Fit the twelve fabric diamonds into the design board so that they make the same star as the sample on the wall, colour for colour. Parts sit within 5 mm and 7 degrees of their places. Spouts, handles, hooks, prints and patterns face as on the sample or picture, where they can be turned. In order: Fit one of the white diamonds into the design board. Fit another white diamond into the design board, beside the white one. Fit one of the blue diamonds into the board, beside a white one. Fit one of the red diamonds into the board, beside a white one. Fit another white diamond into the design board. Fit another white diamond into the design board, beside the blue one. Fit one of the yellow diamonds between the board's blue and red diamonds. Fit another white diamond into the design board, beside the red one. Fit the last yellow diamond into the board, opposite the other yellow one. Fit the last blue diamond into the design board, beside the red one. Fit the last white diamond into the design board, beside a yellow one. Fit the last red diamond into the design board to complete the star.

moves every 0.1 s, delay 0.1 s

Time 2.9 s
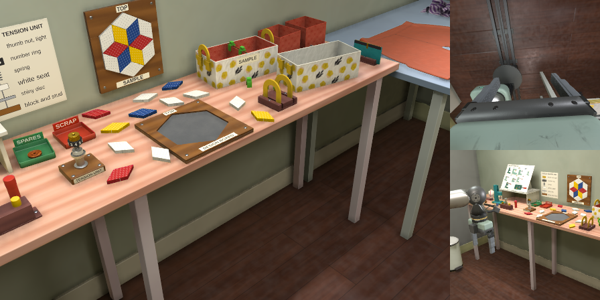C533 R689614410500600500576500565110e691572321

hold
B501500500
B505500500
B511500500
B517500500
B522500500
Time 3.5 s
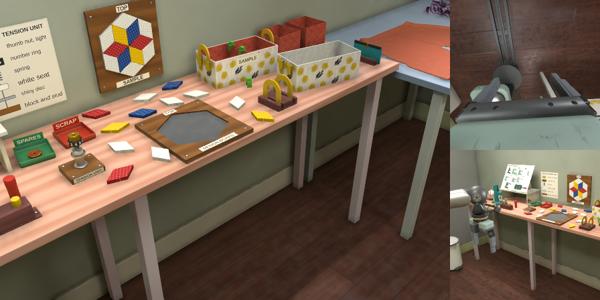C533 R687614413500600500576500565110e689572325

B527500500
B531500500
B536500500
B540500500
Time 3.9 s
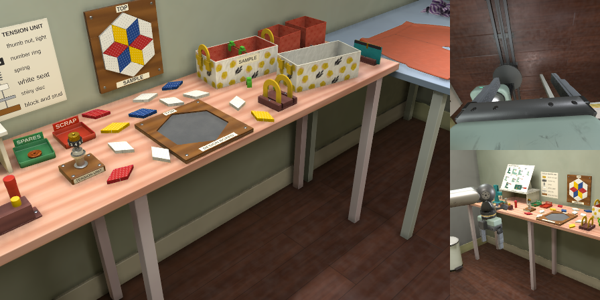C533 R679614422500600500576500565110e680572335

B545500500
B549500500
B553500501
B556500501
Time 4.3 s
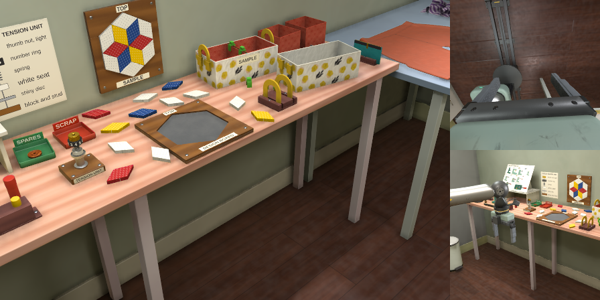C533 R666614438500600500576500565110e666572351

B560500500
B563500500
B565500500
B567500500
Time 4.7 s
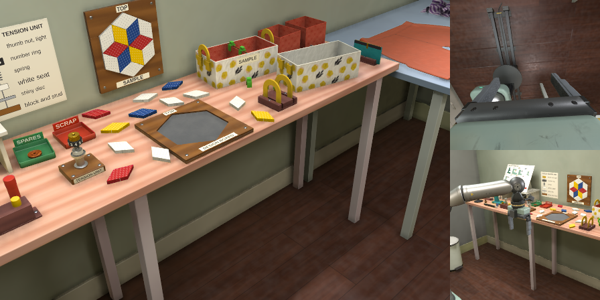C533 R648614459500600500576500565110e648572373

B569500500
B571500500
B572500500
B572500501
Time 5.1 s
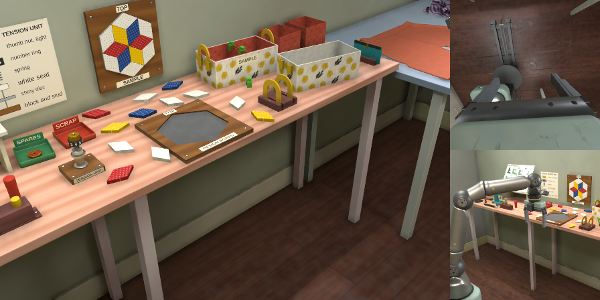C533 R628614483500600500576500565110e627572397

B572500501
B573499500
B572499500
B571500500
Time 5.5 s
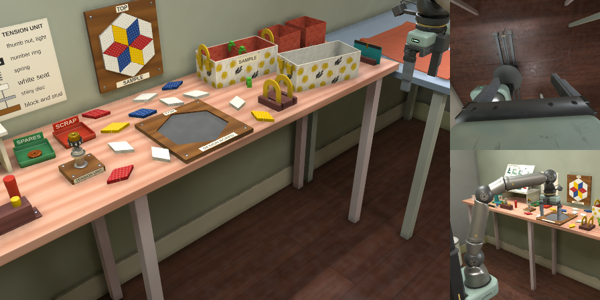C533 R607614508500600500576500565110e606572421

B570500500
B569500500
B566500501
B564500501
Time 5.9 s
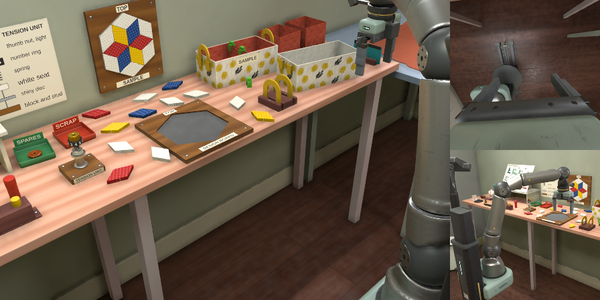C533 R586614531500600500576500565110e587572445

B561500500
B558499500
B555499500
B551500500
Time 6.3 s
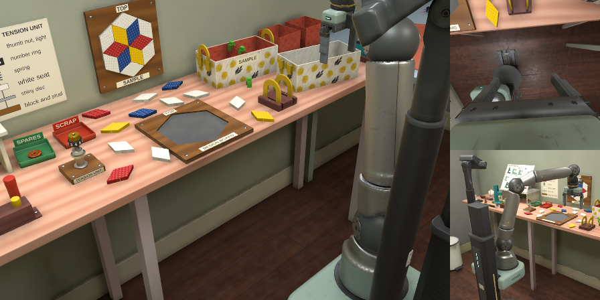C533 R569614552500600500576500565110e570572465

B547500500
B543500500
B539500500
B534500500
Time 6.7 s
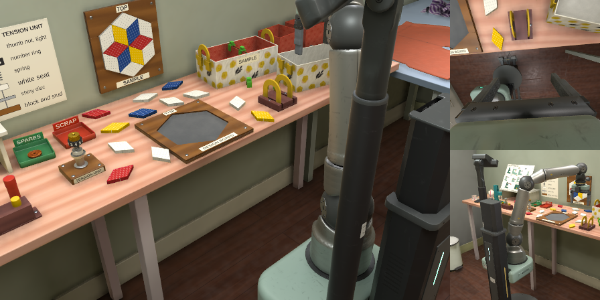C533 R556614567500600500576500565110e557572480

B529500500
B524500500
B519500500
B512500500
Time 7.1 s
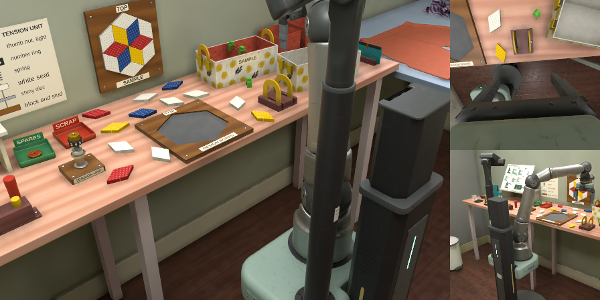C533 R548614576500600500576500565110e550572488

hold
hold
hold
hold
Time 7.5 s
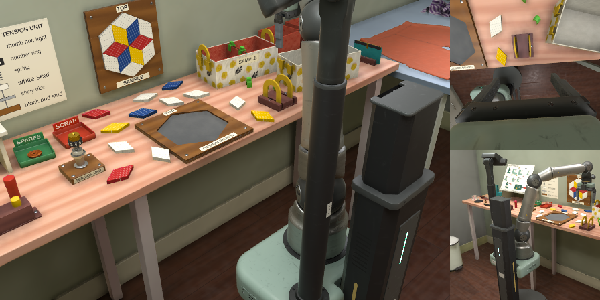C533 R546614578500600500576500565110e549572489

hold
R494503500500499500460
R487507501500498500460
R479512501500497500460
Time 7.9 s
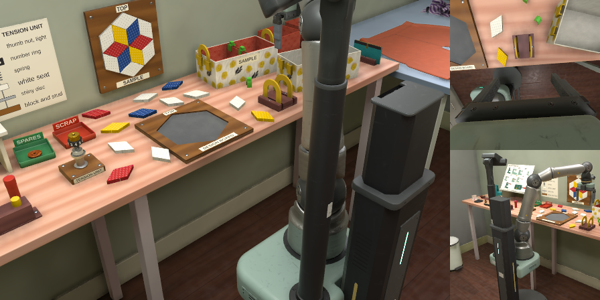C533 R544615578500600500575500566080e548572489

R473516502500496500478
R467519503500495500500
R463522504500495500500
R459524506500495500500
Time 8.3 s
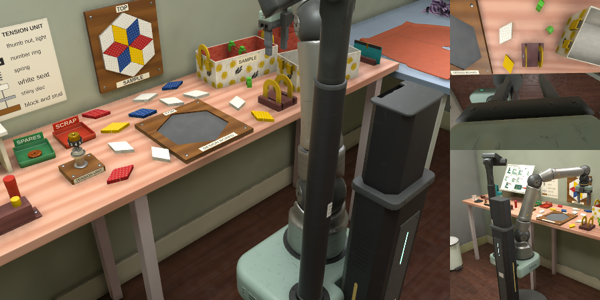C533 R530624580500600500570500571058e546573491

R458525508500495500500
R458525510500496500500
R458525510500496501500
R459526512500495501500
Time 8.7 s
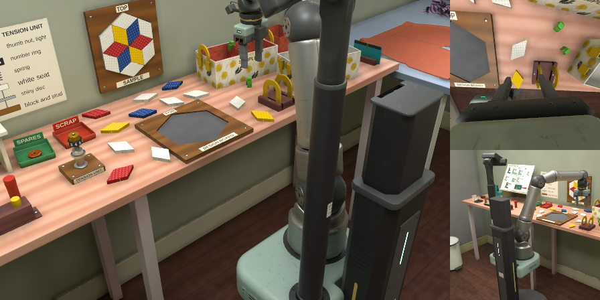C533 R511635584500600500565500576058e540576498

R459525513500495500500
R459525516501495500500
R460526517501496500500
R461526518500496500500
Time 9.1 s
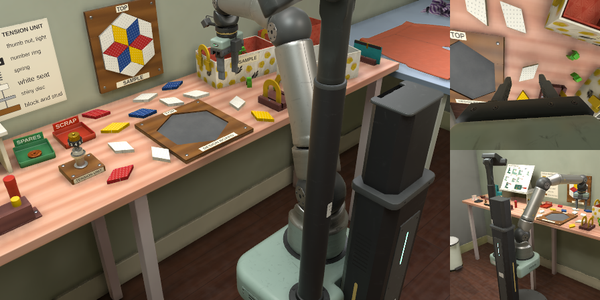C533 R493646591501600500559500580058e532583509

R462525519500495501500
R464521520500495501500
R467517520500496500500
R471514518501496500500
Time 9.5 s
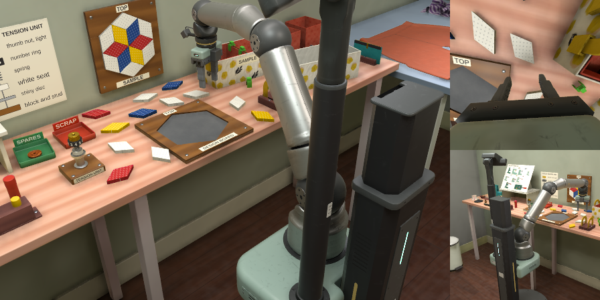C533 R477656600500600499554500584058e522594522

R477512514501496500500
R485511510500497501500
R491512506500498500500
R497508503
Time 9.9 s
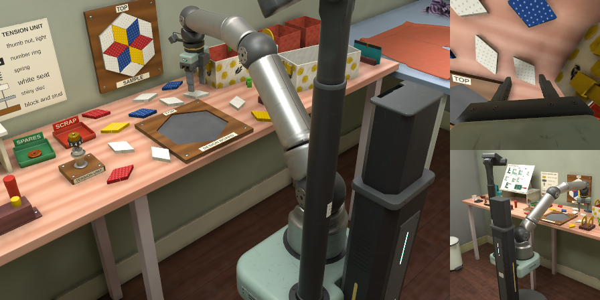C533 R470661605500600500550500587058e517602528

R499505501500499500500
hold
hold
hold
hold
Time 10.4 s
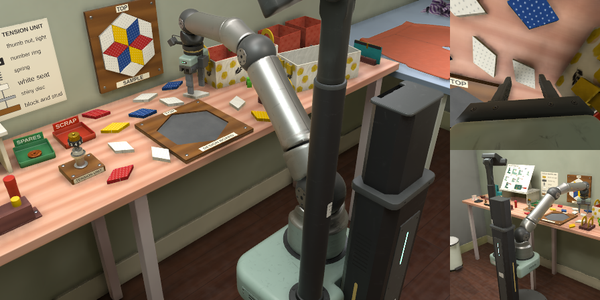C533 R469663605500600500549500587058e516603528

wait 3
R499505500
R498509501
R498510501
R499508501
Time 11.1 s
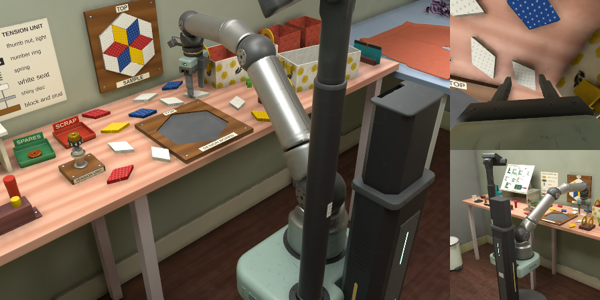C533 R469665605500600500549500587058e516604528

R500506500
R500505500
hold
hold
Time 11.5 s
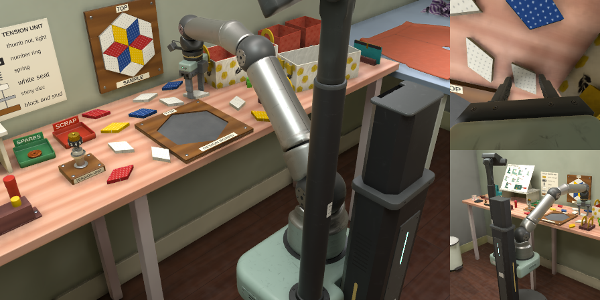C533 R469668605500600500549500587058e516604529

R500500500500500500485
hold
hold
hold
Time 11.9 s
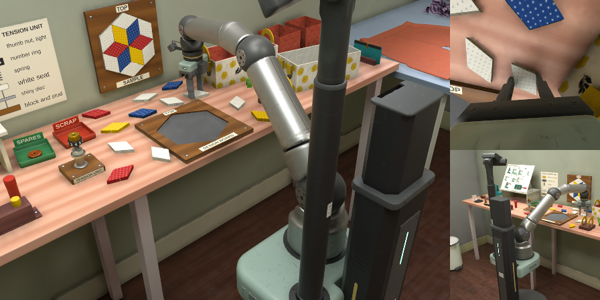C533 R469668605500600500549500587046e516604529

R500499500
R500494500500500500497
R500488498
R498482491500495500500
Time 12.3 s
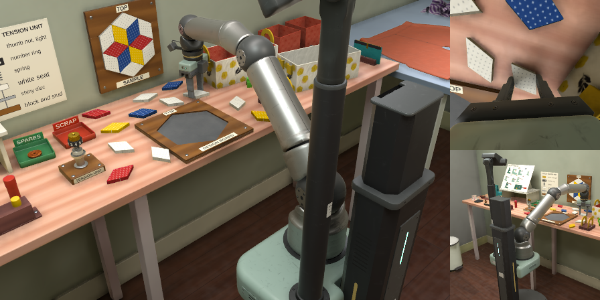C533 R469666605500600500549500587046e516603528

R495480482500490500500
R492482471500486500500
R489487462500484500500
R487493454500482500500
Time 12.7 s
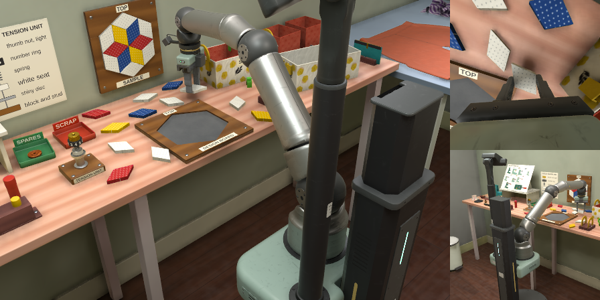C533 R466658595500600500533500594046e518594520

R487498452500482500500
R488500453500482500500
R488502456500482500500
R490505462499483500500
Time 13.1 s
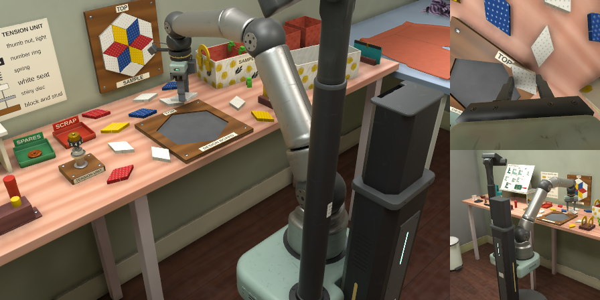C533 R460657575500600501506499600046e521585507

R492507470499484500500
R495508480500488500500
R497507488500492500500
R498505495499496500500
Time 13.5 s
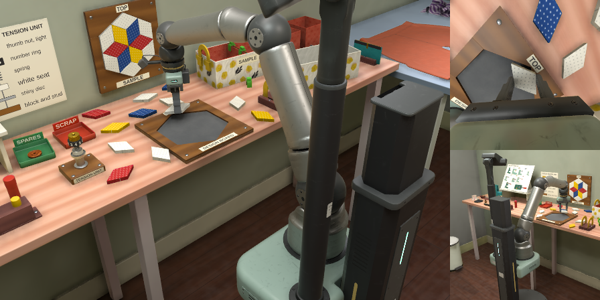C533 R457660563500600501485499599046e522582503

R499503499
R500502500500500500500
hold
hold
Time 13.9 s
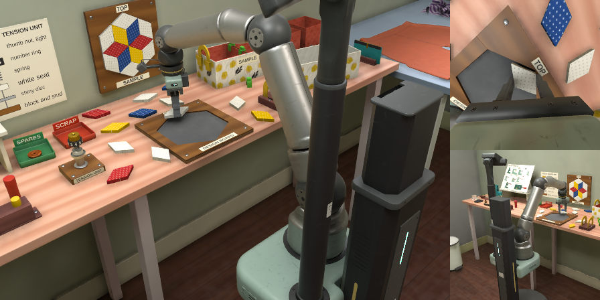C533 R456662562500600500482500598046e522582504

hold
hold
R500502501
R500505501
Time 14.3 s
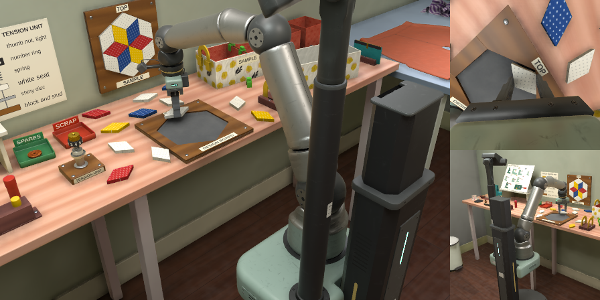C533 R456662562500600500482500598046e522582504

R501506500
R501506500
R500506501
R499505501
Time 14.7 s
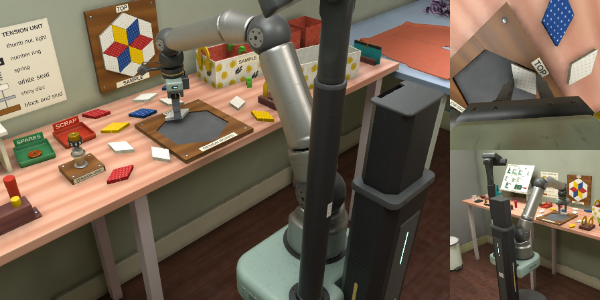C533 R457664562500600500482500598046e522583504

R499503500
hold
hold
R500500500500500500510
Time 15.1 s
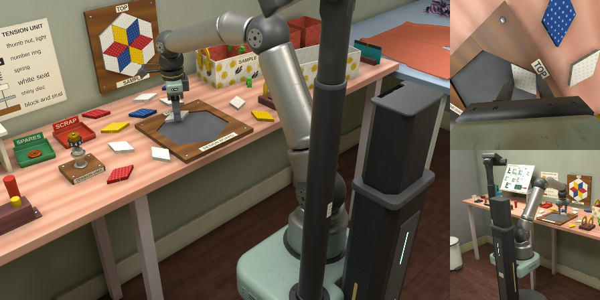C533 R456665563500600500482500598046e522583504

R500500500500500500506
hold
hold
R500497501
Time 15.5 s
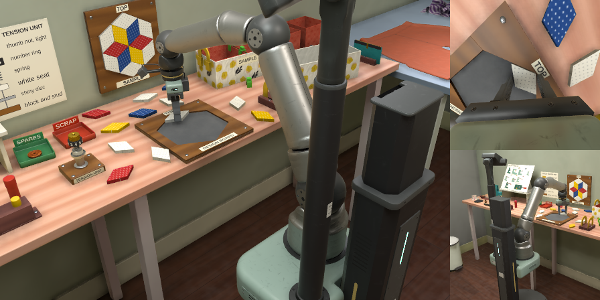C533 R456665563500600500482500598052e522583504

R500491500
R499485496500501500464
R499482488500504500500
R497485478500507500500
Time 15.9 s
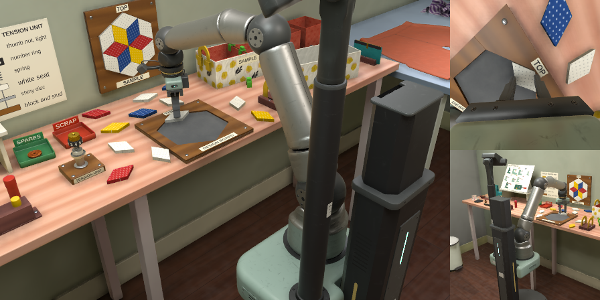C533 R456660561500600500484500599016e523581502

R496491468500510500500
R495497460500511500500
R495499456500511500500
R494499455500511500500
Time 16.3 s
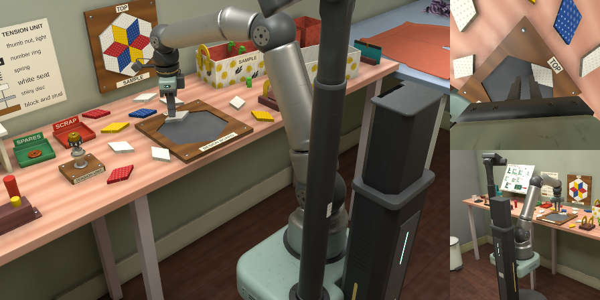C533 R454657546500600501499499600016e525577492

R494500454499511500500
R495502455499511500500
R495505457500511500500
R495508461500511500500
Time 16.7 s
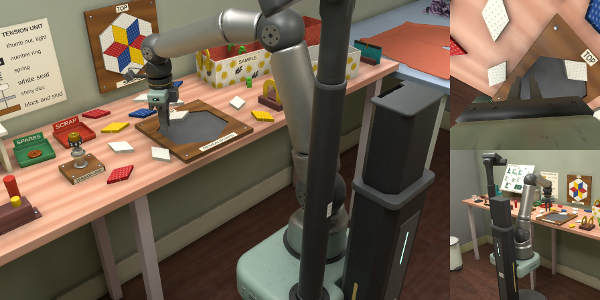C533 R451658526500600500516500599016e528573483

R496511468499510500500
R497511478499508500500
R498510486500506500500
R499507492500504500500
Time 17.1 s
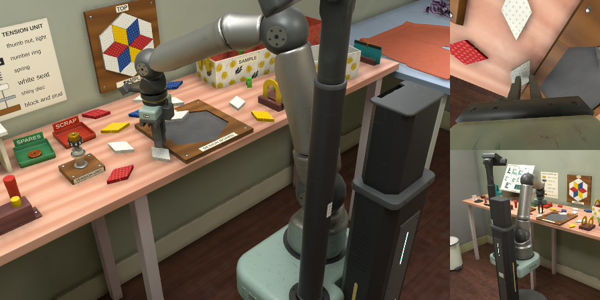C533 R449662514500600500530500595016e528573480

R500505497
hold
hold
hold
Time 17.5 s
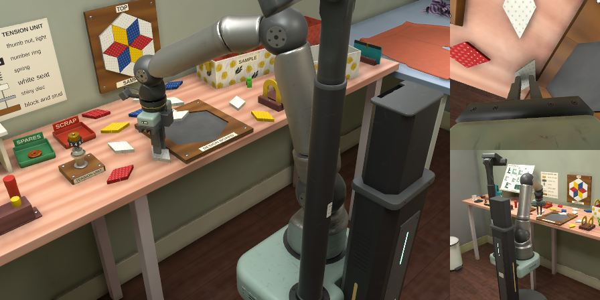C533 R449664512500600500533500595016e527573480

hold
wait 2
R500504500
R500507501
R500507501
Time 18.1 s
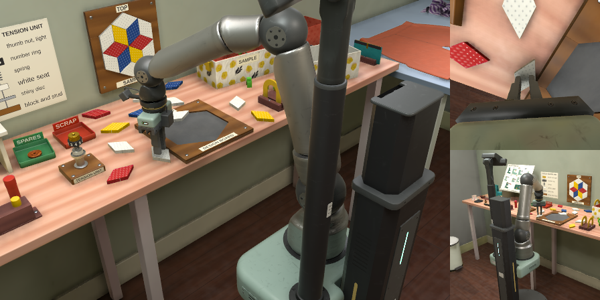C533 R449666513500600500532500595016e527573480

R500505500
R496503499
R491503498
R488504498
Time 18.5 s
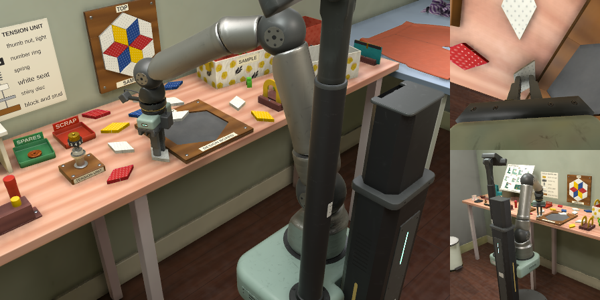C533 R448666512500600500532500595016e526573481

R488503498
R492497498
R497492498500500500540
R501490499500500500540
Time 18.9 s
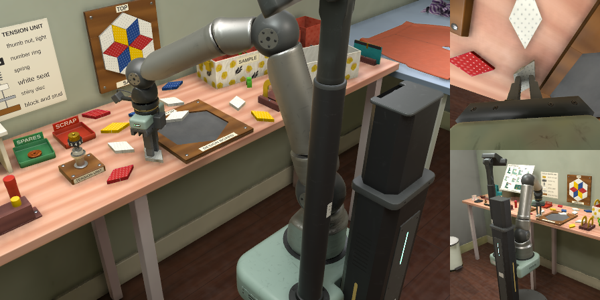C533 R445664512500600500532500595021e524574482

R501493500500500500537
R501498501
R501502500
R500503500
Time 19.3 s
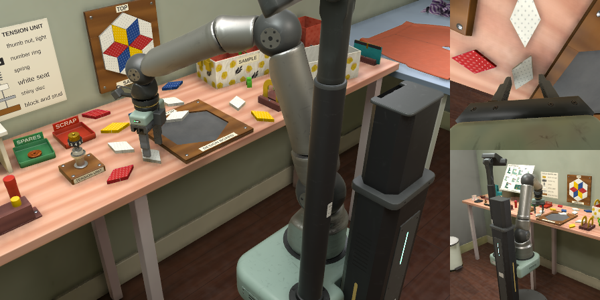C533 R445663512500600500533500595058e524574481

R500503500
hold
hold
hold
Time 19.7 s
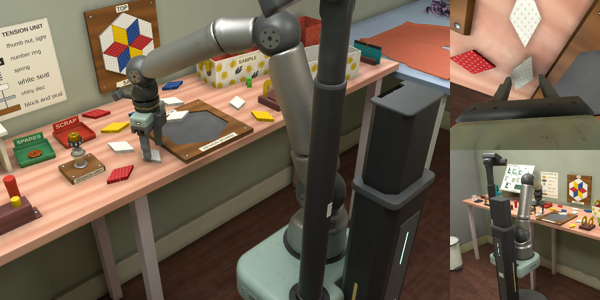C533 R445664512500600500533500595058e524574481

hold
hold
R496502499500499500500
R493504498500497500500
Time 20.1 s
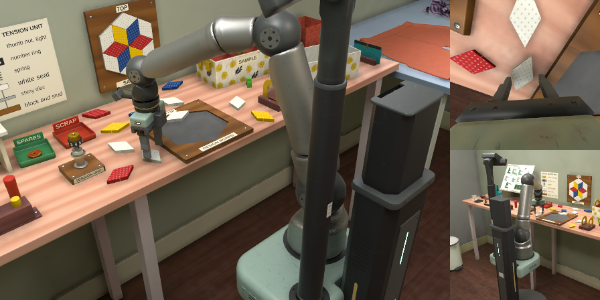C533 R444664512500600500532500595058e524574482

R495506499
R498506500
R499506500
R500505500
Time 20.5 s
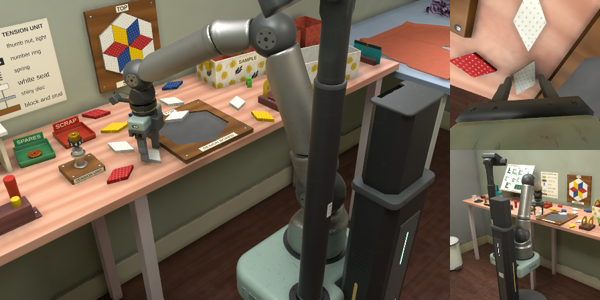C533 R443667511500600500530500595058e522575483

hold
R500501500
R500500500500499500485
hold
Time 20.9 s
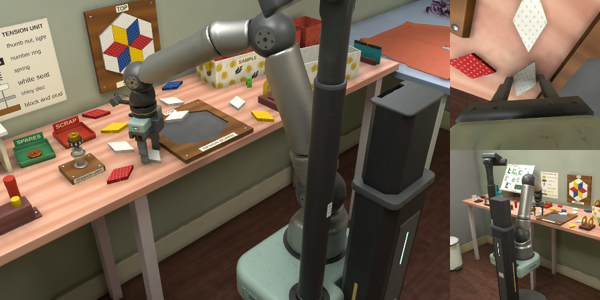C533 R443668511500600500529500596046e522575483

hold
hold
R500499500
R500494500
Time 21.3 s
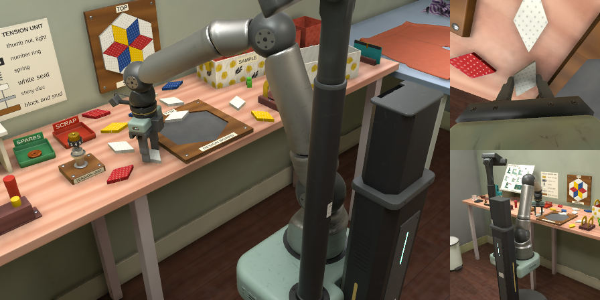C533 R443667511500600500529500596046e522575483

R500488501500501500500
R502482508500505500500
R503479518500510500500
R506483530500515500500
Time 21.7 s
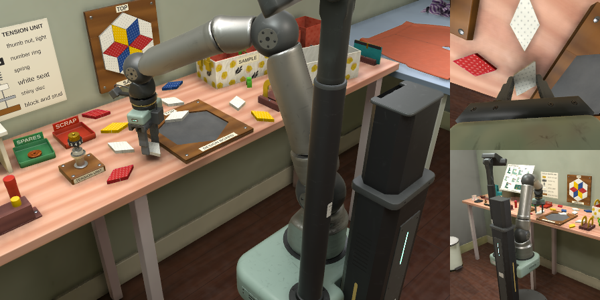C533 R444660515500600500537500593046e524574482

R508489538500518500500
R509496543500518500500
R508501543500518500500
R507505538500518500500
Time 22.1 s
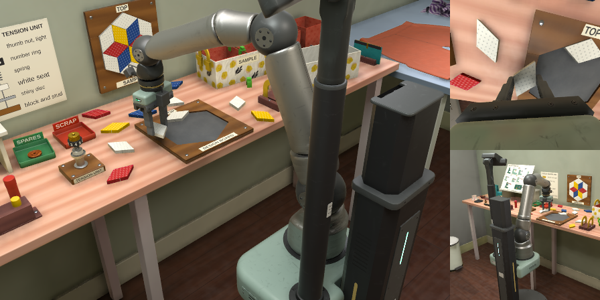C533 R448657533500600500561500579046e522576488

R506507530500517500500
R504507520501513500500
R502507512501509500500
R501505505
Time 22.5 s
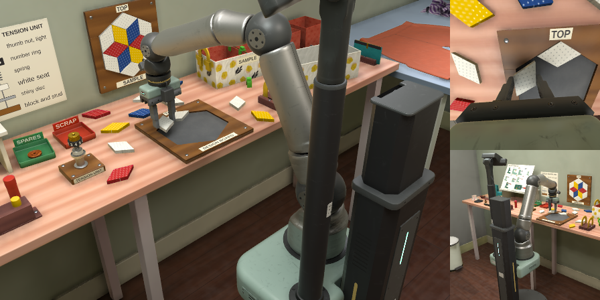C533 R450660543500600500576500565046e520578492

R500503501
R500502500
hold
R500500500
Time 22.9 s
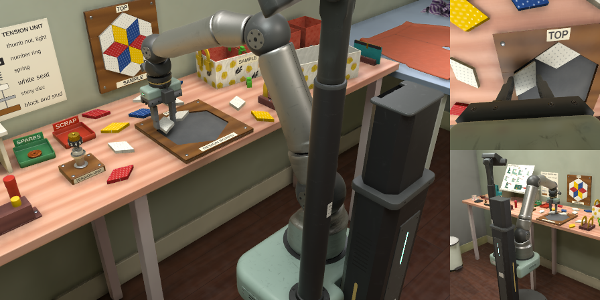C533 R450662543500600500576500565046e520578492

hold
hold
R500503500
R500505500
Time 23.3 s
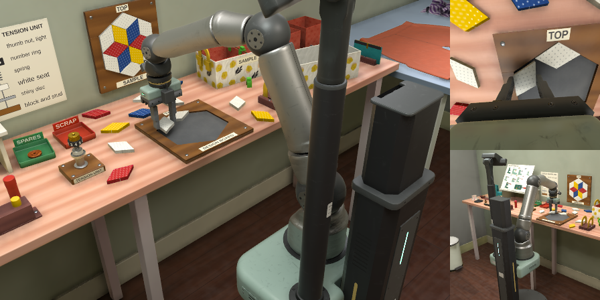C533 R450662543500600500576500565046e520578492

R500506500
R500506500
R499506500
R499505500
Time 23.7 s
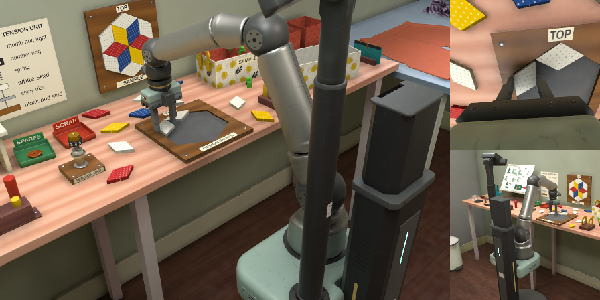C533 R450664543500600500576500565046e519579493

hold
hold
hold
R500500500500500500510
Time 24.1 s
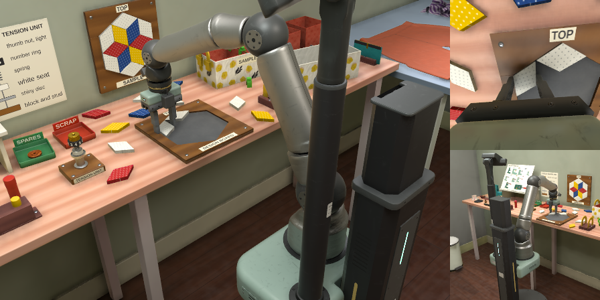C533 R449665543500600500576500565046e519579493

R500500500500500500506
hold
hold
R500497500
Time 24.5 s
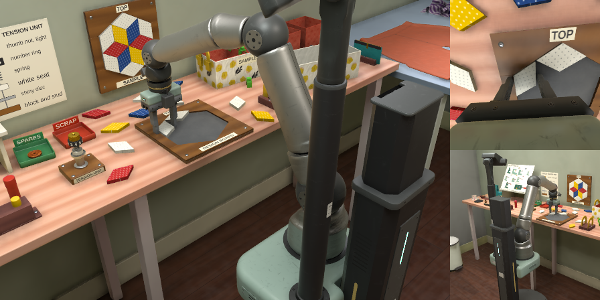C533 R449665543500600500576500565052e519579493

R500491500
R499485505500500500464
R499482514501502501500
R499485526503504502500
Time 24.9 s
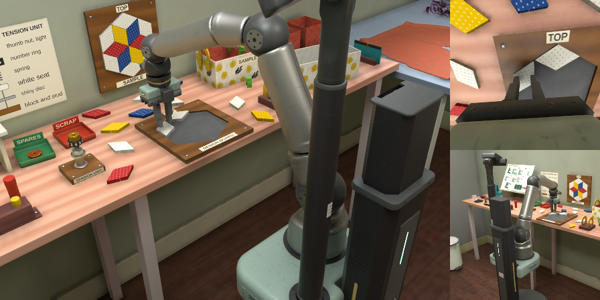C533 R449659546500600501577500564016e520579493

R498491538505505503500
R497497547506506503500
R497499552507507504500
R497500554507507504500
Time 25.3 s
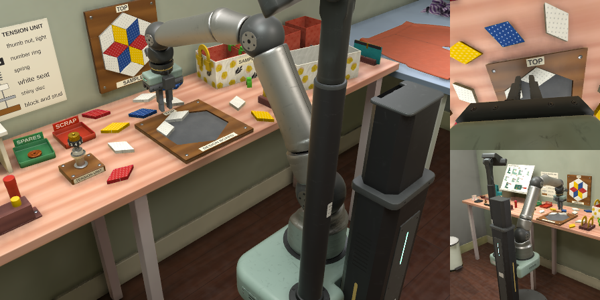C533 R448657566495599510583498556016e517582500

R497500554507507504500
R496501555507508504500
R496500554508508504500
R497500555508507504500
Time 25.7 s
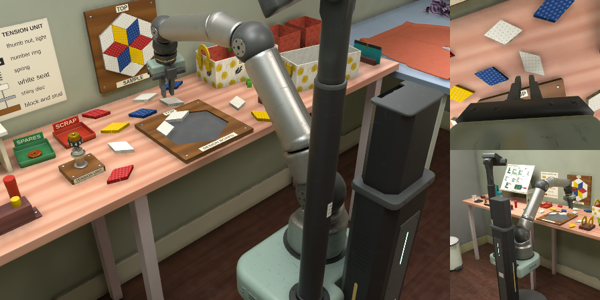C533 R447657590492597521589498546016e512591510

R497500554507507504500
R497502553507507504500
R497502551507507504500
R497505546507506504500
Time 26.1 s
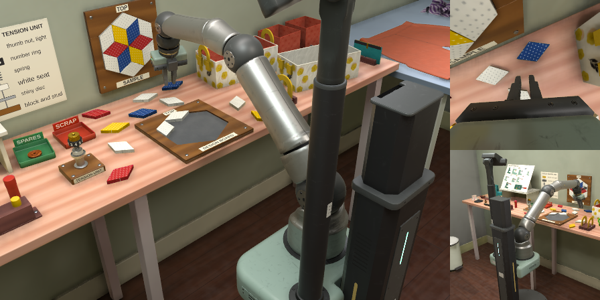C533 R447657614489594532593499536016e507603522

R497510538506505503500
R499511528504504502500
R499510517502502502500
R499507508502501501500
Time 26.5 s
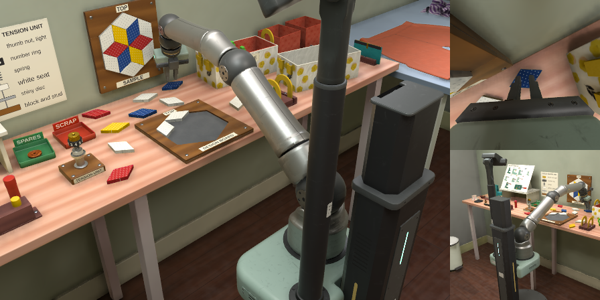C533 R446662627488592538595500530016e504614530

R499504503
hold
R500501500
hold
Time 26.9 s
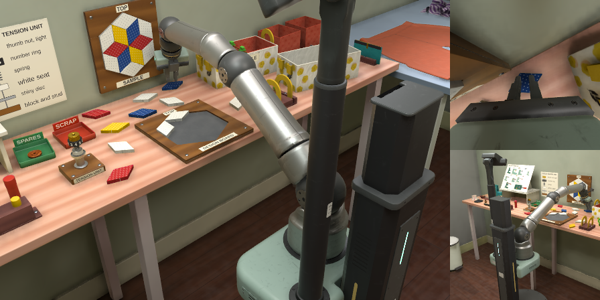C533 R446663627488591539595500530016e504614530

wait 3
R500504500
R500507501
R500507501
R500505500
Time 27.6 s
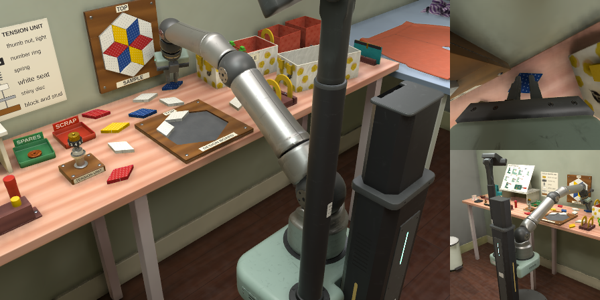C533 R446665628488591539595500530016e504614530

R503504495
R508504491
R513504486499500500500
R516504482
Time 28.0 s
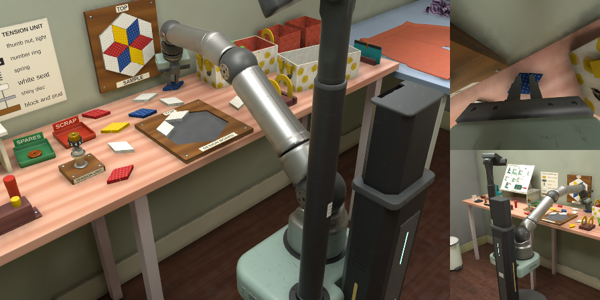C533 R448665625487591540595500530016e507607526

R519504478e518471483
R520504477
R517504481
R512503485
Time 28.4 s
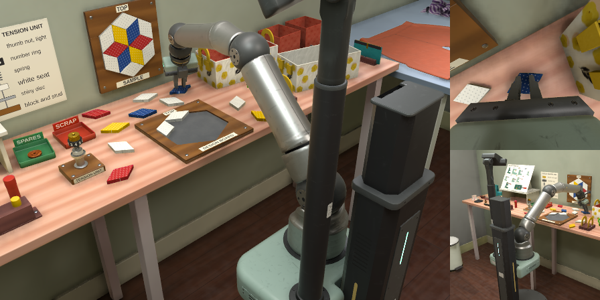C533 R456665616487591539595500530016e514595518

R507498492
R503491497499500500540
R501483500498502500540
R500481500496505500540
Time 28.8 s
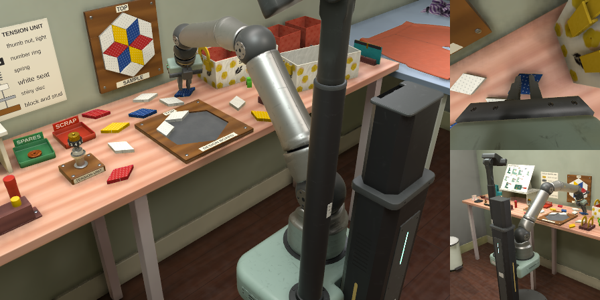C533 R458662613488592538595500530033e515593516

R500486499495509500500
R500492499493511500500
R500496499491512500500
R501500499491514500500
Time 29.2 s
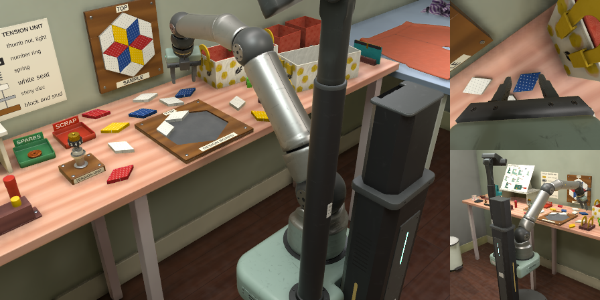C533 R458657612492595531599503516058e512597520

R500500499491514500500
R500500499491514500500
R501501499491514499500
R500501499490514500500
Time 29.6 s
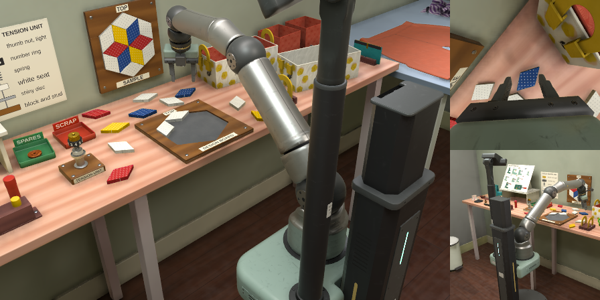C533 R458657612498598519600504494058e508606526

R500504499491513500500
R501507499492512500500
R500510499493510500500
R500513499494508500500
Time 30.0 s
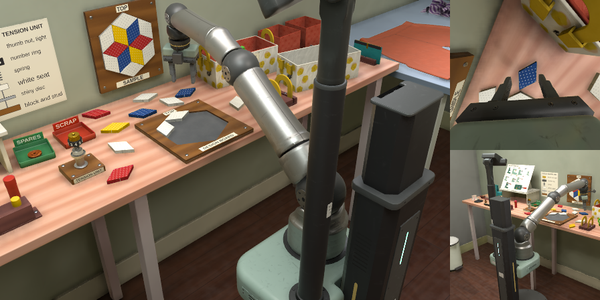C533 R459659611500600506597502474058e506618533

R500511499496506500500
R500508500498504500500
R500506500
R500504500
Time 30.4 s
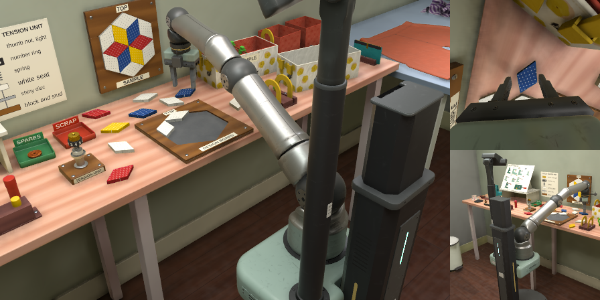C533 R459663611500600500594500466058e505621535

R500501500
hold
hold
hold
hold
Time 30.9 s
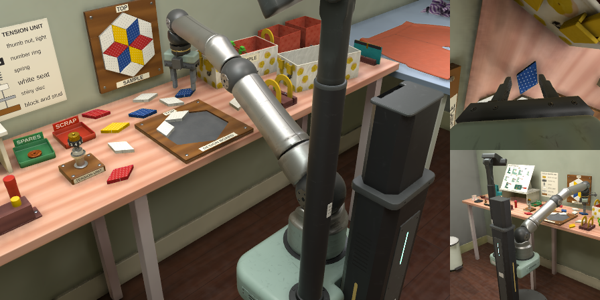C533 R459664611500600500594500466058e505621535

R501502497499497500500
R502504495499496500500
R503506495500497500500
R501508498
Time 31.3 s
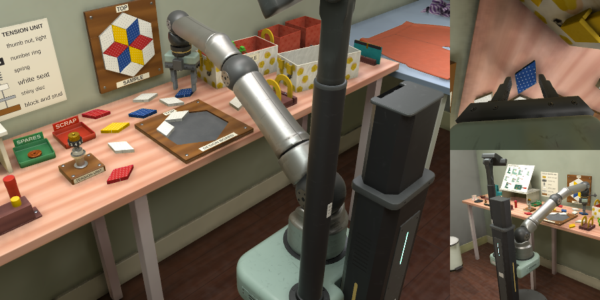C533 R459666609500600500595500470058e506617533

R500507499
R500506500
hold
hold
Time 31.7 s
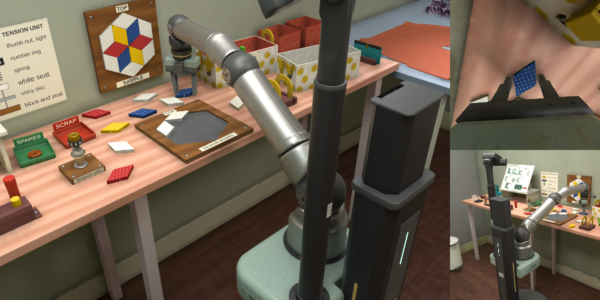C533 R459668609500600500596500471058e506616532

R500500500500500500486
hold
hold
hold
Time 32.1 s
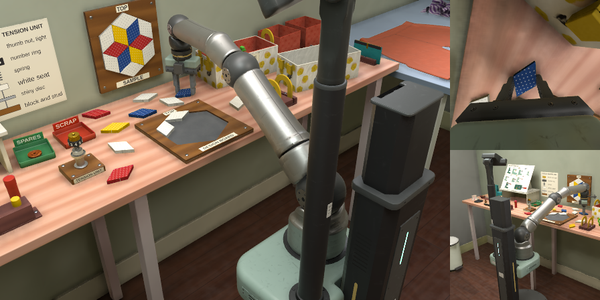C533 R459668609500600500596500471046e506616532

R500499500500500500497
R500494500
R500488499500499500500
R501483494500497500500
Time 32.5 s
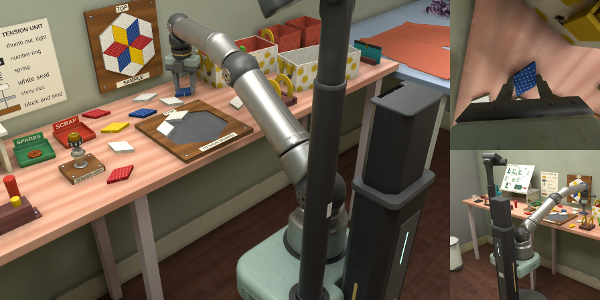C533 R459665609500600500596500471046e506616533

R502481488500493500500
R504481480500489500500
R505486474500486500500
R505492470500483500500
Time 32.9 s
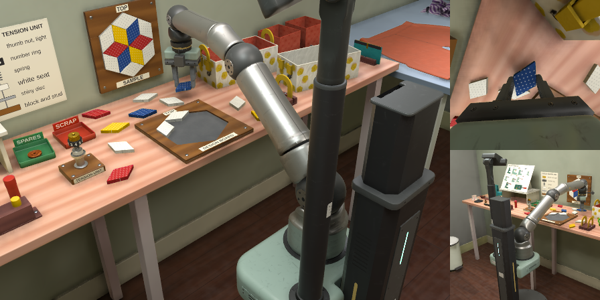C533 R461658601500600500599500486046e510604525

R506497468500482500500
R506499467500481500500
R506499467500481500500
R506500467499482500500
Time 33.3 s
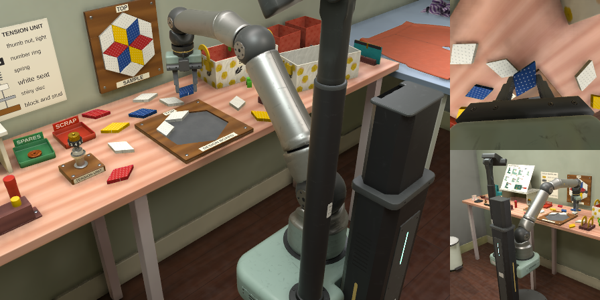C533 R463657587500600501599500515046e516590513

R507500467499482500500
R506500468500481500500
R506500468500482500500
R506500469500483499500
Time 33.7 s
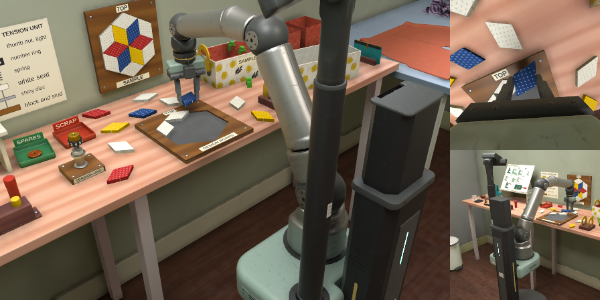C533 R466657572499600500590500543046e523582503

R506500471500484499500
R504504475499486500500
R504509480499488500500
R502510487500492500500
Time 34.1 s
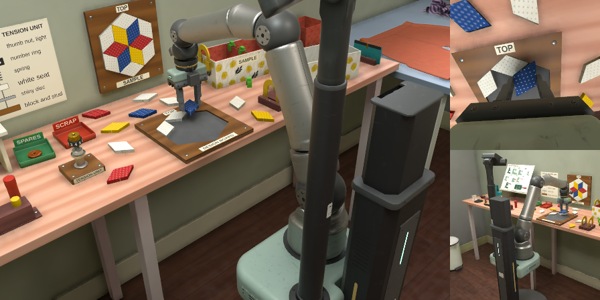C533 R468659561500600500579500562046e527578496

R501507492500496500500
R501506496
R500504499
R500502500500500500500
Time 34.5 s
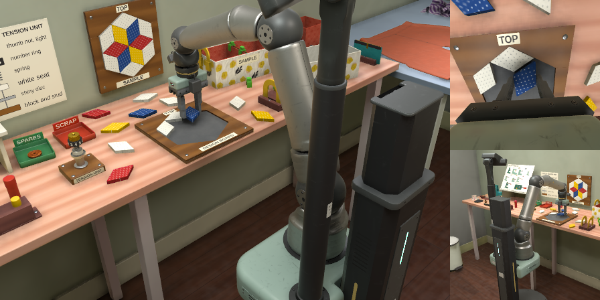C533 R468662558500600500576500564046e527577495

hold
hold
hold
hold
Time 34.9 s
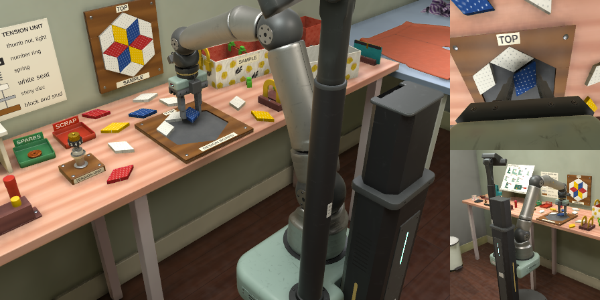C533 R468662558500600500576500565046e527577495

R500502501
R500505501
R500507501
R499506501
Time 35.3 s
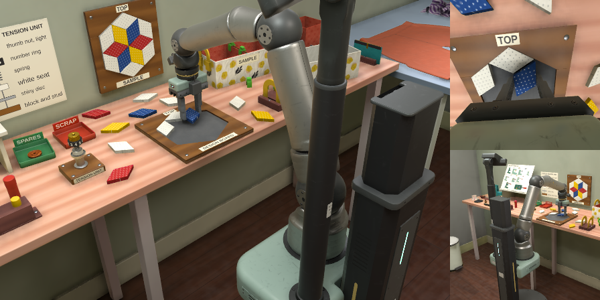C533 R468664559500600500576500565046e527578496

R499506500
R499505500
hold
R500501500
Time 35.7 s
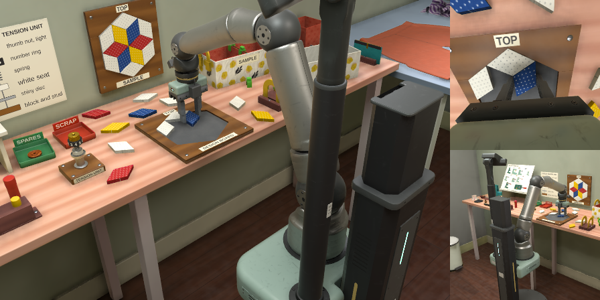C533 R467666559500600500576500565046e526578496

hold
hold
R500500500500500500510
R500500500500500500506
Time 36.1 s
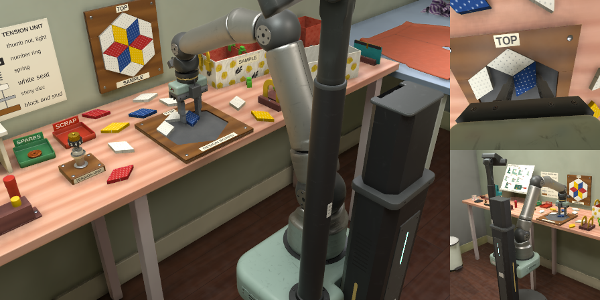C533 R468666559500600500576500565056e526578496

hold
hold
R500499500
R500494500
R498488501500500500506
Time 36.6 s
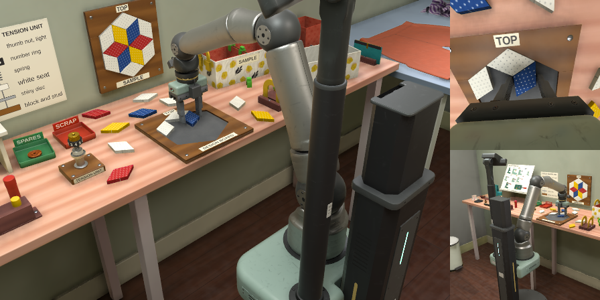C533 R468665559500600500576500565052e526578496

R491483502501498501500
R482482503502496502500
R470486506502495504500
R459493508503493505500
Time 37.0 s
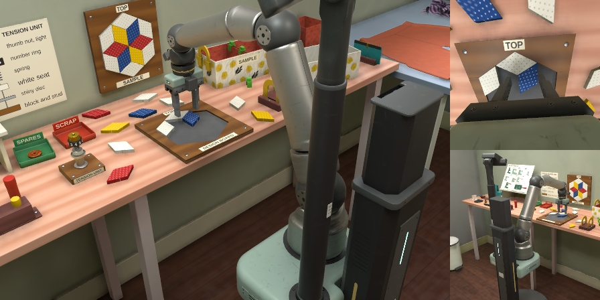C533 R462658560498600502574500567058e524579497

R453498509504492506500
R450499509505491507500
R448500510505491507500
R448500510505491507500
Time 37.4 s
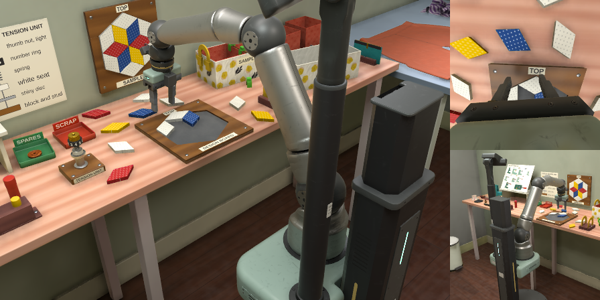C533 R441657565488599507564502576058e515585504

R449501510505491507500
R449500510505491507500
R448500510504491507500
R448501510504491507500
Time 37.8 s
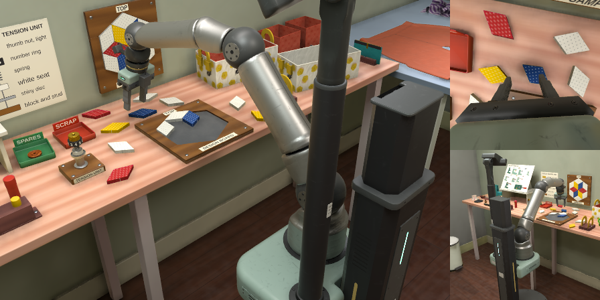C533 R418657569477597512553502585058e503596510

R450502510505492507500
R454504509505492506500
R461508508504493505500
R468511507503495505500
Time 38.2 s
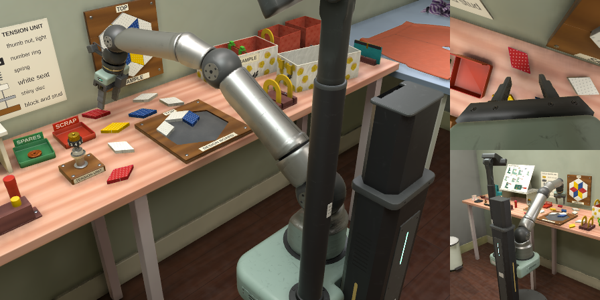C533 R397658574467593514542501591058e489613515

R479510504502497504500
R488508503501498502500
R494505502
R498504500
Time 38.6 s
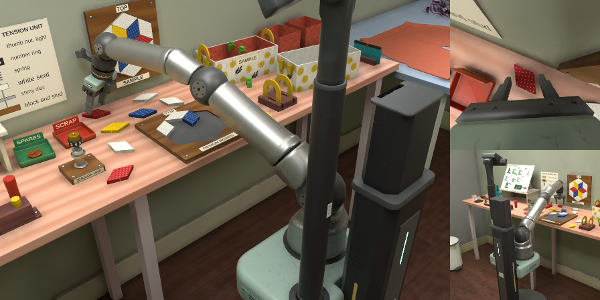C533 R388662576462591515537500593058e485621517

hold
hold
hold
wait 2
R499507500500499500500
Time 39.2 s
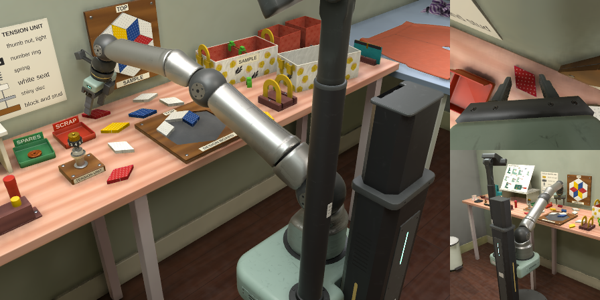C533 R388663575462591515537500593058e485620517

R499513501
R500512501
R500506500
hold
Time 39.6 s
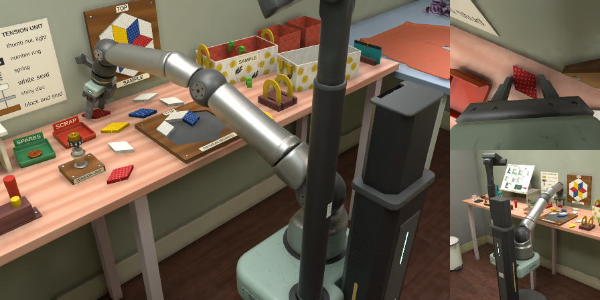C533 R388667576462591514536500593058e485620517

R500501500
R500500500500500500485
hold
hold
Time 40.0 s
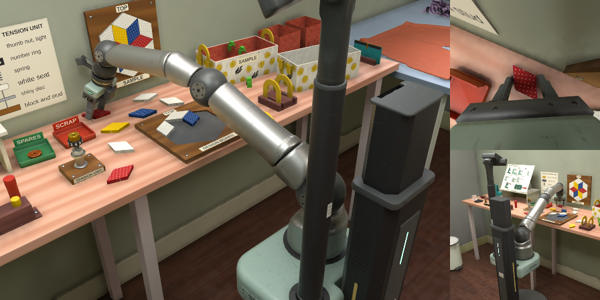C533 R388667576462591514537500593046e485620517

hold
R500499500
R500494500
R502488499
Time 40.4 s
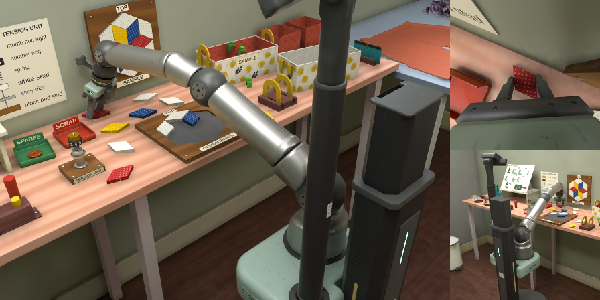C533 R388667576462591514537500593046e485620517

R508483496500498500500
R517480492500496500500
R528482487500494500500
R537487482500492500500
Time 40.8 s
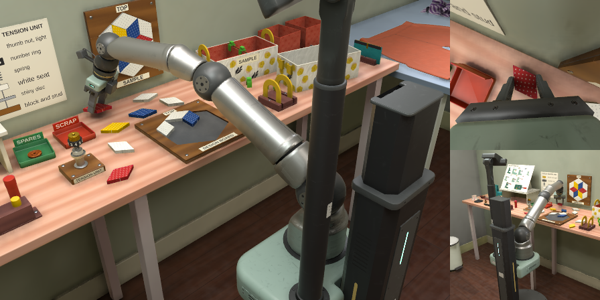C533 R393659573461591513533500595046e494608515

R543493479500491500500
R546498477500490500500
R547501476500489499500
R547501476499489499500e543471488
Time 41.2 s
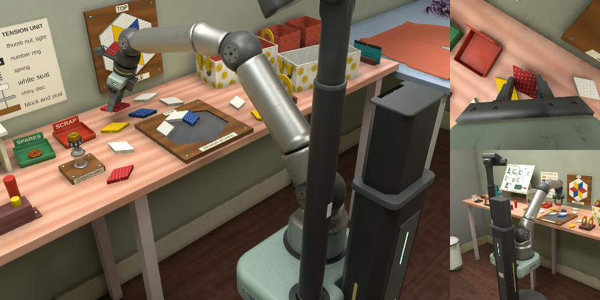C533 R412657563459591508519500598046e514589509

R547501476499490499500
R548501477500490499500
R546500476499489500500
R547500477499489500500
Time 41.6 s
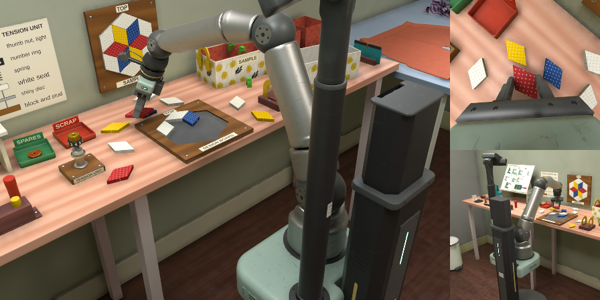C533 R433657552459591502503499600046e531578500

R545501477499490499500
R541501479499491499500
R536504483499492500500
R529506486500493500500
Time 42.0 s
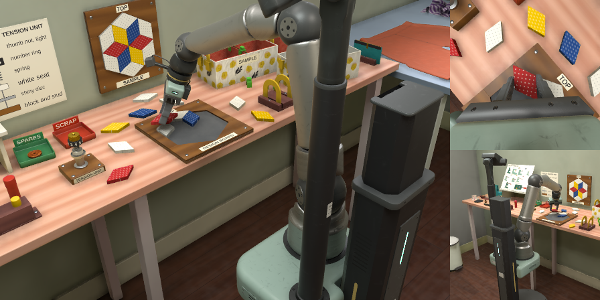C533 R452657543459591495488500599046e541572488

R519508491500496499500
R510507494500498499500
R505506498
R502503499499499500500
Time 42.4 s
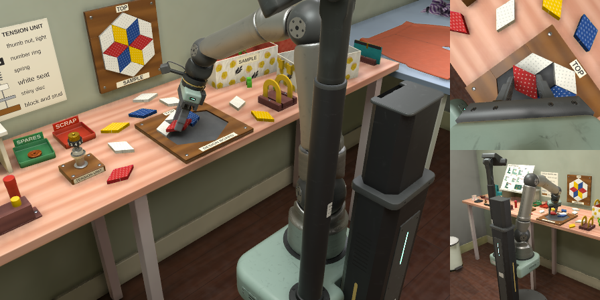C533 R459660539460591493483499598046e542571484

R500502500
R499500500500500500500
hold
hold
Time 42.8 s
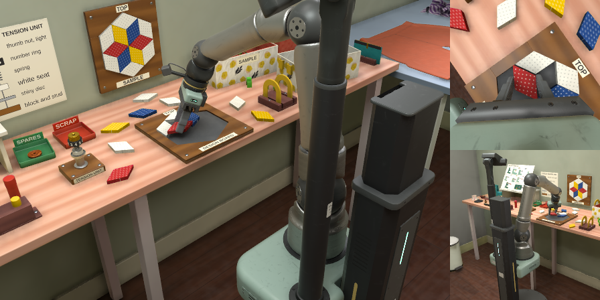C533 R460661539460591493482500598046e542571485

hold
R500503500
R500505500500501499500
R499506501
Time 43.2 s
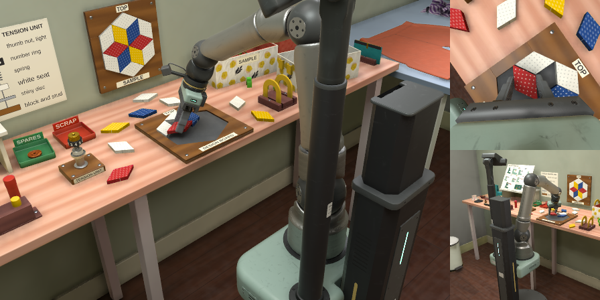C533 R460662539460591493482500598046e542571485

R499506500
R499506500
R499505500
hold
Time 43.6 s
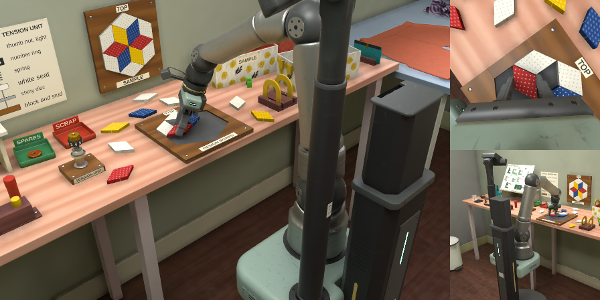C533 R459664539461592493483500599046e542572487

hold
hold
R500500500500500500506
hold
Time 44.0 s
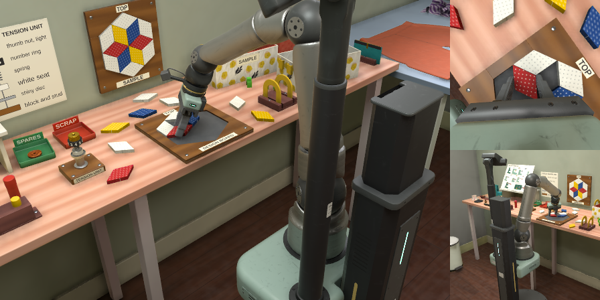C533 R459665539461592493483500599046e542572487

hold
hold
R500499500
R500494500
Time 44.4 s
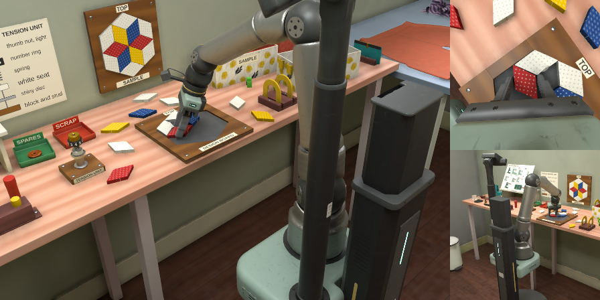C533 R459665539461592493483500599052e542572487

R499488502500500500506
R495483509
R490483517500501500500
R484489528500503500500
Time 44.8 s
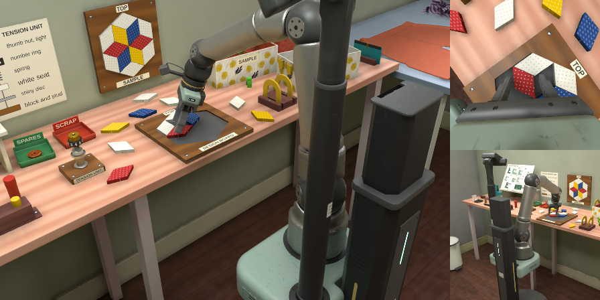C533 R458659541461592493483500599058e541572488

R479496537500503500500
R475500544500503500500
R473500547500503500500
R473500547500503501500
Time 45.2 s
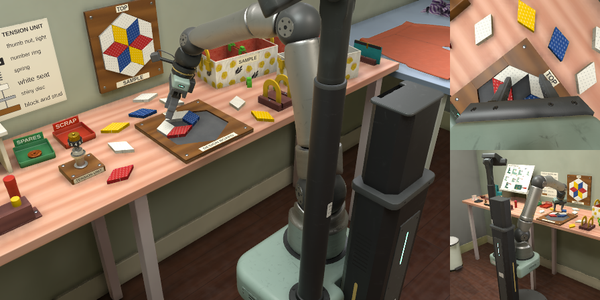C533 R448657559461592495488500599058e534580505

R473500548501504501500
R473500548501504501500
R472501547500504500500
R473501546500504500500
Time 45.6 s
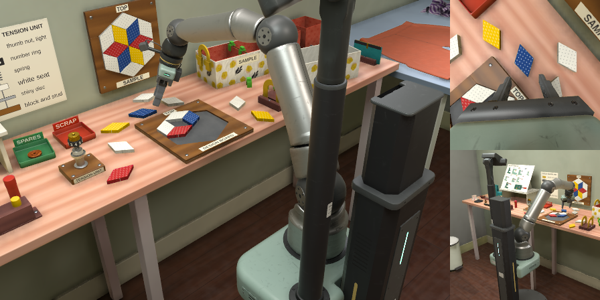C533 R436657580460592497493500600058e523594522

R475503543501503501500
R479507537501502501500
R483510529500502501500
R488510520501502501500
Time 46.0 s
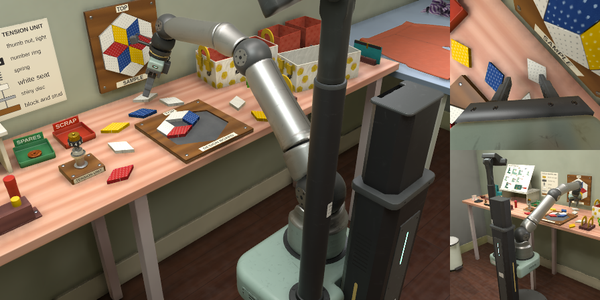C533 R426660598460592498497501600058e509613533

R494508512
R497504505
R499503502
hold
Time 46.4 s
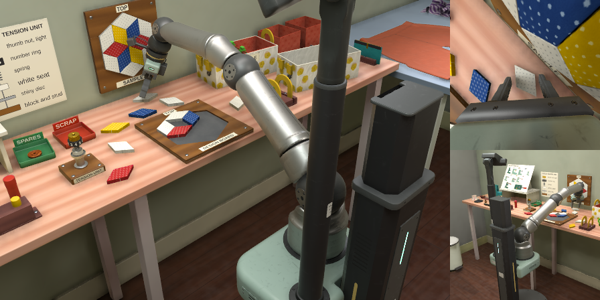C533 R424663602460591499498500600058e507618534

hold
hold
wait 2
R499502500499500505500
R499504500499500510500
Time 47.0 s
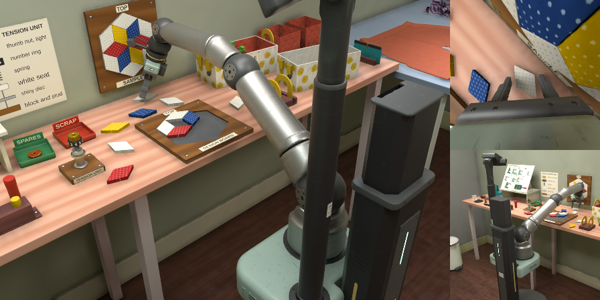C533 R424663602458591499498500600058e508617535

R500505501500500508500
R499506499
R500506500
R501505500
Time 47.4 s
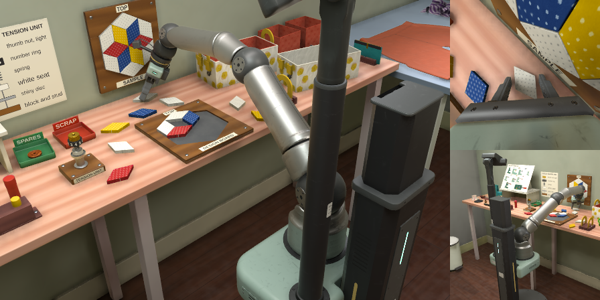C533 R424666602450587499498500600058e513614535

hold
R499501500
R500500500500500500485
hold
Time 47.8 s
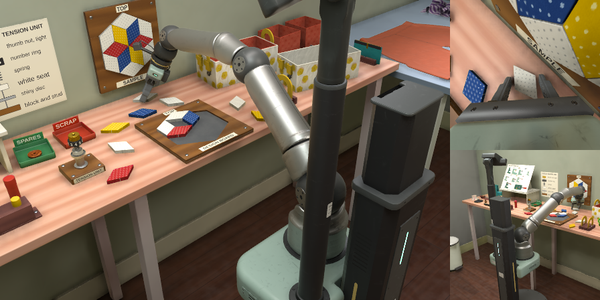C533 R424667602450587499498500600058e513614535

hold
hold
R500499500
R500494500
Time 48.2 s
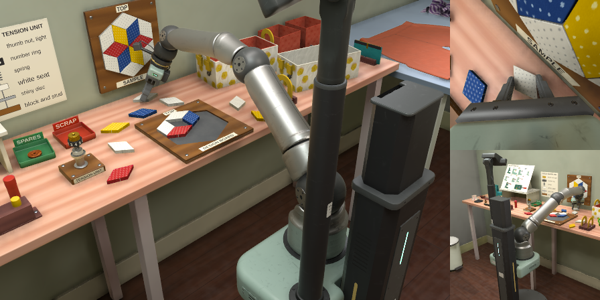C533 R424667602450587499498500600046e513614535

R501488499
R505483493500499500500
R511481486
R520484477500498500500
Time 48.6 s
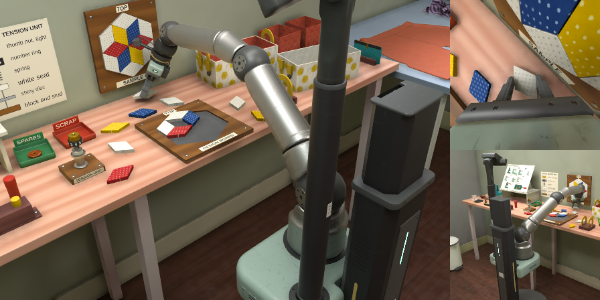C533 R425661600450587499497500600046e516608533

R527489469
R531494464500498500500
R532498461500497500500
R534500460499497500500
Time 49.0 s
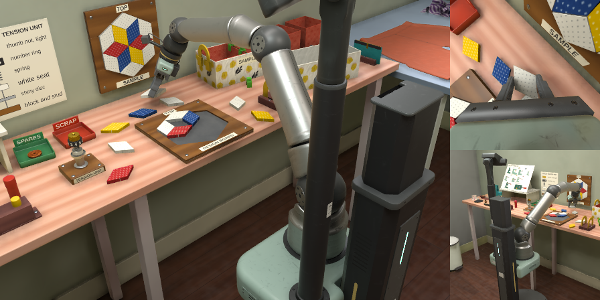C533 R437657586450587498495499600046e531591521

R534500459499497500500
R533501460
R533501460499498499500
R533500460499497499500
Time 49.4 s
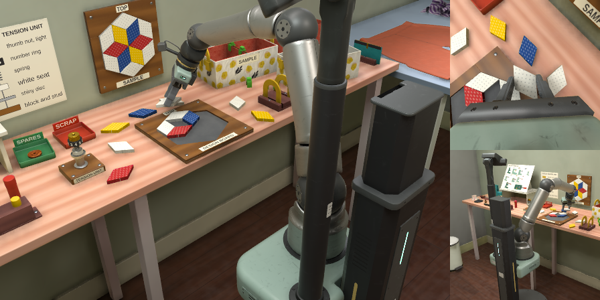C533 R452657568450586496491499600046e542578505

R533500460500497500500
R534500460500497500500
R534500460499497499500
R531500462499497499500
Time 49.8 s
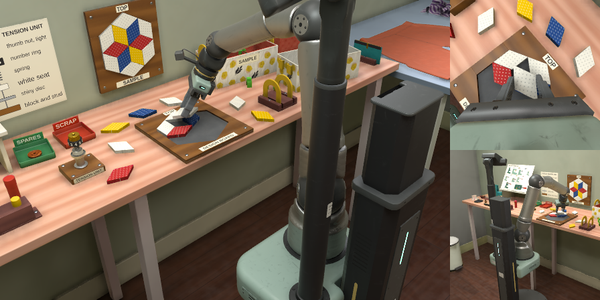C533 R467657550450586494487499599046e547571484

R529500464499497500500
R526501470
R520504476500498500500
R513506484
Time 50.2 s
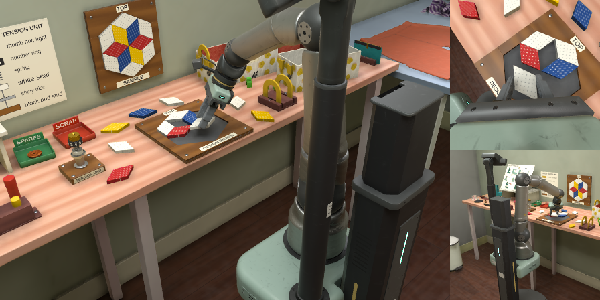C533 R478658535450586492484500599046e545568465

R508507491500498499500
R504505496
R501503499
hold
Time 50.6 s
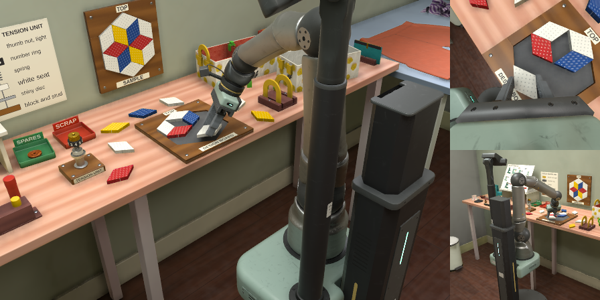C533 R482660531451587491482500598046e545568463

hold
R500500500
hold
hold
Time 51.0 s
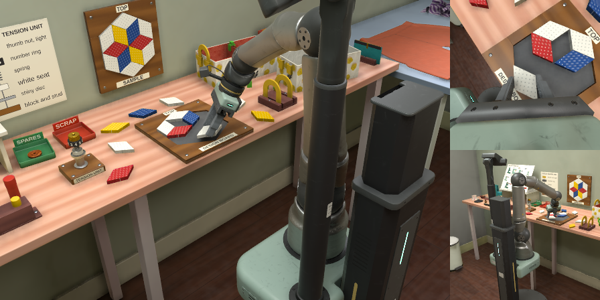C533 R481660531451587491482500598046e545568463

R500503500
R500506500
R500507500
R500506500
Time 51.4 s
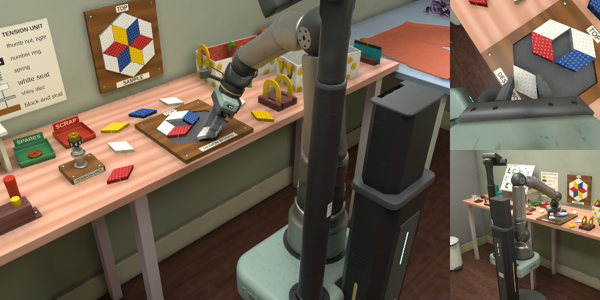C533 R482662531451587491482500598046e545568464

R500505499
R500503499
hold
hold
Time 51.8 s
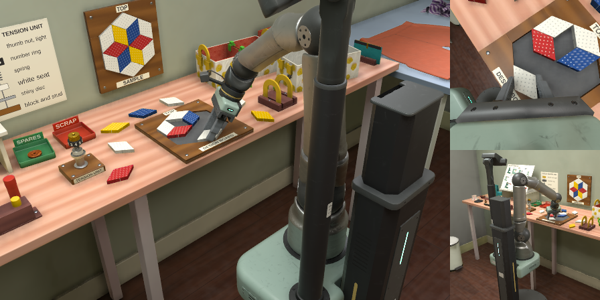C533 R482664531451587491482500598046e545568465

R501500500499500500510
R501500500499500500506
R500500500
hold
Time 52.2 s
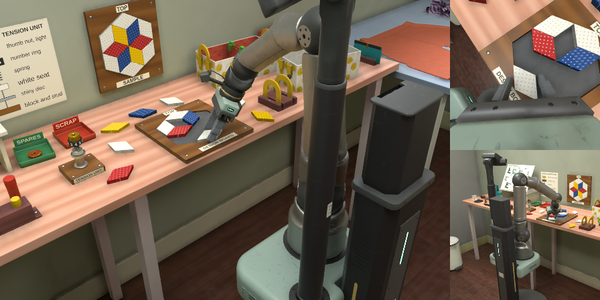C533 R482664531451587491482501598052e545568466

R500499500
R500494500
R499488501501500500506
R496485508501500498500
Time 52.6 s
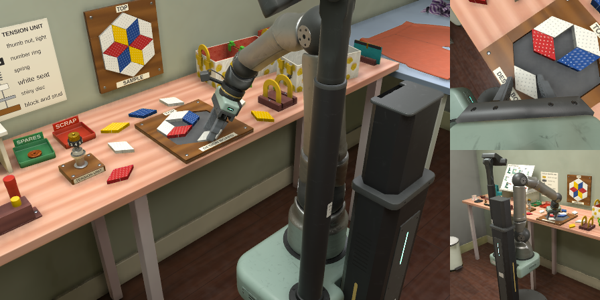C533 R482662531451587491482500598052e545568464

R491485517501500495500
R485491528501500493500
R479497536502500491500
R476500544502500490500e504511564
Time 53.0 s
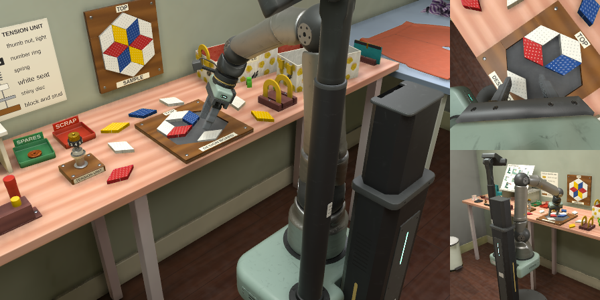C533 R477657540459591492482500598058e546570478

R474500546502500491500
R475500547502500491500
R474500546502499490500
R475500547503500491500
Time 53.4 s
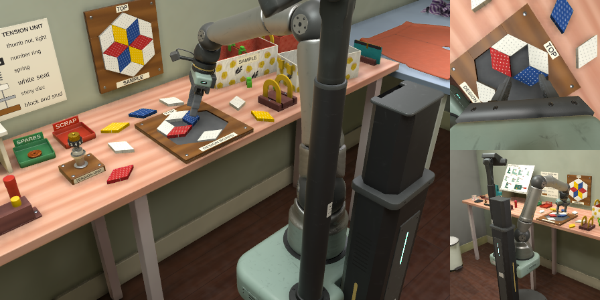C533 R466657561473596494481501598058e542579505

R475501547503500491500
R475503544502499490500
R476507542502500490500
R480510536503500491500
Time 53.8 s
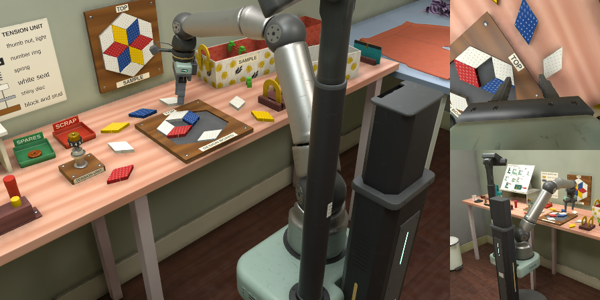C533 R455658581488599496481501598058e526594524

R484512528503499492500
R489511519502499494500
R494509511501500496500
R498505505501500498500
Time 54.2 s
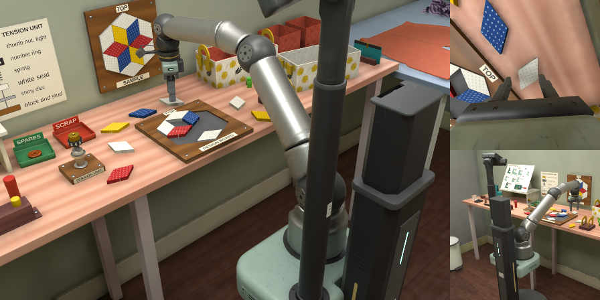C533 R449663592499600499481501598058e514607530

R500503501
R500501500
hold
hold
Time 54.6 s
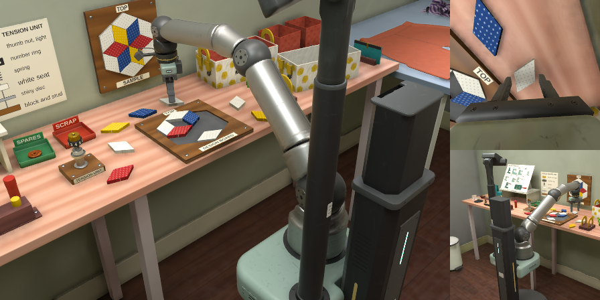C533 R449664593500600500480500598058e514607530

hold
hold
R500505500
R500509500
R500509500
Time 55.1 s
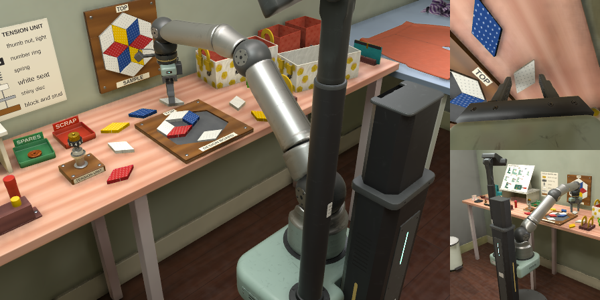C533 R449666593500600500480500598058e514607530

R500506500
hold
hold
R500500500500500500485
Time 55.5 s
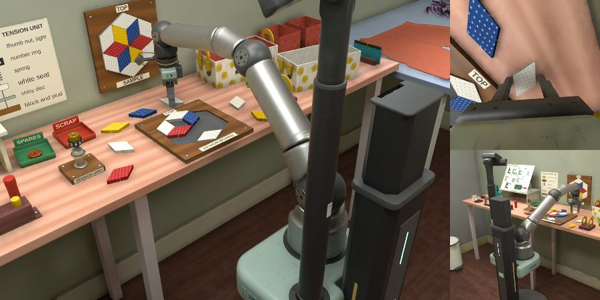C533 R449668593500600500480500598058e514607530

hold
hold
hold
R500499500
R500494500
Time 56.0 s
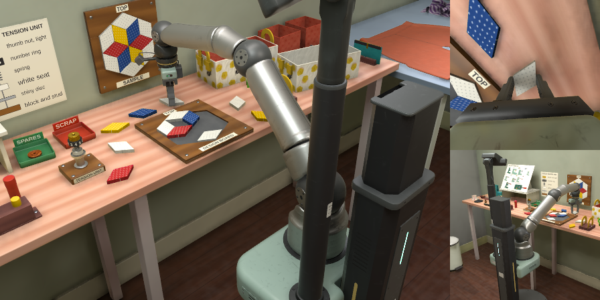C533 R449668593500600500480500598046e514607530

R501487498
R508481492
R516479486
R526482477
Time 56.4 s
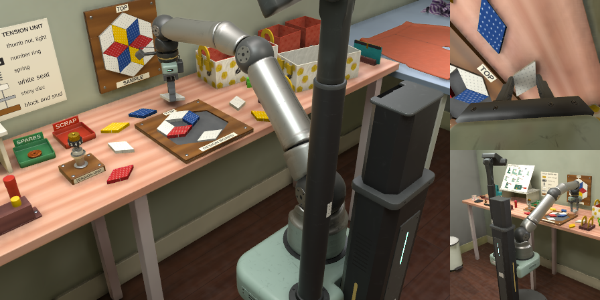C533 R452660590500600500480500598046e518601527

R534488469500501500500
R538494465
R538501464
R533505469
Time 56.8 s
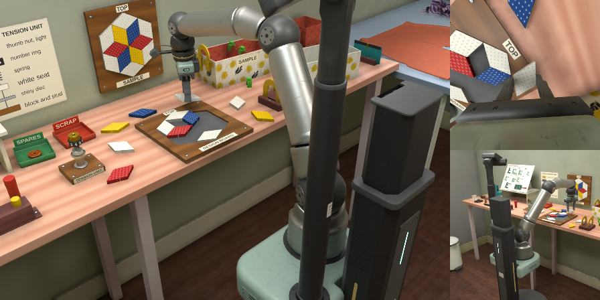C533 R468657575500600500481499598046e532584512

R527507475499501499500
R518508483
R511507490
R505505496500500500500
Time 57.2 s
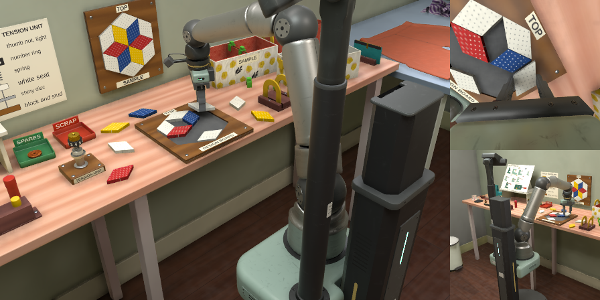C533 R476661567500600500482500598046e538579504

R501503499
hold
hold
hold
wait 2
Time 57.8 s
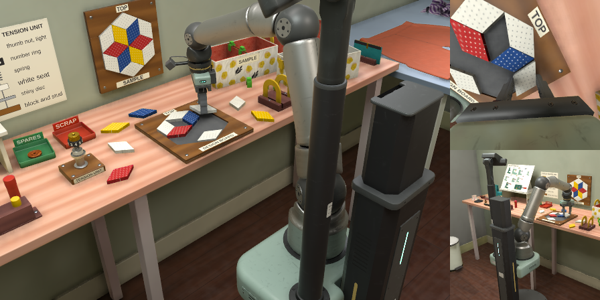C533 R477661566500600500482500598046e538579504

R500503500
R500505500
R500506500
R500506499
R500506500
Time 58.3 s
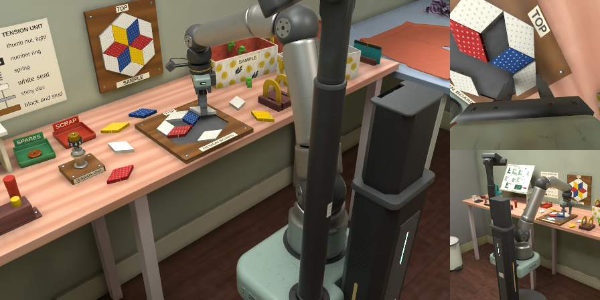C533 R477663566500600500482500598046e538579504

R499505501e502502505
hold
R500501500
hold
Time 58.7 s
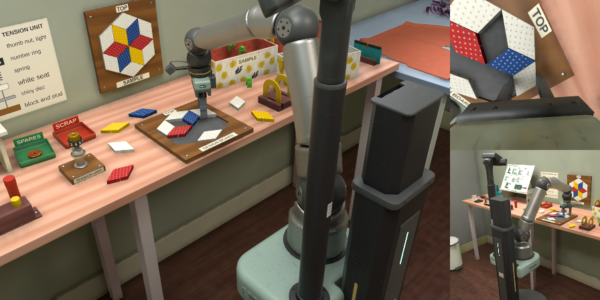C533 R476665566500600500482500598046e538579506

hold
R500500500500500500506
hold
hold
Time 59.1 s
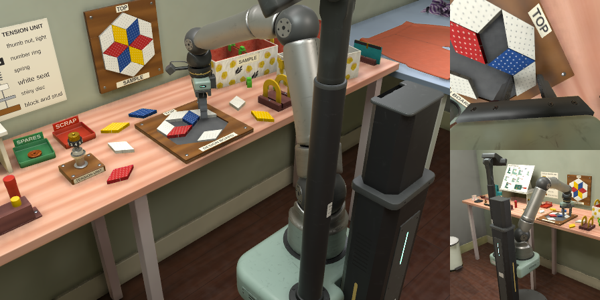C533 R476665566500600500482500598052e538579506

hold
R500497500
R500491500
R496485499500500500506
R487482497500501500500
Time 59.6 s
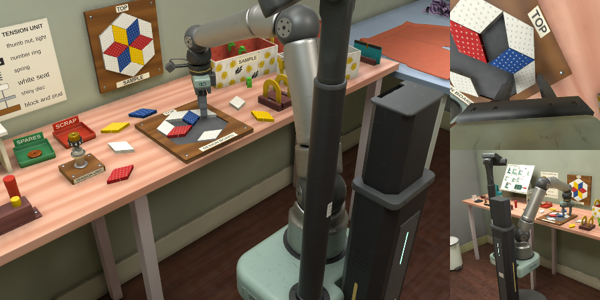C533 R476661566500600500482500598057e538579505

R475485494500502500500
R465492492500503500500
R457497490500504500500
R452499489500504500500
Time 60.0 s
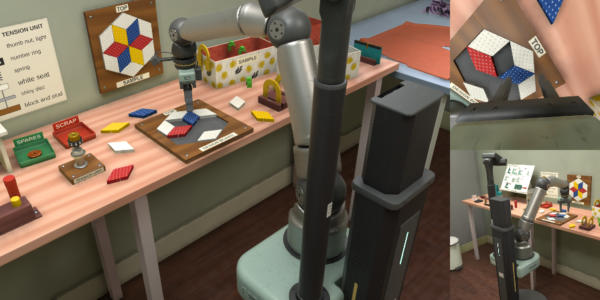C533 R461657563500600500487500599058e531582508

R450500488500504500500
R450500488500504500500
R450500488500503500500
R449501488500503500500
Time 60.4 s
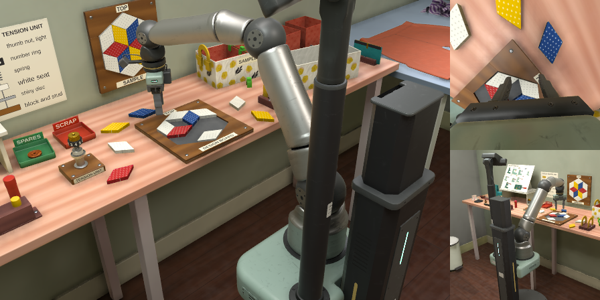C533 R439657558501600500492500600058e516590512

R450502488500504501500
R453505489500504501500
R459509491500503500500
R465512492500503500500
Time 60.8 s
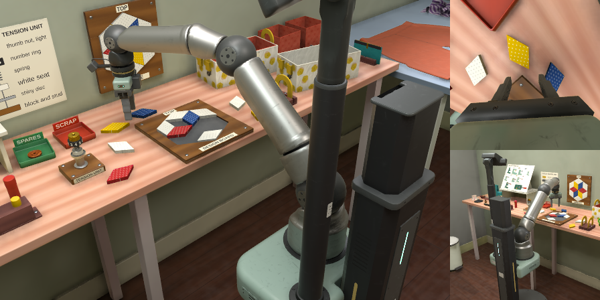C533 R418659553501600500498500600058e499602514

R475511494500503501500
R484510496500502501500
R491507498501501500500
R497505500
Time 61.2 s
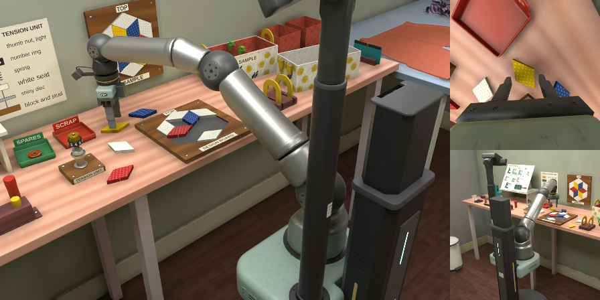C533 R410663552500600500501500600058e492608513

R500502500
hold
hold
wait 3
R500505500
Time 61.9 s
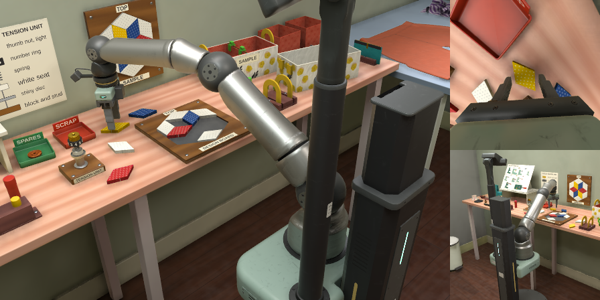C533 R410664552500600500501500600058e492608513

R500510500
R500510500
R500506500
hold
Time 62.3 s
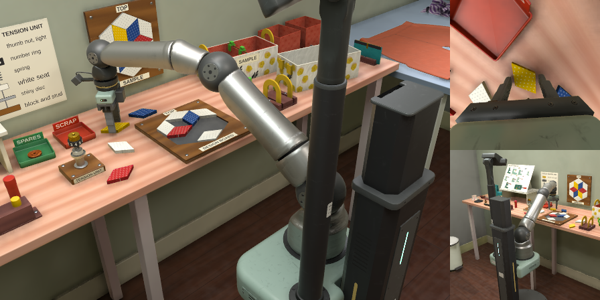C533 R410667552500600500501500600058e492608514

hold
R500500500499500500486
hold
hold
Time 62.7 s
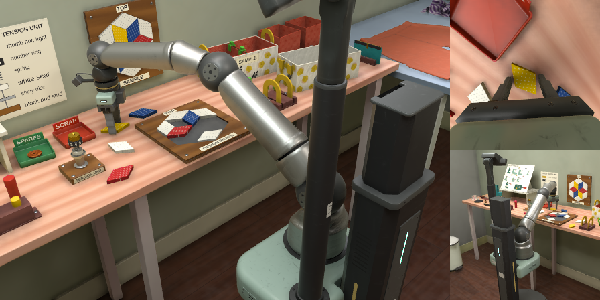C533 R410668552500600500501500600045e492609514

hold
R500499500
R500494500500500500497
R501488500500501500500
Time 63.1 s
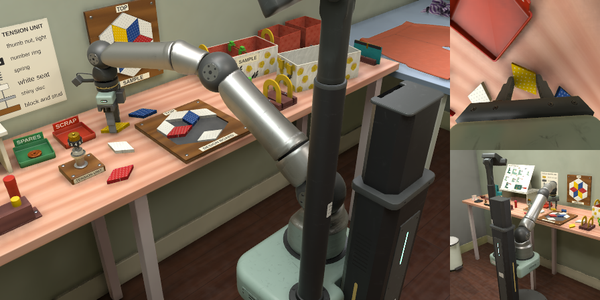C533 R410667552500600499501501600046e492609514

R507483500501505500500
R516480500500510500500
R527482500500514500500
R536487500500517500500
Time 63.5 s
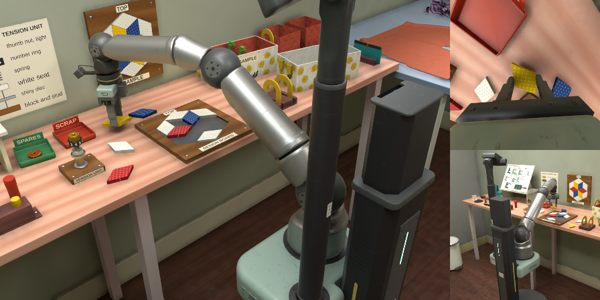C533 R415660552500600500512500599046e498601512

R540492500500518500500e537469494
R543497500500519500500
R544500500500519500500
R544500500499519500500
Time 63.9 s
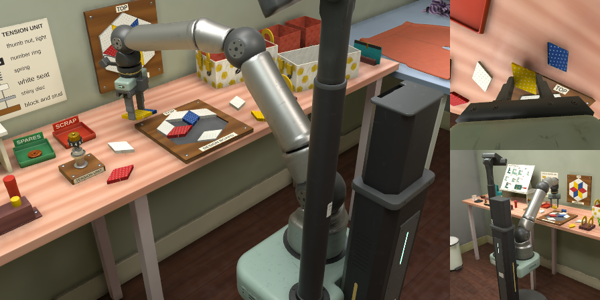C533 R433657551500600500540500592046e514587507

R543500500499518499500
R540500500500518499500
R534504500500518500500
R527508500500516500500
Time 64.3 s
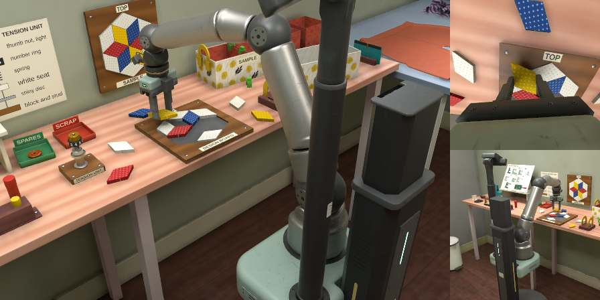C533 R451657551500600500564500577046e525579500

R518509500500512499500
R510507500500508500500
R504505501500505500500
R501503500
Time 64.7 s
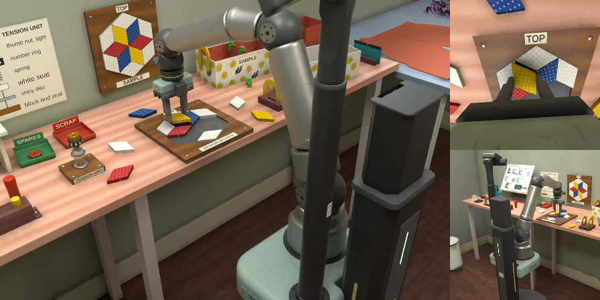C533 R459661551500600500576500565046e528578498

R500502500
hold
hold
hold
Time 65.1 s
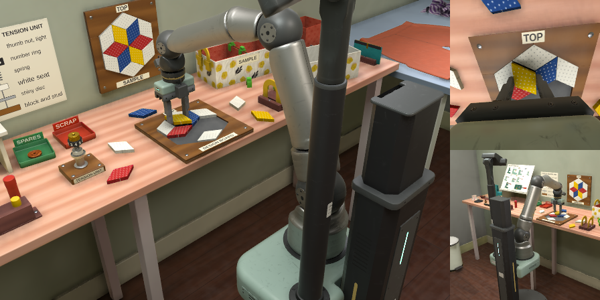C533 R459661551500600500577500564046e528578498

hold
R500502500
R500504500499500500500
R501505500
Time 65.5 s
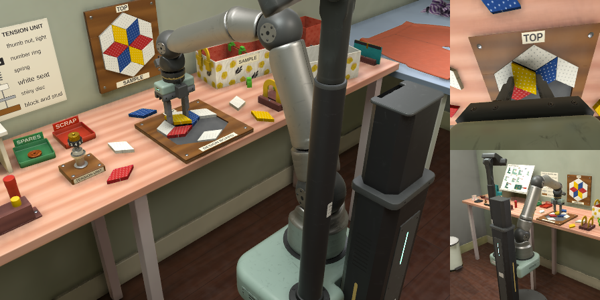C533 R459662551500600500577500564046e527578498

R501504500
R500503500
R500503500
hold
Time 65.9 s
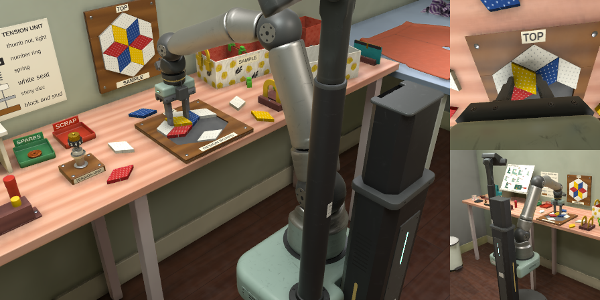C533 R459664551500600499577501564046e527578498

hold
hold
R500500500500500500510
R500500500500500500506
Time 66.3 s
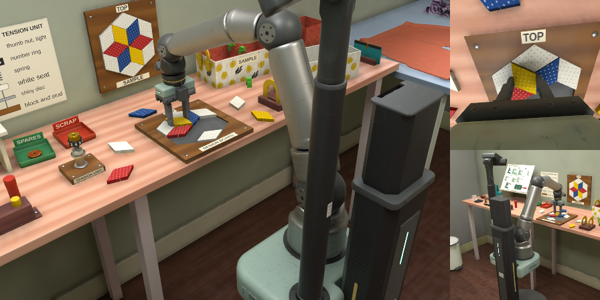C533 R459664551500600499577500564048e527578498

hold
hold
R499497500
R500491500
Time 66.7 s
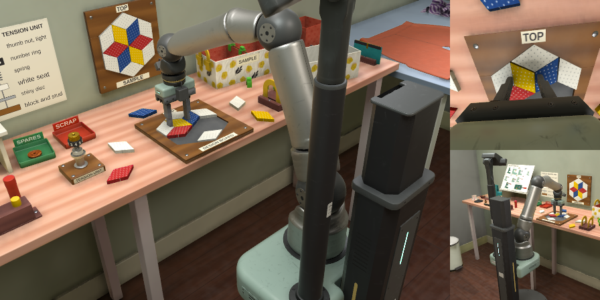C533 R459664551500600499577500564052e527578498

R496486497500500500506
R489484492500501500500
R478488485
R469494477500502500500
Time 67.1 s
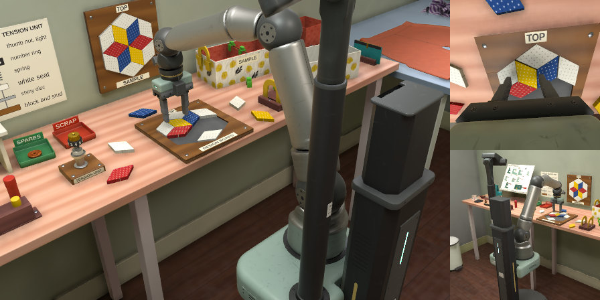C533 R455658548500600499577500564058e526578497

R462499472500503500500
R458500469500502500500
R457502468500502500500
R458504469500502500500
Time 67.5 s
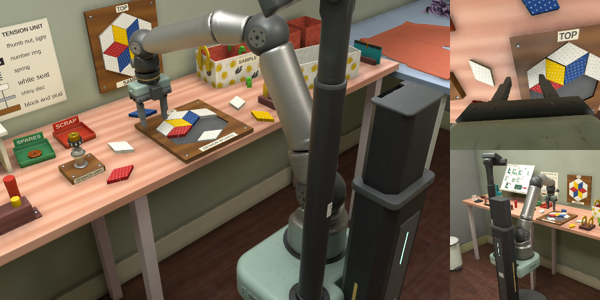C533 R438657536500600499579500561058e516582497

R463508473500502500500
R469512478500502501500
R478512484500502501500
R486510490
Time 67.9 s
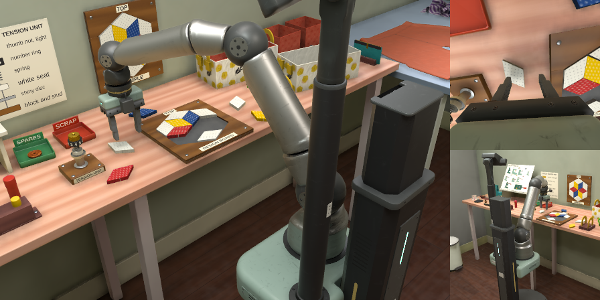C533 R423661525500600499581500558058e506586497

R492507495500501500500
R497505498
hold
hold
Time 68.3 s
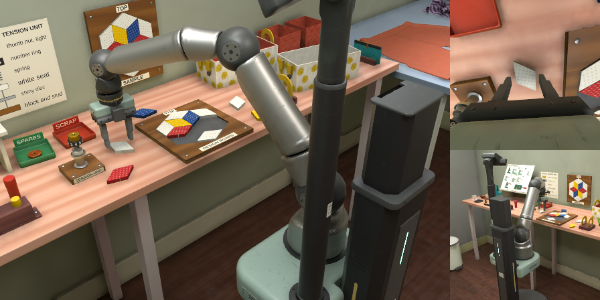C533 R419664523500600500582500558058e504588497

R501500500
hold
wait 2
R500505500e501501504
R501509500e501501504
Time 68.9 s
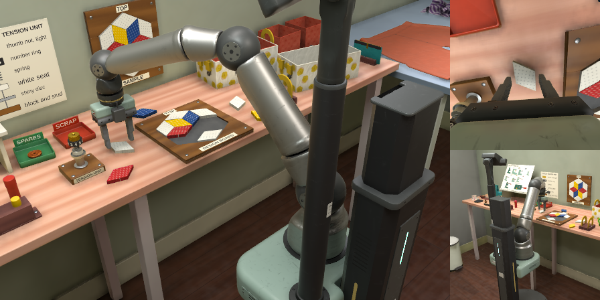C533 R420664523500600500582500558058e504588498

R501509500e500501502
R500505500
R500503500
hold
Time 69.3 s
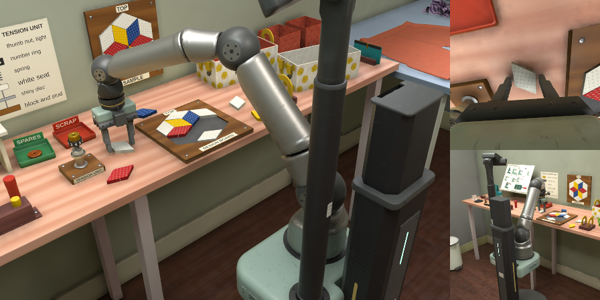C533 R420667523500600499582500557058e504588498

R500500500
R500500500501500500485
hold
R500500500
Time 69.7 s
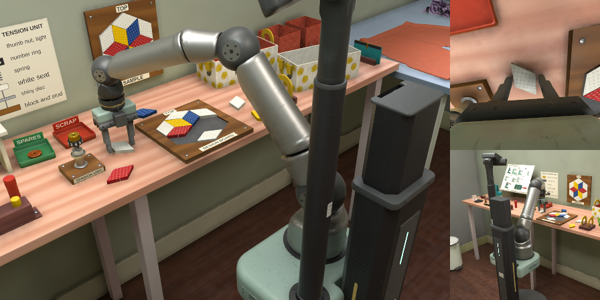C533 R420668523500600500582500557046e504588498

hold
R500499500499500500497
R500494500
R501487500
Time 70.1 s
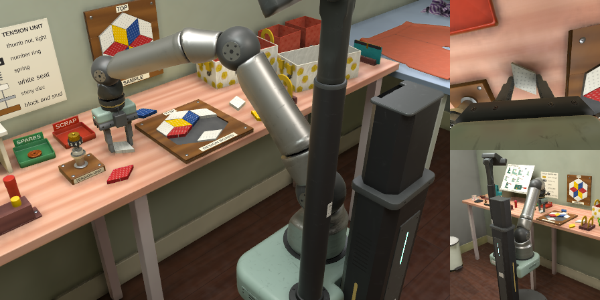C533 R420667523500600500582500557046e504588498

R508482501501499500500
R518480502
R530483503500498500500
R538487505
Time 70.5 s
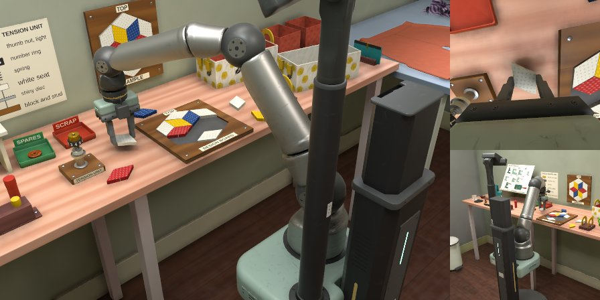C533 R426659524500600500581500559046e512582495

R544493506499498500500
R547498505499497500500
R547500505500497499500
R544501505500498499500
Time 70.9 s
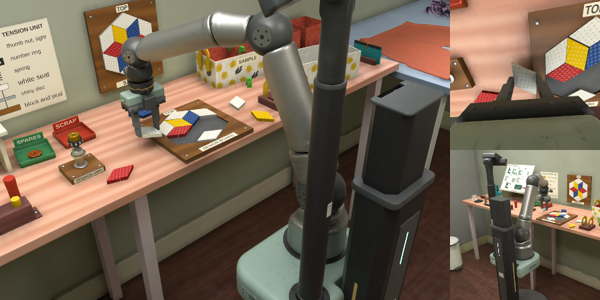C533 R445657526499600500579501562046e527575488

R537505504500498500500
R530508503500498500500
R520508502
R512507502500499499500
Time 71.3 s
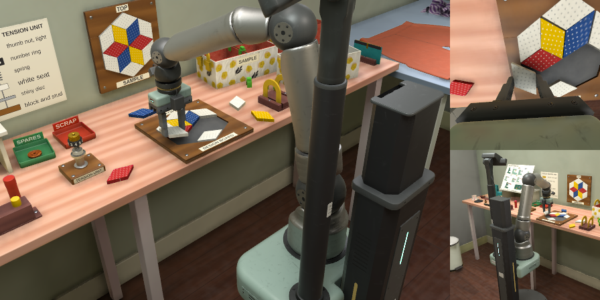C533 R461659527500600500577501564046e534572482

R505505501
R501504500
hold
hold
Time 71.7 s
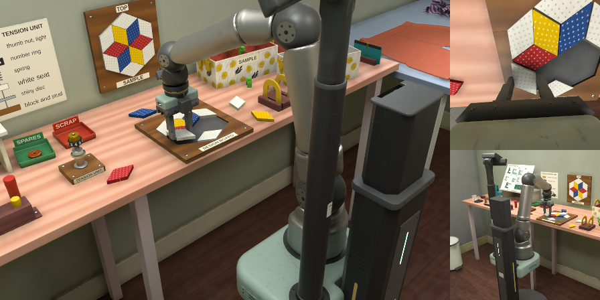C533 R463662527500600500576500565046e534572482

hold
hold
hold
R500503500
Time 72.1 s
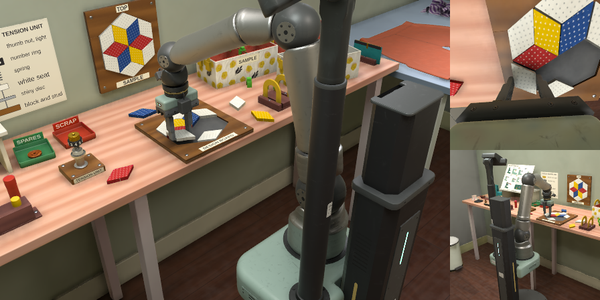C533 R463661527500600500576500565046e534572482

R501505500
R501506501
R500506501
R500506501
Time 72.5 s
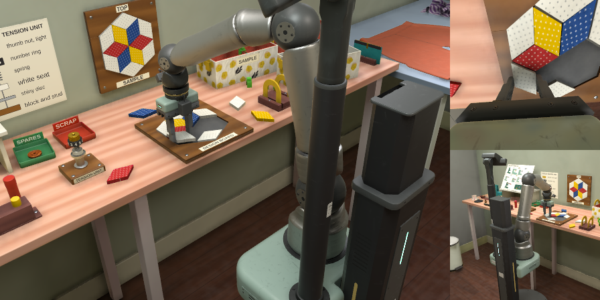C533 R463664527500600500576500565046e534572483

R500505500
hold
hold
R499500500500500500510
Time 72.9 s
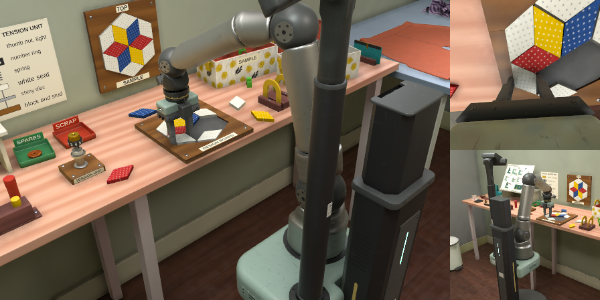C533 R463665528500600500576500565046e533572483

R499500500500500500506
hold
hold
R500499500
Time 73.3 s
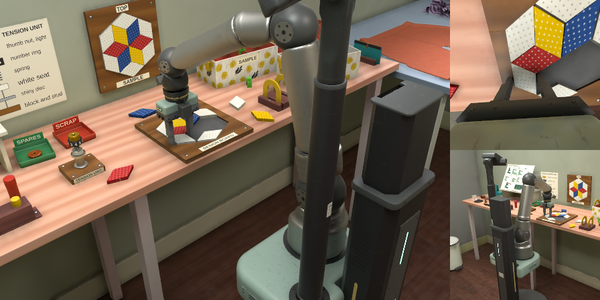C533 R463665528500600500576500565052e533572483

R500494500
R502488500501501501506
R508483504502502501500
R516482510503504501500
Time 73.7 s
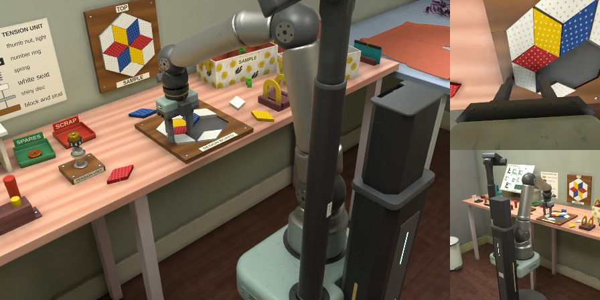C533 R463661528499600501577500564058e535571480

R527488518504506503500
R536494522505506503500
R541498526505507503500
R543500528506507503500
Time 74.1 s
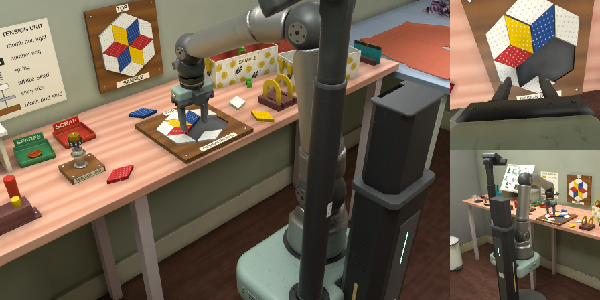C533 R476657536496600508582499557058e543569472

R545500529506507503500
R545500528506507503500
R545500528506507503500
R545500528506507503500
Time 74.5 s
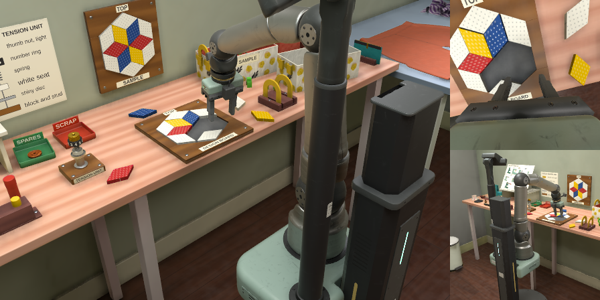C533 R497657548492598517588499547058e548568466

R543502527506507503500
R540504525506507503500
R534508521505507503500
R528510518505506502500
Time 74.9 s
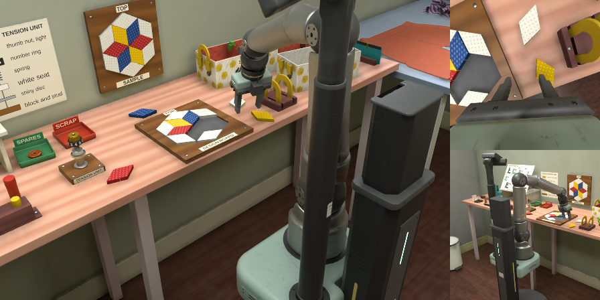C533 R515658559490596526593500538058e550568465

R518510512504505502500
R510508506503504501500
R505506503
R501504501
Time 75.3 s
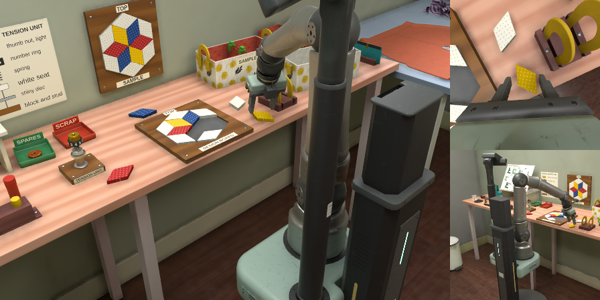C533 R523662564490594532595500531058e550568466

hold
hold
hold
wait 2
R500506500
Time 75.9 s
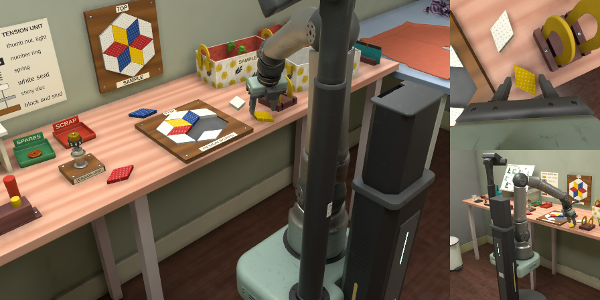C533 R523663564490594532595500531058e550568466

R500512501500500501500
R500511501
R500507500
hold
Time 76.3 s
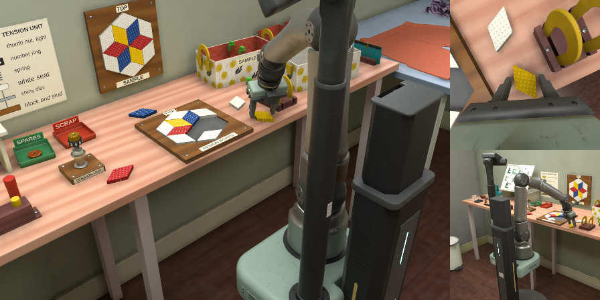C533 R523667564489594532595501531058e549568469

hold
R500500500500500500485
hold
hold
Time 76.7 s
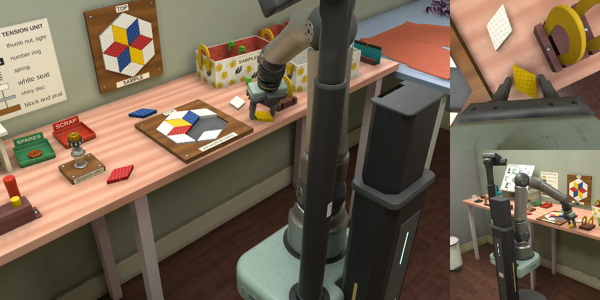C533 R523668564489594532595501531046e549568469

hold
R500499500
R500493500500500500497
R499487499500499500500
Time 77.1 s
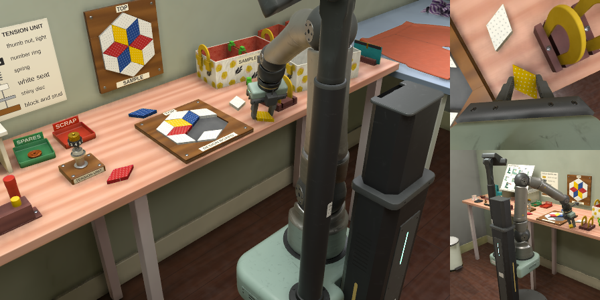C533 R523667564489594532595501531046e549568468

R492483496500497500500
R482481492500495500500
R471483486500492500500
R463488481500490500500
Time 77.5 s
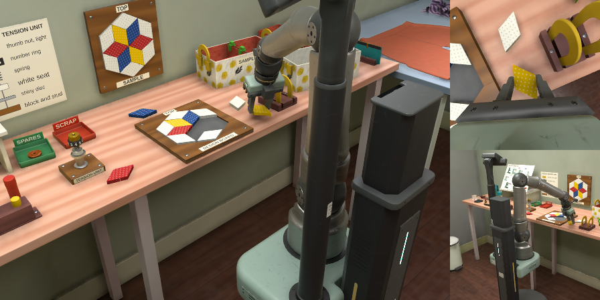C533 R517659562487594532593500537046e550568463

R456494478500490500500
R453498477500490500500
R454500477500490500500
R456501478500490500500
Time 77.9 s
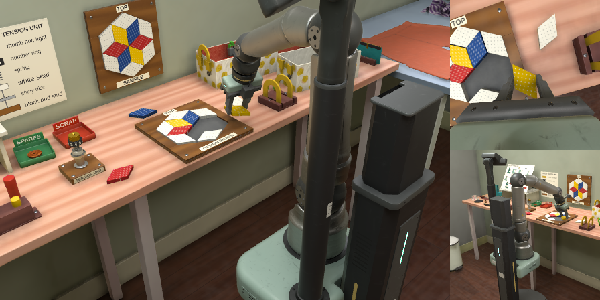C533 R497657552483594529586500551046e549568462

R463504482500490501500
R471507485500491501500
R480508490500493500500
R488508494500495500500
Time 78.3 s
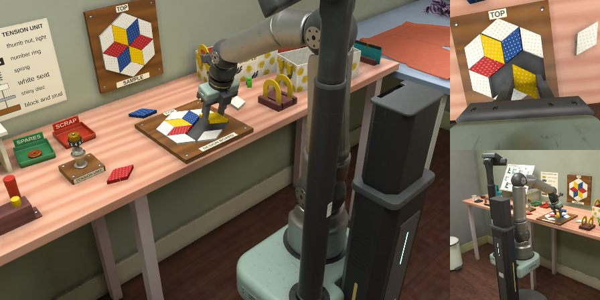C533 R482659545479594527578500562046e547568465

R495505498
R499503499
hold
hold
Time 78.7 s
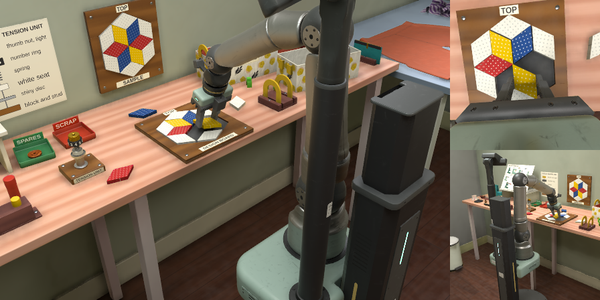C533 R480661544478594526576500565046e547568466

hold
hold
hold
R500503500
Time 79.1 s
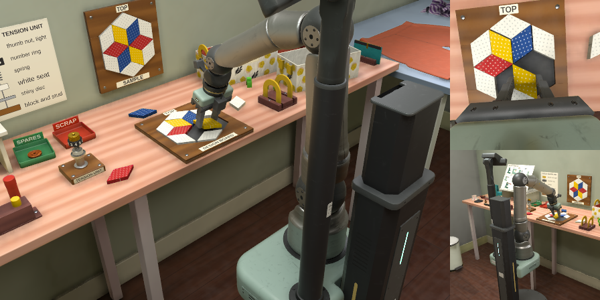C533 R480661544478594526576500565046e547568466

R501506500
R501507500
R500506499
R500506499
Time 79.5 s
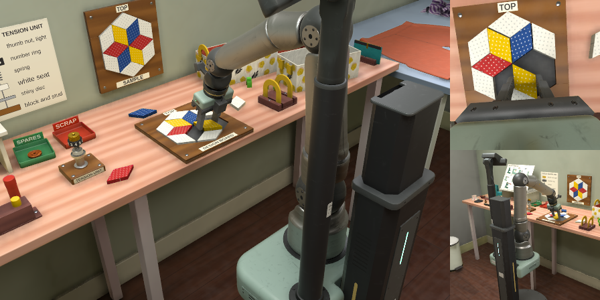C533 R480663544478594526576500565046e546568467

R500505499
R500503500
hold
hold
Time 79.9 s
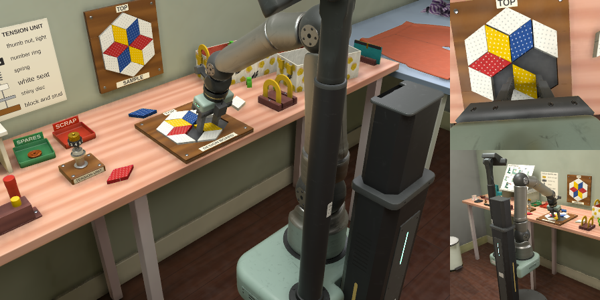C533 R480665543478594526576500565046e546568467

R500500500500500500510
R500500500500500500506
hold
hold
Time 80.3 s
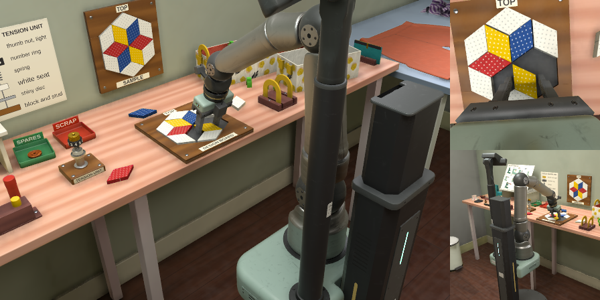C533 R480665543478594526576500565052e546568467

R500499500
R500493500
R499487501500500500506
R493484504499497498500
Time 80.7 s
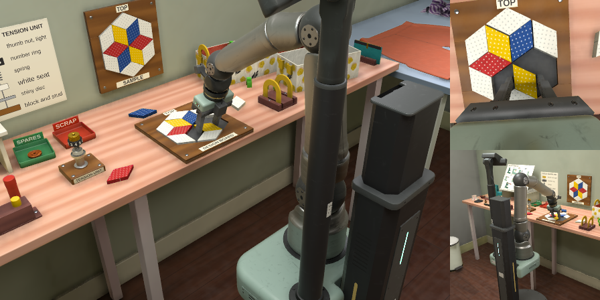C533 R480663544478594526576500565052e547568466

R486483508498494497500
R476488513497492496500
R468494517496490495500
R462499521496489494500
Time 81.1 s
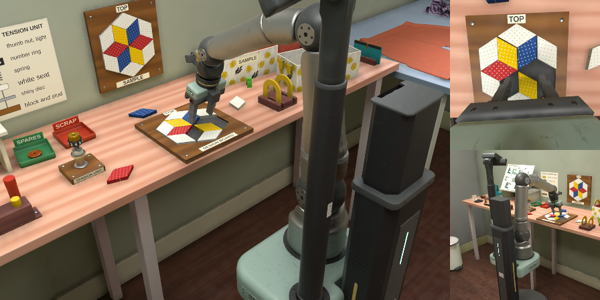C533 R472657548480596521570499572058e541570476

R461500522497489494500e474514546
R460501522497490495500
R460500523497490495500
R458500522497489495500
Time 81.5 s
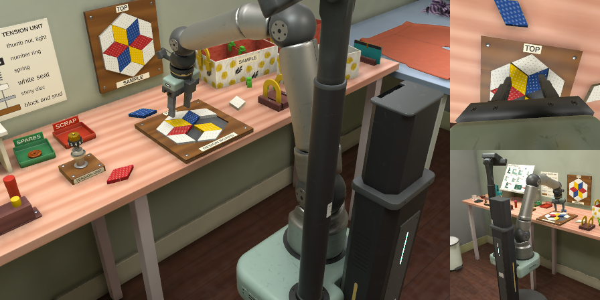C533 R455657558486598512557498582058e528577497

R460501523497489495500
R461504522497489495500
R463507520497489495500
R469510517497490495500
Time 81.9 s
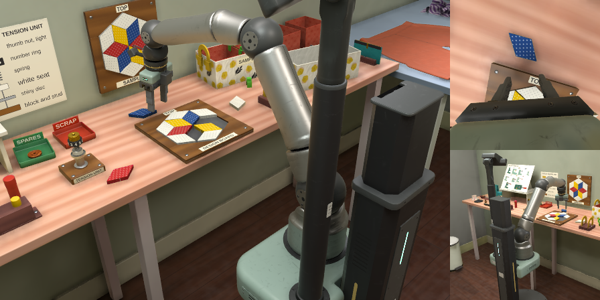C533 R438658568493600505541498591058e512592513

R475511514497491496500
R483510510498493497500
R490508506499495498500
R496505503500497499500
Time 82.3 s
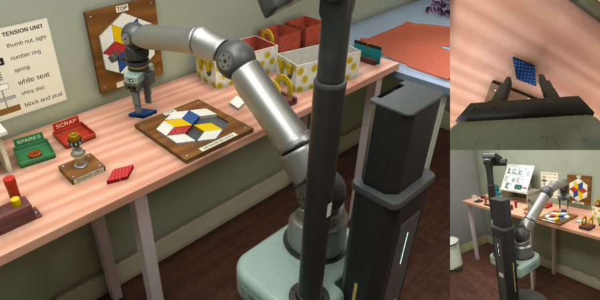C533 R428663573499600500530500596058e501606520

R499504501
hold
hold
hold
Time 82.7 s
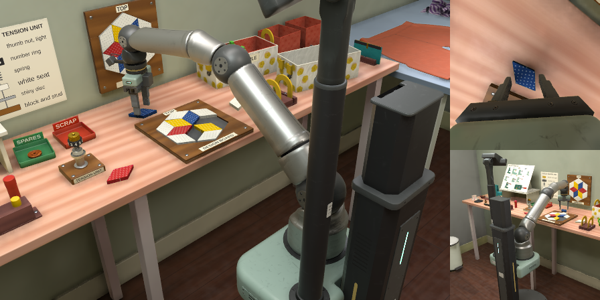C533 R428664574500600500528500596058e500606520

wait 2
R500505500
R500509500
R500509500
R500506500
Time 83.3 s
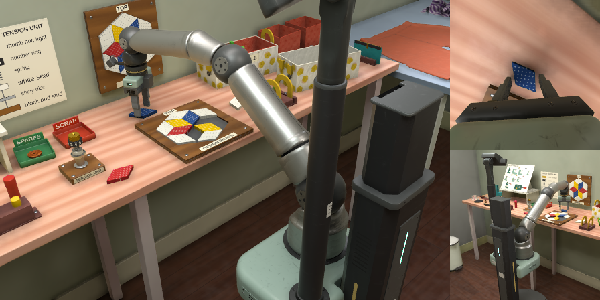C533 R428666574500600500528500596058e501606520

hold
hold
R500500499500500500485
hold
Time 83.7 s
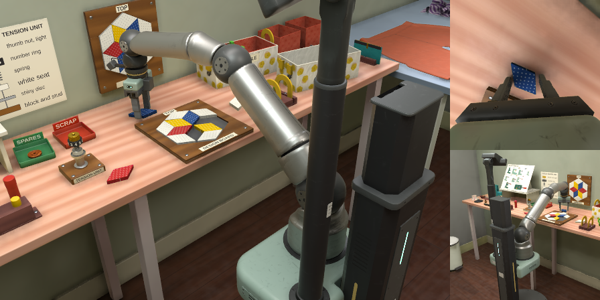C533 R428667574500600500528500596058e501606520

R500500500
hold
R500499500
R500494500500500500497
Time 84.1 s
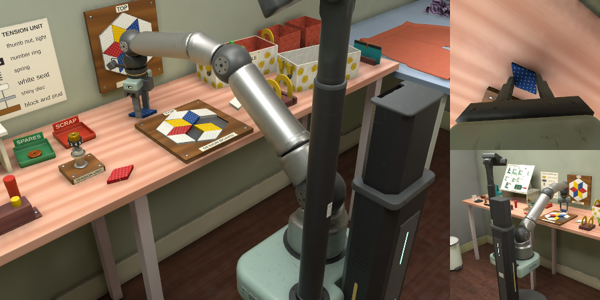C533 R428667574500600500528500596046e501606520

R500488499500501500500
R503483497500505500500
R507481495500509500500
R511483491500513500500
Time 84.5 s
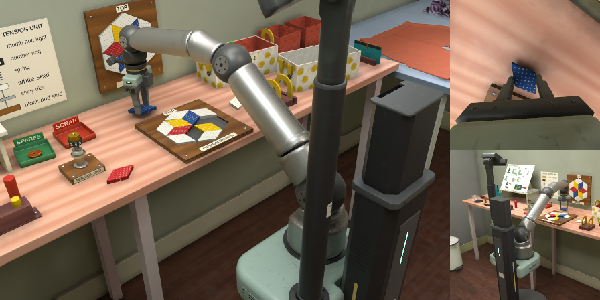C533 R429662573500600500533500594046e502603518

R514487487500516500500
R517492485499517500500
R519497485499518500500
R519500485500518500500
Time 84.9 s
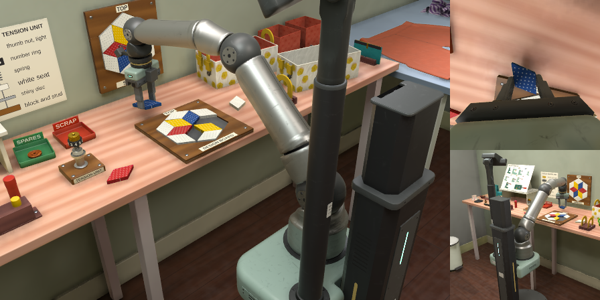C533 R435657567500600500555500584046e509594512

R518500484500518500500
R518500485500518499500
R518500485500517499500
R519499484500517500500
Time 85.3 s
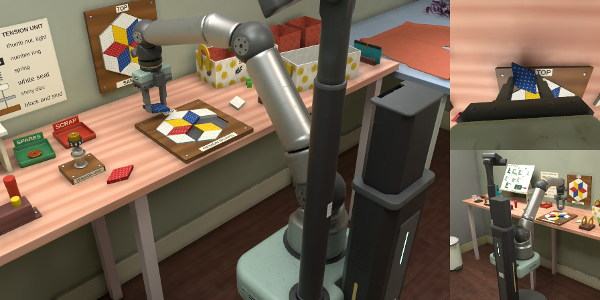C533 R443657560500600500576500565046e515586504

R519499484500518500500
R518500484499518500500
R518500485499517500500
R518500484500517500500
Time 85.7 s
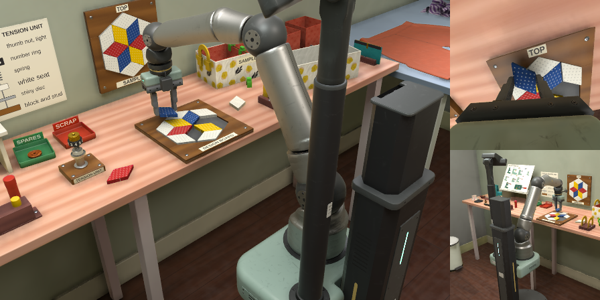C533 R451657553500600500591500542046e521579497

R518500484500517500500
R518500485500518500500
R518500484500518500500
R518499484500517500500
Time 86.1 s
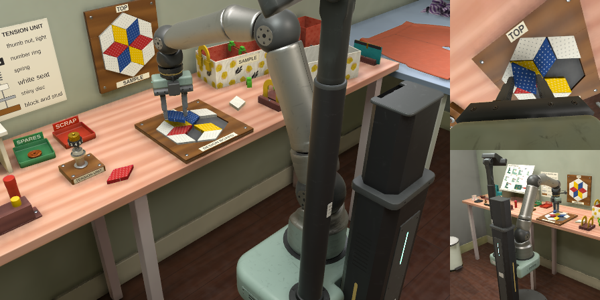C533 R459657546499600500599501516046e528575488

R519499485500517500500
R518500485499517499500
R516501486499517499500
R514504488500517500500
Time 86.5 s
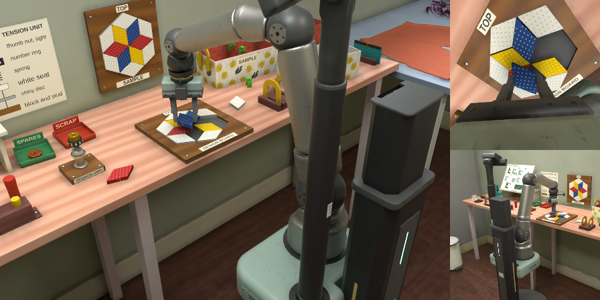C533 R467657539500600500599500489046e533572481

R511507490500516500500
R507509494500512500500
R504509497500508500500
R503505498
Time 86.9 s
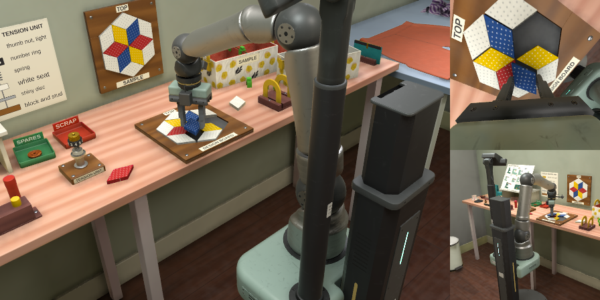C533 R471660535500600500595500468046e535571479

R501503500500501500500
hold
hold
R500500500
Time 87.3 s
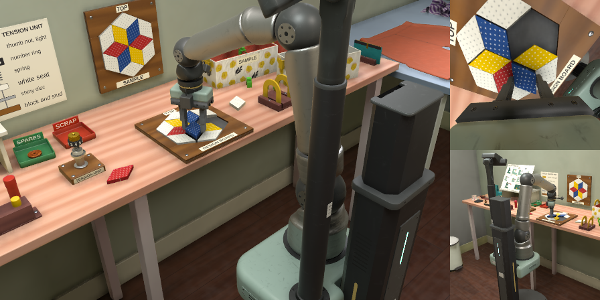C533 R472661535500600500594500466046e535571479

hold
hold
R500502500
R500504500
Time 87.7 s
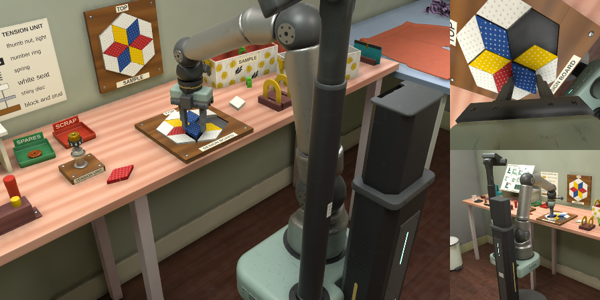C533 R472662535500600500594500466046e535571479

R500505500
R500504500
R500503500
R500503500
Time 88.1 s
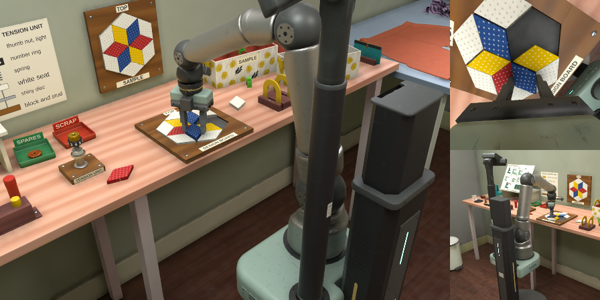C533 R472663535500600500594500466046e535571479

hold
hold
R500501500500500500510
R500501500500500500506
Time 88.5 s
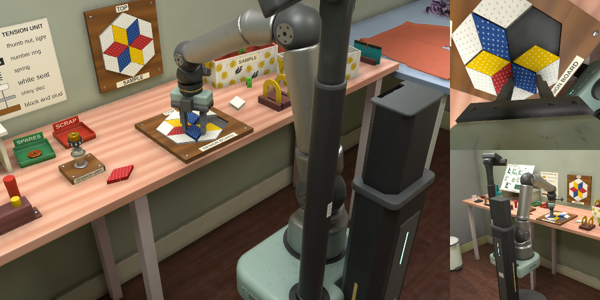C533 R472664535500600500594500466051e535571479

R500500500
R500494500
R501488501500500500506
R505484508500501500500
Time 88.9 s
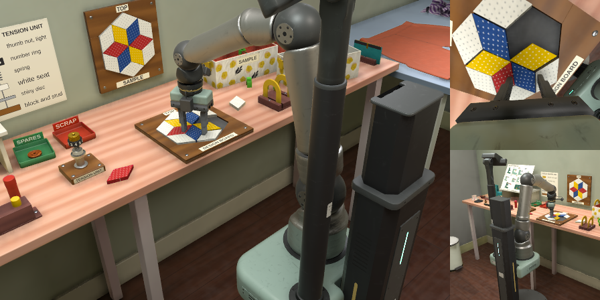C533 R472662535500600500594500466056e535571479

R510484517500502500500
R517490528500502500500
R522497537500503500500
R526500544500503500500
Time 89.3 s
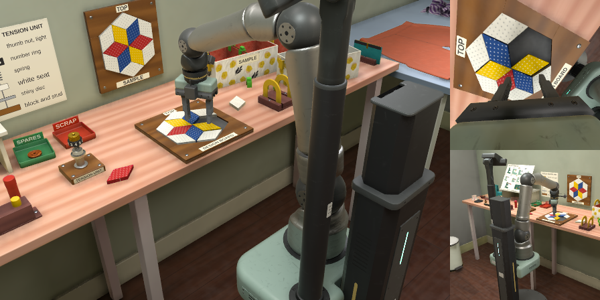C533 R478657544500600500593500464058e536571481

R528500546500503500500
R529500548500503500500
R528501548500503500500
R527504545500503500500
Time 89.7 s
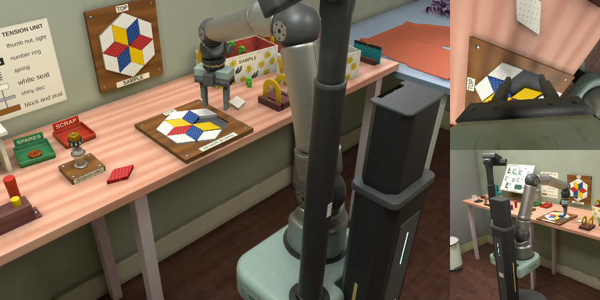C533 R491657565500600499591500459058e534574491

R526507542501504500500e500509527
R522510537501504500500e501510525
R517512529e499509522
R511511519500502500500e499507515
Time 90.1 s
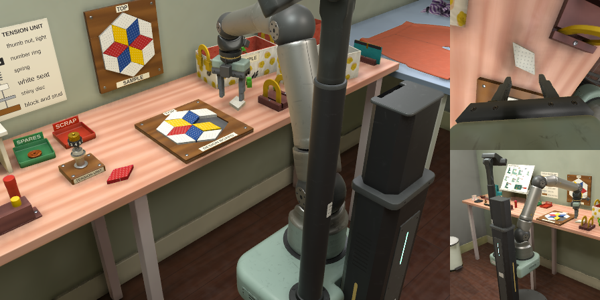C533 R501660582500600500589500454058e534578503

R507509511
R503506505
R501503501
R500501500
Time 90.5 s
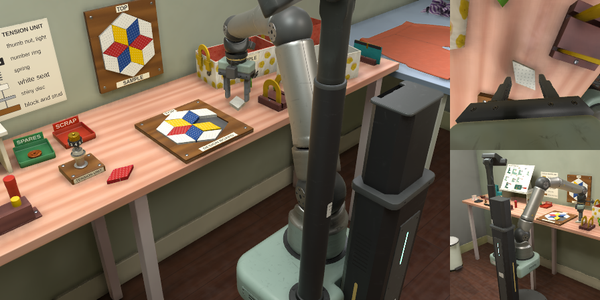C533 R504664587499600500588500453058e534580505

hold
hold
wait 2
R500505500
R500510500
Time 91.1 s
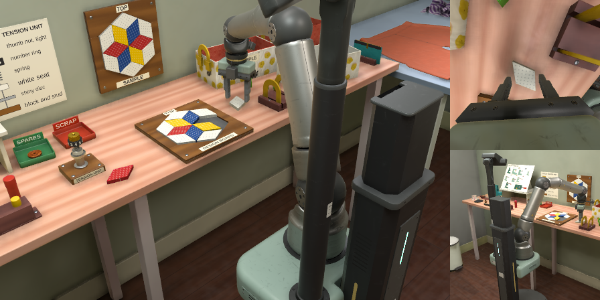C533 R504664587500600500588500453058e534580505

R500509500
R500506500
hold
hold
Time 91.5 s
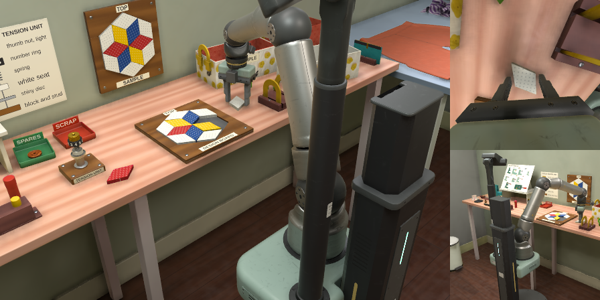C533 R504668587500600500588500453058e534580506

R500500500500500500485
hold
hold
hold
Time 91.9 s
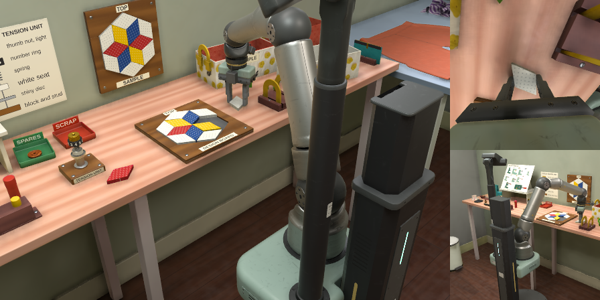C533 R504668587500600500588500453046e534580506

R500499500500500500497
R500493500
R499487498
R496482490500499500500
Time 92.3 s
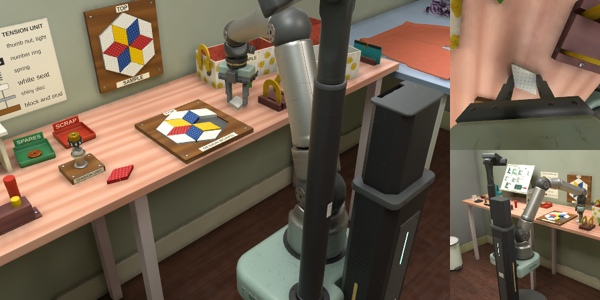C533 R504666587500600500588500453046e534580505

R493480480500498500500
R488483466500496499500
R484488456500495499500
R482495451500495500500
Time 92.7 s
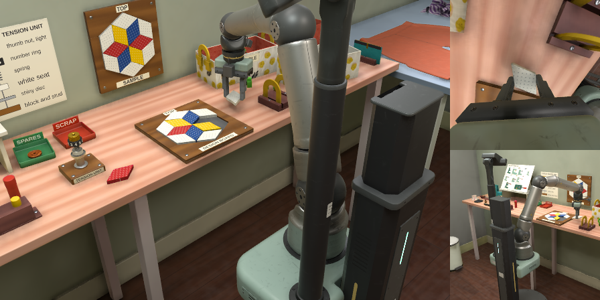C533 R500658575500600500590500457046e536575494

R483501452500496500500
R484505458499496500500
R487507466499496500500
R492507477500496500500
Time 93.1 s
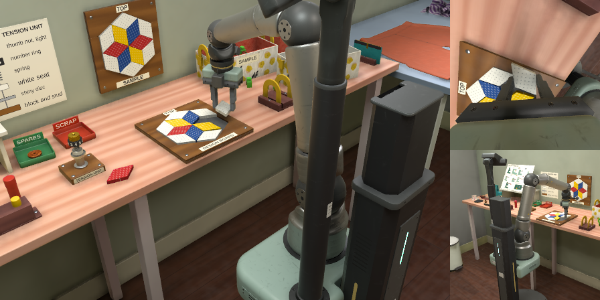C533 R492659556500600500593500463046e538571483

R495506486
R498505494
R499503499
hold
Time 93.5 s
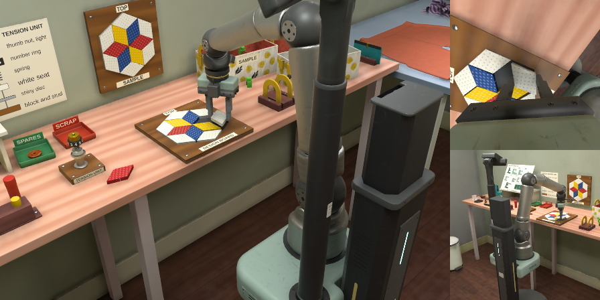C533 R490661550500600500594500466046e539571481

hold
hold
hold
hold
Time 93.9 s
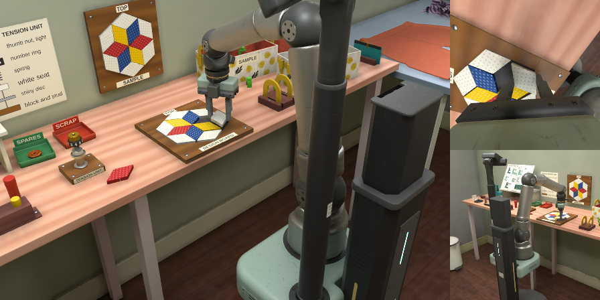C533 R490661550500600500594500466046e539571481

R500503500
R500506500499500501500
R500507500
R499506500
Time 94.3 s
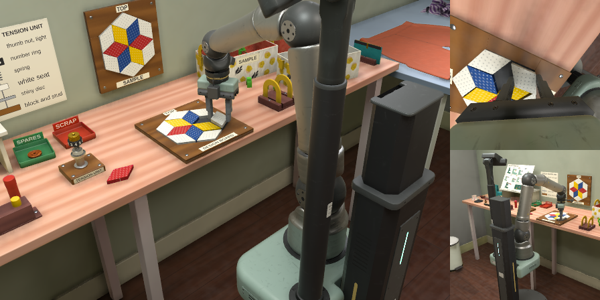C533 R490663551499600500594500466046e538571482

R499505499
R500505499
hold
hold
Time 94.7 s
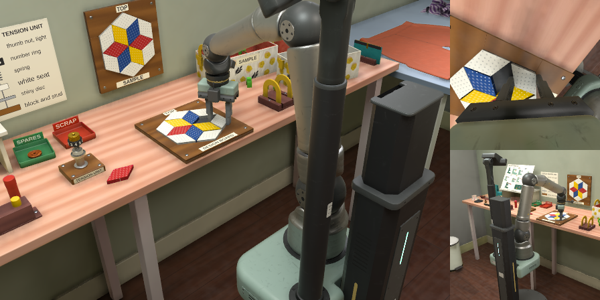C533 R490665550499600500594500466046e538571482

hold
R501500500500500500510
R501500500500500500506
hold
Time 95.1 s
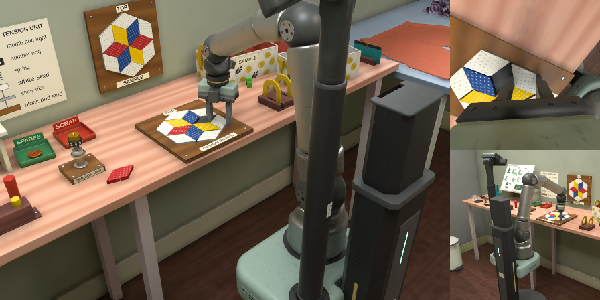C533 R490665550499600500594500466054e538571482

hold
R500497500
R500491500
R496485497500499500506
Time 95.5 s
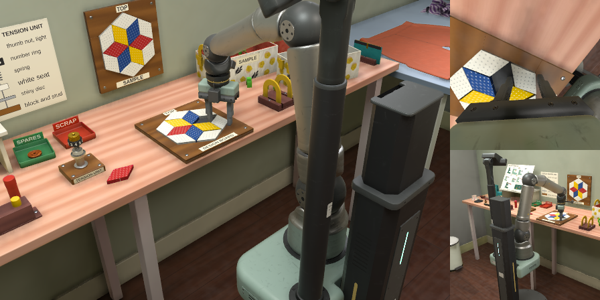C533 R490664550500600499594500466052e539571482

R490482491
R483485483500498500500
R476491476500497500500
R469497471500497500500
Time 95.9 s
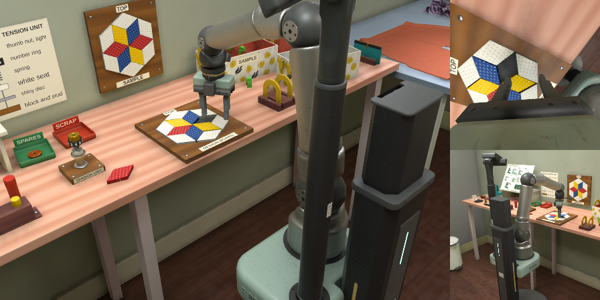C533 R484657545499600500595500468058e539570478

R466499467500497500500
R465500465500497500500
R464500466500497500500
R464500466500497500500
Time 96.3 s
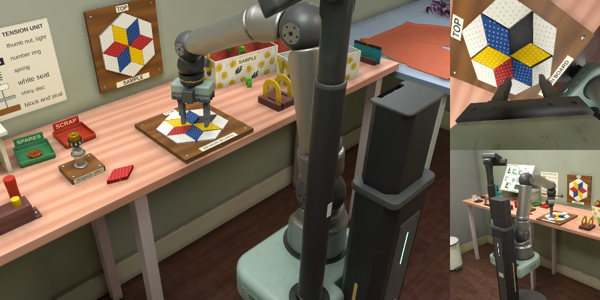C533 R469657530500600500596500473058e536570477

R464500465500496500500
R465500465500496500500
R465500466500497500500
R464500466500497500500
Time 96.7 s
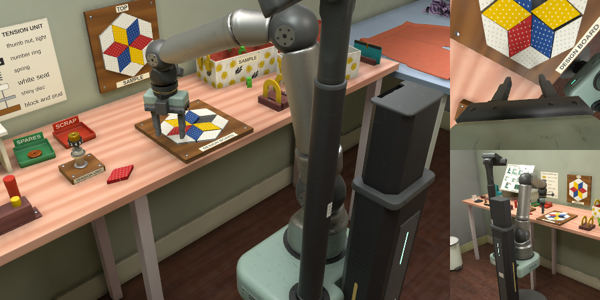C533 R453657515500600500598500478058e530572478

R464500466499497500500
R465502466499497501500
R467505467500497501500
R470508471500497500500
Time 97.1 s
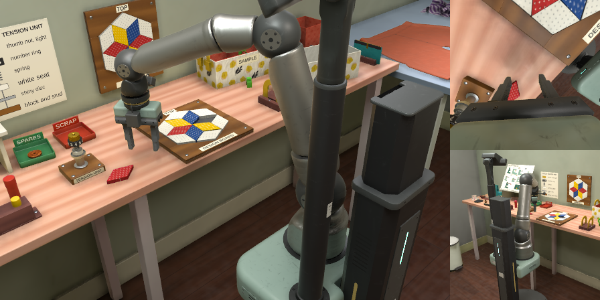C533 R437657500500600500598500482058e520575479

R475511476500497500500
R482512483500497501500
R489510489500498501500
R494507495500499500500
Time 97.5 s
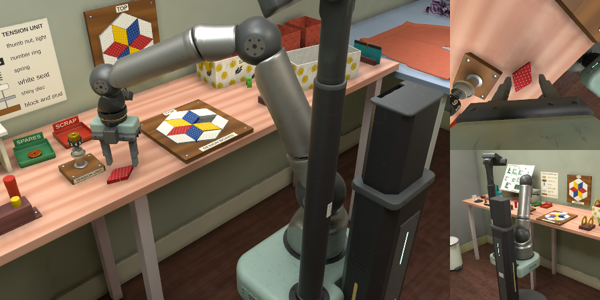C533 R427662491500600500599500487058e513578480

R498505498
hold
hold
hold
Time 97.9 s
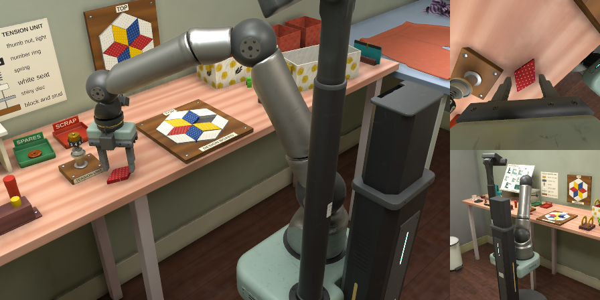C533 R426664490500600500599500487058e512578480

hold
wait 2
R500505500
R500510500
R500509501
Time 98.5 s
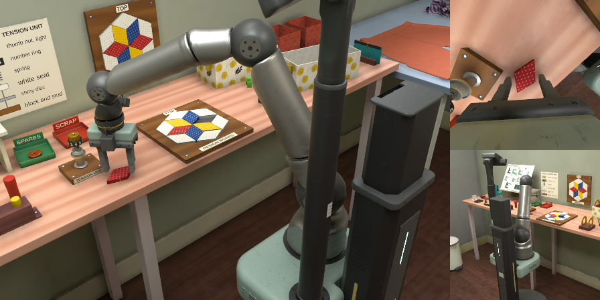C533 R426666490500600500599500487058e511579480

R500505501
R500503500
hold
hold
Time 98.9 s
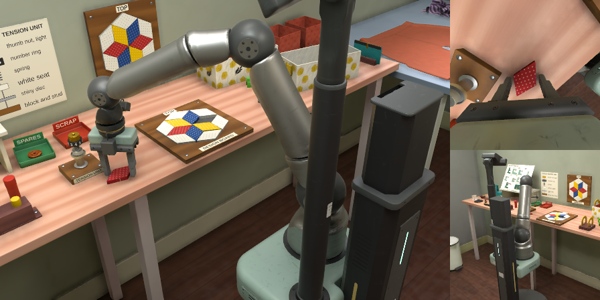C533 R426668490500600500599500487058e511579480

R500499500500499500485
hold
hold
hold
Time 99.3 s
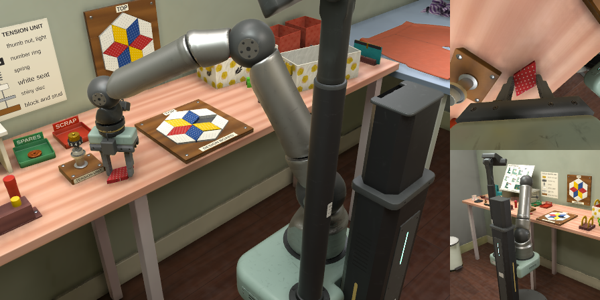C533 R426667490500600500599500488046e511579480

R500499500500500500497
R500494500
R501488501
R506483507500501500500
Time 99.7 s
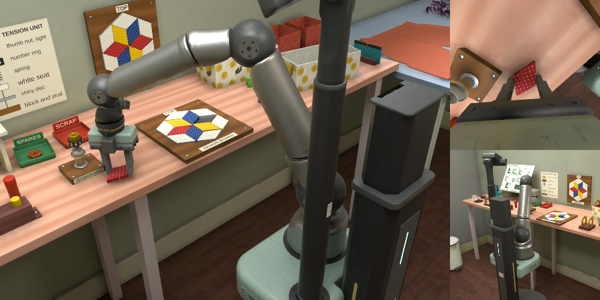C533 R426665490500600500599500488046e512578480

R512481515500502500500
R520483525500503500500
R526487533500504500500
R530493538500504500500
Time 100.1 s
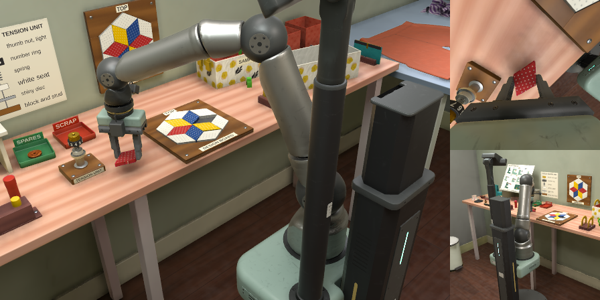C533 R435657501500600500599500484046e520575479

R533498541500503499500
R534500543500503499500
R533500542500504500500
R533500542500504500500
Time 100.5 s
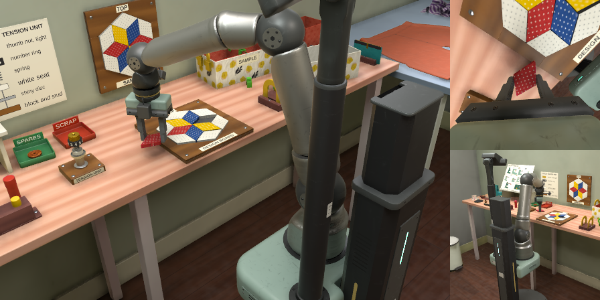C533 R450657519500600500598500478046e527573480

R534500542500504500500
R534501542500504500500
R533500542500503500500
R531500541501503500500
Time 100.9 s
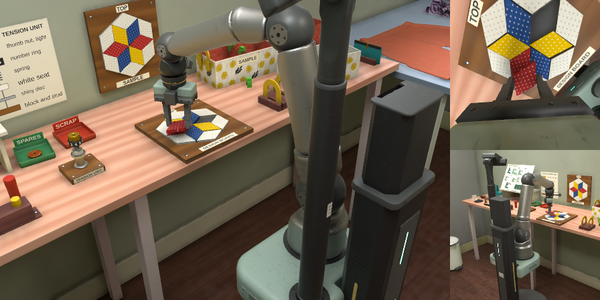C533 R465657537500600499596500473046e532572482

R529501538501504499500
R525504532500504499500
R521508525500503500500
R514509517500502500500e503502509
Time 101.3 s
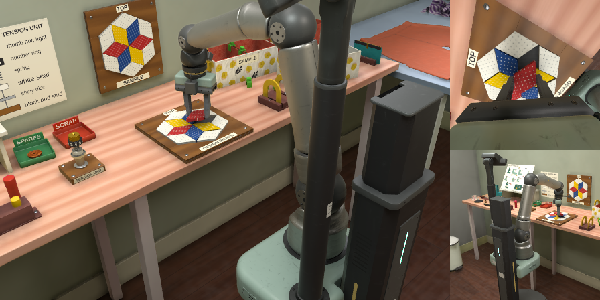C533 R476659552500600500595500468046e533573486

R508508510
R503506504500501500500
R501503501
R500501500
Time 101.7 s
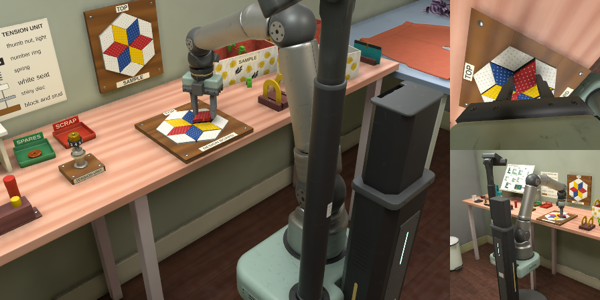C533 R479661554500600499594500466046e533574488

hold
hold
hold
hold
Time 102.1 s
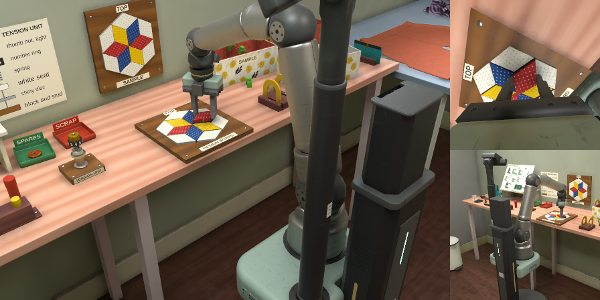C533 R479661554500600499594500466046e533574488

R500502500
R500505500
R500505500
R500504500
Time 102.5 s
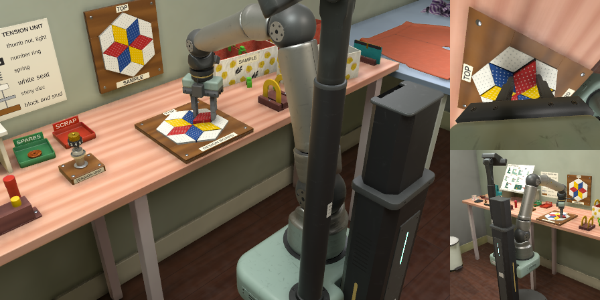C533 R479663554500600500594500466046e533574489

R500504500
hold
R500504500
R500504500501500500500
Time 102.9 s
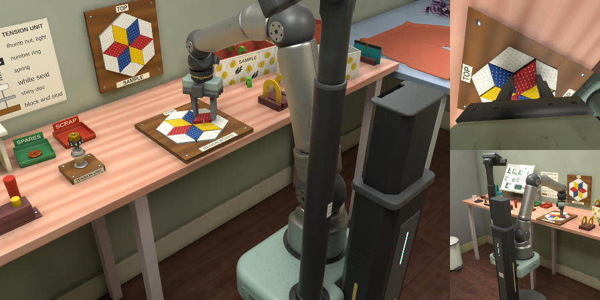C533 R479663554500600499594500466046e533574489

R500504500
hold
hold
R500496500
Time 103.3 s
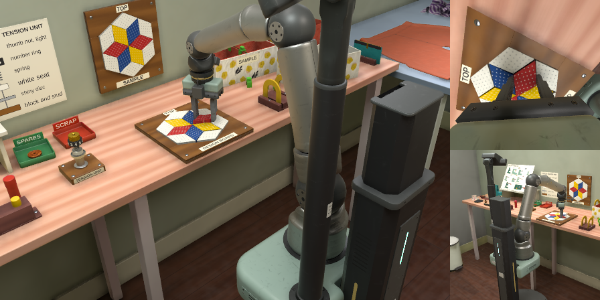C533 R479664554500600500594500466046e533574489

R500491500
hold
R500498500
hold
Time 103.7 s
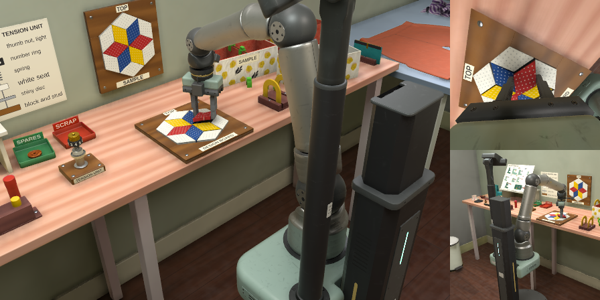C533 R479661554500600500594500466046e533573488

hold
hold
R500493500
R501488501
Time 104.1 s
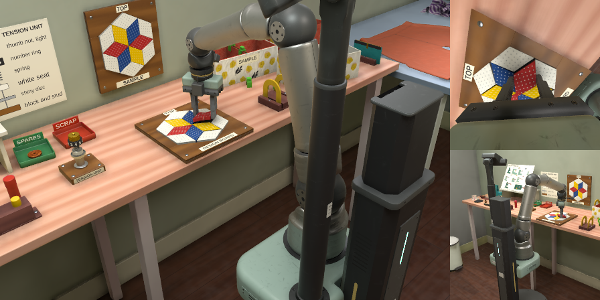C533 R479660554500600500594500466046e534573488

R505489508500498500500
R511494517500495500500
R518498527500493500500
R524501535500492500500
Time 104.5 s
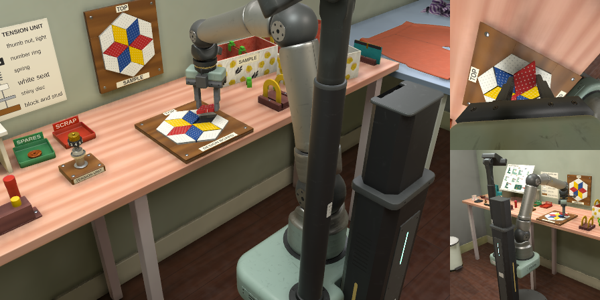C533 R484657561500600500596500473046e534574490

R527507540500492500500
R528513540500492500500
R524518535500492500500
R519518528500492500500
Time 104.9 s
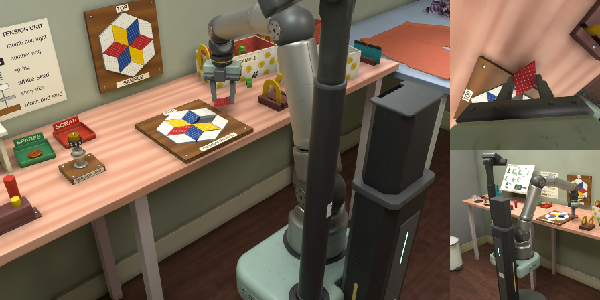C533 R495662578500600499599500485046e534578501

R513515519501494500500
R508512511501496500500
R503507504
R501504501500499499512
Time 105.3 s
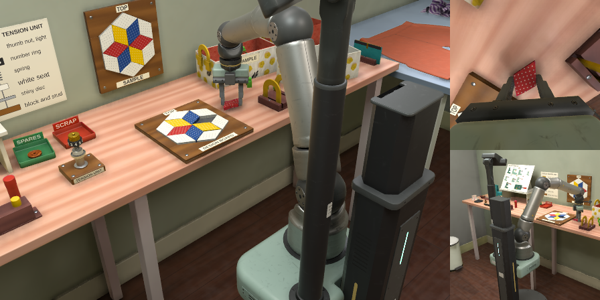C533 R499667584500600500600500492046e534580505

hold
hold
hold
R499499500
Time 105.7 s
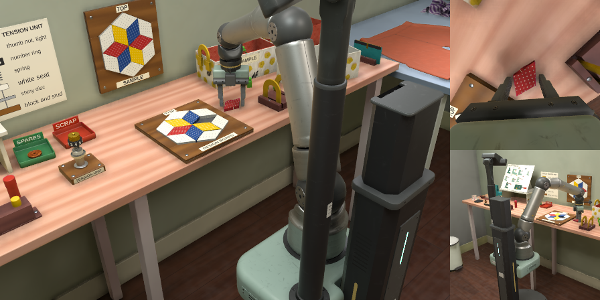C533 R500668584500600500600500492058e534580505

R499494500
R499487498500500501460
R495482491500498501460
R488480483500496500460
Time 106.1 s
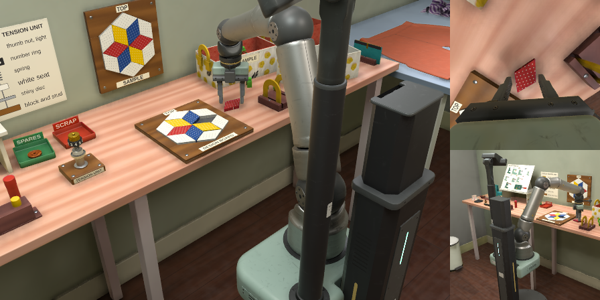C533 R499663582499600500600501493026e535579503

R479482471500493499481
R474488462500492500500
R471496458500492500500
R471503458499491500500
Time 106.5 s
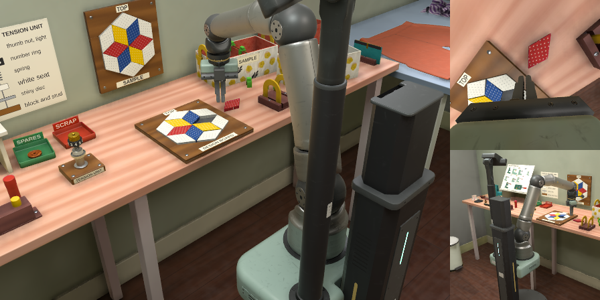C533 R488657567500600500600500505003e535575493

R474507462499491500500
R480508470500493500500
R486507480500495500500
R492507489500496500500
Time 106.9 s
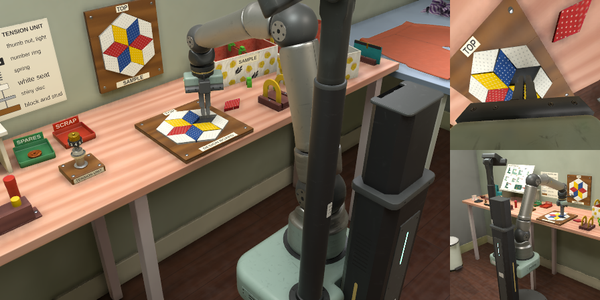C533 R478661554500600500599500516003e534573488

R497505495
R499503499
hold
R500501500
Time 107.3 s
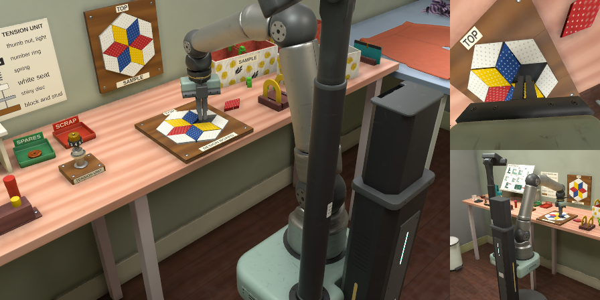C533 R477662552500600500598500518003e534573488

hold
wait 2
R500504500
R500509500
R500509499
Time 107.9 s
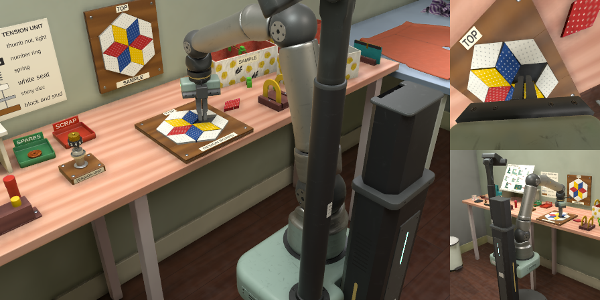C533 R477663552500600500598500518003e533574489

R500506499
R501503498
R502502496
R503500496
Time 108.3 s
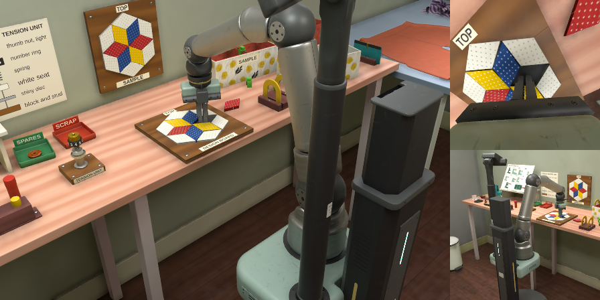C533 R477666552500600500598500518003e533573488

R502500497
hold
hold
hold
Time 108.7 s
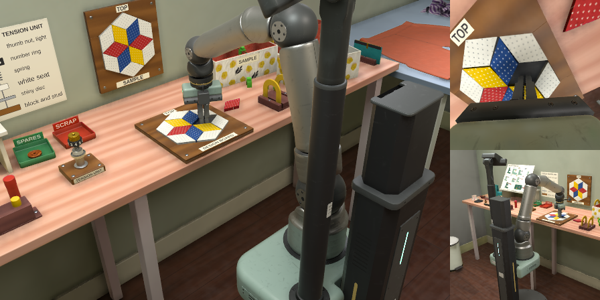C533 R478666550500600500598500518003e534573488

hold
hold
R500497502
R500494503
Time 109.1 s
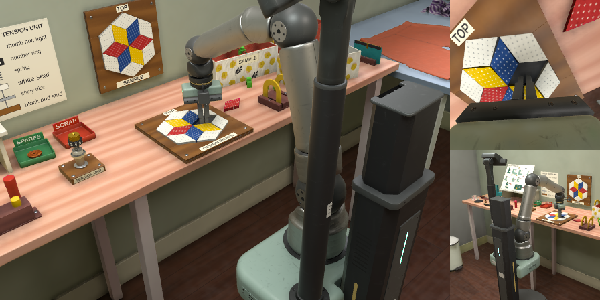C533 R478666551500600500598500518003e534573488

R500490503
R501486502500500500540
R506483509500502500540
R512483518499504500540
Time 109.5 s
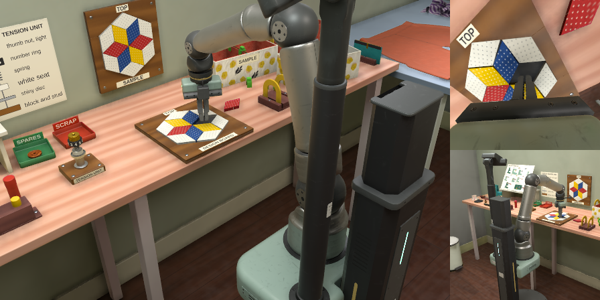C533 R478661552500600500599500517027e535573487

R519490530499507500516
R525498539500509500500
R528503544500509500500
R528507544500508500500
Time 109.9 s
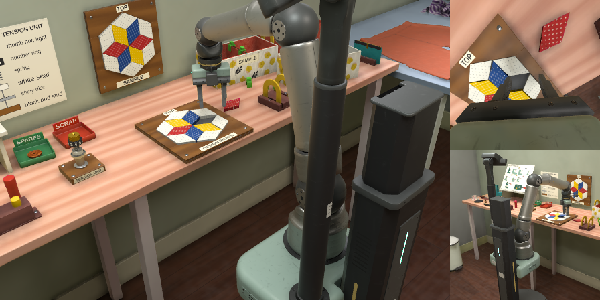C533 R488657566500600499600500506058e535575494

R524511538501508500500e502509525
R520512530501508500500
R514511521500507500500
R507509512500504500500
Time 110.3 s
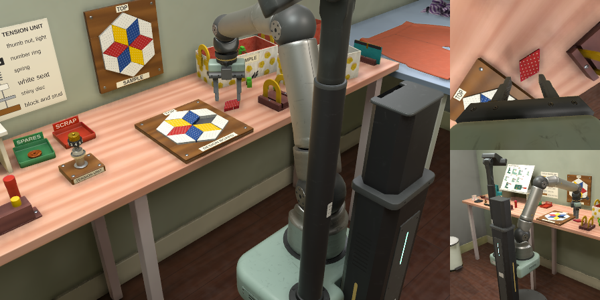C533 R498662582500600500600500494058e535579504

R503506505
R501503501
hold
hold
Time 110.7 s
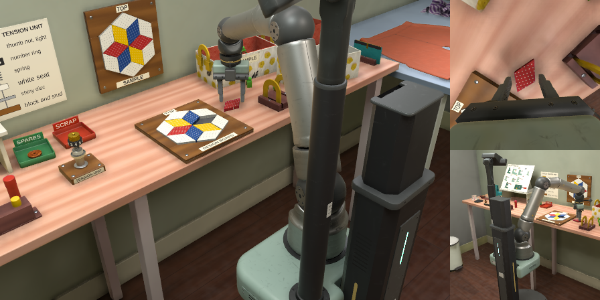C533 R500664584500600500600500491058e535579505

hold
R500500500500501500500
hold
hold
R500505500500499500500
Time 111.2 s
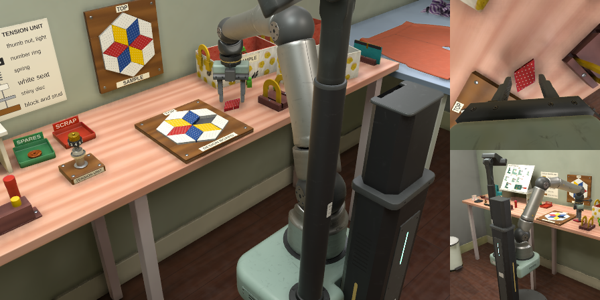C533 R500664584500600500600500491058e535579505

R500510501
R500509501
R500506500
hold
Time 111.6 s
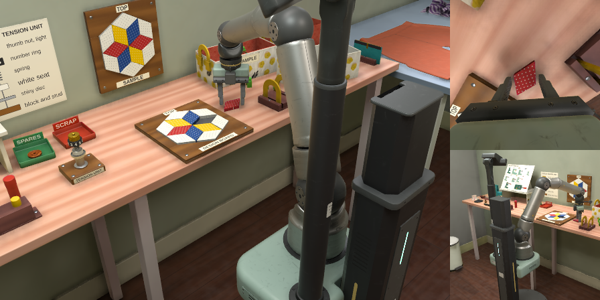C533 R500667584500600500600500492058e535580506

hold
R500500500500500500485
hold
hold
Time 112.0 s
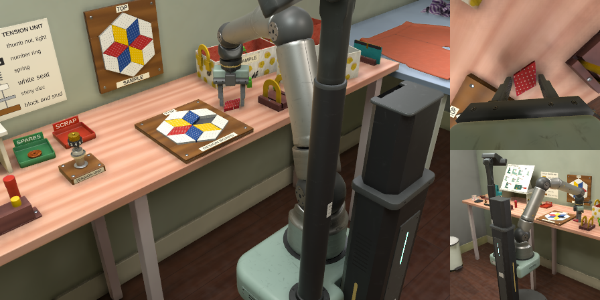C533 R500668584500600500600500492046e535580506

hold
R500499500
R500493500
R499487499
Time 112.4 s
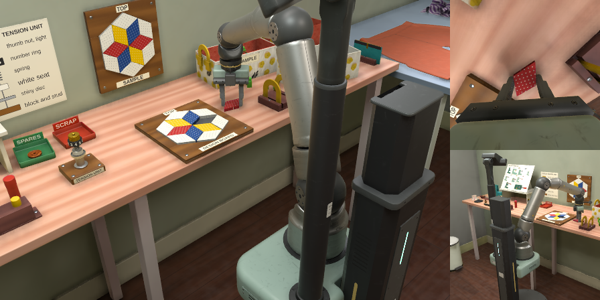C533 R500667584500600500600500492046e535580505

R495482492500502500500
R489480483500505500500
R481482472500507500500
R475488465500508500500
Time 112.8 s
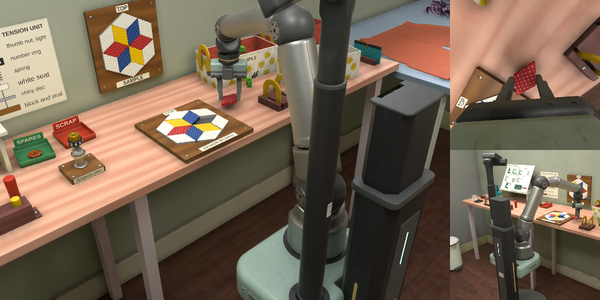C533 R496659579500600500599500486046e535577499

R473495460500508500500
R473501460500508500500
R476505465500508500500
R481507472499508500500
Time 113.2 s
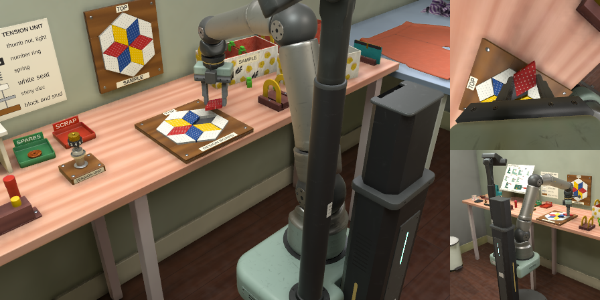C533 R484658562500600501597500474046e534574490

R487507481499506500500
R492507489500503500500
R497505495500502500500
R499503499
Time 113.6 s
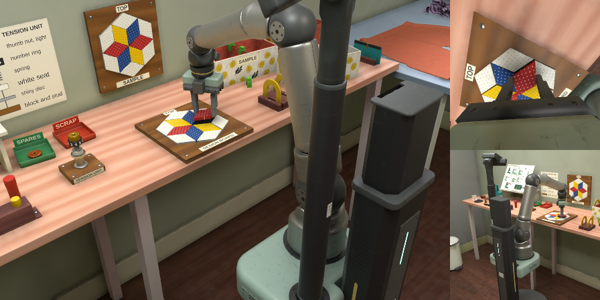C533 R479661554500600500594500467046e533573488

hold
hold
hold
R500501500
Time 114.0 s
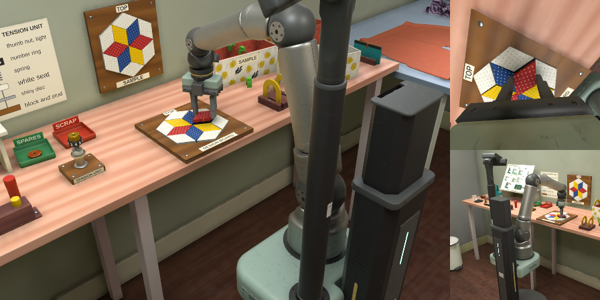C533 R479661554500600500594500466046e533573488

hold
R500500500
hold
hold
R500502500
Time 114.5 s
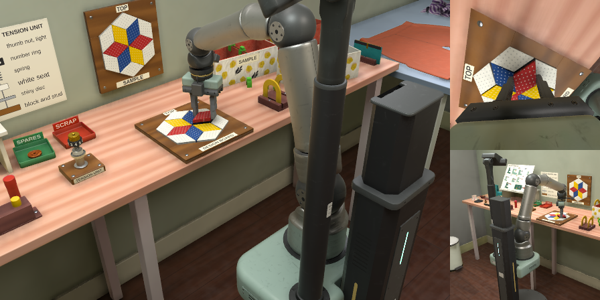C533 R479661554500600500594500466046e533573488

R501504500
R501505500
R500504500
R500503500
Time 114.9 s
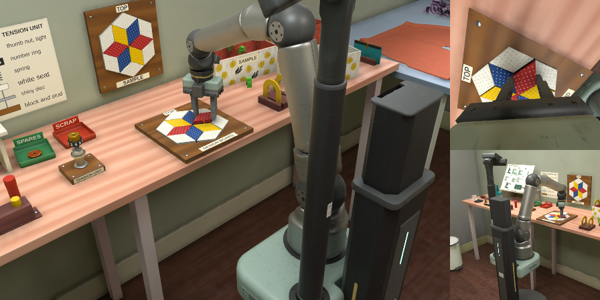C533 R479663554500600500594500466046e533574489

R500502500
hold
R500501500
hold
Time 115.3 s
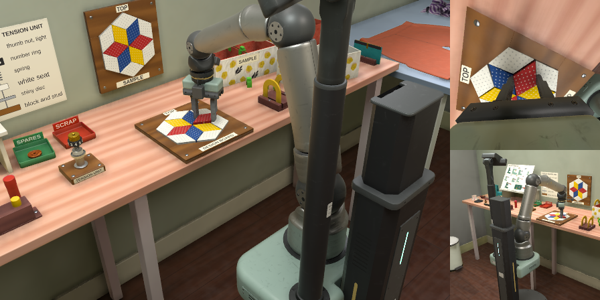C533 R479664554500600500594500466046e533574489

hold
R500500500500500500510
R500500500500500500506
hold
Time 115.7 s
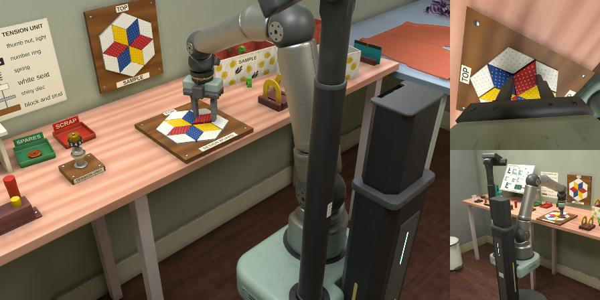C533 R479664554500600500594500466055e533574489

hold
R500499500
R500494500
R500487499500500500540
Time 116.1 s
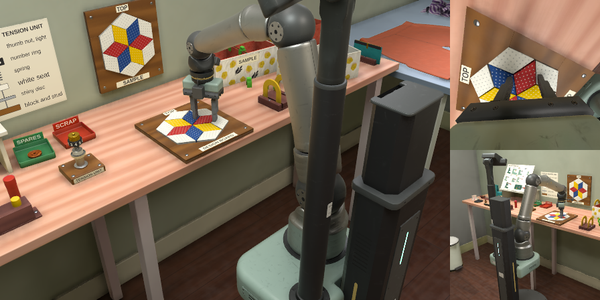C533 R479663554500600500594500466052e533574489

R501477498500500500540
R503468497500500500540
R506460493
R509455489
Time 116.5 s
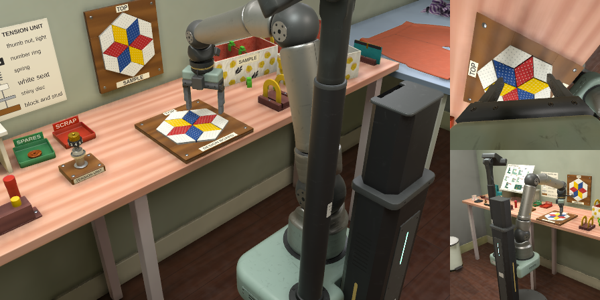C533 R480652553500600500594500466109e536572484

R512454485
R515456482
R515462482
R514470483
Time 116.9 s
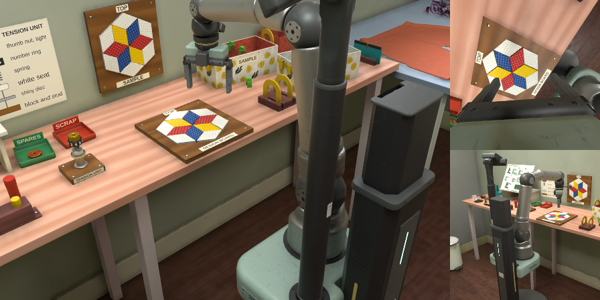C533 R485632546500600500594500466109e542569474

R510480488
R506488492
R503496497
R501499499
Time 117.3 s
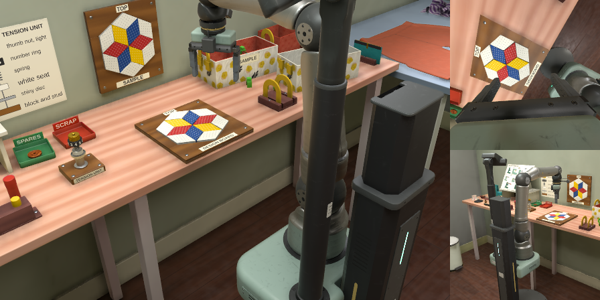C533 R489624541500600500594500466109e545569470

hold
hold
R500500500
hold
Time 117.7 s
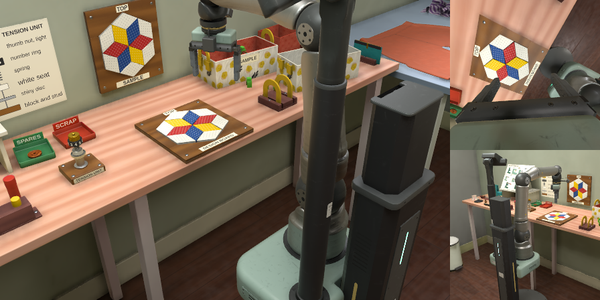C533 R489624541500600500594500466109e545569470

hold
hold
hold
hold
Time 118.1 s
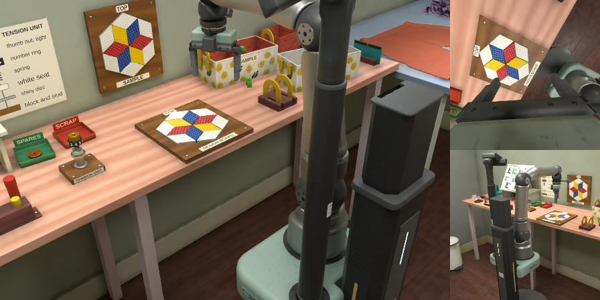C533 R489624541500600500594500466109e545569470

done
